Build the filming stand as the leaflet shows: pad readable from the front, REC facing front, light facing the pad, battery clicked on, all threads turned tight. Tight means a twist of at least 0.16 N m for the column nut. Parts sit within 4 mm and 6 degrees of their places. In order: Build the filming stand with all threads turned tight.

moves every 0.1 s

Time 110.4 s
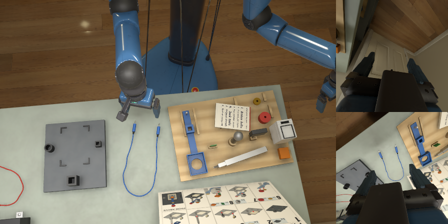C573 R481746325508599487597489478094e466716407 L654767341526594477586489551094e578724405

hold
B500501505
B502504517
B504509533
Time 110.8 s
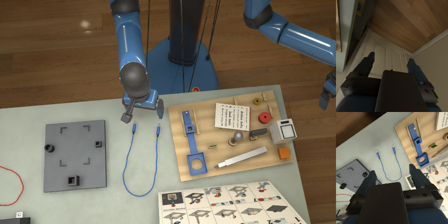C573 R486745324509599487598489482094e467716405 L658766346527594478584488554094e579724406

B505513547
B505516558
B505517565
B506518567
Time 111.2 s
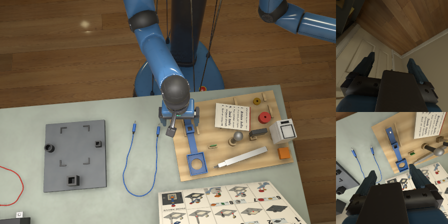C573 R517746316510599489599489500094e482716394 L682767369530594484572489568094e592724414

B506517564
B505515557
B504512547
B503508533
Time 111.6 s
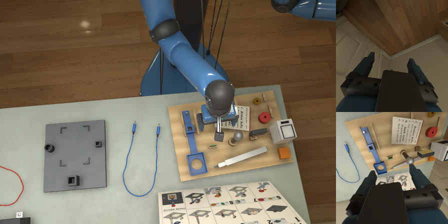C573 R545746314512599491598490516094e499716385 L699767393532594488561489579094e604724423

B501504516
hold
hold
hold
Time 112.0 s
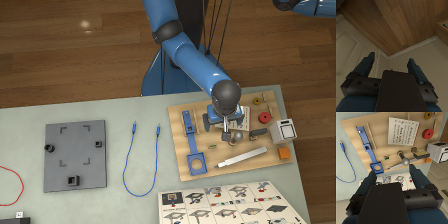C573 R547745314512599491598489518094e501716384 L700767396533594489559489580094e606724425

hold
hold
hold
hold
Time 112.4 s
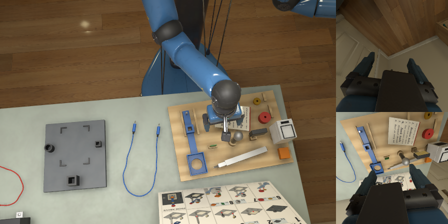C573 R548746314512599491598489518094e501716384 L700767396533594489559489580094e606724425

hold
hold
R499497501500503499460 L495499497501503500460
R499496502500506498460 L489500493502506499460
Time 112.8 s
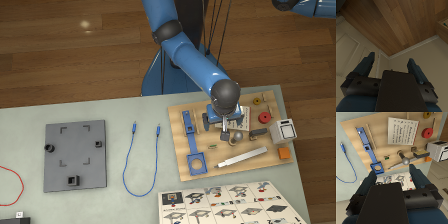C573 R547745315513599491598488515094e501716384 L699767395532594489562488578094e605724425

R498499504501510497460 L482501488504511498460
R496502506501515496500 L476501485505515498500
R495505507501517496460 L472500483505516498460
R496506507501517495460 L471500482505516498460
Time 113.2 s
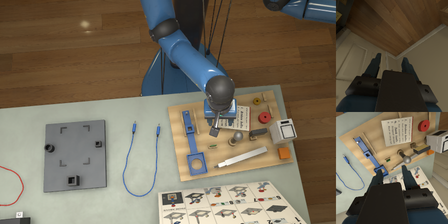C573 R546746317516598489598483492054e499718387 L688767388533594489577480561054e598726426

R496507507501516495460 L471501481505517498460
R496507506502516495460 L472501481506517498460
R496508505503517494460 L472501482506517498460
R496508504503517494466 L472502482505517498467
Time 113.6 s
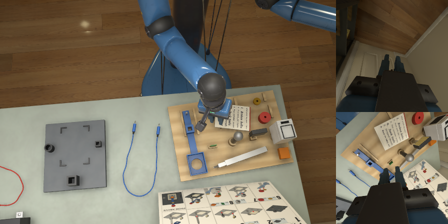C573 R544750320522597488591475467014e495720392 L676768379533594489589473537011e591726428

R496508503503516494500 L471502482505517498500
R496508501503515495500 L471501483505517498500
R495508500504515495500 L471500484505517498500
R495508498505515494500 L471501485505517498500
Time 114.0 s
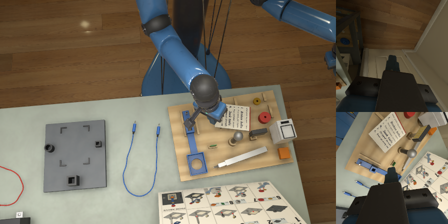C573 R542753320527596487578471445000e492722395 L663768371534593488594468510000e586727432

R495508497505515494500 L471501485506517497500
R495508496505515494500 L470501486506517498500
R495508494505514494500 L469501487505517498500
R495507492506514494500 L469501489505517498500
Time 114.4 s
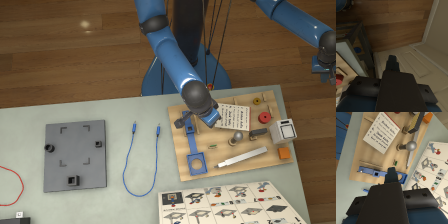C573 R540757317533594489561470426000e490722395 L649769365534593487592464482000e583726436

R495507491507514494500 L469501490505517498500
R496508491508513494500 L469501490505517498500
R498509492508513494500 L468501490505517498500
R501509494508513495500 L469501491505517497500
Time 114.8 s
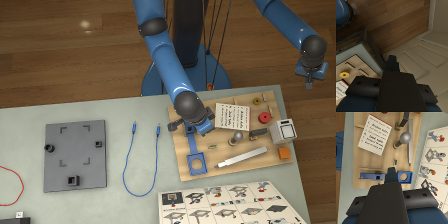C573 R538761314539592493541475412000e489722392 L635769360534593486582463456000e582726440

R505510496509513495500 L468501492506517497500
R508511497509513495500 L468501493506516498500
R513513499510512495500 L468501494505516498500
R518515501510512495500 L468501494505517498500
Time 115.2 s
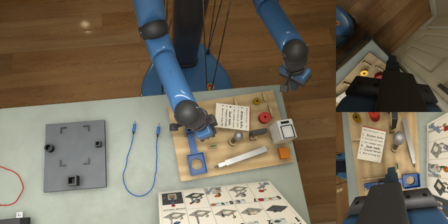C573 R543766313545589498522487403000e490720389 L621770357535593486566465434000e583726443

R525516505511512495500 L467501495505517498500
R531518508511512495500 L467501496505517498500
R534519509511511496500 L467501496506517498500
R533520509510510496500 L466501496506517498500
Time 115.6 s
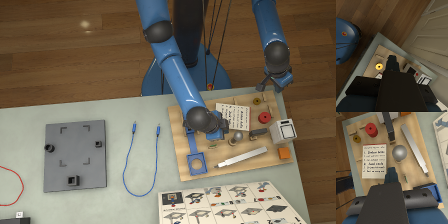C573 R555774316550586504506502400000e494719386 L608770355535592485548468418000e586726444

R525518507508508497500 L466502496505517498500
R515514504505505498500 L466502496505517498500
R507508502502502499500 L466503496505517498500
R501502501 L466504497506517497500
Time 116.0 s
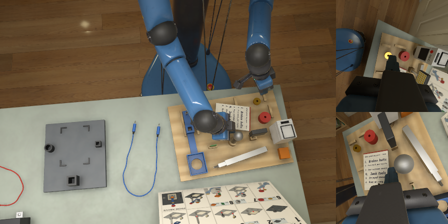C573 R563780318553584508497510401000e497717384 L591771353534592483520475405000e588726441

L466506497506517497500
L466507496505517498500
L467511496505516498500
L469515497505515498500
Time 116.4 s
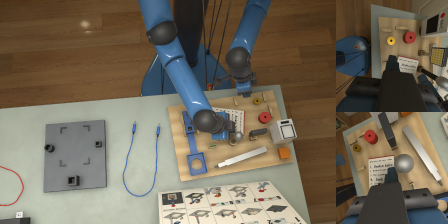C573 R563780318553584507498510401000e497717384 L576775351534592482494483402000e588726436

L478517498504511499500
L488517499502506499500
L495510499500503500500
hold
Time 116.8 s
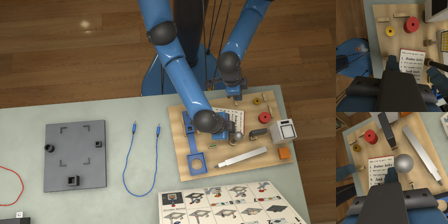C573 R563780318553584507498510401000e497717384 L571781350534592481485485402000e587727433

L500500501
hold
R499500501
R495500505 L497499499500500503500
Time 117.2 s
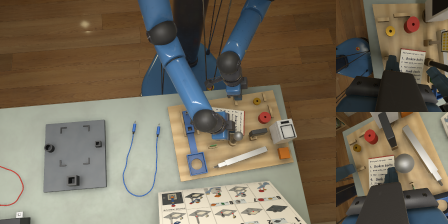C573 R562780318553584507498510401000e497717385 L571781351533592481485485402000e588727433

R488499511 L494499497500500507500
R478498519500500499500 L490499496500500512500
R474497520500500498500 L486499496499501516500
R488498498500500497500 L484499495499501517500
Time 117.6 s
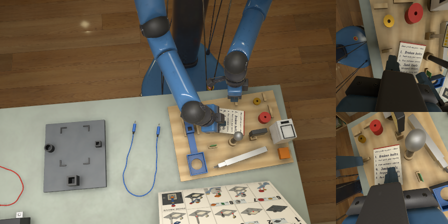C573 R554779325554584507497510401000e491722394 L567781349517596480488482402000e588727434

R506499473 L484499494499501517500
R512500469 L488500494499501514500
R509502478 L494501496499500509500
R505501490500500499500 L497501498500500504500
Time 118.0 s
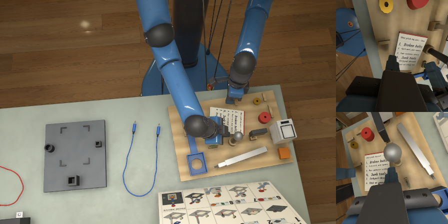C573 R558780313556582508498510401000e495717383 L562781346497598478491478403000e588726436

hold
L499499502
hold
R500500500
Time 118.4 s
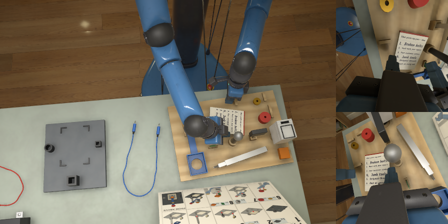C573 R558779314557582507498510401000e495717382 L561781347497598478491478403000e588726436

hold
L501501499
hold
hold
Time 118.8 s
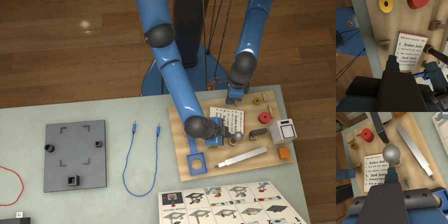C573 R558780313557582507498510401000e495717382 L562781347496598479491478403000e588726436

hold
R501504501 L502505500
R503511502 L503511499
R504517502 L504517499499500501500
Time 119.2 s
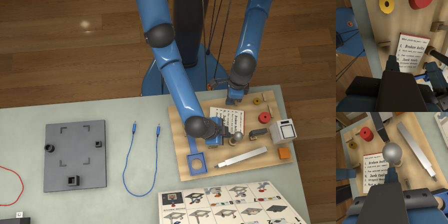C573 R559783314557582507498510401000e495716382 L562784346496598478491478403000e588726436

R504520503 L504520498
R503517503 L503517498
R501511502 L501510498
R500505503 L499504497
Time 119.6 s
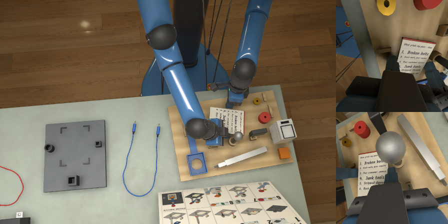C573 R560789315557582507498510401000e496715380 L564791345496597478491477403000e588726436

R500501506 L499501495
L499500496
hold
hold
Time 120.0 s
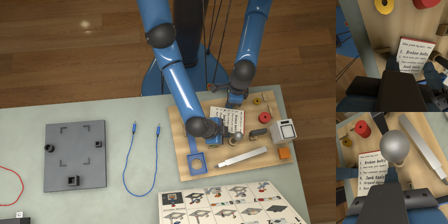C573 R560789316557582506498509400000e496716382 L563791345496597478491478403000e587726434

R500491503 L500490498
R498481504500501500500 L498480499499501500500
R487474510500506500500 L492472504499506499500
R475472517501512500500 L486470510499513499500
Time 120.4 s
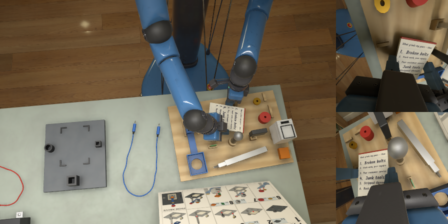C573 R556780318557582502491509401000e493719388 L561783346495598479484478404000e588726435

R467480522501516499500 L482478512499517500500
R464491521501518499500 L480488511500518500500
R466497515502518499500 L481494503500519500500
R468498506501519499500 L483496493499519500500
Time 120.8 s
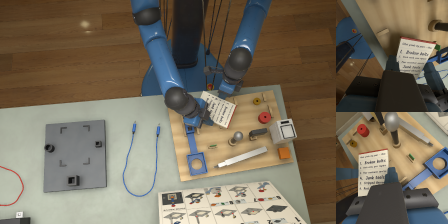C573 R542776324556582488467509406000e484725406 L554778350491598481461479410000e588726436

R471499498501519499500 L485496484499519501500
R473499492502518499500 L486496477499519501500
R475499486501518499500 L487496469499519500500
R476499481501519499500 L487496464499520500500
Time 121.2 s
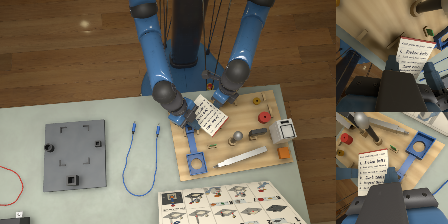C573 R528775319550581471439510421000e481726414 L548777340486598485434480427000e584726426

R478499479501519499500 L487495462500519501500
R480498480501517499500 L488496463500517501500
R485498485501513499500 L490496470499514501500
R491499491501509500500 L493497480498510501500
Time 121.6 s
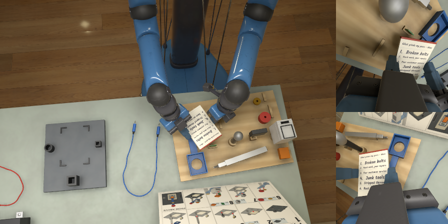C573 R521775311544581461424511436000e481726412 L545776327483598489420480443000e579724409

R497499496 L496497490
hold
L498498499
R501500502
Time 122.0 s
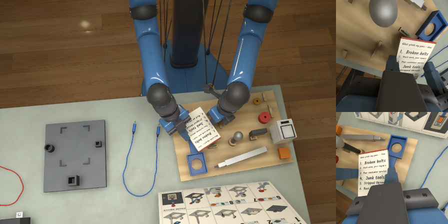C573 R520774309542581460421511439000e481726412 L544776325483598489418479446000e579723407

hold
hold
hold
L498498499 B501498499
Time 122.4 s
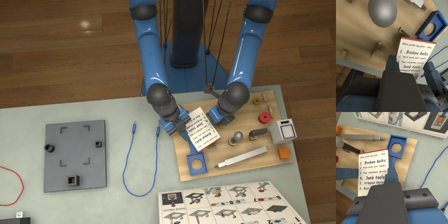C573 R519774309542581460421511439000e481726412 L544776325483598489418479446000e579723407

B501496498
L497498499500500500500 B501494498
B501493497
R501500502500500499500 B502492496
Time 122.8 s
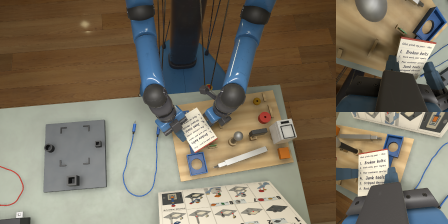C573 R516774309541581459421510440000e478726411 L541776324483598490418480447000e576723406

B502492496
B502491496
R502500501 B502490496
B502490495
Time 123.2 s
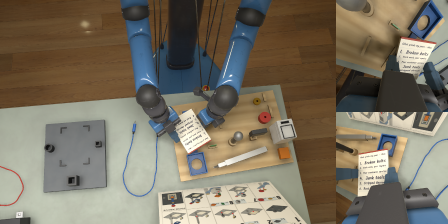C573 R510774308541581458420510441000e474726411 L535776322483598490417480448000e572723404

B502491495
B502491496
B502491496
B502492496
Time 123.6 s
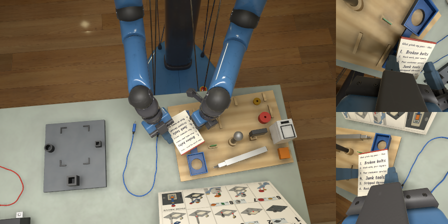C573 R504775307540581458419510443000e469726411 L529776321483598490416480449000e567723402

B502494497
B501495498
B501496498
hold
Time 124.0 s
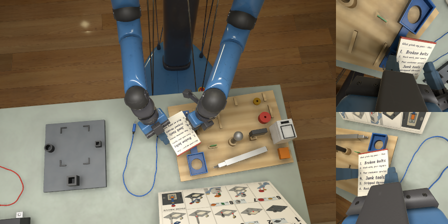C573 R501774306540581458418510443000e467726410 L526776320483598490416480450000e564723401

B500499500
B500499500
B501497499
B501496498
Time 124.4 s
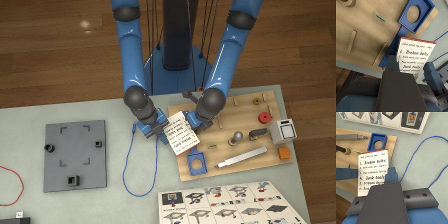C573 R500774306540581457418510443000e466726410 L526776320483598490416480450000e564723401

B501495497
B501493497
B502492496
B502491496
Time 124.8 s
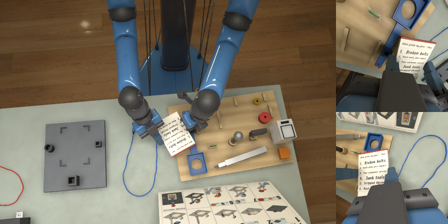C573 R495774305539581457418510444000e463726410 L521776319483598491415480451000e560723399

B502491496
B502490496
B502491495
B502491495
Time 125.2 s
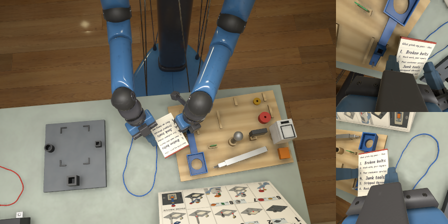C573 R489775304539581456417510445000e458726410 L515776318482598491414480452000e556723398

B502491496
B502491496
B502492496
B502494497
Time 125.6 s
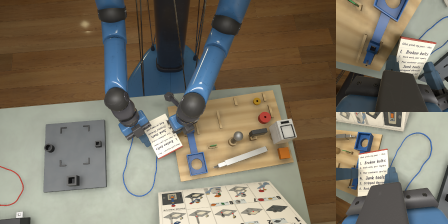C573 R484774304538581456416511446000e454726409 L510776317482598491414480453000e551723396

B501495498
B501496498
hold
hold
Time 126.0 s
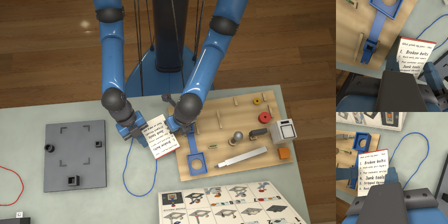C573 R482774303538581456416511447000e452726409 L508776316482598491414480454000e549723395

B500499500
B500497499
B501495498
B501494497
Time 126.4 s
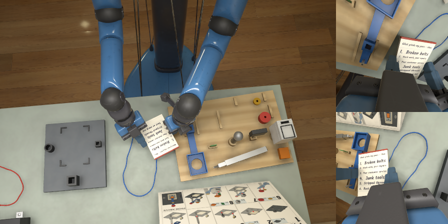C573 R480774303538581456416510447000e451726409 L506776316482598491414480454000e548723395

B501493497
B502492496
B502492496
B502491496
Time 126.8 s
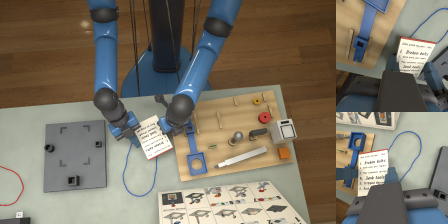C573 R475775303537581455415511448000e447726409 L501776315482598491413480455000e544723394

B502490496
B503490495
B502491495
B502491496
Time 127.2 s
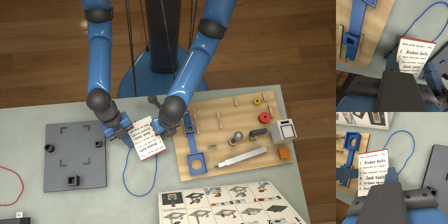C573 R469775302537581455414511449000e443726409 L495776314482598492412480456000e539723392

B502492496
B502493496
B501494497
B501495498
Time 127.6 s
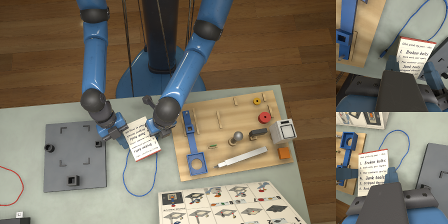C573 R464775302536581454414510450000e439726409 L491776314482598492412480457000e536723391

B501496499
hold
B500499499
B500499499
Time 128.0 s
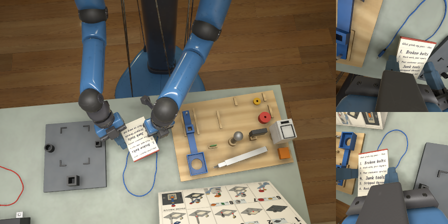C573 R463775302536581454414511450000e438726408 L489776314482598492412480457000e534723391

B501497499
B501496498
B501494497
L497499499 B501493497
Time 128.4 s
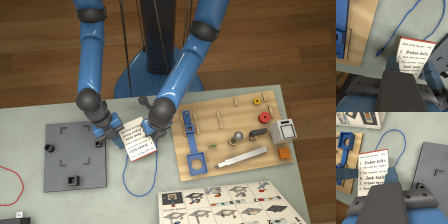C573 R460774301536581454413510451000e436726409 L487776313482598492412480458000e532723390

B502492496
B502491496
B502490496
B502490496
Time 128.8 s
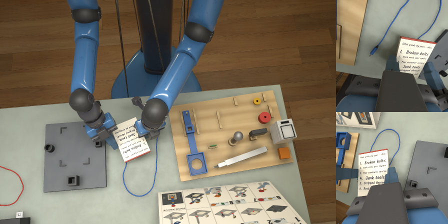C573 R455774301535581454413510452000e432726408 L482776313482598492411480459000e528723389

B502491495
B502491495
B502491496
B502491496
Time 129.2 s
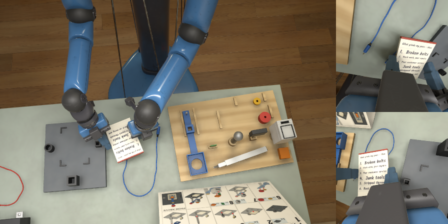C573 R448774301535581453412511453000e427726409 L475776312482598492410480460000e523723388

B502493496
B502494497
B501495498
B501497499
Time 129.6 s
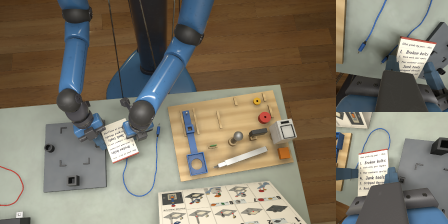C573 R444775301534581453412511454000e424726409 L472776311482598493410480461000e520723387

hold
B500499500
R503500501 B500498499
B501497498
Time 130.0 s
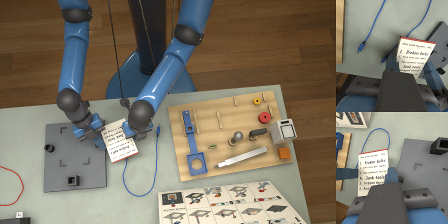C573 R444774301534581453412510454000e423726408 L471776311481598493410480461000e519723387

B501495498
B501494497
B501493497
B502492496
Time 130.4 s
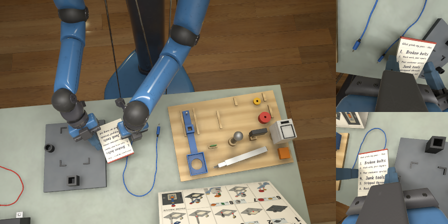C573 R440775301534581452411510455000e421726409 L467776311482598493410480462000e516723386

B502491496
B502490496
B502490496
B503490495
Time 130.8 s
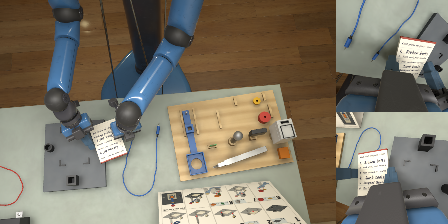C573 R434775301533581452411510456000e416726409 L461776311481598493409480463000e511723385

B502491495
B502491496
B502492496
B502493497
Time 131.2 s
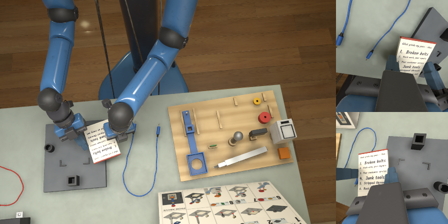C573 R428775300533581452410510457000e412726409 L455776310481598493409480464000e506723384

B501495497
B501496498
B501497499
hold
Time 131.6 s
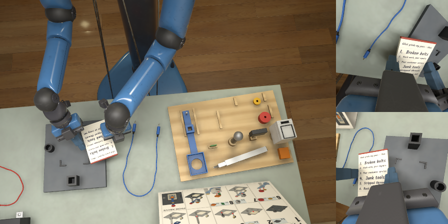C573 R426775300532581451410511458000e409726409 L453776310481598493409480465000e504723383

B500499499
B500498499
B500496499
B501495498
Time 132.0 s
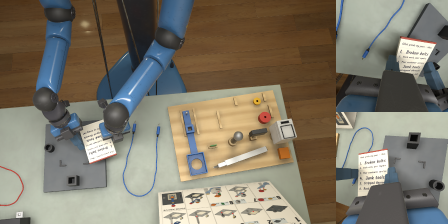C573 R425774301532581451410510458000e408726409 L452776310481598493408480465000e503723383

B502494497
B502493496
B502491496
B502491496
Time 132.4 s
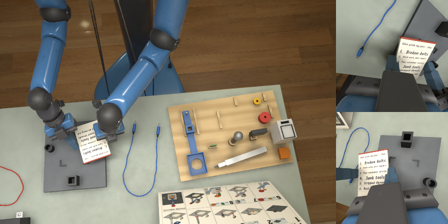C573 R419775300531581451409510459000e405726409 L447776310481598494408480466000e499723382

B502491496
B502490495
B502490495
B502491496
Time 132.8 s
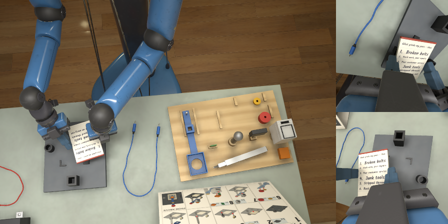C573 R414774301531581450409510460000e400726410 L441776310481598494408480467000e494723381

B502491496
B502492496
B502493497
B501494497
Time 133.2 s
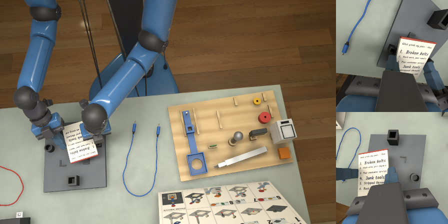C573 R408775301530581450408511461000e396726410 L436776310481598494407480468000e490723381

B501496498
B500498499
hold
hold
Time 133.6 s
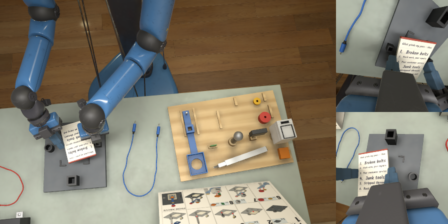C573 R407775301530581450408511462000e395726410 L435776310481598494407480469000e489723381

hold
hold
hold
R498501502501503499500 L494500498499503501500
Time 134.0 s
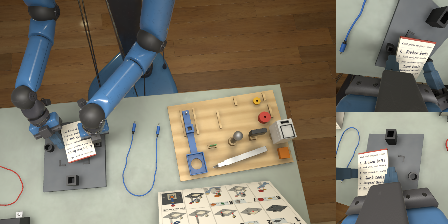C573 R407775301530581450408511462000e395726410 L435776310481598494407480469000e489723381

R494503504501506499500 L491501496499507501500
R488505505500511499500 L486503492500512501500
R484507506500514499500 L482505490500515501500
R487510505500512499500 L484508492499512501500
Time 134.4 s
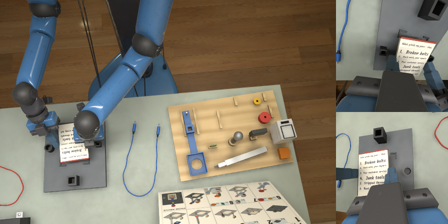C573 R401777303522581446403511476000e395726414 L430778307481598498403480484000e485721375

R492511503500507500500 L489509495499508501500
R497507502500503500500 L493505497
hold
L498499500
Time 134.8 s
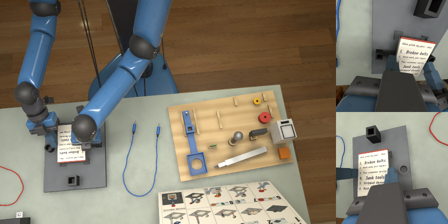C573 R399780303518581444402511483000e395727416 L428781305480598498402480491000e483720373

hold
R502501501501500499500
R503505500501500498500 L499503500
R503510499 L499508499500500500500
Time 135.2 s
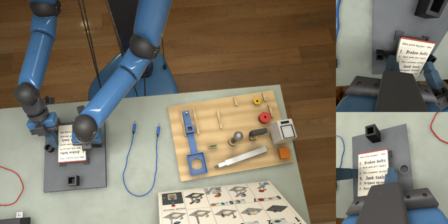C573 R399781304519581445402511484000e395726415 L428782305480598498402480491000e483720373

R503513500500499498500 L499512499
R503514500 L498513500
R502512500 L498511500
R501509501 L498507500
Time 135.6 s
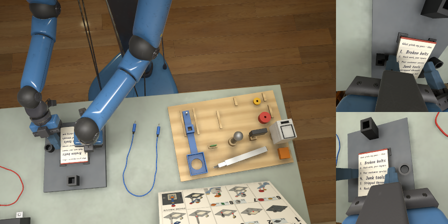C573 R399787303520581445402513483000e395726414 L428788305481598499402481491000e483719372

R499504500 L501503500
R497500500 L503500500
R496500500500500500500 L503499500
R498500500
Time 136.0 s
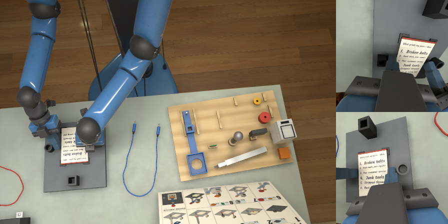C573 R398788303520581445402513483000e395726414 L429788305480598498402480491000e483720373

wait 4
L500499501
hold
L500499501
hold
hold
R499490500 L501491500
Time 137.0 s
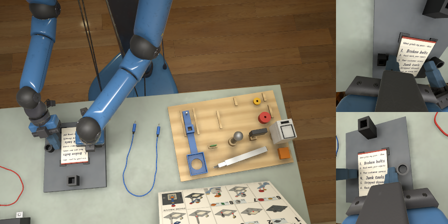C573 R398788303520581445402513483000e395726414 L429788306480598498402480491000e484720373

R497479501500500500540 L503481500500500500540
R493465504500498501540 L512471501500500499540
R489455509500495501540 L522464502499500499540
R484454517499492501540 L532465502498499499540
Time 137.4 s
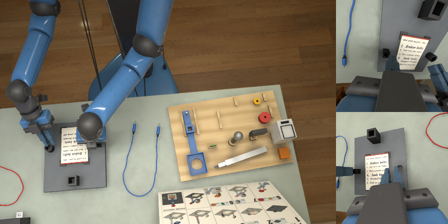C573 R395773305521581446403512480020e395727416 L434776306481598498402481491006e487721376

R479458525499489502539 L541471502499499498540
R474464530499486503500 L547477502499499498540
R471469534499484504500 L549481502498499498540
R470474536499482504500 L550485503498499497527
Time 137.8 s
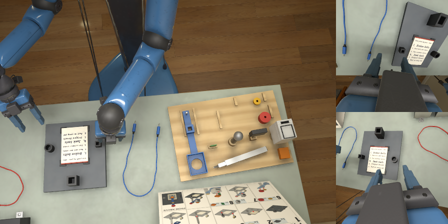C573 R383757318528581449408507461059e396727420 L454765307483598494402483490064e494724383

R469479538499482504500 L551488503498499497500
R469487539499482504500 L552490502498499497500
R471497537499483504500 L552492502498499497500
R480508524499488502500 L552493502498499497500
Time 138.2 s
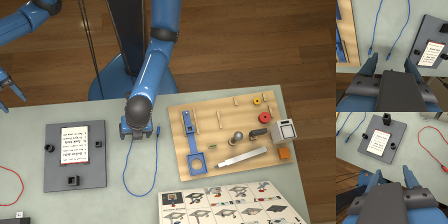C573 R371751332536582455420502440059e396727420 L474761309486599491402485489076e500726389

R490516512499494501500 L553494502498499497500
R496512504500497501500 L553495502498499497500
R499504501 L553496502498499497500
L554497503498499497500
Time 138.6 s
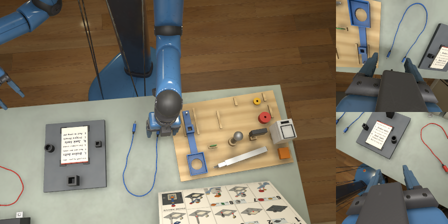C573 R367755337538582457426500433059e396727420 L499758310490599488401489488076e503726393

L554497503497499497500
L553497502497499497500
L553497502498499497500
R500500500 L553498502498499497500
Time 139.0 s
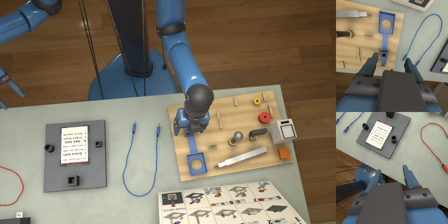C573 R367755337538582457426500433059e396727420 L523756312493598484401491487076e505726393

L553499502498499497500
L554500502498499497500
L554500501498499497500
L554500502498499497500
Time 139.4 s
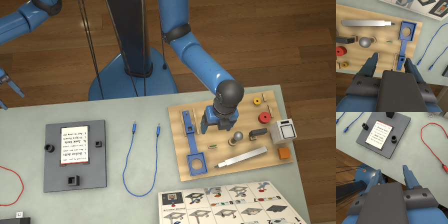C573 R367755337538582457426500433059e396727420 L546756313497598481401494485076e510725390

L554501502497499496500
L553503502497499496500
L553505501498499497500
L552508500498498497500
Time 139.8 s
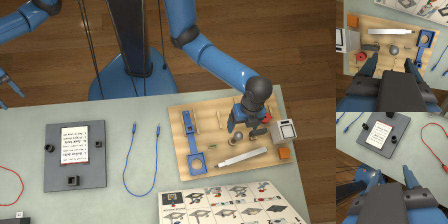C573 R367755337538582457426500433059e396727420 L569757315501597477401497484076e517724385

L548512500498498497500
L534515500
L518515499499500499500
L507509499
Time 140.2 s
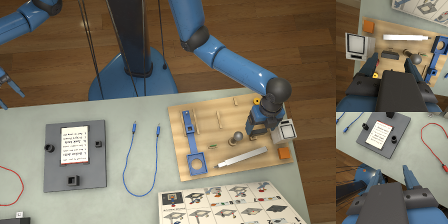C573 R367755337538582457426500433059e396727420 L584763315503597475401499483076e524722382

L502503500
hold
hold
L501507499500500499500
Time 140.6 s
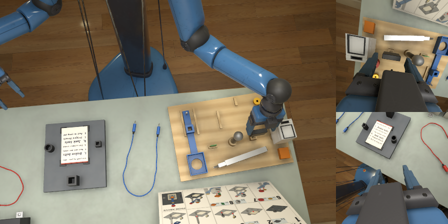C573 R367755337538582457426500433059e396727420 L584764315504597475401500483076e524722382

L501514498
L501519498
L501520498
L500516498
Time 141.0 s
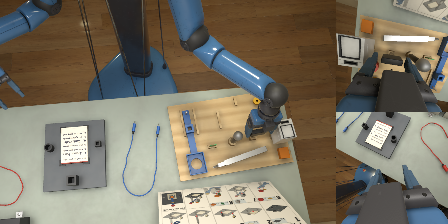C573 R367755337538582457426500433059e396727420 L585772314505597475401500483076e524722382

L499511499499500499460
L500506499499500499460
L500502500500500500460
L500500500500500500460
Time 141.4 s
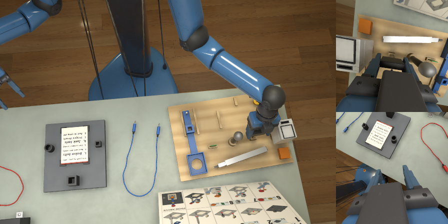C573 R367755337538582457426500433059e396727420 L585775313505596474401501483061e523722383

L500500500500500500490
L500500500500500500490
L500500500500500500490
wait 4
L500495500
L500489500
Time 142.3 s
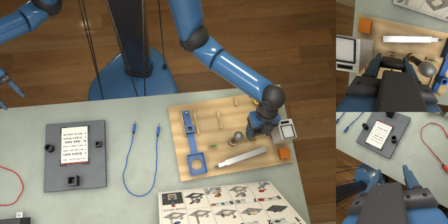C573 R367755337538582457426500433059e396727420 L585774313505596474401501483059e523722383

L500480500
L500471500
L497460500499499500500
L492451499499498500500
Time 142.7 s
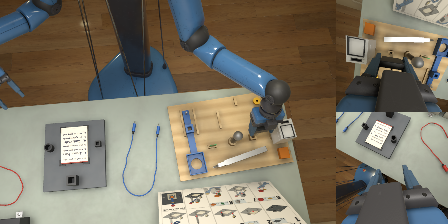C573 R367755337538582457426500433059e396727420 L584762313506596473402501482059e524722382

L483450498497496500500
L474454498495493501500
L464462497493490501500
L457470496491487501500
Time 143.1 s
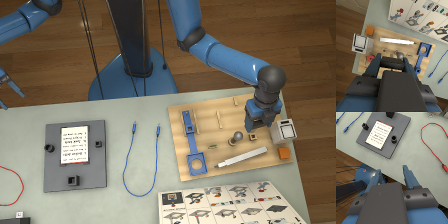C573 R367755337538582457426500433059e397727420 L576743312508595469403500474059e520723383

L452479496490486502500
L449486496490486502500
L448493496491486503500
L448497496491486504500
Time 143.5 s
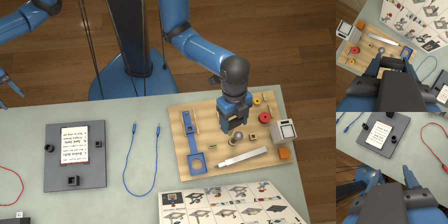C573 R367755337538582457426500433059e396727420 L552735310515589457413492452059e508726393

L449501497492486504500
L449504497493486504500
L448506497494486504500
L448508497496486505500
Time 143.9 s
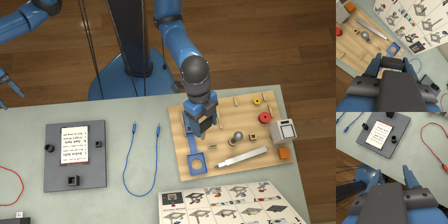C573 R367755337538582457426500433059e396727420 L529736308521585452426482435059e502727404

L449510498497486506500
L449511498498486506500
L448513498500486506500
L448513498501486505500
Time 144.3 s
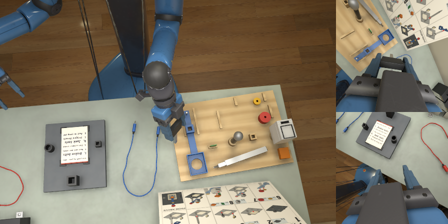C573 R367755337538582457426500433059e397727420 L506741307525585454444474421059e503727404

L448514499503486505500
L448514500504486506500
L448514500506486506500
L448514500507486505500
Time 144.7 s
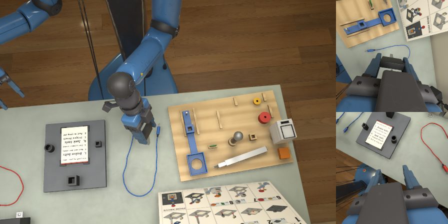C573 R367755337538582457426500433059e397727420 L483748306528589465464475410059e498726394

L448515500508485505500
L448515500508485505500
L448515501509486504500
L448516501510486504500
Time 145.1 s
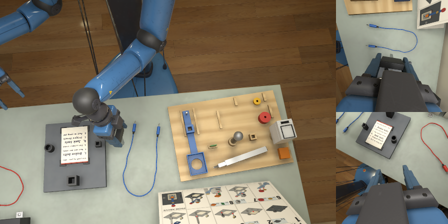C573 R367755337538582457426500433059e397727420 L460754306528594482487485402059e487722380

L449517501510486503500
L453517501510486503500
L465515501508490502500
L479513500505494502500
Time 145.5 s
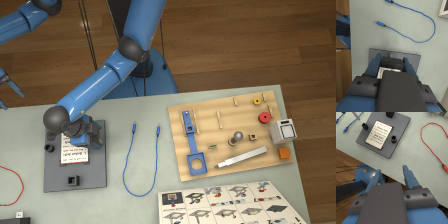C573 R367755337538582457426500433059e397727420 L441761306527596499505498400059e474715368

L491507500
L498501501
hold
hold
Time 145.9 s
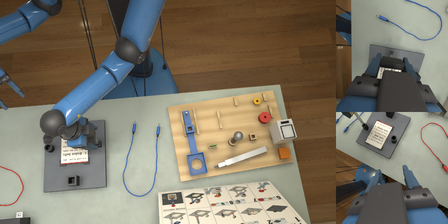C573 R367755337538582457426500433059e397727420 L437764306526597503509501400059e473714366

L500502499
L500505499500500499500
R500500500 L500509499
L500514500
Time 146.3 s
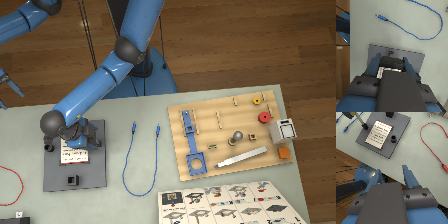C573 R367755337538582457426500433059e397727420 L437766306527596503509501400059e473714366

L500517501
L500517501
L500511500
hold
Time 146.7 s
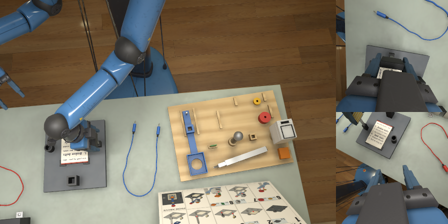C573 R367755337538582457426500433059e397727420 L437773306527596503509501400059e472714366

hold
hold
L500501500500500500510
L500500500
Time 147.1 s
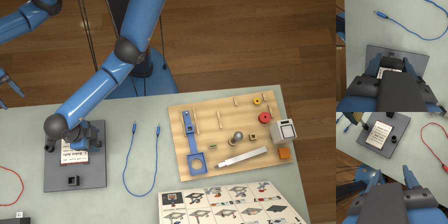C573 R367755337538582457426500433059e397727420 L437773306527596503509501400060e472714366

hold
hold
hold
hold
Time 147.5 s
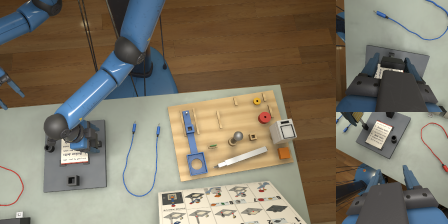C573 R367755337538582457426500433059e397727420 L437773306527596503509501400069e472714366

hold
hold
hold
hold
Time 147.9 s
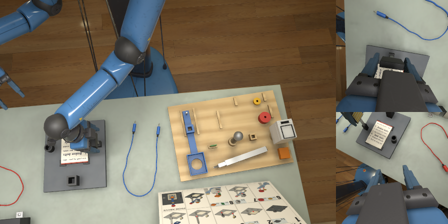C573 R367755337538582457426500433059e397727420 L437773306527596503509501400069e472714366

hold
L499489500
L500478499500500500471
L506470495499501500500
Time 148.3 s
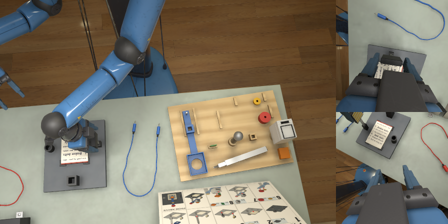C573 R367755337538582457426500433059e397727420 L437766306527596503508500400069e472714366

L516469491497503499500
L531483485495505498500
L545498478493507497500
L552507479492508497500
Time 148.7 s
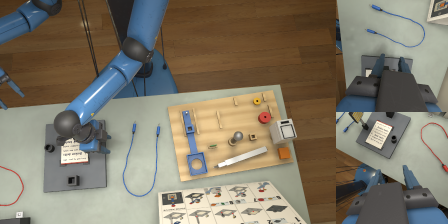C573 R367755337538582457426500433059e397727420 L453761299529595492500492400040e478717368

L553507482491509496500
L555503487491509495500
L555499491491510494500
L555496496492510493500
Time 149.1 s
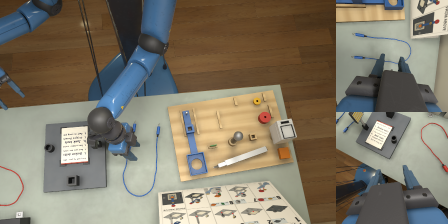C573 R367755337538582457426500433059e397727420 L477762294534591475484480403040e490722378

L555493500493510493500
L554491502494511493500
L554491505495511492500
L554493508497511492500
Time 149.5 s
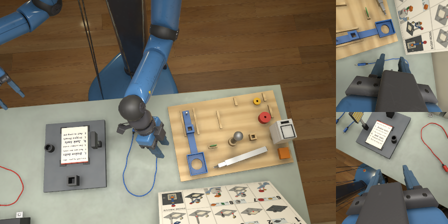C573 R367755337538582457426500433059e397727420 L501758296538585462466475409040e499726391

L554495510499512492500
L553497513501512492500
L552500515502512492500
L551504517503512492500
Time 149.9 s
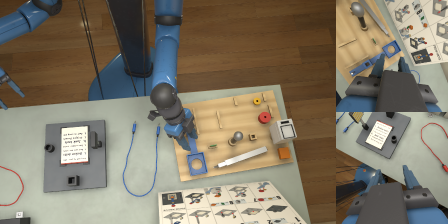C573 R367755337538582457426500433059e397727420 L525758302539581457447482417040e502727404

L550507518504512493500
L550510520505512494500
L549512521505512494500
L547514520505512495500
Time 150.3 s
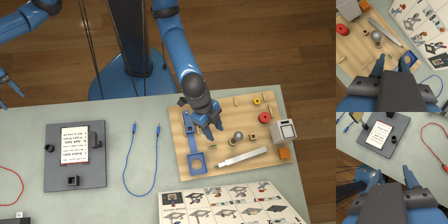C573 R367755337538582457426500433059e397727420 L546762311538581455431493428040e499726412

L544514518505511495500
L534513512504508496500
L522511506503505498500
L511506502
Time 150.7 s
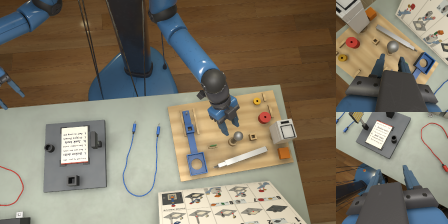C573 R367755337538582457426500433059e397727420 L560767316537582456423500436040e497726411

hold
hold
hold
hold
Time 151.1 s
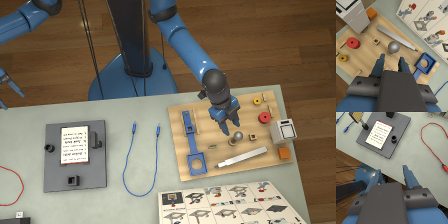C573 R367755337538582457426500433059e397727420 L560767316537582456423500436040e497726411

L502505497501500500500
L505513493
L510523487
L514530484
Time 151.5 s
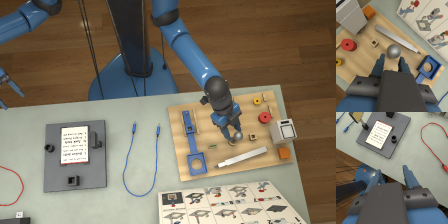C573 R367755337538582457426500433059e397727420 L563775312537582456423500436040e499726407

L512526486
L508519490500500500460
L504510495
L502503499
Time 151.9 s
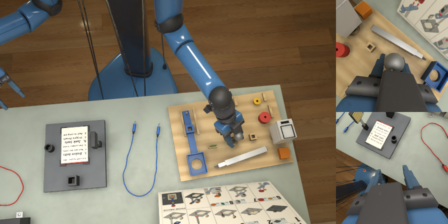C573 R367755337538582458426500433059e397727420 L566782308537582457423500436040e503727402

hold
hold
hold
hold
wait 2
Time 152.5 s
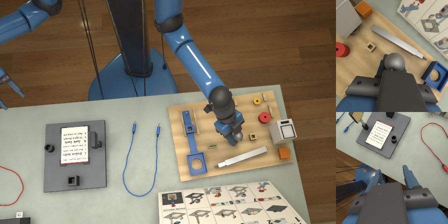C573 R367755337538582457426500433059e397727420 L566782308537582456423500436023e503727401

L500495500
L500489500
L500480499
L497472500500501500500
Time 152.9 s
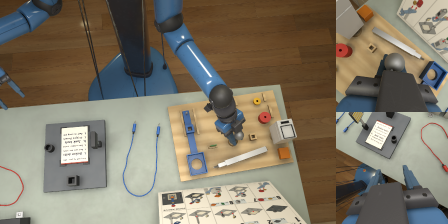C573 R367755337538582457426500433059e397727420 L566777308537582456423500436023e502727402

L484466499500504500500
L469465499500507500500
L457471498500510500500
L449478498500511500500
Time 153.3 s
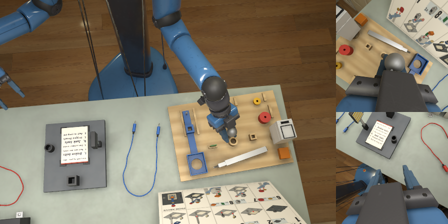C573 R367755337538582457426500433059e397727420 L554763307533582453417501444023e500726406

L446483497500512500500
L445487497500513501500
L445490497500513501500
L445490497500513501500
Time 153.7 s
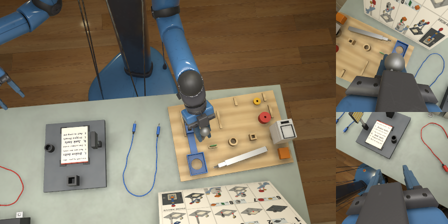C573 R367755337538582457426500433059e397727420 L530757306524582448409501460023e500726413

L444491498500513501500
L443492498499513501500
L443493498500513500500
L443493497500513500500
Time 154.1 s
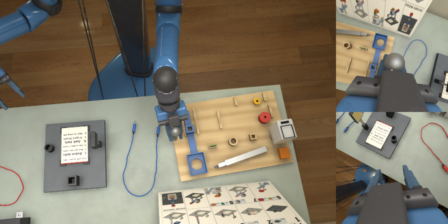C573 R367755337538582457426500433059e397727420 L509754305515582445403501475023e503726414

L443494497500514501500
L443495498500514501500
L443495498500513501500
L443495498500513501500
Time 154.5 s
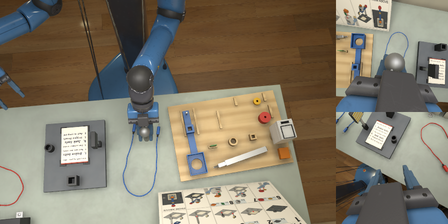C573 R367755337538582457426500433059e397727420 L481751303502582443400501497023e505726409

L443496498500513501500
L442496499500513500500
L442497499500513500500
L442498498500513501500
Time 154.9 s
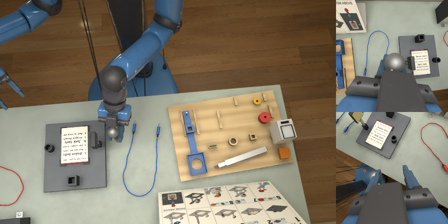C573 R367755337538582457426500433059e397727420 L459749303493582443401501514023e501727400

L442499498500514501500
L443500499500514501500
L443502499500513501500
L442503499500513500500
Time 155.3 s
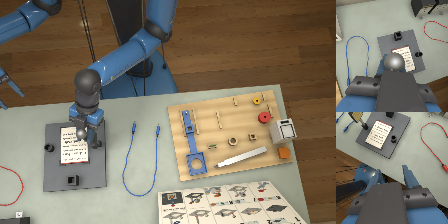C573 R367755337538582457426500433059e397727420 L431749301480582446407500536023e492725391

L443506500500513500500
L444509500500513501500
L445513499500513501500
L447518499500512500500
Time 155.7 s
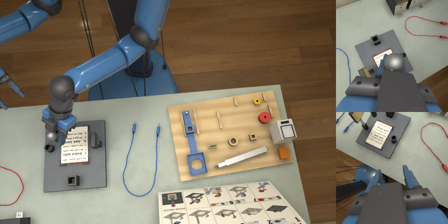C573 R367755337538582457426500433059e397727420 L406754301470582451415501553023e481722383

L454527500500511500500
L462534501500509501500
L477532501500506501500
L490525501
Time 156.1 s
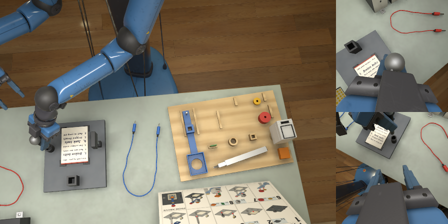C573 R367756337538582457426500433059e397727420 L390767300464582456423501564023e473718378

L497514500
hold
hold
hold
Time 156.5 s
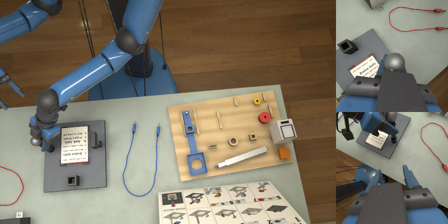C573 R367755337538582457426500433059e397727420 L389770300464582456423500564023e472718377

L500502501
L499504501500501501500
L500506501
L501509500
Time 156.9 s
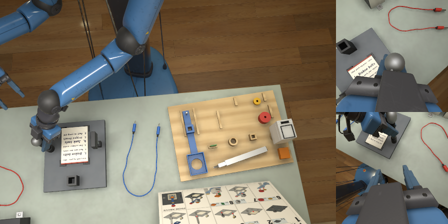C573 R367756337538582457426500433059e397727420 L389772301463582456424500565023e472718377

L500513500
L500515500
L500513500
L500510500
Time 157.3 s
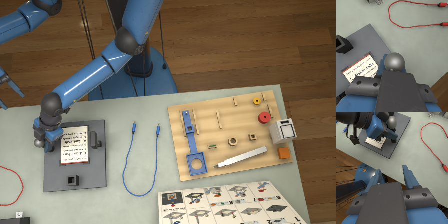C573 R367755337538582457426500433059e397727420 L389778300463582456424500565023e472718377

L500506501
hold
hold
hold
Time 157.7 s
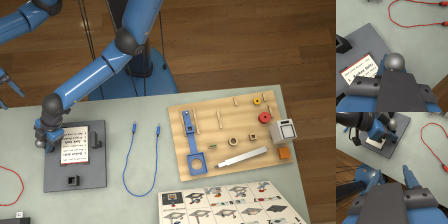C573 R367755337538582457426500433059e397727420 L389780300462582456424500565023e472717377

L501500500501500500510
hold
hold
hold
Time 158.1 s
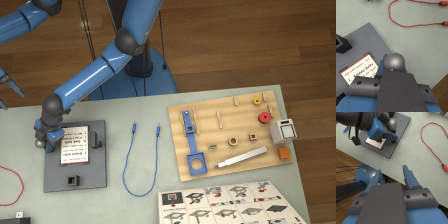C573 R367755337538582457426500433059e397727420 L389780300462582457424499565031e472717377

hold
hold
hold
hold
hold
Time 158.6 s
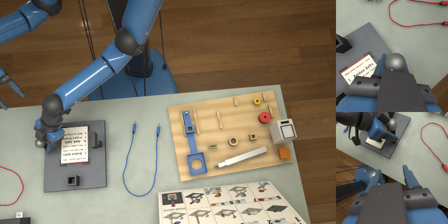C573 R367755337538582457426500433059e397727420 L389780300463582457424499565033e472717376

L503491505
L508481510
L514470516
L519463519500500499507
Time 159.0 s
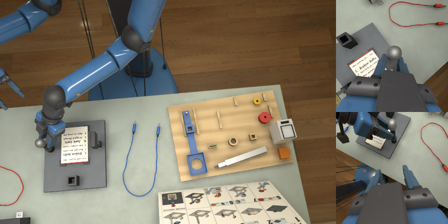C573 R367756337538582458426500433059e397727420 L394770306463582457424499565033e477720381

L529465517501501497500
L539472512503502495500
L547483506505502493500
L552491500506503491500
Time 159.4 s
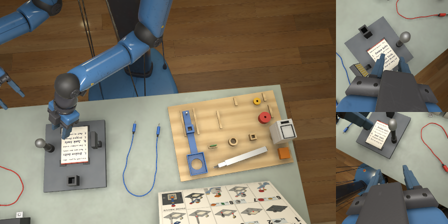C573 R367755337538582457426500433059e397727420 L412759311468587462426502567040e486724387

L555496497506504490500
L556499496507504490500
L555500495507504490500
L556501495507504489500
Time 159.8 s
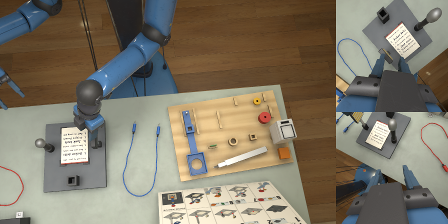C573 R367755337538582457426500433059e397727420 L436759309479594473431505572040e492725388

L556502494507504489500
L556502493507504489500
L556502493507504489500
L556503492507504489500
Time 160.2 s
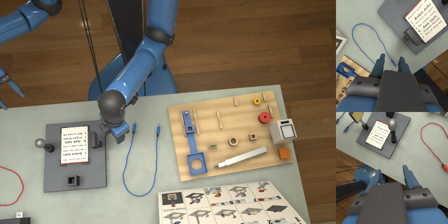C573 R367755337538582457426500433059e397727420 L457759308491598483436507576040e495725387

L556504492507504489500
L555503492507504489500
L556503492507504488500
L556504492507504488500
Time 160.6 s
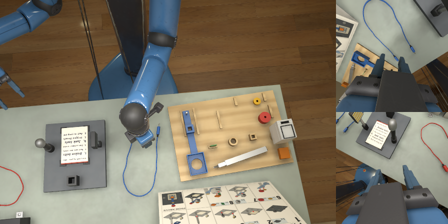C573 R367755337538582457426500433059e397727420 L485761304508600495443508582040e497724383

L556504492507505489500
L556504492507505489500
L556505491506504489500
L556505492506504489500
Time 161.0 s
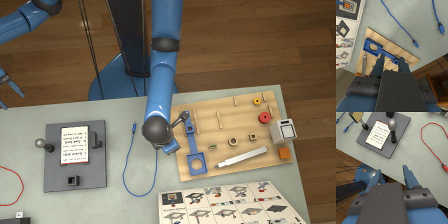C573 R367755337538582457426500433059e397727420 L509763301523597505450508586040e500723377

L556505492507504489500
L556506492507504489500
L556507492506504489500
L556507492506505489500
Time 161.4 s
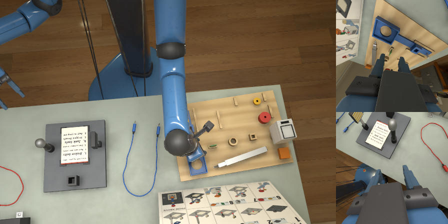C573 R367755337538582457426500433059e397727420 L533766299538592513456506590040e504721371

L556508492507505489500
L555510492507504489500
L554513493506504490500
L553515493505504491500
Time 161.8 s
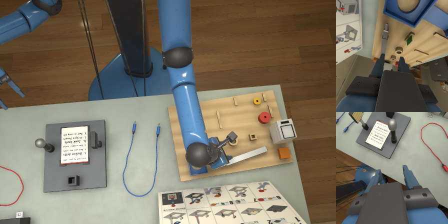C573 R367755337538582457426500433059e397727420 L557772296551584519462502593040e510718364

L550519494505504491500
L545523496504504492500
L532523498503502495500
L518519500501501497500
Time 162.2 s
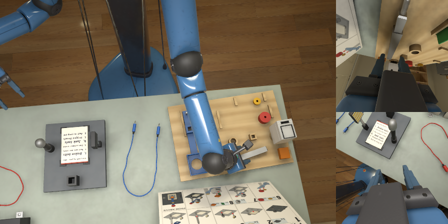C573 R367755337538582457426500433059e397727420 L574781295560577523466499594040e516712355

L507511500
hold
L500499500
hold
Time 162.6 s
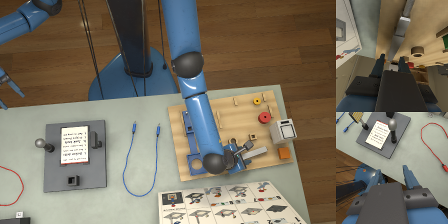C573 R367755337538582457426500433059e397727420 L574783295560577522466500594040e517712354

L501501501
L503506501500501500500
L505512501
L505513501
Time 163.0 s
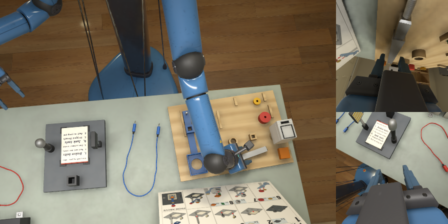C573 R367755337538582457426500433059e397727420 L576786295561577521467500594040e518711354

L504512501500500500460
L502508501
L501503500
hold
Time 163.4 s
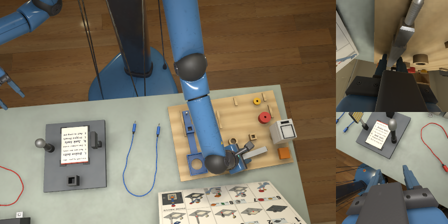C573 R367755337538582457426500433059e397727420 L577789295561577521467500594022e519709351

hold
L500500500
hold
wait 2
L500494500
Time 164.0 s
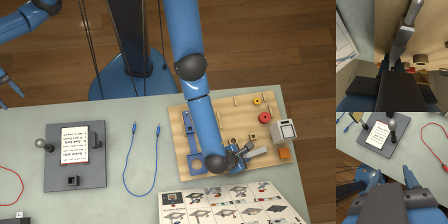C573 R367755337538582457426500433059e397727420 L577789296561577521467500594019e519709351

L499486500499500500500
L491474499497498501500
L480464499496497503500
L467464498493494505500
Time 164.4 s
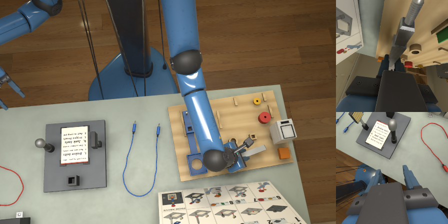C573 R367755337538582458426500433059e397727420 L573779295558579519465503594019e516714358

L456470496490492507500
L450477494488491508500
L447482494487490508500
L446485494487490509500
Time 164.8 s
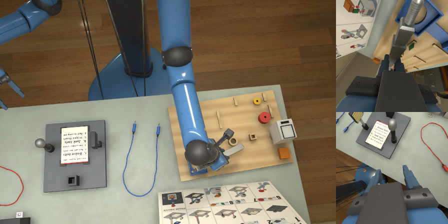C573 R367756337538582458426500433059e397727420 L549767292546589510450516585019e509718364

L446488493487490509500
L446490493487490509500
L445490493487490509500
L445491494487490510500
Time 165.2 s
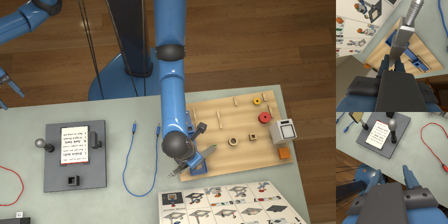C573 R367755337538582458426500433059e397727420 L525763288533594497436525573019e504720369

L445493493487490510500
L445494492487490509500
L446494492487490509500
L446494493486490510500
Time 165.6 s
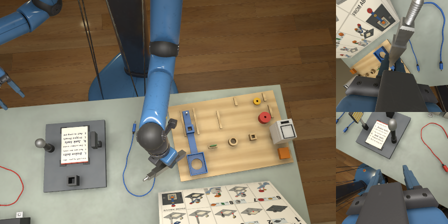C573 R367755337538582458426500433059e397727420 L501760285522596482422528556019e499722372

L446494493486490510500
L446495493487490509500
L446494492487490509500
L446494492486490509500
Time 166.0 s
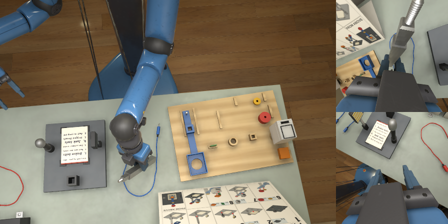C573 R367755337538582458426500433059e397727420 L477758281513593465411527538019e494722376

L446494492486490510500
L446495493486491510500
L447494493486491509500
L447494492486490509500
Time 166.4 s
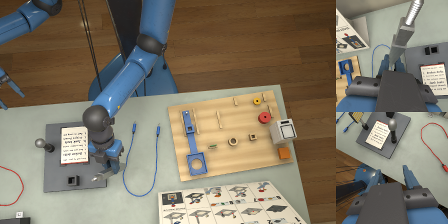C573 R367755337538582458426500433059e397727420 L454756277508585447404521519019e489722377

L447495492487490509500
L447495493487491509500
L447495493486491509500
L448497494486490509500
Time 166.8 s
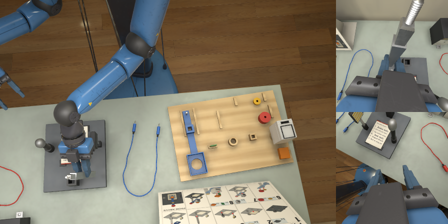C573 R367756337538582458426500433059e397727420 L431754274507573432401510501019e480719375

L451499494487491509500
L463502496490494507500
L476504498494496505500
L489503499
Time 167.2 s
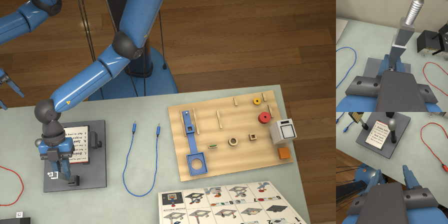C573 R367756337538582457426500433059e397727420 L417756272507565424400501491019e471715372

hold
L500500500499500500500
hold
L500499501
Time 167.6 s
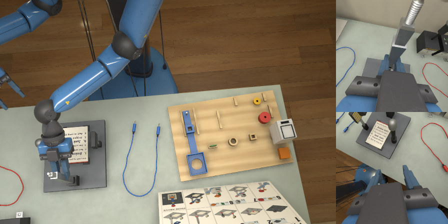C573 R367755337538582457426500433059e397727420 L416756272507564424400500491019e470715372

hold
L500501501
L500505501
L500509501
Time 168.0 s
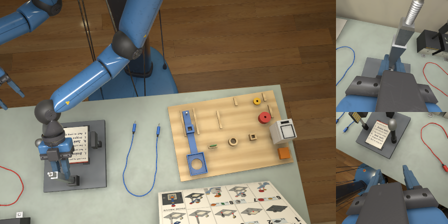C573 R367756337538582457426500433059e397727420 L416757272507564424400500491019e470715372

L500512500
L500517500500501500500
L501521500
L500520500
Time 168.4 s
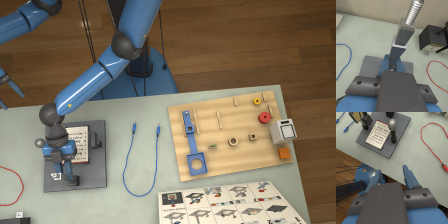C573 R367755337538582457426500433059e397727420 L416765272507564424400500492019e470715371

L500515501
L500508501
hold
hold
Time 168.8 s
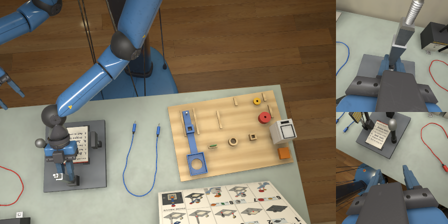C573 R367755337538582457426500433059e397727420 L416769272507564423400500492019e469714371

L501500500500500500514
hold
hold
L500500500
hold
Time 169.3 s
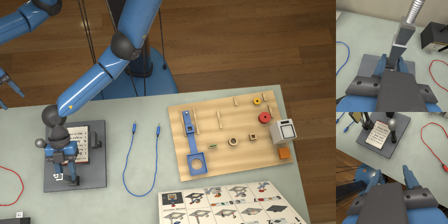C573 R367756337538582457426500433059e397727420 L416769272507564423400500492033e469714371

hold
L500499500
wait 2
L500493508
L501487516500499500517
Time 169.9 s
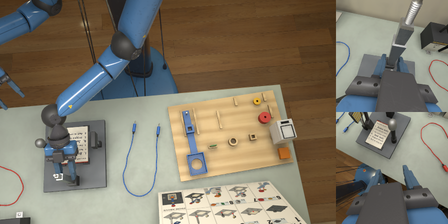C573 R367756337538582458426500433059e397727420 L416768273507564423400500492033e470715372

L510484524501495500500
L522484528502490500500
L533490526503485500500
L540497520503482500500
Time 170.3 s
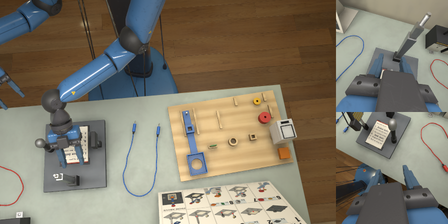C573 R367755337538582457426500433059e397727420 L424762284517566427402500478050e476720379

L542501517503481501500
L543503515503481501500
L543503515503481501500
L543503515503481501500
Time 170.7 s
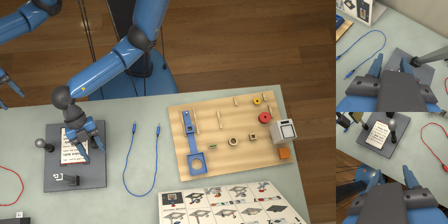C573 R367756337538582458426500433059e397727420 L443762292534570437412500452050e482722383

L543503515503481501500
L543503514503481502500
L542504514503481502500
L541505514503481502500
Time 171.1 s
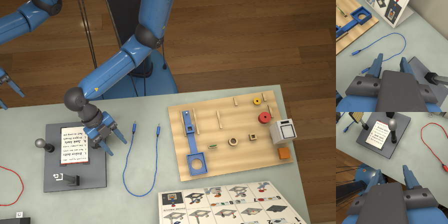C573 R367755337538582457426500433059e397727420 L461764299548574452429500429050e487724386

L541505513502481502500
L541505514502481502500
L540504514502482502500
L540505514502482503500
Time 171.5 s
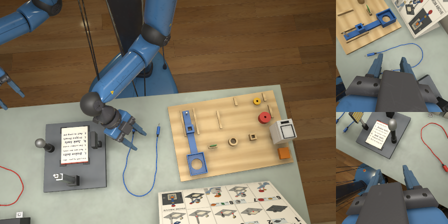C573 R367755337538582457426500433059e397727420 L477766304555577467449500414050e493725388

L540506514502482503500
L540506514501482503500
L540507514501481503500
L540508514501481503500
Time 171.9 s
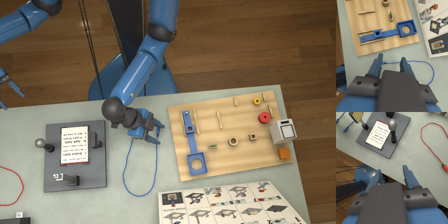C573 R367755337538582457426500433059e397727420 L495769311558580485475500403050e497726391

L540509514501482502500
L540511514500482503500
L540515514500482503500
L538518513500484503500
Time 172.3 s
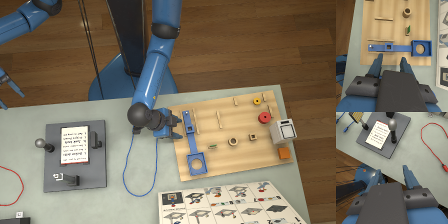C573 R367755337538582457426500433059e397727420 L515775318555584504507500400050e500726394

L528518509500489502500
L516517505500494501500
L507510502500497500500
hold
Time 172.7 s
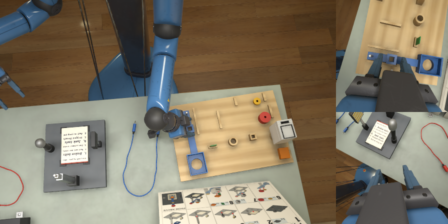C573 R367755337538582457426500433059e397727420 L524781321552585510518501402050e501726394

hold
hold
L501506500499501499500
L503513501
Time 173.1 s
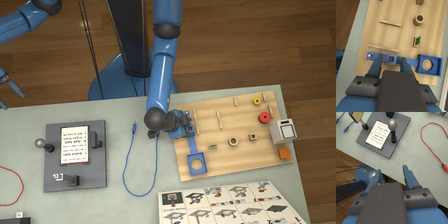C573 R367755337538582457426500433059e397727420 L524783321553584510518500402050e501726394

L503513501499500500500
L502510500499500500460
L501506500500500500460
L501502500500500500460
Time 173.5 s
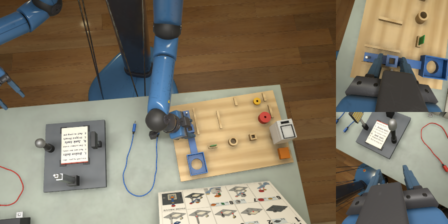C573 R367755337538582457426500433059e397727420 L525787321553584509518499402050e501726395

hold
L500500500500500500460
L500500500500500500468
hold
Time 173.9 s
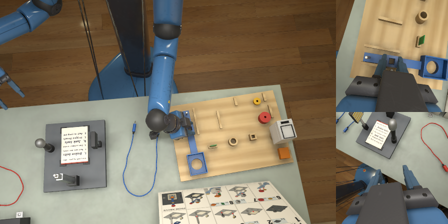C573 R367755337538582457426500433059e397727420 L525787321553584509518499402030e501726395

hold
hold
L500494500
L499486500
L497471498499503500500
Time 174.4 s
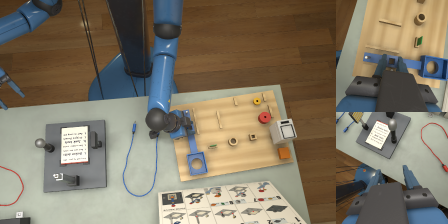C573 R367756337538582458426500433059e397727420 L524783321553585509518500402030e501726395

L494458497499506500500
L488453494500511500500
L482456490500515500500
L480464488499517499500
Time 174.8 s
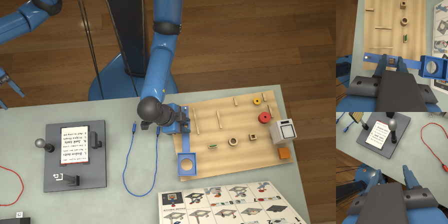C573 R367755337538582457426500433059e397727420 L518764318553585499498499400030e501726396

L480471488499518499500
L479477488500518500500
L479480488500518500500
L479482488499518500500
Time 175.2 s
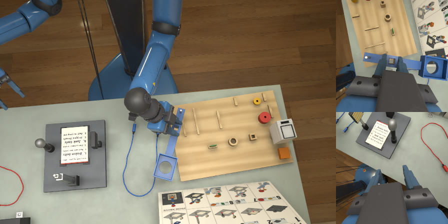C573 R367755337538582458426500433059e397727420 L509754312551585484470500405030e500726396

L479484488499518500500
L479485489499518500500
L478486489499518500500
L478487489500518500500
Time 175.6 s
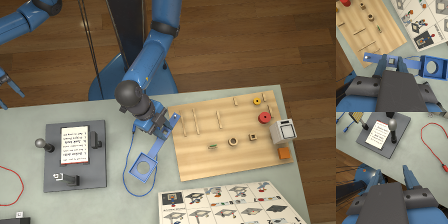C573 R367755337538582457426500433059e397727420 L500748307544585470444500417030e500726395

L478488488500518501500
L478489489499518501500
L478490489499518500500
L478490490499518500500
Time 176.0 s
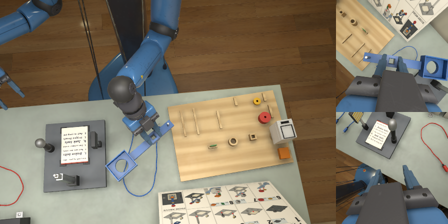C573 R367755337538582458426500433059e397727420 L490744301534585459423500436030e498726393

L478490490499518501500
L477491490499519501500
L478492490500518500500
L478492490500518500500
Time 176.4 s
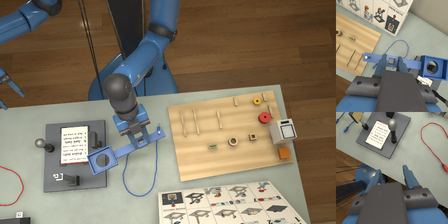C573 R367755337538582457426500433059e397727420 L480740297522585452408501460030e497726391

L477492490499518501500
L477492490499518501500
L477492491500518501500
L477493491500518501500
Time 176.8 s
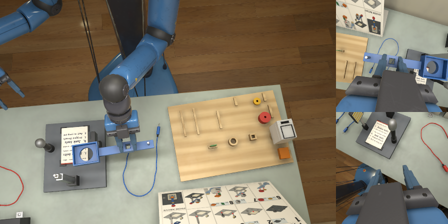C573 R367755337538582457426500433059e397727420 L470737292507585448401500488030e496725388

L477494491499518501500
L477493491499518501500
L478493492500518501500
L478493492500519501500
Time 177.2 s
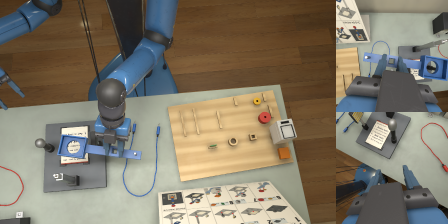C573 R367755337538582457426500433059e397727420 L460735288491585448401500516030e494724383

L477494492500518501500
L477494492500518501500
L478493492500518501500
L478493492500518501500
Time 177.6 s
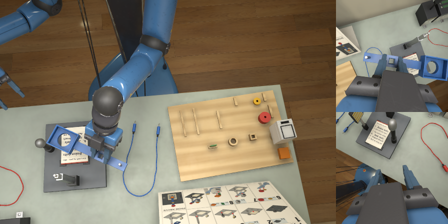C573 R367755337538582457426500433059e397727420 L450733284477585452410500543030e491722377

L478494493500518501500
L478494493500518501500
L478493493500518501500
L478494493500518500500
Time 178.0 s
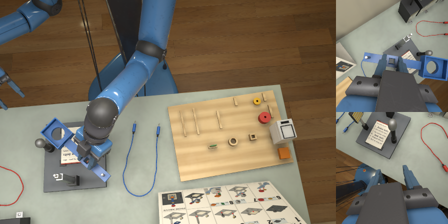C573 R367755337538582457426500433059e397727420 L441731281465585460423500564030e488719369

L478494493500518500500
L478494493500518501500
L478494494501518501500
L479495494501518501500
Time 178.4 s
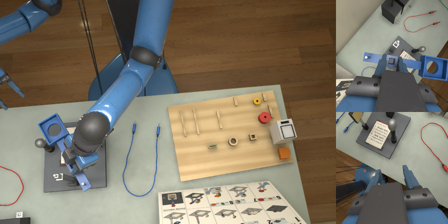C573 R367756337538582457426500433059e397727420 L430729277455585473448500585030e485715360

L479495493500518501500
L479495493500518501500
L479495494500518500500
L480497495500518500500
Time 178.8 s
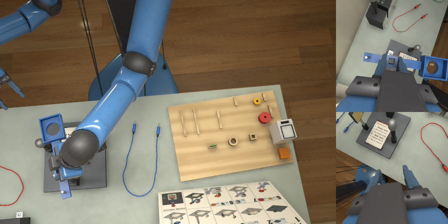C573 R367755337538582457426500433059e397727420 L421727273449585486474500597030e480708351

L481499495501517501500
L486501496501513501500
L491502498500508500500
L496501500500504500500
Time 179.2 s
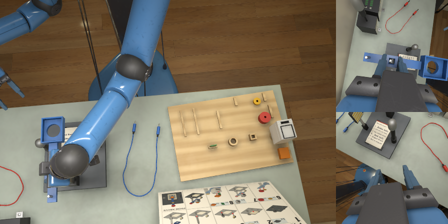C573 R367756337538582458426500433059e397727420 L415729272447585496492500600030e477702345

L500499500
hold
hold
L501501500501499501500
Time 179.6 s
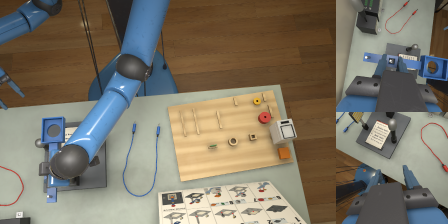C573 R367755337538582457426500433059e397727420 L415729271447585496492500600030e477701344

L501504500
L501509500501499501500
L501513501
L501518501
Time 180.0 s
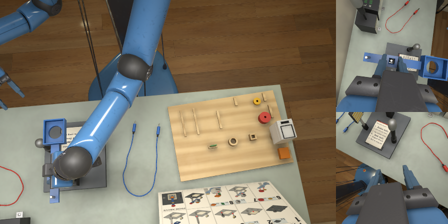C573 R367756337538582458426500433059e397727420 L415734271446584495490499600030e478702345

L500521501
L500521501
L500518501
L501509501
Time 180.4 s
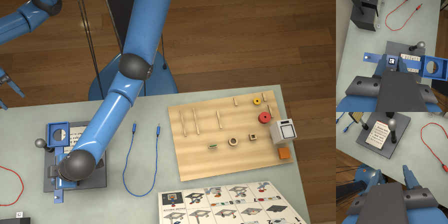C573 R367755337538582457426500433059e397727420 L415742271446584495491499600030e478704347

hold
L501501500501500500500
L500501500
hold
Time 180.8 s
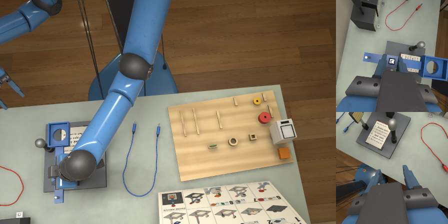C573 R367755337538582457426500433059e397727420 L415742271446584496491499600030e478704347

L500502501500500500513
L500501501
hold
L500500500
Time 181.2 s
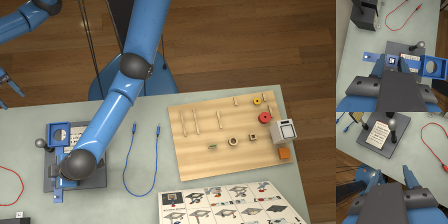C573 R367755337538582457426500433059e397727420 L415743272446584495491499600040e479704347

hold
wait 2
L500500500
hold
hold
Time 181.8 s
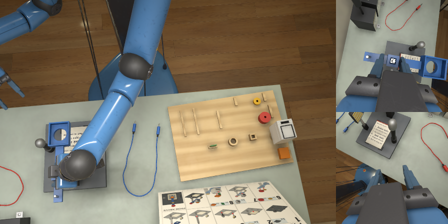C573 R367755337538582457426500433059e397727420 L415743271446584496491499600043e478704347

L502491500
L506482501501499500506
L518481505502494500500
L530485511504489500500
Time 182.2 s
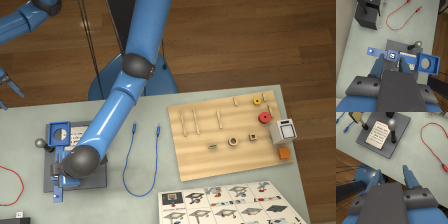C573 R367756337538582458426500433059e397727420 L421736273446584494484497599048e480705348

L537492515505485500500
L539498516505483500500
L539503515505482499500
L538504515506482499500
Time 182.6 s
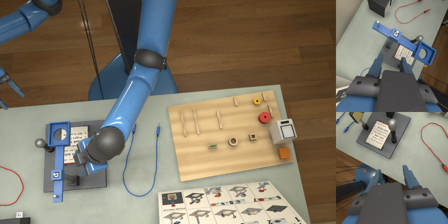C573 R367755337538582457426500433059e397727420 L438735280449585486459490591049e488714358

L538505516506482500500
L539506515505482500500
L539506515505483500500
L538506516506483500500
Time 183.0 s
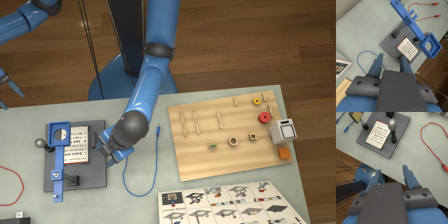C573 R367755337538582457426500433059e397727420 L455737287453586480437483575049e495720369

L538506516506482500500
L538506516505482499500
L538507516505483499500
L538507516506483500500
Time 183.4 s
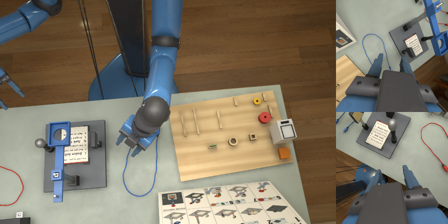C573 R367755337538582457426500433059e397727420 L469740294459588475420479557049e500724380

L538507516506483500500
L538507515505482499500
L538507515505482499500
L538507516506483499500
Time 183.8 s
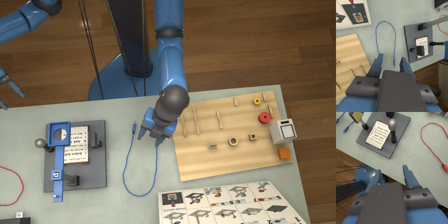C573 R367755337538582457426500433059e397727420 L488743302467590472407474528049e503726389

L538508516506483500500
L538508516505482500500
L538507516505482499500
L538507517505483499500
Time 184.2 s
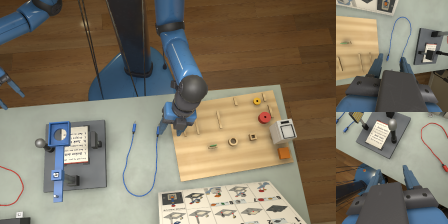C573 R367755337538582457426500433059e397727420 L505747309474592471404473500049e504726396

L538508517506483499500
L538508516506482499500
L538508516505482499500
L538509517505483499500
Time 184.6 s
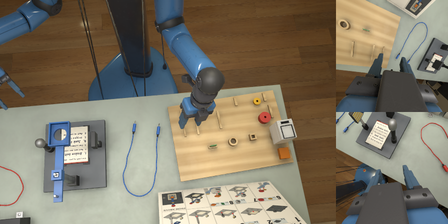C573 R367755337538582457426500433059e397727420 L520750316481594473407474475049e503727400

L538509517505483499500
L538509517506482500500
L538509517506482500500
L538510516505483499500
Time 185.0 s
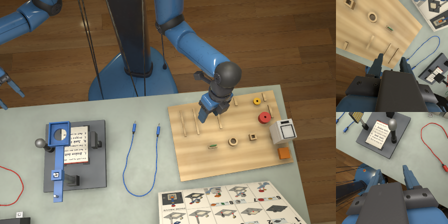C573 R367755337538582457426500433059e397727420 L539755325488597477419477446049e503727400

L538510516505483499500
L538511517506482499500
L538511517506482499500
L538512517505482499500
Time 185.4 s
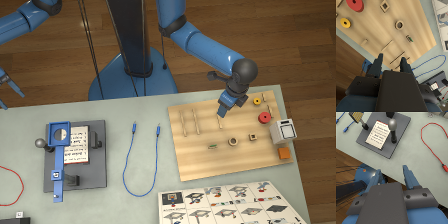C573 R367755337538582457426500433059e397727420 L554759332494598482434482427049e506726398

L538513517505483499500
L537514517506483499500
L537515517506482499500
L537517517505482499500
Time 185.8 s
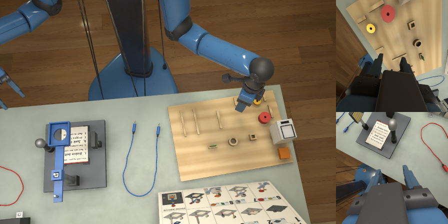C573 R367755337538582457426500433059e397727420 L572766341498599490460490409049e511726395

L538519518505483499500
L537522518505483499500
L535528516505483500500
L531533514505485500500
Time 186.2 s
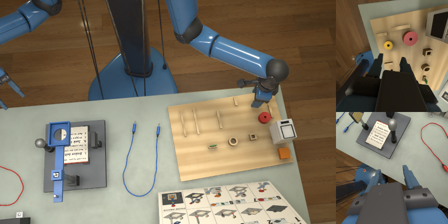C573 R367755337538582457426500433059e397727420 L586776348499600497482496402049e519724392

L520530509503491499500
L510524504501496499500
L503513501500498499500
hold
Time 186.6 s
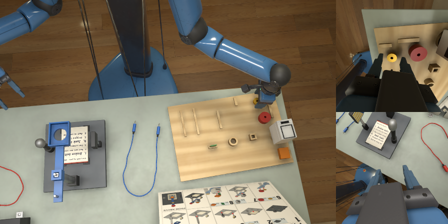C573 R367755337538582457426500433059e397727420 L592786351500600499492499400049e523724391

hold
hold
L500506499501501500500
L500512499
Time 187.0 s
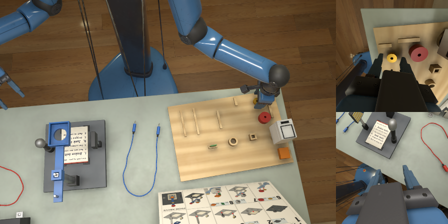C573 R367755337538582457426500433059e397727420 L592787351500600500491500400049e522724391

L499511500
L499507500500500500460
L499504500500500500460
L500501500500500500460
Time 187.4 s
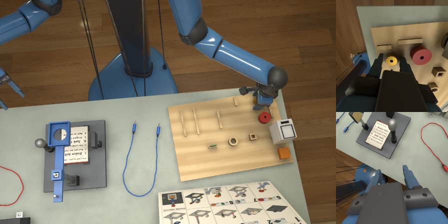C573 R367755337538582457426500433059e397727420 L592791351500600500491500400048e523723390

hold
L500500500500500500466
hold
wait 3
L500495500
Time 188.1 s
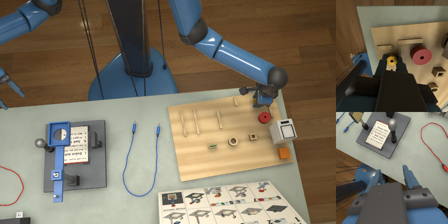C573 R367755337538582457426500433059e397727420 L592791351500600500491500400028e523723390

L500488500
L496475498499500500500
L491463496498499500500
L482458492497498500500
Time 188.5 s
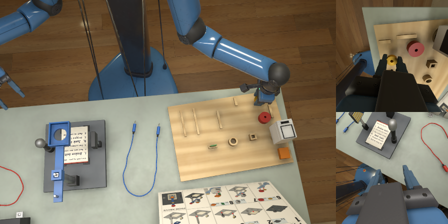C573 R367755337538582457426500433059e397727420 L590781350501600499492499400028e521724391

L473459488495497500500
L466463485494496501500
L462468482494496501500
L459473480493496501500
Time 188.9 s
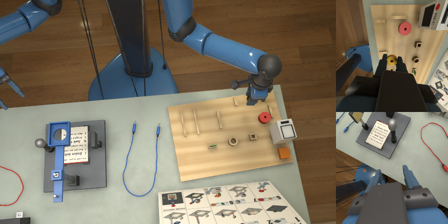C573 R367755337538582457426500433059e397727420 L576764343501600491497491400028e513726394

L457476480493495502500
L456478480493495502500
L455480479493495502500
L454483479493495502500
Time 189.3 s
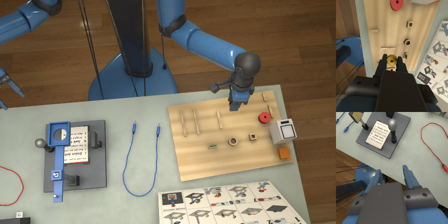C573 R367755337538582457426500433059e397727420 L557754334501598480505480402028e505726399

L454484478493495502500
L453485478493495502500
L453487479494495502500
L453488479495495502500
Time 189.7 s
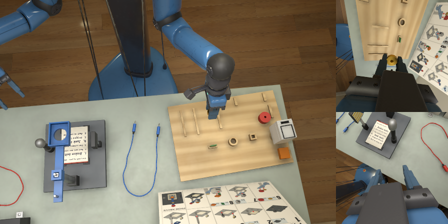C573 R367755337538582457426500433059e397727420 L539749325501596472512472405028e501727404

L452489479496495502500
L452489479496495502500
L452490478497495503500
L453491478498495503500
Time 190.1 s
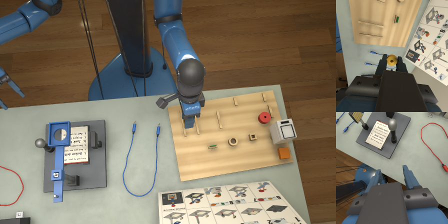C573 R367755337538582457426500433059e397727420 L516743315502594467521467408028e502727403

L452491479499495502500
L452492479499495502500
L452492479500495503500
L452492480501495503500
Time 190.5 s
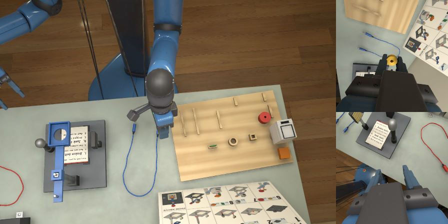C573 R367755337538582457426500433059e397727420 L495740305502594466529467410028e501726393

L452492480502495502500
L452493480503495502500
L452493480503495503500
L452492481504495502500
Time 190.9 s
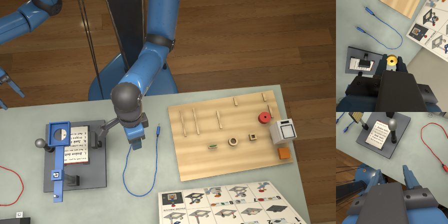C573 R367755337538582457426500433059e397727420 L474737296502595470537472412028e494723378

L452492482505496502500
L452493482505495502500
L453494481506495502500
L453494482506495502500
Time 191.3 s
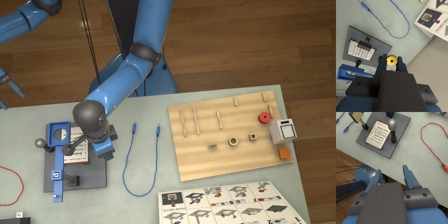C573 R367755337538582457426500433059e397727420 L453734287501598479545480413028e483715363

L453494482506495502500
L452494482507495501500
L452494482508495501500
L453496482507495501500
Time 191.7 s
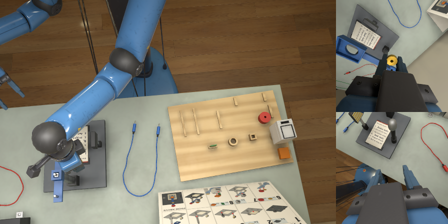C573 R367755337538582457426500433059e397727420 L434732280502599488551489415028e470702349

L457498482507495501500
L467501487505496501500
L480503492503497501500
L491503496
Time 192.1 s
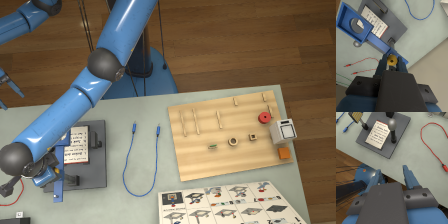C573 R367756337538582458426500433059e397727420 L417732273502600499557498418028e460686339

hold
hold
hold
L500501500500500501500
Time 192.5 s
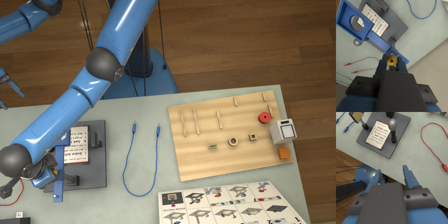C573 R367755337538582457426500433059e397727420 L416733272501600499557498418028e460685339

L500503500
L500506500
L500509500
L501510500
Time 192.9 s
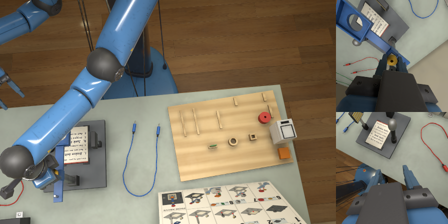C573 R367756337538582457426500433059e397727420 L416735272500600499557499418028e460686339

L501509500
L500506500499500500500
hold
hold
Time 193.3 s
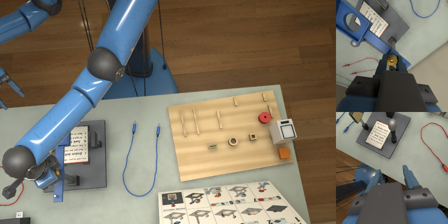C573 R367755337538582457426500433059e397727420 L416738272500600498558499418028e460686339

hold
L501502500500523500500
L501502500500546499500
L500502500500553499500
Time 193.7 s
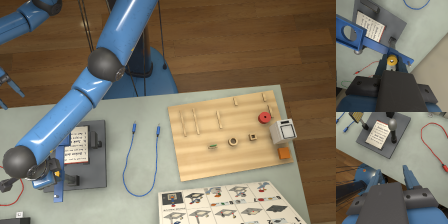C573 R367755337538582457426500433059e397727420 L416738272500600498527498404028e460687339

L500502500499554499500
L500502500499554499500
L500502500500554499500
L500502500500554499500
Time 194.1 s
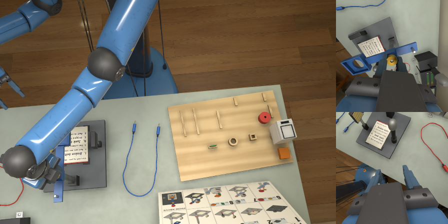C573 R367755337538582457426500433059e397727420 L416738272500600498448498415028e460687339

L501502500500554499500
L501502499500554499500
L500502499500554499500
L500502500499554499500
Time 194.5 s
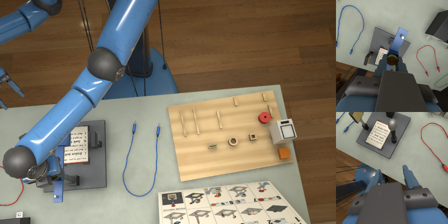C573 R367755337538582457426500433059e397727420 L416738272500600498402499479028e460687339

L500502500499554499500
L500502500500554499500
L500501500500554499500
L500501500500554499500
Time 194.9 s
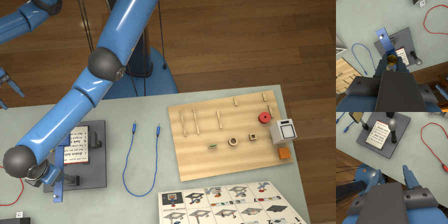C573 R367755337538582457426500433059e397727420 L416738272499600498418501557028e461687340

L500502499500554499500
L500501500500554499500
L501501500499554499500
L500501500499554499500
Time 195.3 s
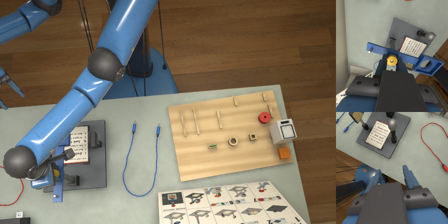C573 R367755337538582457426500433059e397727420 L416738272499600498486502599028e461687340

L500501500499553499500
L500501500499553499500
L500501500499554499500
L500501500499554499500
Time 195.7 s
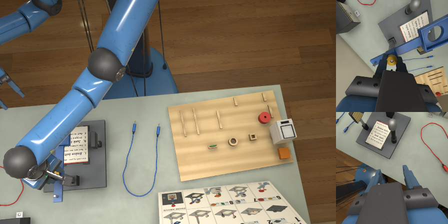C573 R367755337538582457426500433059e397727420 L416738272499600498563502578028e461687339

L500501500499554499500
L500501500500554499500
L500501500500554499500
L500501501500554499500
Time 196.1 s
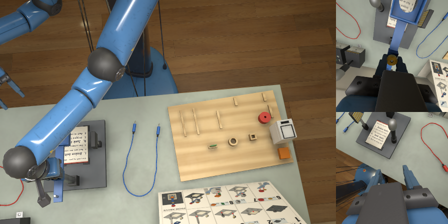C573 R367755337538582457426500433059e397727420 L416738272500600498598501517028e461687339

L500501501500549499510
L500501501500530499500
L501501500500511500500
L500501500
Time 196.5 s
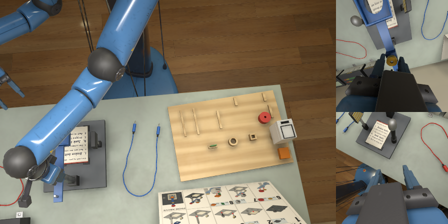C573 R367755337538582457426500433059e397727420 L416738272500600498592500460038e461687340

L500499500500496500500
L500499500500478500500
L500499500500459501500
L500500500500450501500
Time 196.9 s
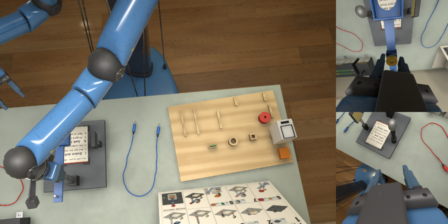C573 R367755337538582457426500433059e397727420 L416738272499600498600500492038e461687340

L500500500500449501500
L500499500500449501500
L500500501500449501500
L500500501500449501500
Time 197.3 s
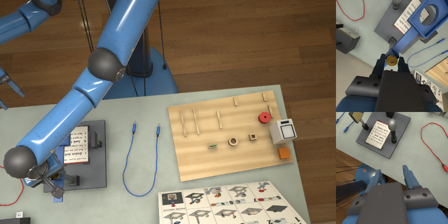C573 R367755337538582457426500433059e397727420 L416738272499600498576502565038e461687340

L500500500500449501500
L500499500501449501500
L500499500501449501500
L500500500500448501500
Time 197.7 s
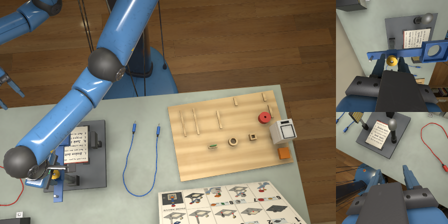C573 R367755337538582457426500433059e397727420 L416738272499600498509502600038e461687340

L500500500500448501500
L500499500500449501500
L501499500500449501500
L500500501501449501500
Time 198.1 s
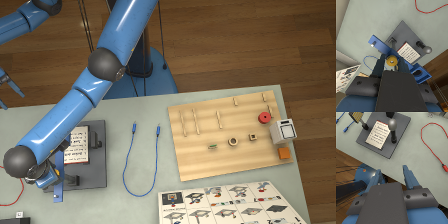C573 R367755337538582457426500433059e397727420 L416738272500600498443502582038e461687340

L500500500501449501500
L500499500500449501500
L501500500500449501500
L500500501500449501500
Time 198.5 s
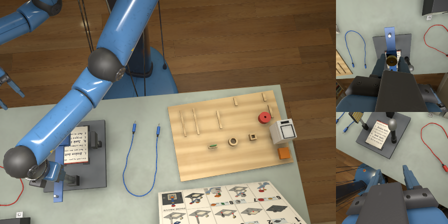C573 R367755337538582457426500433059e397727420 L416738272500600498400500508038e461687340

L500500500500449501500
L500500500500449501500
L500499500500449501500
L500499500500449501500
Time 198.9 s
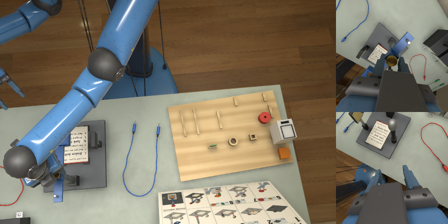C573 R367755337538582457426500433059e397727420 L416738272500600498418499443038e461687340

L500500500500449501500
L500500500500449501500
L500500501500449501500
L500500501500449501500
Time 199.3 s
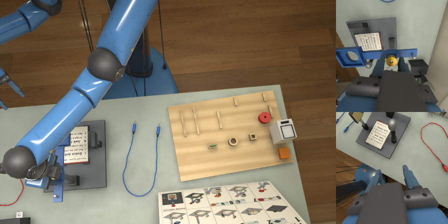C573 R367755337538582457426500433059e397727420 L416738272500600498492498400038e460687340

L500500500500453501500
L500499500500471501500
L501499500500490501500
hold
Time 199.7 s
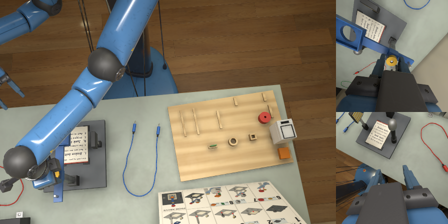C573 R367755337538582457426500433059e397727420 L416738272500600498537498407038e461687340

L500500500500500500462
L500500501
hold
hold
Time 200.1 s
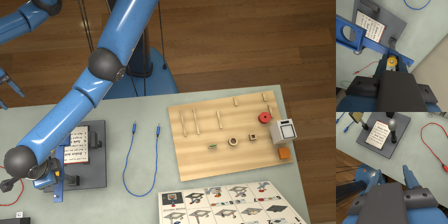C573 R367755337538582457426500433059e397727420 L416738272499600498537498407029e461687340

hold
hold
L500500500500522499500
L500500500500544499500
L501500500500551499500
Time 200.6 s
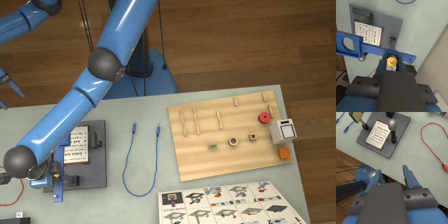C573 R367755337538582457426500433059e397727420 L416738272500600498515498401028e461687340

L501500500500551499500
L500500500500551499500
L500500500500551499500
L500500501499551499500
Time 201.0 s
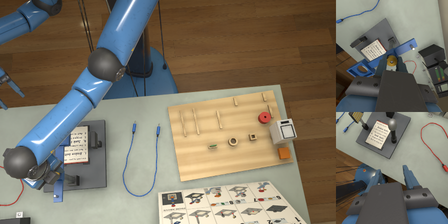C573 R367755337538582457426500433059e397727420 L416738272500600498433499426028e461687339

L500500501499551499500
L500500500500551499500
L500500500500551499500
L501500501500552499500
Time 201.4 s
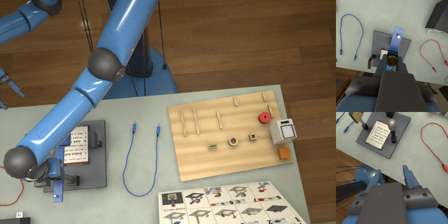C573 R367755337538582457426500433059e397727420 L416738272500600498400499495028e461687340

L501500501500552499500
L501500500500551499500
L500500500500551499500
L500500501499551499500
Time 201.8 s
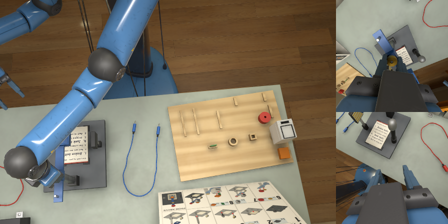C573 R367755337538582457426500433059e397727420 L416738272499600498426501567028e461687340

L500500501499551499500
L500500500500551499500
L500500500500551499500
L501500500499551499500
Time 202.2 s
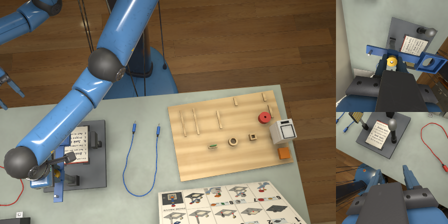C573 R367755337538582457426500433059e397727420 L416738272499600499495501600028e461687340

L501500500499551499500
L500500500499551499500
L500500500499551499500
L500500500499551499500
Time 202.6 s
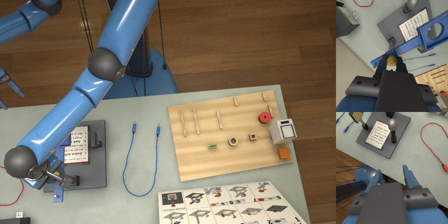C573 R367755337538582457426500433059e397727420 L416738272500600498567502575028e461687340

L500500500500551499500
L500499500500551499500
L500499500499552499500
L500499500499552499500
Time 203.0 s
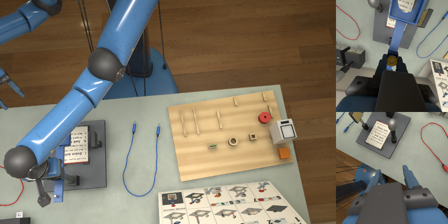C573 R367756337538582457426500433059e397727420 L416739272500600498600500505028e461687340

L500499500500547499510
L500499500500529500500
L500499500500510500500
hold
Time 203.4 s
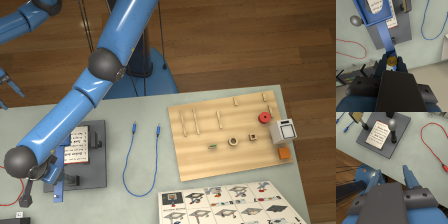C573 R367755337538582457426500433059e397727420 L416739272500600498592500461029e461687340

hold
hold
L501500500500496500500
L501500500500478501500
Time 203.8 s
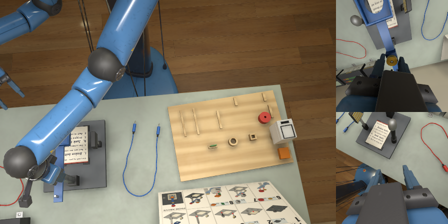C573 R367755337538582457426500433059e397727420 L416738272500600498593499463038e461687340

L500500500500459501500
L500500500500451501500
L500500501500449501500
L500500501500449501500
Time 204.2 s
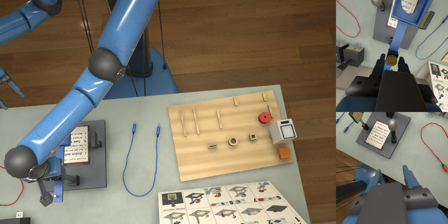C573 R367755337538582457426500433059e397727420 L416739272499600498595501531038e461688340

L500499500500449501500
L500499500500449501500
L500500500501449501500
L500500500501449501500
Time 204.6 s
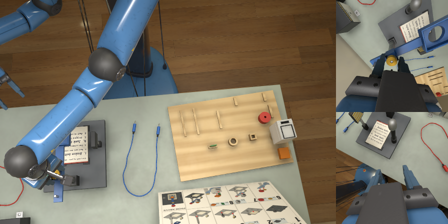C573 R367755337538582457426500433059e397727420 L416739272499600498546502589038e461687340

L500499500500449501500
L500500501500449501500
L500500501500449501500
L500499500500449501500
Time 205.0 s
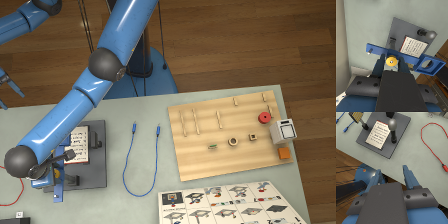C573 R367755337538582457426500433059e397727420 L416738272500600498469502595038e461688340

L500500500501449501500
L500500500501449501500
L501499500500449501500
L501499500500449501500
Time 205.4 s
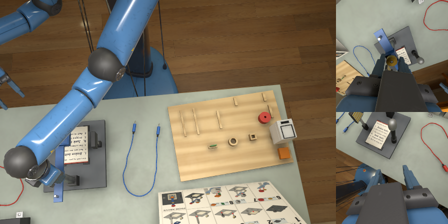C573 R367755337538582457426500433059e397727420 L416738272500600498411501546038e461687340

L500500500500449501500
L500500500500448501500
L500500501500449501500
L500500501500449501500
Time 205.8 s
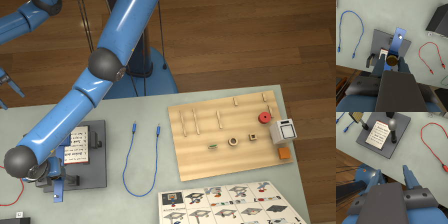C573 R367755337538582457426500433059e397727420 L416739272500600498405499469038e461687340

L500500500500449501500
L500499500500449501500
L500499500500449501500
L500499500500449501500
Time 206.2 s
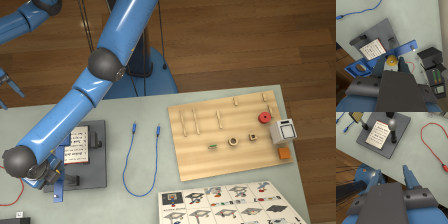C573 R367755337538582457426500433059e397727420 L416738272500600498454498411038e461687340

L500500500500449502500
L500500500500449502500
L500500500500452501500
L500499500500470500500
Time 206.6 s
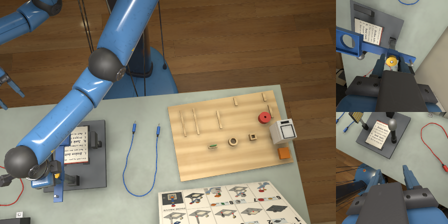C573 R367755337538582457426500433059e397727420 L416739272499600498520498402038e461687340

hold
L500500501500499500500
L500500501500500500462
hold
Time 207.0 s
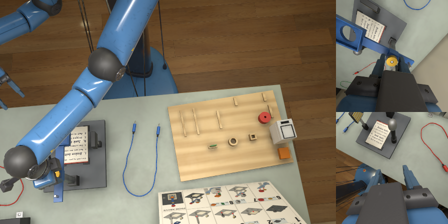C573 R367755337538582457426500433059e397727420 L416739272500600498537498407038e461687340

hold
hold
hold
hold
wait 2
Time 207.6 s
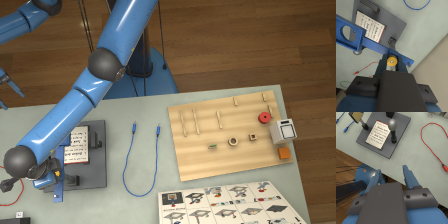C573 R367755337538582457426500433059e397727420 L416738272500600498537498407028e461687340

L500500500500522500500
L500500500500544499500
L500500500500551499500
L500500500500551499500
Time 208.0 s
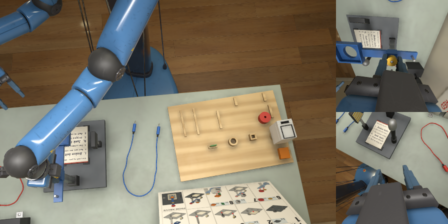C573 R367755337538582457426500433059e397727420 L416739272500600498486498401028e461687340

L501500500500551499500
L501500500500551499500
L500500500500551499500
L500500500500551499500
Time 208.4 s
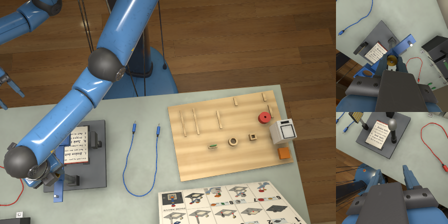C573 R367755337538582457426500433059e397727420 L416739272500600498420499440028e461687340

L500500500500551499500
L500500500500551499500
L501500500500551499500
L501500501500551499500
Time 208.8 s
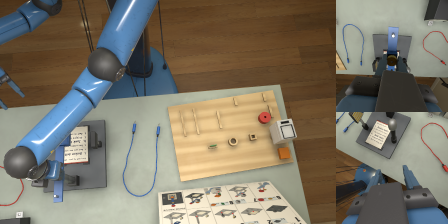C573 R367755337538582457426500433059e397727420 L416739272500600498401500514028e461687340

L500500501499551499500
L500500500499552499500
L500500500500552499500
L500500500500551499500
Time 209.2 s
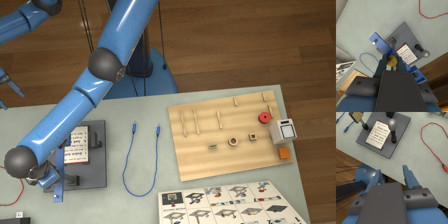C573 R367755337538582457426500433059e397727420 L416739272499600498440501580028e461687340

L500500500499551499500
L500500500499551499500
L500500500500551499500
L500500500499551499500
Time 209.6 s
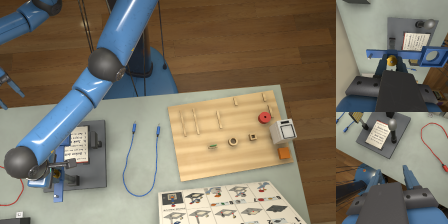C573 R367755337538582457426500433059e397727420 L416739272500600499514501599028e461687339

L500500500499551499500
L500500500499551499500
L500500500500551499500
L500500500500551499500
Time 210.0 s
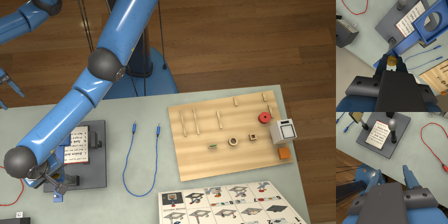C573 R367755337538582457426500433059e397727420 L416739272500600498580501560028e461687340

L500500500499552499500
L501500500500552499500
L501500500500551499500
L500500500500547500510
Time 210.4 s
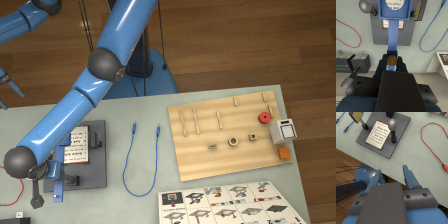C573 R367755337538582457426500433059e397727420 L416739272500600498599500486028e461687340

L500500500500529500500
L500499500500510500500
hold
L500500500500496500500
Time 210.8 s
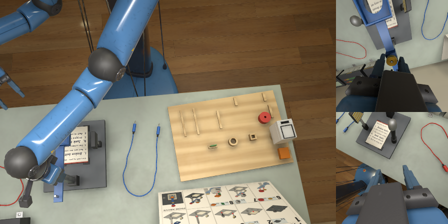C573 R367755337538582457426500433059e397727420 L416739272500600498592500460038e461687340

L500500501500478500500
L500499501500459501500
L500499500500451501500
L501500500500449501500
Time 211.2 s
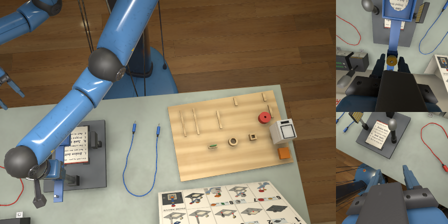C573 R367755337538582457426500433059e397727420 L416739272500600498599501511038e461687340

L500500500500449501500
L500500500500449501500
L500499500500449501500
L500500501500449501500
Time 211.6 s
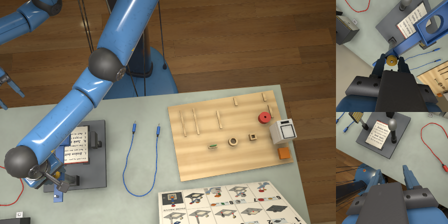C573 R367755337538582457426500433059e397727420 L416739272499600498562502578038e461688340

L500500501501449501500
L500500500501449501500
L500499500500449501500
L500499500500448501500
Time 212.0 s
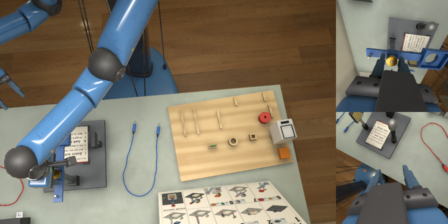C573 R367755337538582457426500433059e397727420 L416739272499600498489502599038e461687340

L500500500500449501500
L500500500500449501500
L500500501501449501500
L501499500501449501500
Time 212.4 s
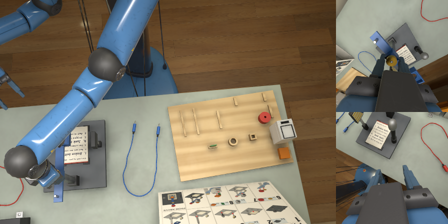C573 R367755337538582457426500433059e397727420 L416739272500600498422501562038e461687340

L501499500500449501500
L500500500500449501500
L500500500500449501500
L500499500500449501500
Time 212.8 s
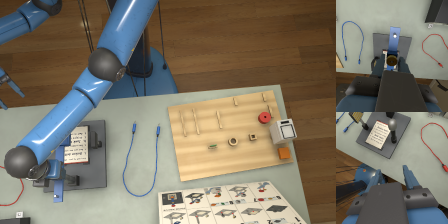C573 R367755337538582457426500433059e397727420 L416739272500600498401499489038e461687340

L500500501500449501500
L500500501500449501500
L500500500500449501500
L500499500500449501500
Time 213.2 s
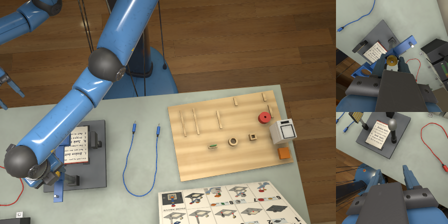C573 R367755337538582457426500433059e397727420 L416739272500600498430498428038e461687340

L500499500500449501500
L500500500500449501500
L500500500500449501500
L500499500500452501500
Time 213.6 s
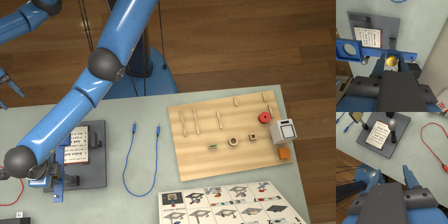C573 R367755337538582457426500433059e397727420 L416739272500600498502498400038e461687340

L500499500500470501500
hold
hold
L500500500500500500462
hold
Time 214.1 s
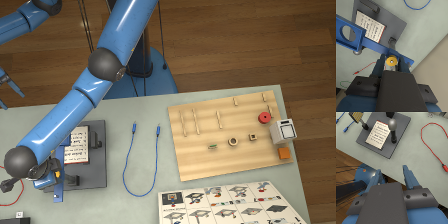C573 R367755337538582457426500433059e397727420 L416739272500600498537498407038e461687340

hold
hold
hold
hold
hold
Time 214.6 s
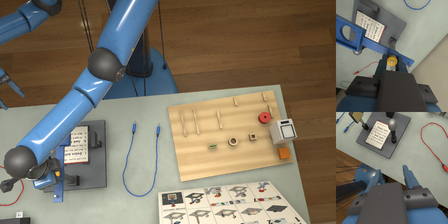C573 R367755337538582457426500433059e397727420 L416739272500600498537498407029e461687340

hold
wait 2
L501500501500522500500
L501500501500544499500
L500500500500551499500
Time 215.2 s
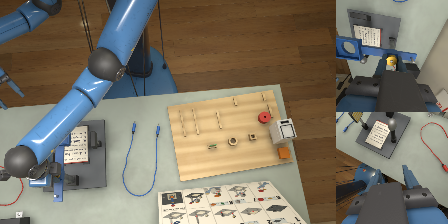C573 R367755337538582457426500433059e397727420 L416739272500600498505498400028e461687340

L500500500500551499500
L500500500500551499500
L500500500500551499500
L500500500500551499500
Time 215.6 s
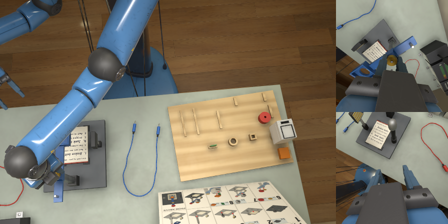C573 R367755337538582457426500433059e397727420 L416739272500600498426498432028e461687340

L501500500500551499500
L501500500500551499500
L500500500499551499500
L500500500499551499500
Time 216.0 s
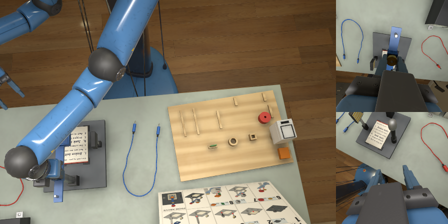C573 R367755337538582457426500433059e397727420 L416739272499600498400500504028e461687340

L500500500500551499500
L500500500500551499500
L500500500500552499500
L500500500500552499500
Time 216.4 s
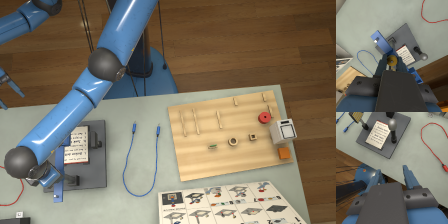C573 R367755337538582457426500433059e397727420 L416739272499600498426501567028e461687340

L500500500499551499500
L500500500499551499500
L500500500499551499500
L500500500499551499500
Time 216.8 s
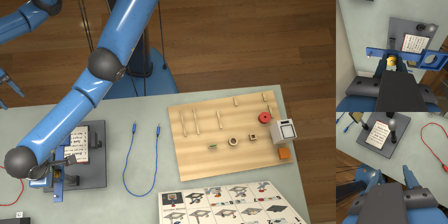C573 R367755337538582457426500433059e397727420 L416739272500600498504502600028e461687340

L500500500499551499500
L500500500499551499500
L500500500499551499500
L500500500499551499500
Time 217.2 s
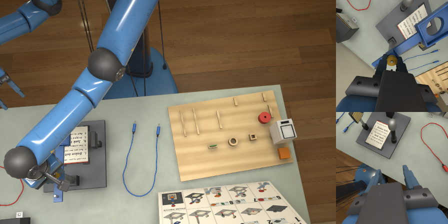C573 R367755337538582457426500433059e397727420 L416739272500600498574501568028e461687340

L500500500500551499500
L500500501500551500500
L500500501500551500500
L500500501500551499500
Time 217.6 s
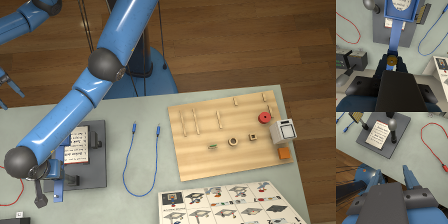C573 R367756337538582457426500433059e397727420 L416739272500600498600500506028e461687340

L500500501500548499510
L500500501500530500500
L501500500500510500500
L501499500
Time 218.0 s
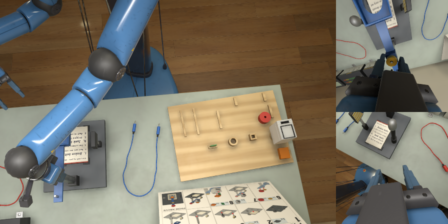C573 R367755337538582457426500433059e397727420 L416739272500600498592499460038e461687340

L500499500500496500500
L500500500500478501500
L500499500500459501500
L500499500500451501500
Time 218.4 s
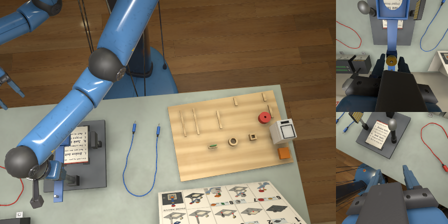C573 R367755337538582457426500433059e397727420 L416739272500600498600500502038e461688340

L500499500500449501500
L500500500500449501500
L500500500501449501500
L500500501501449501500
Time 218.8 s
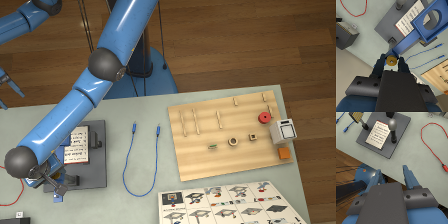C573 R367755337538582457426500433059e397727420 L416739272499600498569502572038e461687340

L500499500500449501500
L500500500500449501500
L500500500500449501500
L500500501500449501500
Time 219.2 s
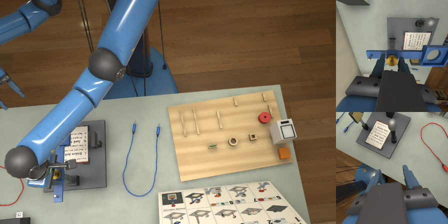C573 R367755337538582457426500433059e397727420 L416739272499600498498502600038e461687340

L500499501500449501500
L500499500501449501500
L500500500501449501500
L501500500500449501500
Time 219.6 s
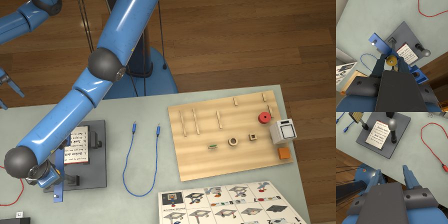C573 R367755337538582457426500433059e397727420 L416739272500600498435501576038e461687340

L501500500500449501500
L500499500500449501500
L500499500500449501500
L500500501500449501500
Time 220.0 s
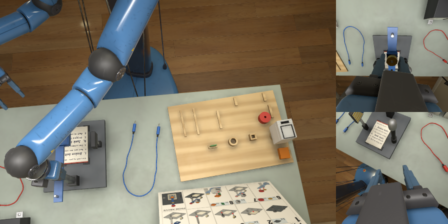C573 R367755337538582457426500433059e397727420 L416739272500600498400500508038e461687340

L500500500500449501500
L500500500500449501500
L500499500500449501500
L500500501500449502500
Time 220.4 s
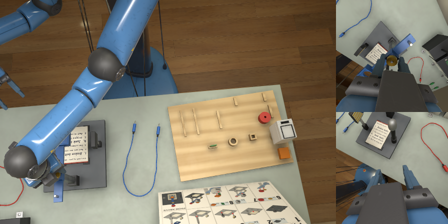C573 R367755337538582457426500433059e397727420 L416739272500600498430498428038e461687340

L500500500500449502500
L500500500501449501500
L500499500501449501500
L500499500500448501500
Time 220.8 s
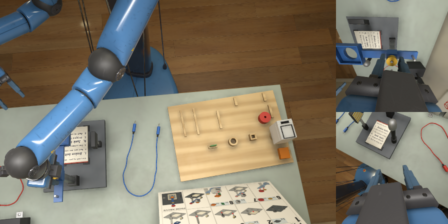C573 R367755337538582457426500433059e397727420 L416739272499600498502498400038e461687340

L500500500500452501500
L500500501500471500500
L501500501500490500500
L500499500
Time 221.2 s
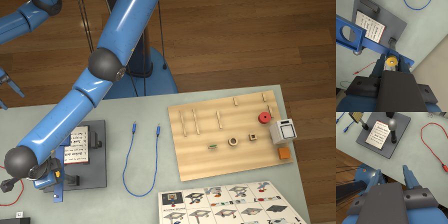C573 R367755337538582457426500433059e397727420 L416739272500600498538499407038e461687340

L500499500500500500462
hold
L500500500
hold
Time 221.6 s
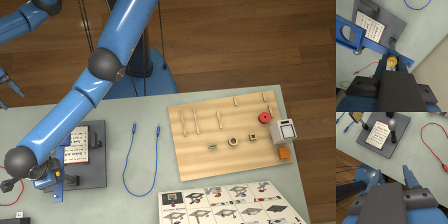C573 R367755337538582457426500433059e397727420 L416739272500600498538498407029e461687340

hold
hold
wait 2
L500500500500523500500
L500500500500547499500
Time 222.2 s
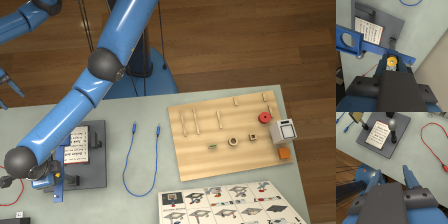C573 R367755337538582457426500433059e397727420 L416739272500600498524498403029e461687340

L500500500499554499500
L500500500500554499500
L500500500500554499500
L501500500500554499500
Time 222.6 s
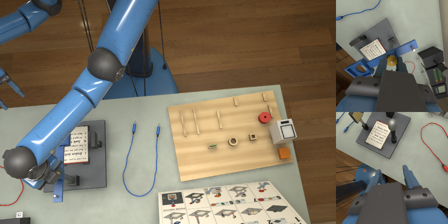C573 R367755337538582457426500433059e397727420 L416739272500600498436499423029e461687340

L501500501500555499500
L500500501500555499500
L500500500500554499500
L500500500500554499500
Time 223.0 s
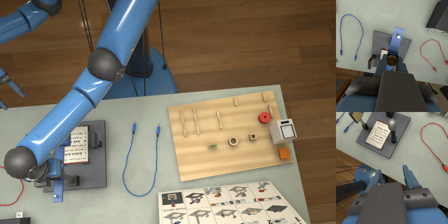C573 R367755337538582457426500433059e397727420 L416739272500600498400500496029e461687340

L500500501500554499500
L500500501499554499500
L500500500500555499500
L501500500500555499500
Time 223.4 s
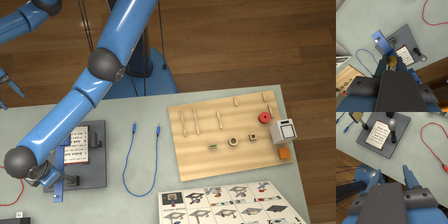C573 R367755337538582457426500433059e397727420 L416739272500600498430501571029e461687340

L501500501500554499500
L500500501500555499500
L500500501500556499500
L500500501499552499500
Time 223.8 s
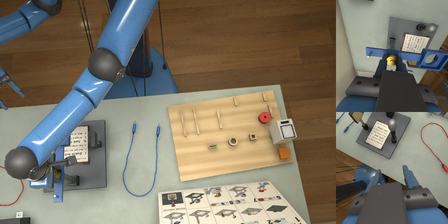C573 R367755337538582458426500433059e397727420 L417739272500600498504502600028e461687340

L500500501499531499500
L499499501500512500500
hold
hold
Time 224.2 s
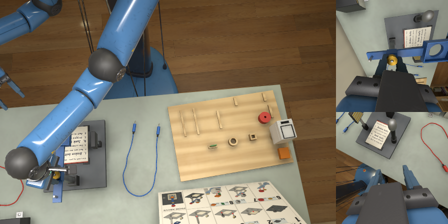C573 R367756337538582458426500433059e397727420 L417739272500600498522502598028e461687340

L499499502500521500500
L499499502500537499500
L500499502500527499500
L500499502500510500500
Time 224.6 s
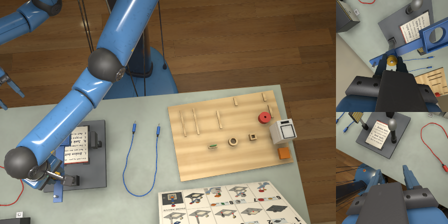C573 R367756337538582458426500433059e397727420 L416739272500600498553502585029e461687340

hold
hold
hold
hold
L500499500500518500500
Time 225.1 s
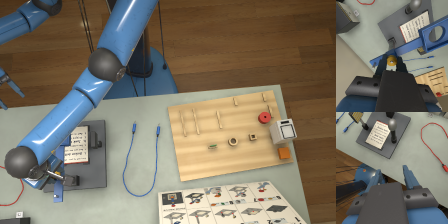C573 R367755337538582457426500433059e397727420 L416739272499600498558502582028e461687340

L500499500500536499500
L500500500499541499500
L500500501500543499500
L501500502500544499500
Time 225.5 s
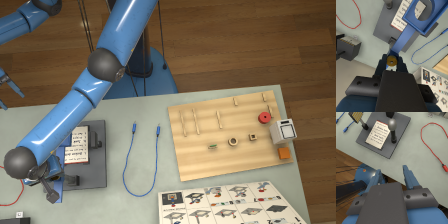C573 R367756337538582458426500433059e397727420 L416739272500600498594501534030e461687340

L501499502500541499500
L501499501500526500500
hold
hold
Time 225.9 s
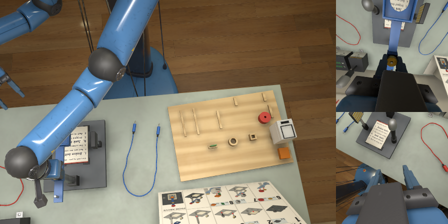C573 R367755337538582457426500433059e397727420 L416739272499600498600501503027e461687340

hold
hold
L500499500499512500500
L500499500499524499500
L500499500500529499500
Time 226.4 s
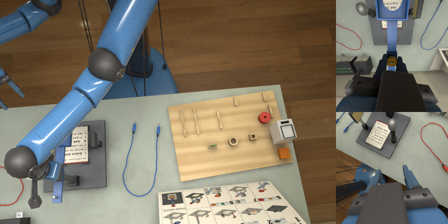C573 R367756337538582458426500433059e397727420 L416739272500600498599500488028e461687340

L500499501500529500510
L500500501500519500500
hold
hold
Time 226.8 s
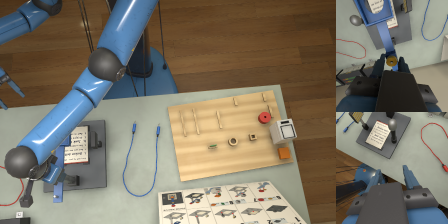C573 R367755337538582457426500433059e397727420 L416739272500600498592500462038e461687340

L500500500500497500500
L500499500500479500500
L501499500500459501500
L501500500500451501500
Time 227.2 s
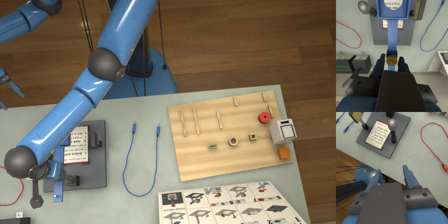C573 R367756337538582457426500433059e397727420 L416739272500600498600500502038e461687340

L500500500500449501500
L500499500500449501500
L500500501500449501500
L500500501500449501500
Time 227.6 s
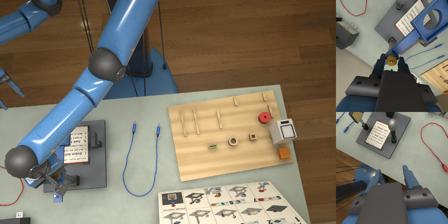C573 R367755337538582457426500433059e397727420 L416739272500600498569502572038e461688340

L500500500500449501500
L500500500501449501500
L500499500501449501500
L500499500500449501500
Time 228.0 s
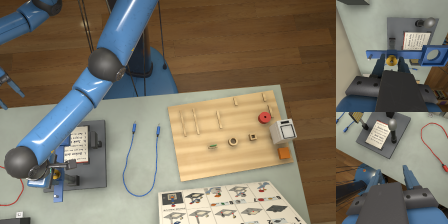C573 R367755337538582457426500433059e397727420 L416739272500600498498502600038e461687340

L500500500500449501500
L500500500500449501500
L500499500500449501500
L500499501500449501500
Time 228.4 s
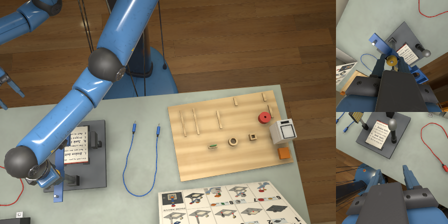C573 R367755337538582457426500433059e397727420 L416739272500600498428501569038e461687340

L501500501501452501500
L501500500500471501500
L500500500500490500500
hold
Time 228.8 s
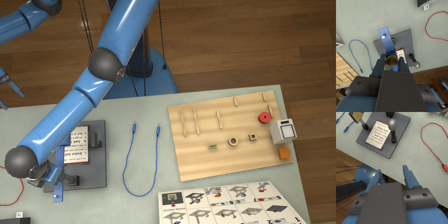C573 R367755337538582457426500433059e397727420 L416739272500600498408501539038e461687340

L500499500500500500462
hold
hold
hold
hold
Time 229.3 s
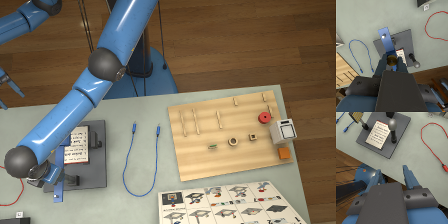C573 R367755337538582457426500433059e397727420 L416739272500600498408501539030e461687340

L500500500
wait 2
L500500500500515500500
L500500500500529500500
L500500501500535499500
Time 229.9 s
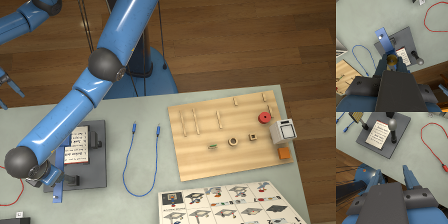C573 R367755337538582457426500433059e397727420 L416739272499600498418501557029e461687340

L500500501500533499500
L500500500500520500500
hold
hold
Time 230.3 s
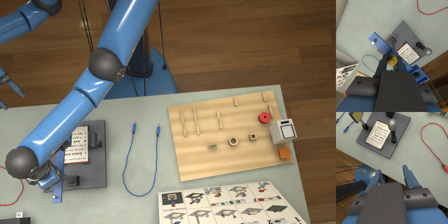C573 R367755337538582458426500433059e397727420 L417739272499600498439501579028e461687340

L499499501500502500514
hold
L499498501
hold
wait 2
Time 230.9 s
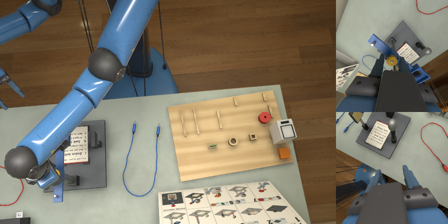C573 R367755337538582457426500433059e397727420 L416739272499600498440501580042e461687340

hold
hold
hold
hold
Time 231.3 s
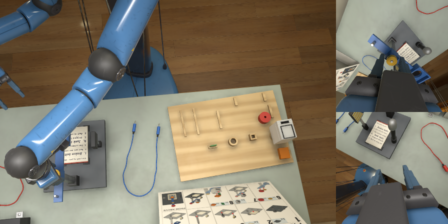C573 R367755337538582457426500433059e397727420 L416739272499600498440501580042e461687340

L501491501500499500522
L504482502499498500500
L519484506496494499500
L536492511493488499500
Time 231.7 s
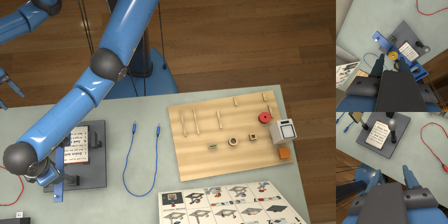C573 R367756337538582457426500433059e397727420 L418734273499600497438502579042e463691342

L545498514491485500500
L549502515491484500500
L549505515491483500500
L549506515491483500500
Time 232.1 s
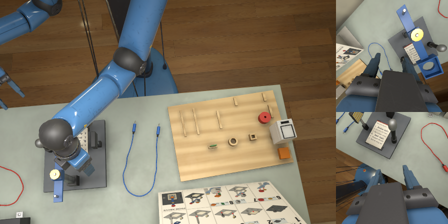C573 R367755337538582457426500433059e397727420 L440733280502598481420513559064e475708354

L548507515492484500500
L548508515492484500500
L548508515492483500500
L549508515492483501500
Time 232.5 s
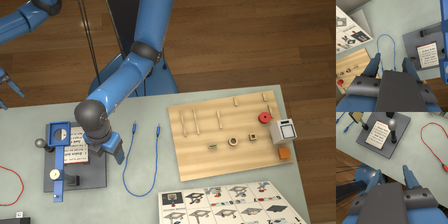C573 R367756337538582457426500433059e397727420 L461736287507595470408518535064e486719368

L550508515492484501500
L549508515492484501500
L548508516493484501500
L547508516493484501500
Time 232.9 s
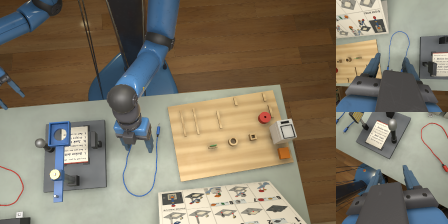C573 R367755337538582457426500433059e397727420 L483740294514591462402519510064e496724383

L548508515493484501500
L548508516494484501500
L548509516495484501500
L548509516495484501500
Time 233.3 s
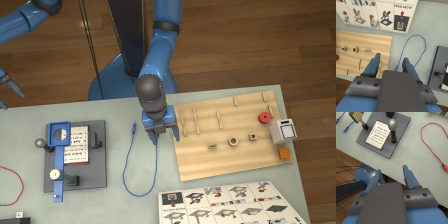C573 R367755337538582457426500433059e397727420 L504744301522588457403516484064e502726398

L548509517494484501500
L548510517495484502500
L548510516496484502500
L549511516496484501500
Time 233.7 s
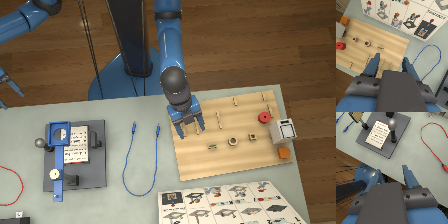C573 R367755337538582457426500433059e397727420 L523747308528586457408512462064e502726409

L549512517496484500500
L549513517496484500500
L549513517497483501500
L549514517497483501500
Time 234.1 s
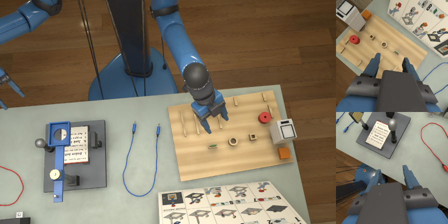C573 R367755337538582457426500433059e397727420 L547754317538584461422507438064e498726413

L550515516497484500500
L550516517498484500500
L550518516498484500500
L549520516498484500500
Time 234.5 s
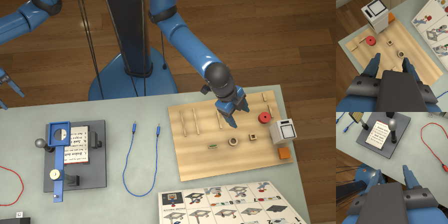C573 R367755337538582457426500433059e397727420 L569761325546583468440503420064e497726409

L548522515499485500500
L547525514499486500500
L544529512499487500500
L539532509499489499500
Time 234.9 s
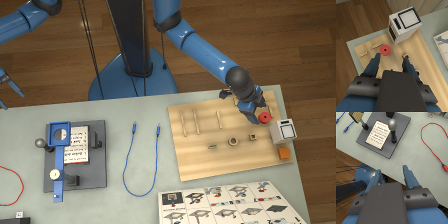C573 R367755337538582457426500433059e397727420 L587770331551582476456501410064e502727402

L528530505499493499500
L516524502500496500500
L507513500
hold
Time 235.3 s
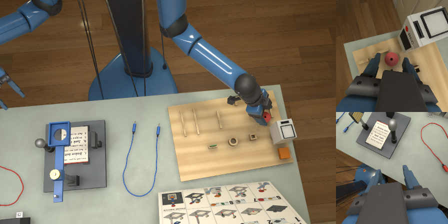C573 R367755337538582457426500433059e397727420 L598783334554582480465500406064e507726398

L499500500
hold
hold
hold
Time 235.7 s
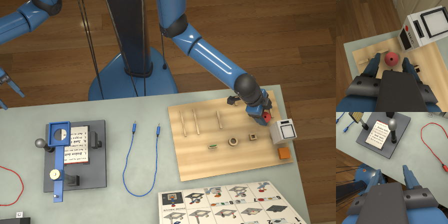C573 R367755337538582457426500433059e397727420 L597783334554582480465500406064e507726398

L502507499
L503514498
L504515498
L503513499499500500460
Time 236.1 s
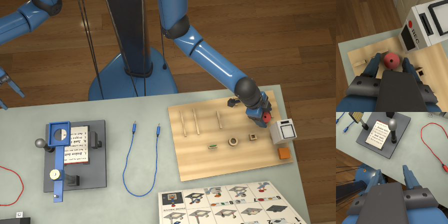C573 R367755337538582457426500433059e397727420 L599788333554582480465500406064e508726397

L502508499499500500460
L501503499500500500460
hold
L500500500500500500460
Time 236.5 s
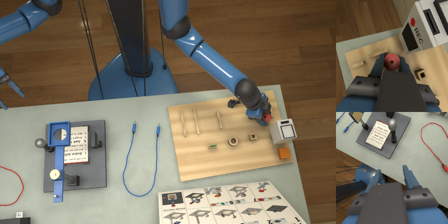C573 R367755337538582457426500433059e397727420 L599790333554582480465500406042e509726396

L500500500500500500490
L500500500500500500490
L500500500500500500490
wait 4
L499495500
L499488500
L496472498500501499500
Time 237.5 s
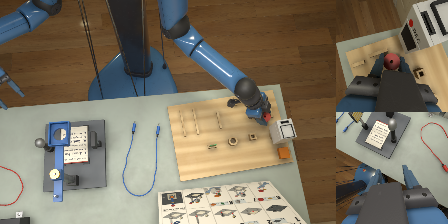C573 R367755337538582458426500433059e397727420 L599788333554582480465500406042e508726397

L489459496500502499500
L479455492500504500500
L469457487500507500500
L462462483500509500500
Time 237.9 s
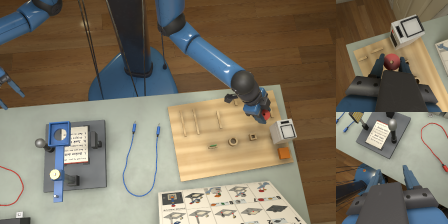C573 R367755337538582457426500433059e397727420 L590769329553582477459500409042e504727400

L458468482499510500500
L455473481499510500500
L453476480500510499500
L452479479500511499500
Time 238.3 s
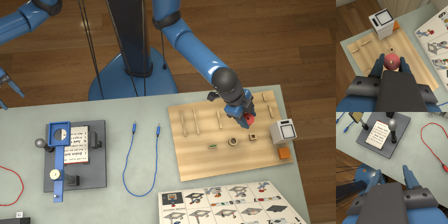C573 R367755337538582458426500433059e397727420 L571757320550581469446501416042e500727405

L451481479500511500500
L450483479499511501500
L449485478499512500500
L449486478500512500500
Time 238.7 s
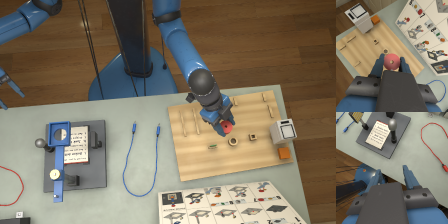C573 R367755337538582457426500433059e397727420 L549750311544581461433500426042e501726407

L449486479500512500500
L448488479499511500500
L448489478499511500500
L448489478500512500500
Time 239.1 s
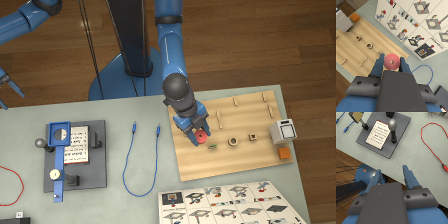C573 R367755337538582457426500433059e397727420 L527745301537580454421501438042e502727403

L448490478500512500500
L447491478500512501500
L447491479500512501500
L447491479499512500500
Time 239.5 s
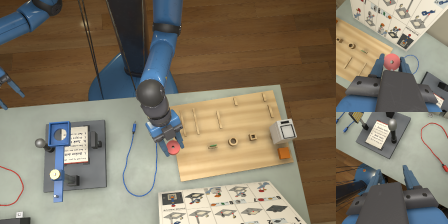C573 R367755337538582458426500433059e397727420 L504741291528581448412501453042e501726394

L447491479499512500500
L446491479499512500500
L447491479499512500500
L447492479500512500500
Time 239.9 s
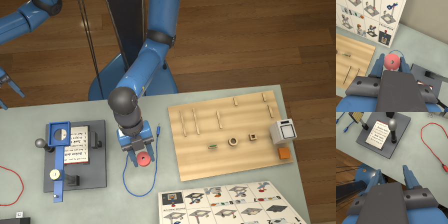C573 R367755337538582457426500433059e397727420 L481737281519580443405501469042e495724383

L447492479500511500500
L447492479499511500500
L447492480499512501500
L447492480500512501500
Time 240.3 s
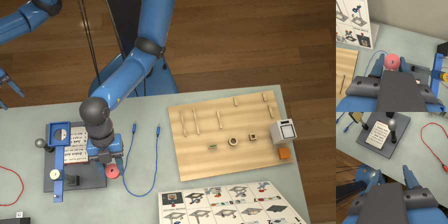C573 R367756337538582458426500433059e397727420 L458735272509580440401501486042e486720372

L448492480500512500500
L448493480499512500500
L447494480499512501500
L448495480499512501500
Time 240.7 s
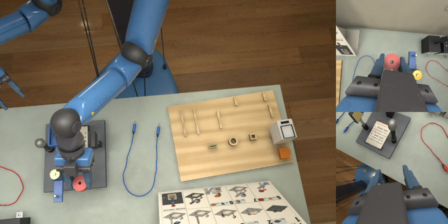C573 R367756337538582457426500433059e397727420 L435732262498580439400501504042e476713361

L451497482499511500500
L462500486499508500500
L476502491500505501500
L489502496500503501500
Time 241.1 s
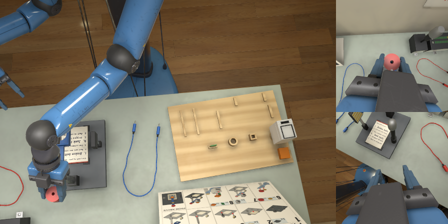C573 R367756337538582458426500433059e397727420 L418733255491579440401501516042e468705354

hold
hold
hold
L501500501
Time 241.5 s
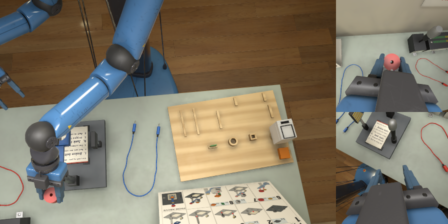C573 R367755337538582457426500433059e397727420 L417733255490579440402501517042e468705354

L501503500
L500509500
L500514500
L501517500
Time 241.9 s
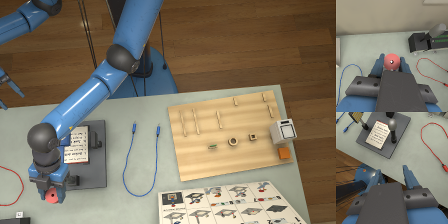C573 R367756337538582458426500433059e397727420 L417737255490579440402501517042e469705354

L501516500
L501509500
L500502501
hold
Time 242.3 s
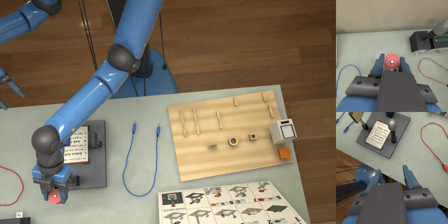C573 R367755337538582457426500433059e397727420 L418742255490579440401501517042e469706355

hold
L500500500500500499515
L500499500
hold
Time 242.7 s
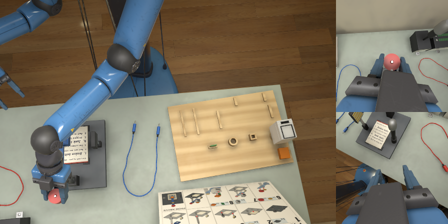C573 R367756337538582457426500433059e397727420 L418742255491579440402501517051e469706355

hold
hold
hold
hold
hold
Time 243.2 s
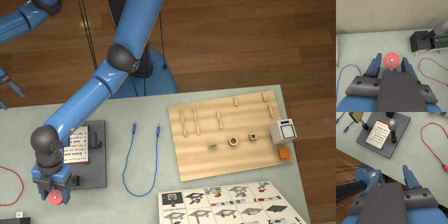C573 R367755337538582457426500433059e397727420 L418742255491579440402502517057e469706355

L501491503
L504481506500500500519
L516478511500499500500
L530480515
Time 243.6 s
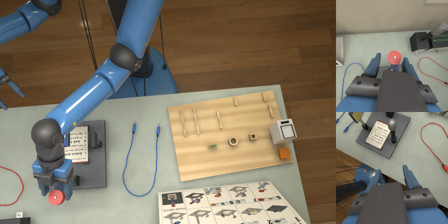C573 R367756337538582458426500433059e397727420 L422734258491579440401502517068e470708357

L543487518501498500500
L550495518501497500500
L552500517500497500500
L552502516500497500500
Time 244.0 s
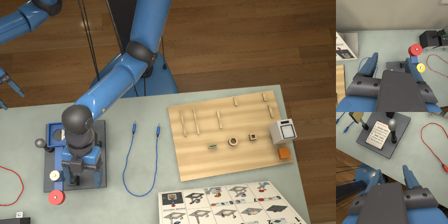C573 R367755337538582457426500433059e397727420 L443732266493579439401501513076e481716365

L552503516501497500500
L552503516501497500500
L552503516501497500500
L552504516500497500500
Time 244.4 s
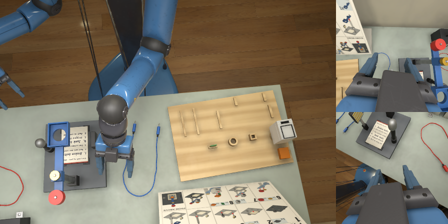C573 R367755337538582457426500433059e397727420 L466733274495580440400500509076e492722375

L553504516500497499500
L552504516501497499500
L551505516501497500500
L551505516500497500500
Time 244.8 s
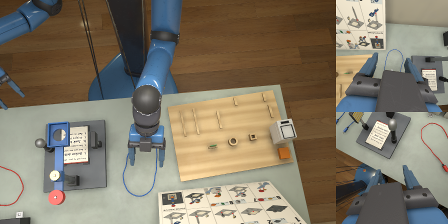C573 R367755337538582457426500433059e397727420 L489735281497580440400500505076e499725385

L551504516500497500500
L552504515501497500500
L552505515501497499500
L551505515500496499500
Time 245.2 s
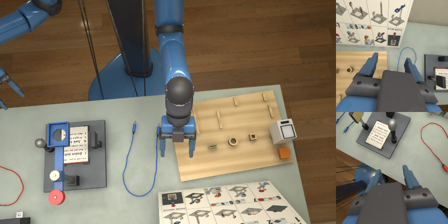C573 R367755337538582457426500433059e397727420 L512737289500581441400500501076e503726393

L551506516500496500500
L551505516500497500500
L551506516501497499500
L551506515501497499500
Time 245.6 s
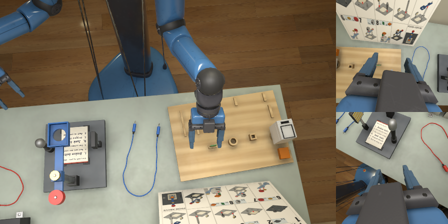C573 R367755337538582457426500433059e397727420 L534739296502581441400500496076e504726397

L551506514501497500500
L551506514500497500500
L551507515500497500500
L551508515501497499500
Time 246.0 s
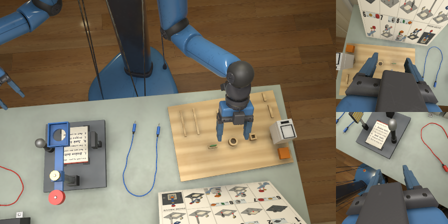C573 R367755337538582457426500433059e397727420 L554742302504581441400499493076e508726395

L551508515501497499500
L551508515501497500500
L551509514501497500500
L551510514500497499500
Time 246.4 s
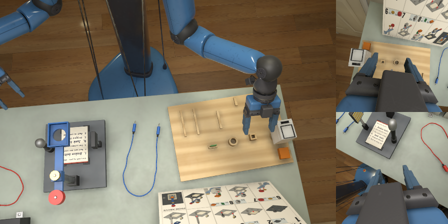C573 R367755337538582457426500433059e397727420 L577746309506581442401500489076e515725391

L551512513500497500500
L550514513501497500500
L548517512501497499500
L543520509500497499500
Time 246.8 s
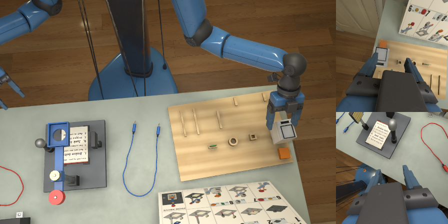C573 R367755337538582457426500433059e397727420 L602754316509582443401500485076e527722388

L530520504
L517518501501499500500
L507511500501499500500
hold
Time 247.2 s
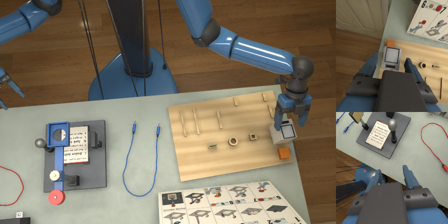C573 R367755337538582457426500433059e397727420 L609760317509582443401499483076e532720387

hold
hold
L500506498
L500514496500500499500
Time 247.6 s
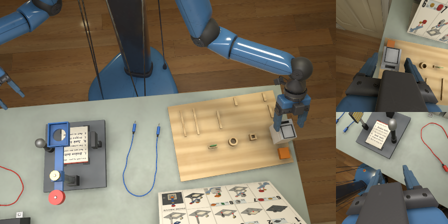C573 R367755337538582457426500433059e397727420 L608762316510582443401500483076e532720386

L500523494
L500529493
L501525493
L500517495500499500460
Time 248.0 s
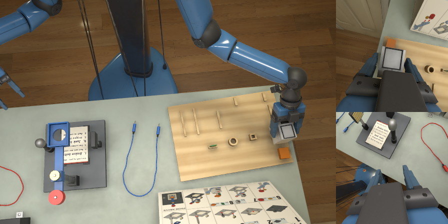C573 R367755337538582457426500433059e397727420 L609773313510582443401500483076e533720385

L500508498500499500460
L500503500500500500460
hold
L500499501500500500460
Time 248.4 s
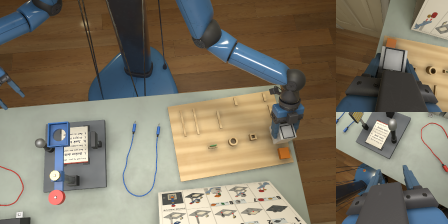C573 R367755337538582457426500433059e397727420 L609774313510582443402500483060e533719385

L500499500500500500460
L500499500500500500490
L500499500500500500490
L500499500500500499490
hold
L500499500500500500500
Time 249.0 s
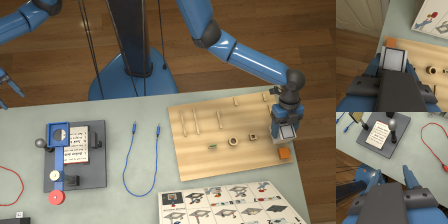C573 R367755337538582457426500433059e397727420 L609774313511582444402501483060e533720385

hold
hold
L500496501
L500492501
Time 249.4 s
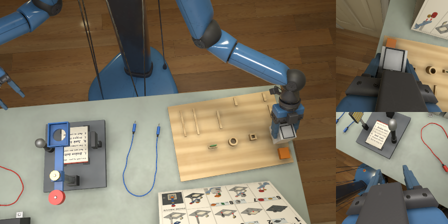C573 R367755337538582457426500433059e397727420 L609774313510582444402500483060e533719385

L500486500
L498479500
L492466500
L483456500
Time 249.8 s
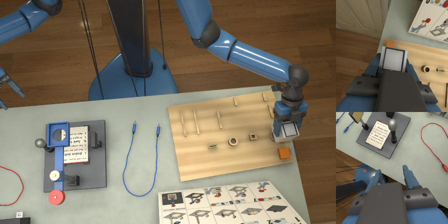C573 R367755337538582458426500433059e397727420 L607764313510582444402501482060e532720385

L471456499
L461461498
L455468498500501500500
L452474498
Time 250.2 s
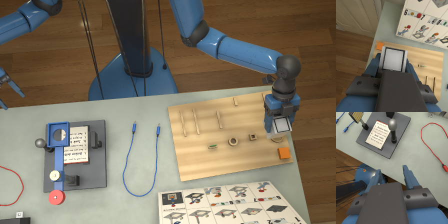C573 R367755337538582457426500433059e397727420 L592747312511582444402501483060e523723388

L449478498
L448480498
L447482498499501501500
L447484498499502501500
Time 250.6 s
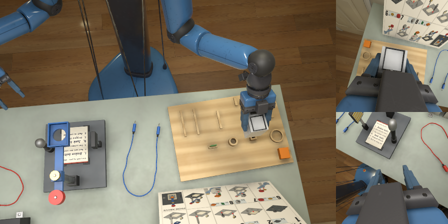C573 R367755337538582458426500433059e397727420 L570739311511582444401501483060e511726393

L446486498
L446487498500501500500
L446489498500501500500
L445490498
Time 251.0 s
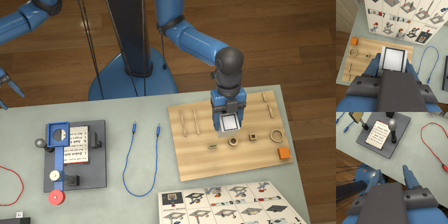C573 R367755337538582458426500433059e397727420 L546733309510582444401501484060e503727400

L445490499
L446490499
L446491498500502501500
L445492498
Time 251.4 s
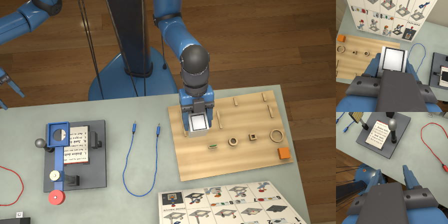C573 R367755337538582457426500433059e397727420 L522729308509582443401501485060e501727405

L445493498
L445493498500501500500
L445493497
L445493497
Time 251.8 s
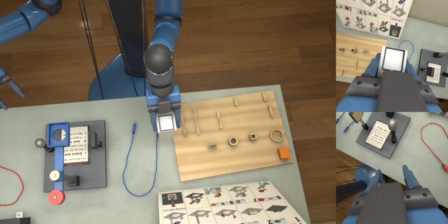C573 R367755337538582457426500433059e397727420 L498726307509582443401501486060e502727403

L445493498500501501500
L445493498500502501500
L445493498
L445494498
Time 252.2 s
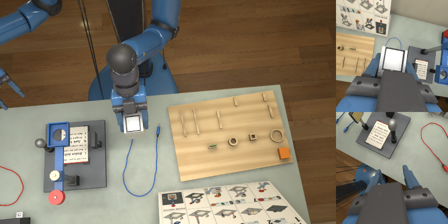C573 R367755337538582458426500433059e397727420 L477724306508582443401501487060e498726394

L445494498500501500500
L445494498
L446494499
L446494499500501501500
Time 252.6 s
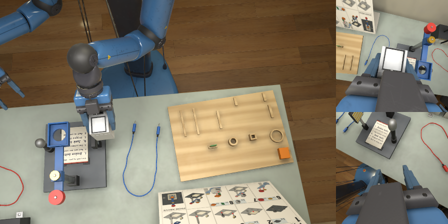C573 R367756337538582458426500433059e397727420 L450721304508582443401501488060e486723384

L445495498500502501500
L446496498
L447497499
L450498499500501500500
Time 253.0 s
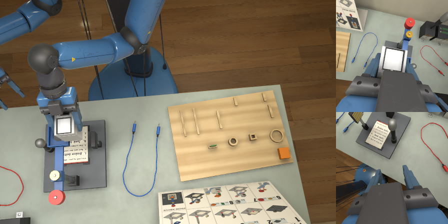C573 R367755337538582458426500433059e397727420 L429720303507582443401501489060e472718378

L461501499
L475504499
L489503500
hold
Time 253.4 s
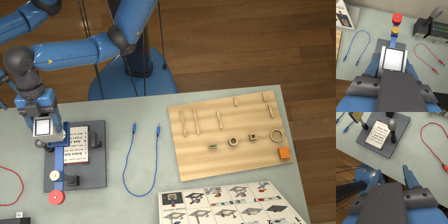C573 R367756337538582458426500433059e397727420 L413721302507582443401501490060e465714376

hold
hold
hold
hold
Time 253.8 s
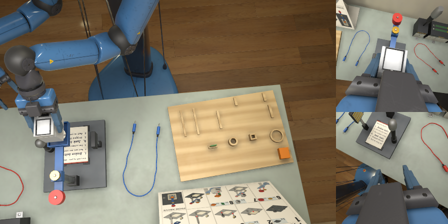C573 R367755337538582457426500433059e397727420 L414721302506582443401501490060e465714376

L500501500499501501500
L500503499499501502500
L500507500
L500512501
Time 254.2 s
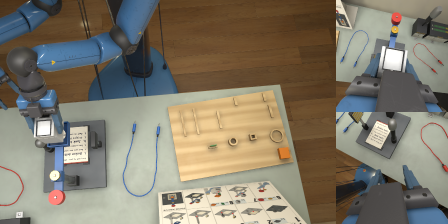C573 R367755337538582457426500433059e397727420 L413723302505582442400499491060e467715376

L500517501
L500520500
L500519500
L500515501
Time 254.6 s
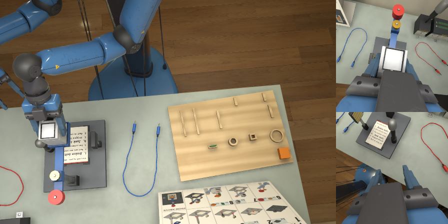C573 R367755337538582457426500433059e397727420 L413731302505582442400499491060e469717378

L501511500
L501503499
hold
hold
L500500499500500500510
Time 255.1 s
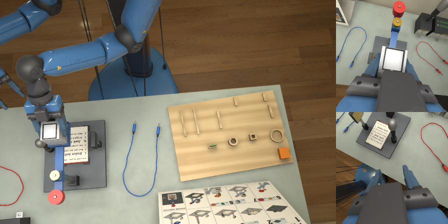C573 R367755337538582457426500433059e397727420 L413734302504581442400499491060e470718379

L500500499500500500509
hold
hold
hold
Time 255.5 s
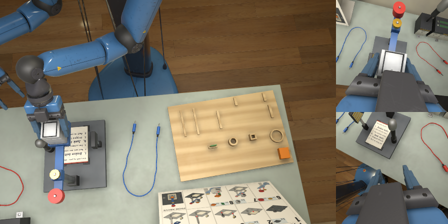C573 R367756337538582457426500433059e397727420 L413734302504581442400499491069e470718379

hold
L500499501
hold
hold
hold
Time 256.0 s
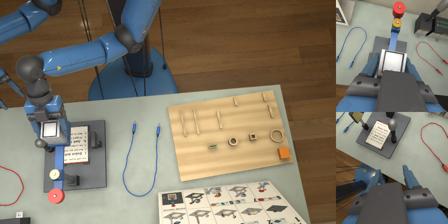C573 R367755337538582457426500433059e397727420 L413734302504581442400499491069e470718379

L500490502
L500479506500500500475
L500466509
L503458511
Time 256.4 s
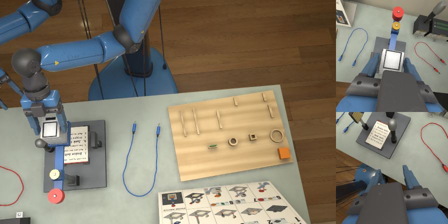C573 R367755337538582457426500433059e397727420 L413725304504581442400499491069e468717378

L519465511
L538480508500499499500
L549495505
L553505503
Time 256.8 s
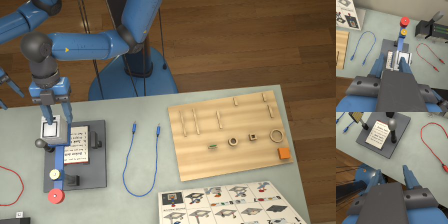C573 R367756337538582457426500433059e397727420 L427715308505581442400499490044e473719380

L554511501500498500500
L553513500
L550514501
L549515501500499499500
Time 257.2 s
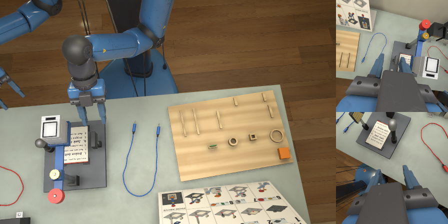C573 R367755337538582457426500433059e397727420 L448720309505581442401498489044e489724388

L550516500
L550516500500499499500
L550517500
L550518499500499500500
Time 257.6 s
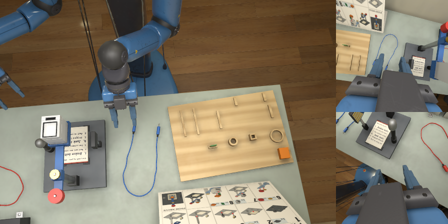C573 R367755337538582457426500433059e397727420 L470727309506582442401499488044e501727400

L550518499500498500500
L549518499
L548519499
L547521499500499499500
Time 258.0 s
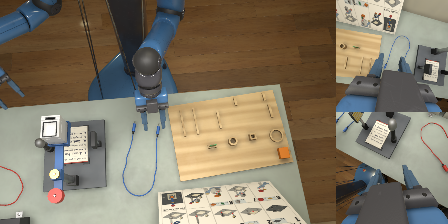C573 R367755337538582457426500433059e397727420 L492735309507582443401499487044e504726412

L547522499
L548523498
L547525497500499500500
L546526496
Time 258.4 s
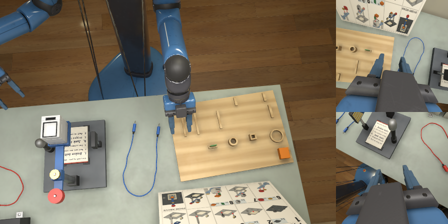C573 R367755337538582457426500433059e397727420 L513745309507582443401499486044e500725417

L544528496500499499500
L543530495
L540533494500499499500
L537537493
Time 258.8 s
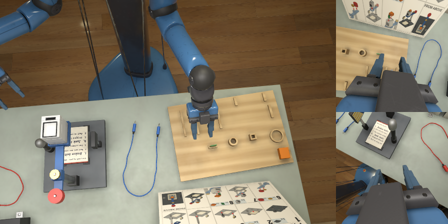C573 R367755337538582457426500433059e397727420 L534760307508582443401499485044e497726413

L532540491500499499500
L525541491
L515535492
L506526494
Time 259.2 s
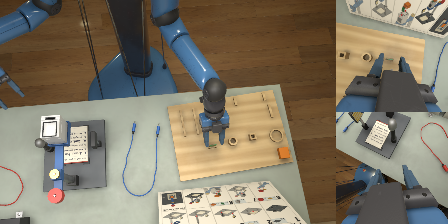C573 R367755337538582457426500433059e397727420 L545777304509582443401500484044e500726407

L502513496
hold
hold
hold
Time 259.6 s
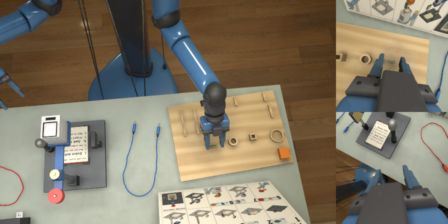C573 R367755337538582457426500433059e397727420 L546781303509582443401500484044e500726406

L500503500500499500500
L501506499
L501507498
L501507498
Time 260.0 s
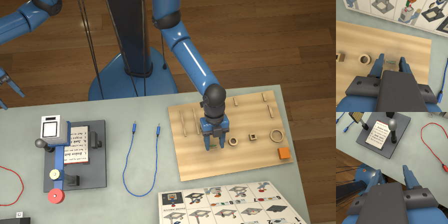C573 R367755337538582457426500433059e397727420 L546783303510582443401500483044e500727405

L500505499
L500502499500500500460
L500501500500500500460
L500501500500500500460
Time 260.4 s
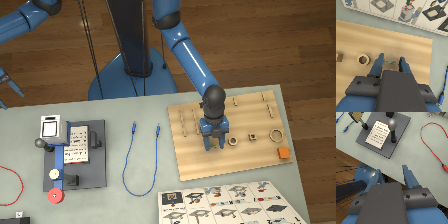C573 R367755337538582457426500433059e397727420 L546785302510582443401500483037e501727405

hold
L500500500500500500470
hold
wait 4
L500496500
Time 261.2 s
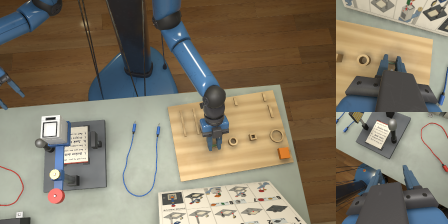C573 R367755337538582457426500433059e397727420 L546785302510582443401500483023e501727405

L500492500
L500487500
L499480500
L496466500
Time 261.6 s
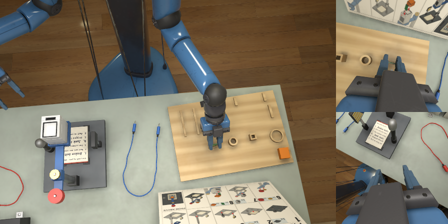C573 R367755337538582457426500433059e397727420 L546779302510582443401500483023e500727405

L492453501
L484450501
L476452502
L469455502
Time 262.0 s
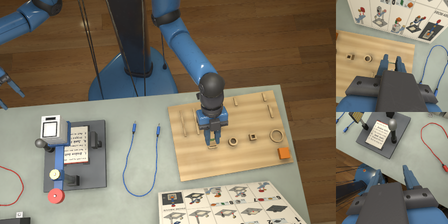C573 R367755337538582457426500433059e397727420 L541760303510582443402500483023e500726407

L464459503500501500500
L460463503
L456467503500501501500
L453470503499502501500
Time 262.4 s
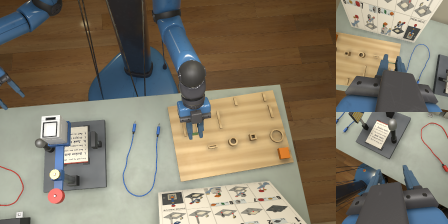C573 R367755337538582457426500433059e397727420 L522741304510582443401500483023e501726409

L452473503
L451476504
L449478504500501500500
L448479504500502500500
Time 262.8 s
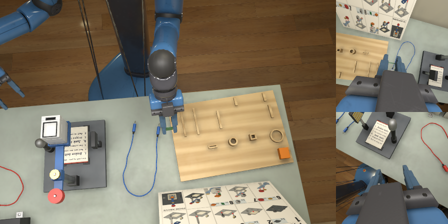C573 R367755337538582457426500433059e397727420 L501730306510581442401501485023e503726406

L447481504
L447483504500501501500
L446484504499502501500
L446484504
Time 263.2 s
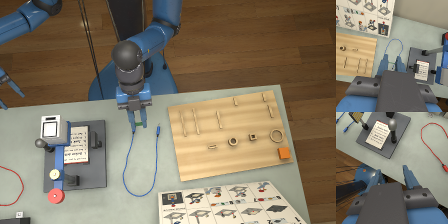C573 R367755337538582457426500433059e397727420 L478722307508580441401500486023e500726397

L446485504
L446486504500501500500
L446486504500502500500
L446487504
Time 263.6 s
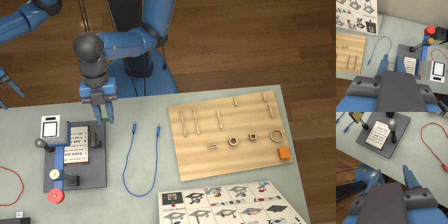C573 R367755337538582457426500433059e397727420 L454716309508580441401500488023e488724386

L446488504
L446490504499501500500
L446491504499502500500
L447495505
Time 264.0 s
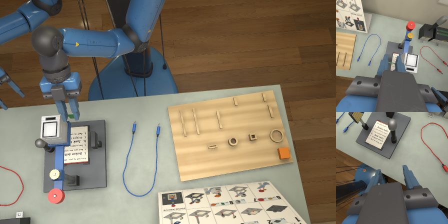C573 R367755337538582457426500433059e397727420 L430711310507580440401501489023e473719380

L450500504500502501500
L464508503
L480513501499501501500
L492509500
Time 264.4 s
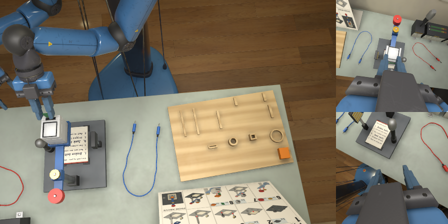C573 R367756337538582457426500433059e397727420 L413714311506579439400500491023e465715379

hold
hold
hold
L500502500
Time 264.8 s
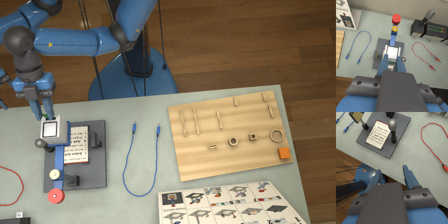C573 R367755337538582457426500433059e397727420 L413715311505579439400500491023e465716380

L500505499501500500500
L500509499
L500513500
L501515500
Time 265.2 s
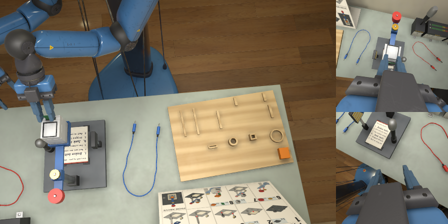C573 R367755337538582457426500433059e397727420 L413719310505580440400500491023e466716380

L501514500
L500508500
hold
hold
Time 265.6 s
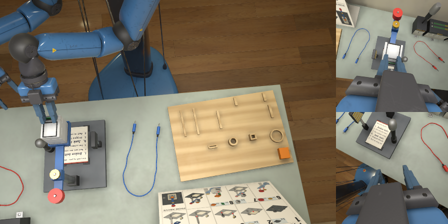C573 R367755337538582457426500433059e397727420 L413722310505580440400500491023e468717381

L500500500500500500514
hold
hold
hold
L500499500
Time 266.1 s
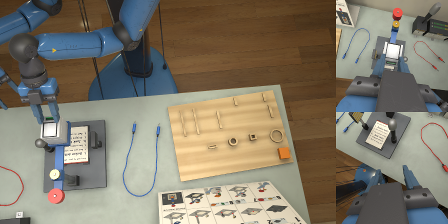C573 R367755337538582457426500433059e397727420 L413722310505580440400500491037e468717381

hold
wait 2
L500491502500500500519
L504482505
L520480506
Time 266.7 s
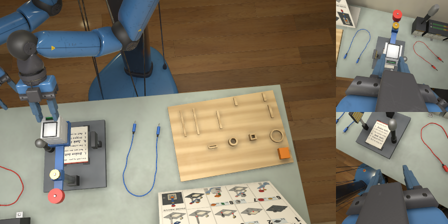C573 R367755337538582457426500433059e397727420 L413718311505580440400500491037e467717381

L538483504
L550492502
L555500500
L555505499
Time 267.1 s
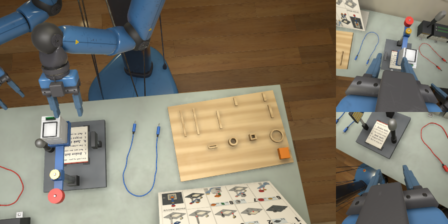C573 R367756337538582457426500433059e397727420 L430714313505580440400500491056e478721384

L554507498
L554508498
L553509498
L553510497
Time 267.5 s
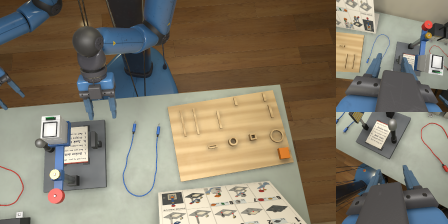C573 R367755337538582457426500433059e397727420 L457718312505580440400500491056e493726392

L553511497499499499500
L553511497
L553511497500499500500
L553512497
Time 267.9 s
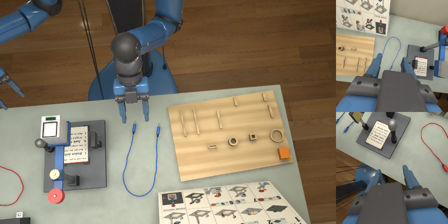C573 R367755337538582457426500433059e397727420 L478722311505579439400500491056e503727404

L552513497
L552512497
L552512497499499499500
L552513496
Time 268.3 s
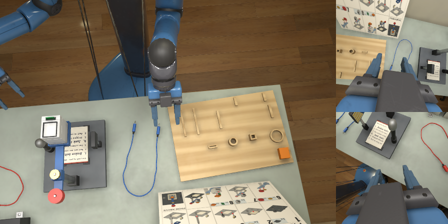C573 R367755337538582457426500433059e397727420 L504728311505579439400499490056e502726413

L553514496
L553514496
L553514495
L552515495
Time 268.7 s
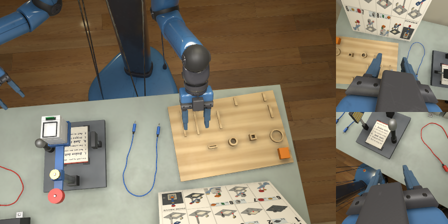C573 R367755337538582457426500433059e397727420 L527735309506579439400500490056e499726411

L552515495500499499500
L552516495
L552517495
L552517495500499500500
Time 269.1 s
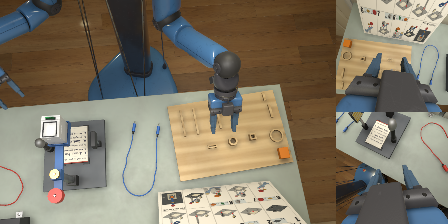C573 R367755337538582457426500433059e397727420 L547741308506579439401500490056e502727402

L552517495
L551518495
L550519494
L550521493
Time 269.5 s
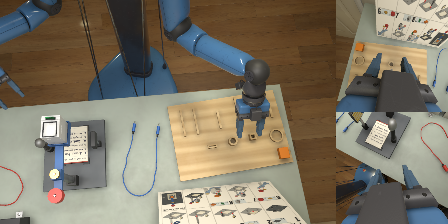C573 R367755337538582457426500433059e397727420 L573750306506579439401499489056e512726393

L549523494
L548524493500499499500
L547525492
L545528492
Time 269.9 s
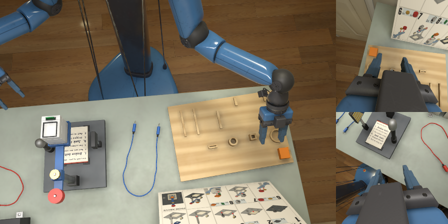C573 R367755337538582457426500433059e397727420 L594761303507579439401500488056e525722386

L542532491
L536535489
L529537489
L519533491
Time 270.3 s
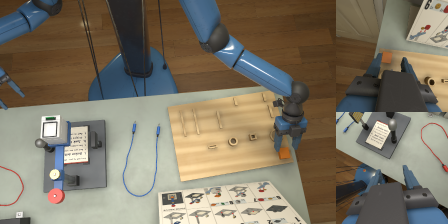C573 R367755337538582457426500433059e397727420 L611776300507579439401500488056e540715378

L509525492
L502514495
L499504498
hold
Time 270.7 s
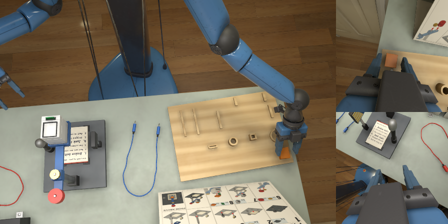C573 R367755337538582457426500433059e397727420 L613784298507579439401500488056e545711375

hold
L500506498
L500512496
L500511496
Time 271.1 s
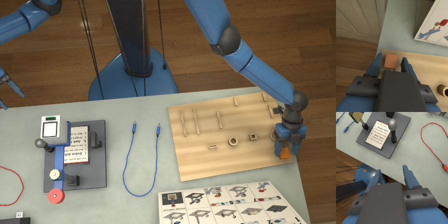C573 R367755337538582457426500433059e397727420 L613786297508579439401500488056e547710373

L501507498501500500460
L500503499500500500460
L499501500500500500460
hold
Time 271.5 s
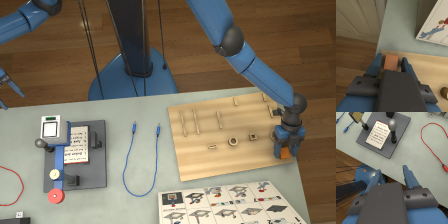C573 R367755337538582457426500433059e397727420 L613788296507579439401500488055e548708372

hold
L500500500500500500460
hold
hold
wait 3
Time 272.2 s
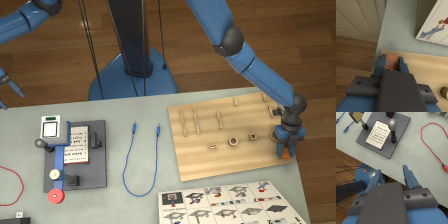C573 R367755337538582457426500433059e397727420 L613788296507579439401500488035e548708372

L501495500
L500488500
L497474500
L491461500
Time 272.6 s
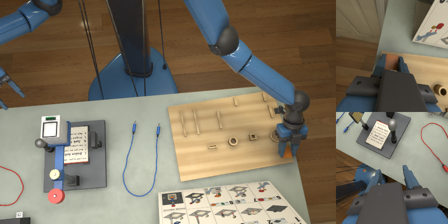C573 R367755337538582458426500433059e397727420 L613780296508579439401500488035e545711374

L483455501
L475455501
L468458501
L463462501
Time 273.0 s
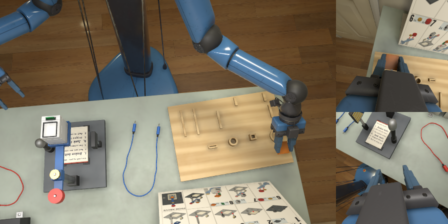C573 R367755337538582457426500433059e397727420 L603763297508579439401501488035e533718379

L459467502499501501500
L456470502
L454472502
L453474501
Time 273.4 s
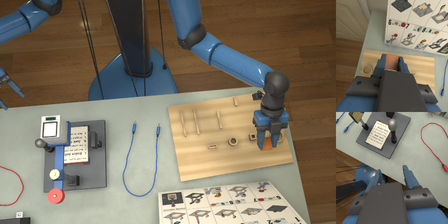C573 R367755337538582457426500433059e397727420 L581748297508579439401500488035e522723385

L452477502499501500500
L450480502
L450481502
L450482502
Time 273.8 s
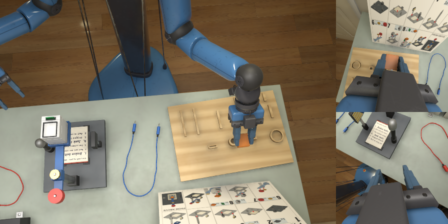C573 R367755337538582457426500433059e397727420 L560739298508578438401501488035e511725391

L449483502
L449485502
L448485502
L448486502499501501500
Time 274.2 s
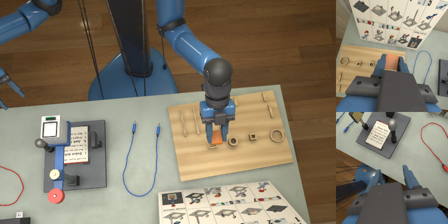C573 R367755337538582457426500433059e397727420 L537732299508578438401501489035e505726397

L449487503
L449488503
L448488502500501500500
L448489502
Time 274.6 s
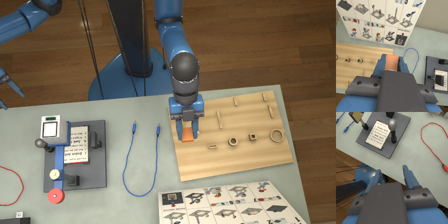C573 R367755337538582457426500433059e397727420 L514726300507578438401501489035e502727401

L448490502
L448489502499501501500
L448489502
L448490502
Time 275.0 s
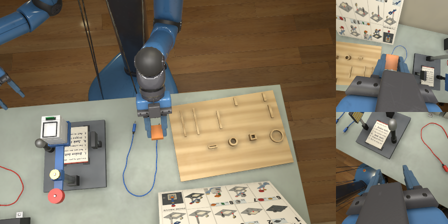C573 R367755337538582457426500433059e397727420 L494722300507577437401500489035e502727399

L448490502500501500500
L448491502
L447491503
L448491503
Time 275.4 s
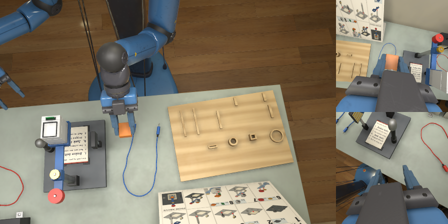C573 R367755337538582457426500433059e397727420 L468718301507577437401500490035e496726391

L448491502
L448492502499501500500
L448493503
L448493503
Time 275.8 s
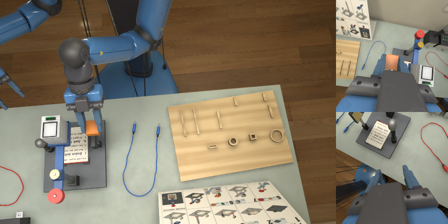C573 R367755337538582457426500433059e397727420 L445714302507576436400501491035e484723383

L447494503
L448496502
L449499502
L452503502500501501500
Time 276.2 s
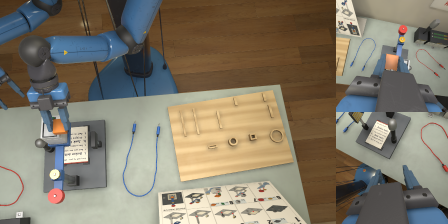C573 R367756337538582457426500433059e397727420 L421713302507576436400501490035e471717378

L465508502
L480511501
L492507500
L499502500
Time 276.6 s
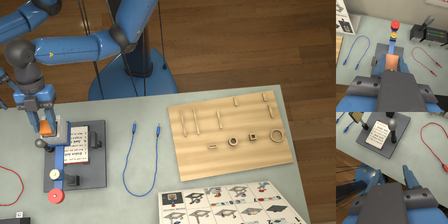C573 R367755337538582457426500433059e397727420 L413717302506577436400500491035e466715378

hold
hold
L500502500499501500500
L500504500
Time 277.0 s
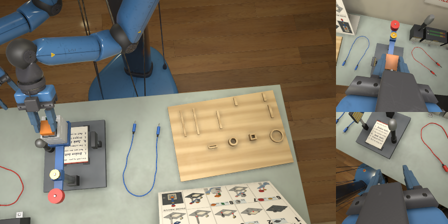C573 R367756337538582457426500433059e397727420 L413718302505576435400500492035e466716378

L501508500
L501511500
L501513499
L501514499
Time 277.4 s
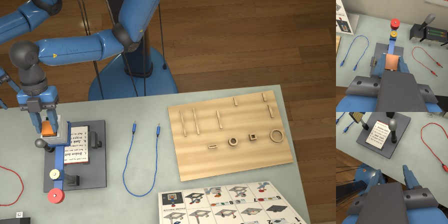C573 R367755338538582457426500433059e397726420 L413720303505575434400499492035e468717379

L501514498
L501511497
L501507496
L501503496
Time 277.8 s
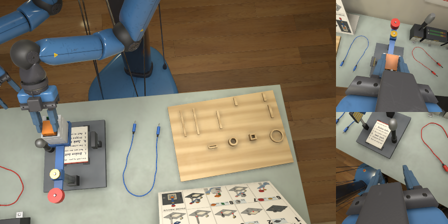C573 R367755338538582457426500433059e397727420 L414721303505575434400499492035e468717380

L500498497
L500496498
L501496499
hold
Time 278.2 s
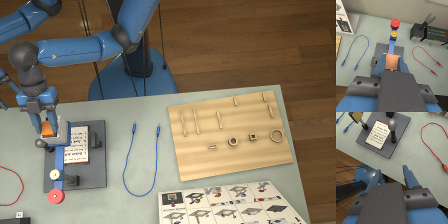C573 R367756337538582458426500433059e397727420 L414720302505576436400500492035e467716378

hold
L500498501
hold
hold
L500501500
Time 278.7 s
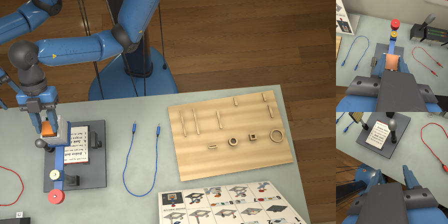C573 R367755337538582457426500433059e397727420 L414719302505576435400500492035e467716379

L500503500500500500514
hold
hold
hold
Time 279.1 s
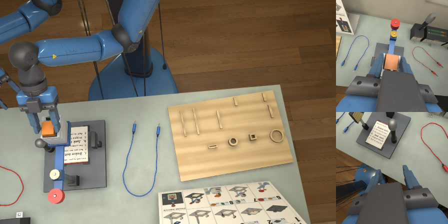C573 R367755337538582457426500433059e397727420 L414720302505576435400500492049e468716379

L500500500
hold
hold
hold
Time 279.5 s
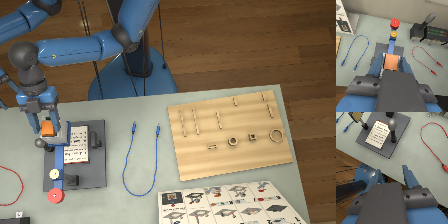C573 R367755337538582457426500433059e397727420 L414720302505576435400500492049e468716379

hold
L500493502
L502485504500500500540
L512478506500500500540
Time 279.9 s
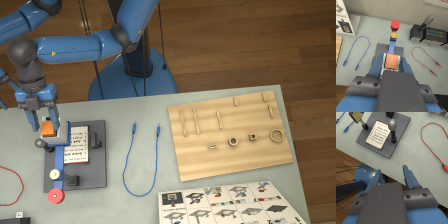C573 R367755337538582457426500433059e397727420 L415716304505576435400500492049e467716378

L524476507500500500540
L536483505500500500538
L545492502
L549498499
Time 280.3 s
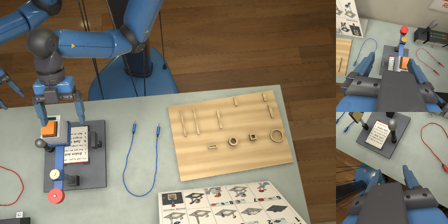C573 R367755337538582457426500433059e397727420 L428710306505576435400500493094e473719380

L549501499
L546501499500499499500
L542501499
L531501499
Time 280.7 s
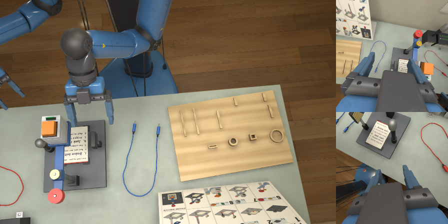C573 R367755337538582457426500433059e397727420 L451710305505576435400500492094e484723383

L520500500
L509500500
hold
hold
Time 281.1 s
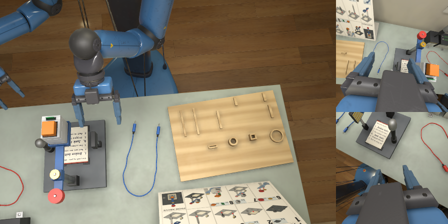C573 R367755337538582457426500433059e397727420 L454710305506576435400500492094e487724385

hold
hold
hold
hold
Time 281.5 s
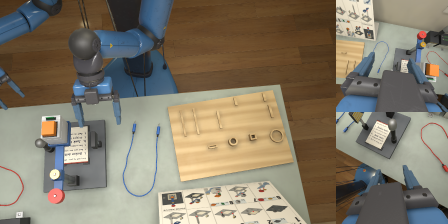C573 R367755337538582457426500433059e397727420 L454710305506576435400500492094e487724385

hold
hold
hold
hold
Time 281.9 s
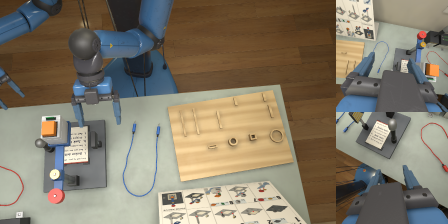C573 R367755337538582457426500433059e397727420 L454710305506576435400500492094e487724385

done
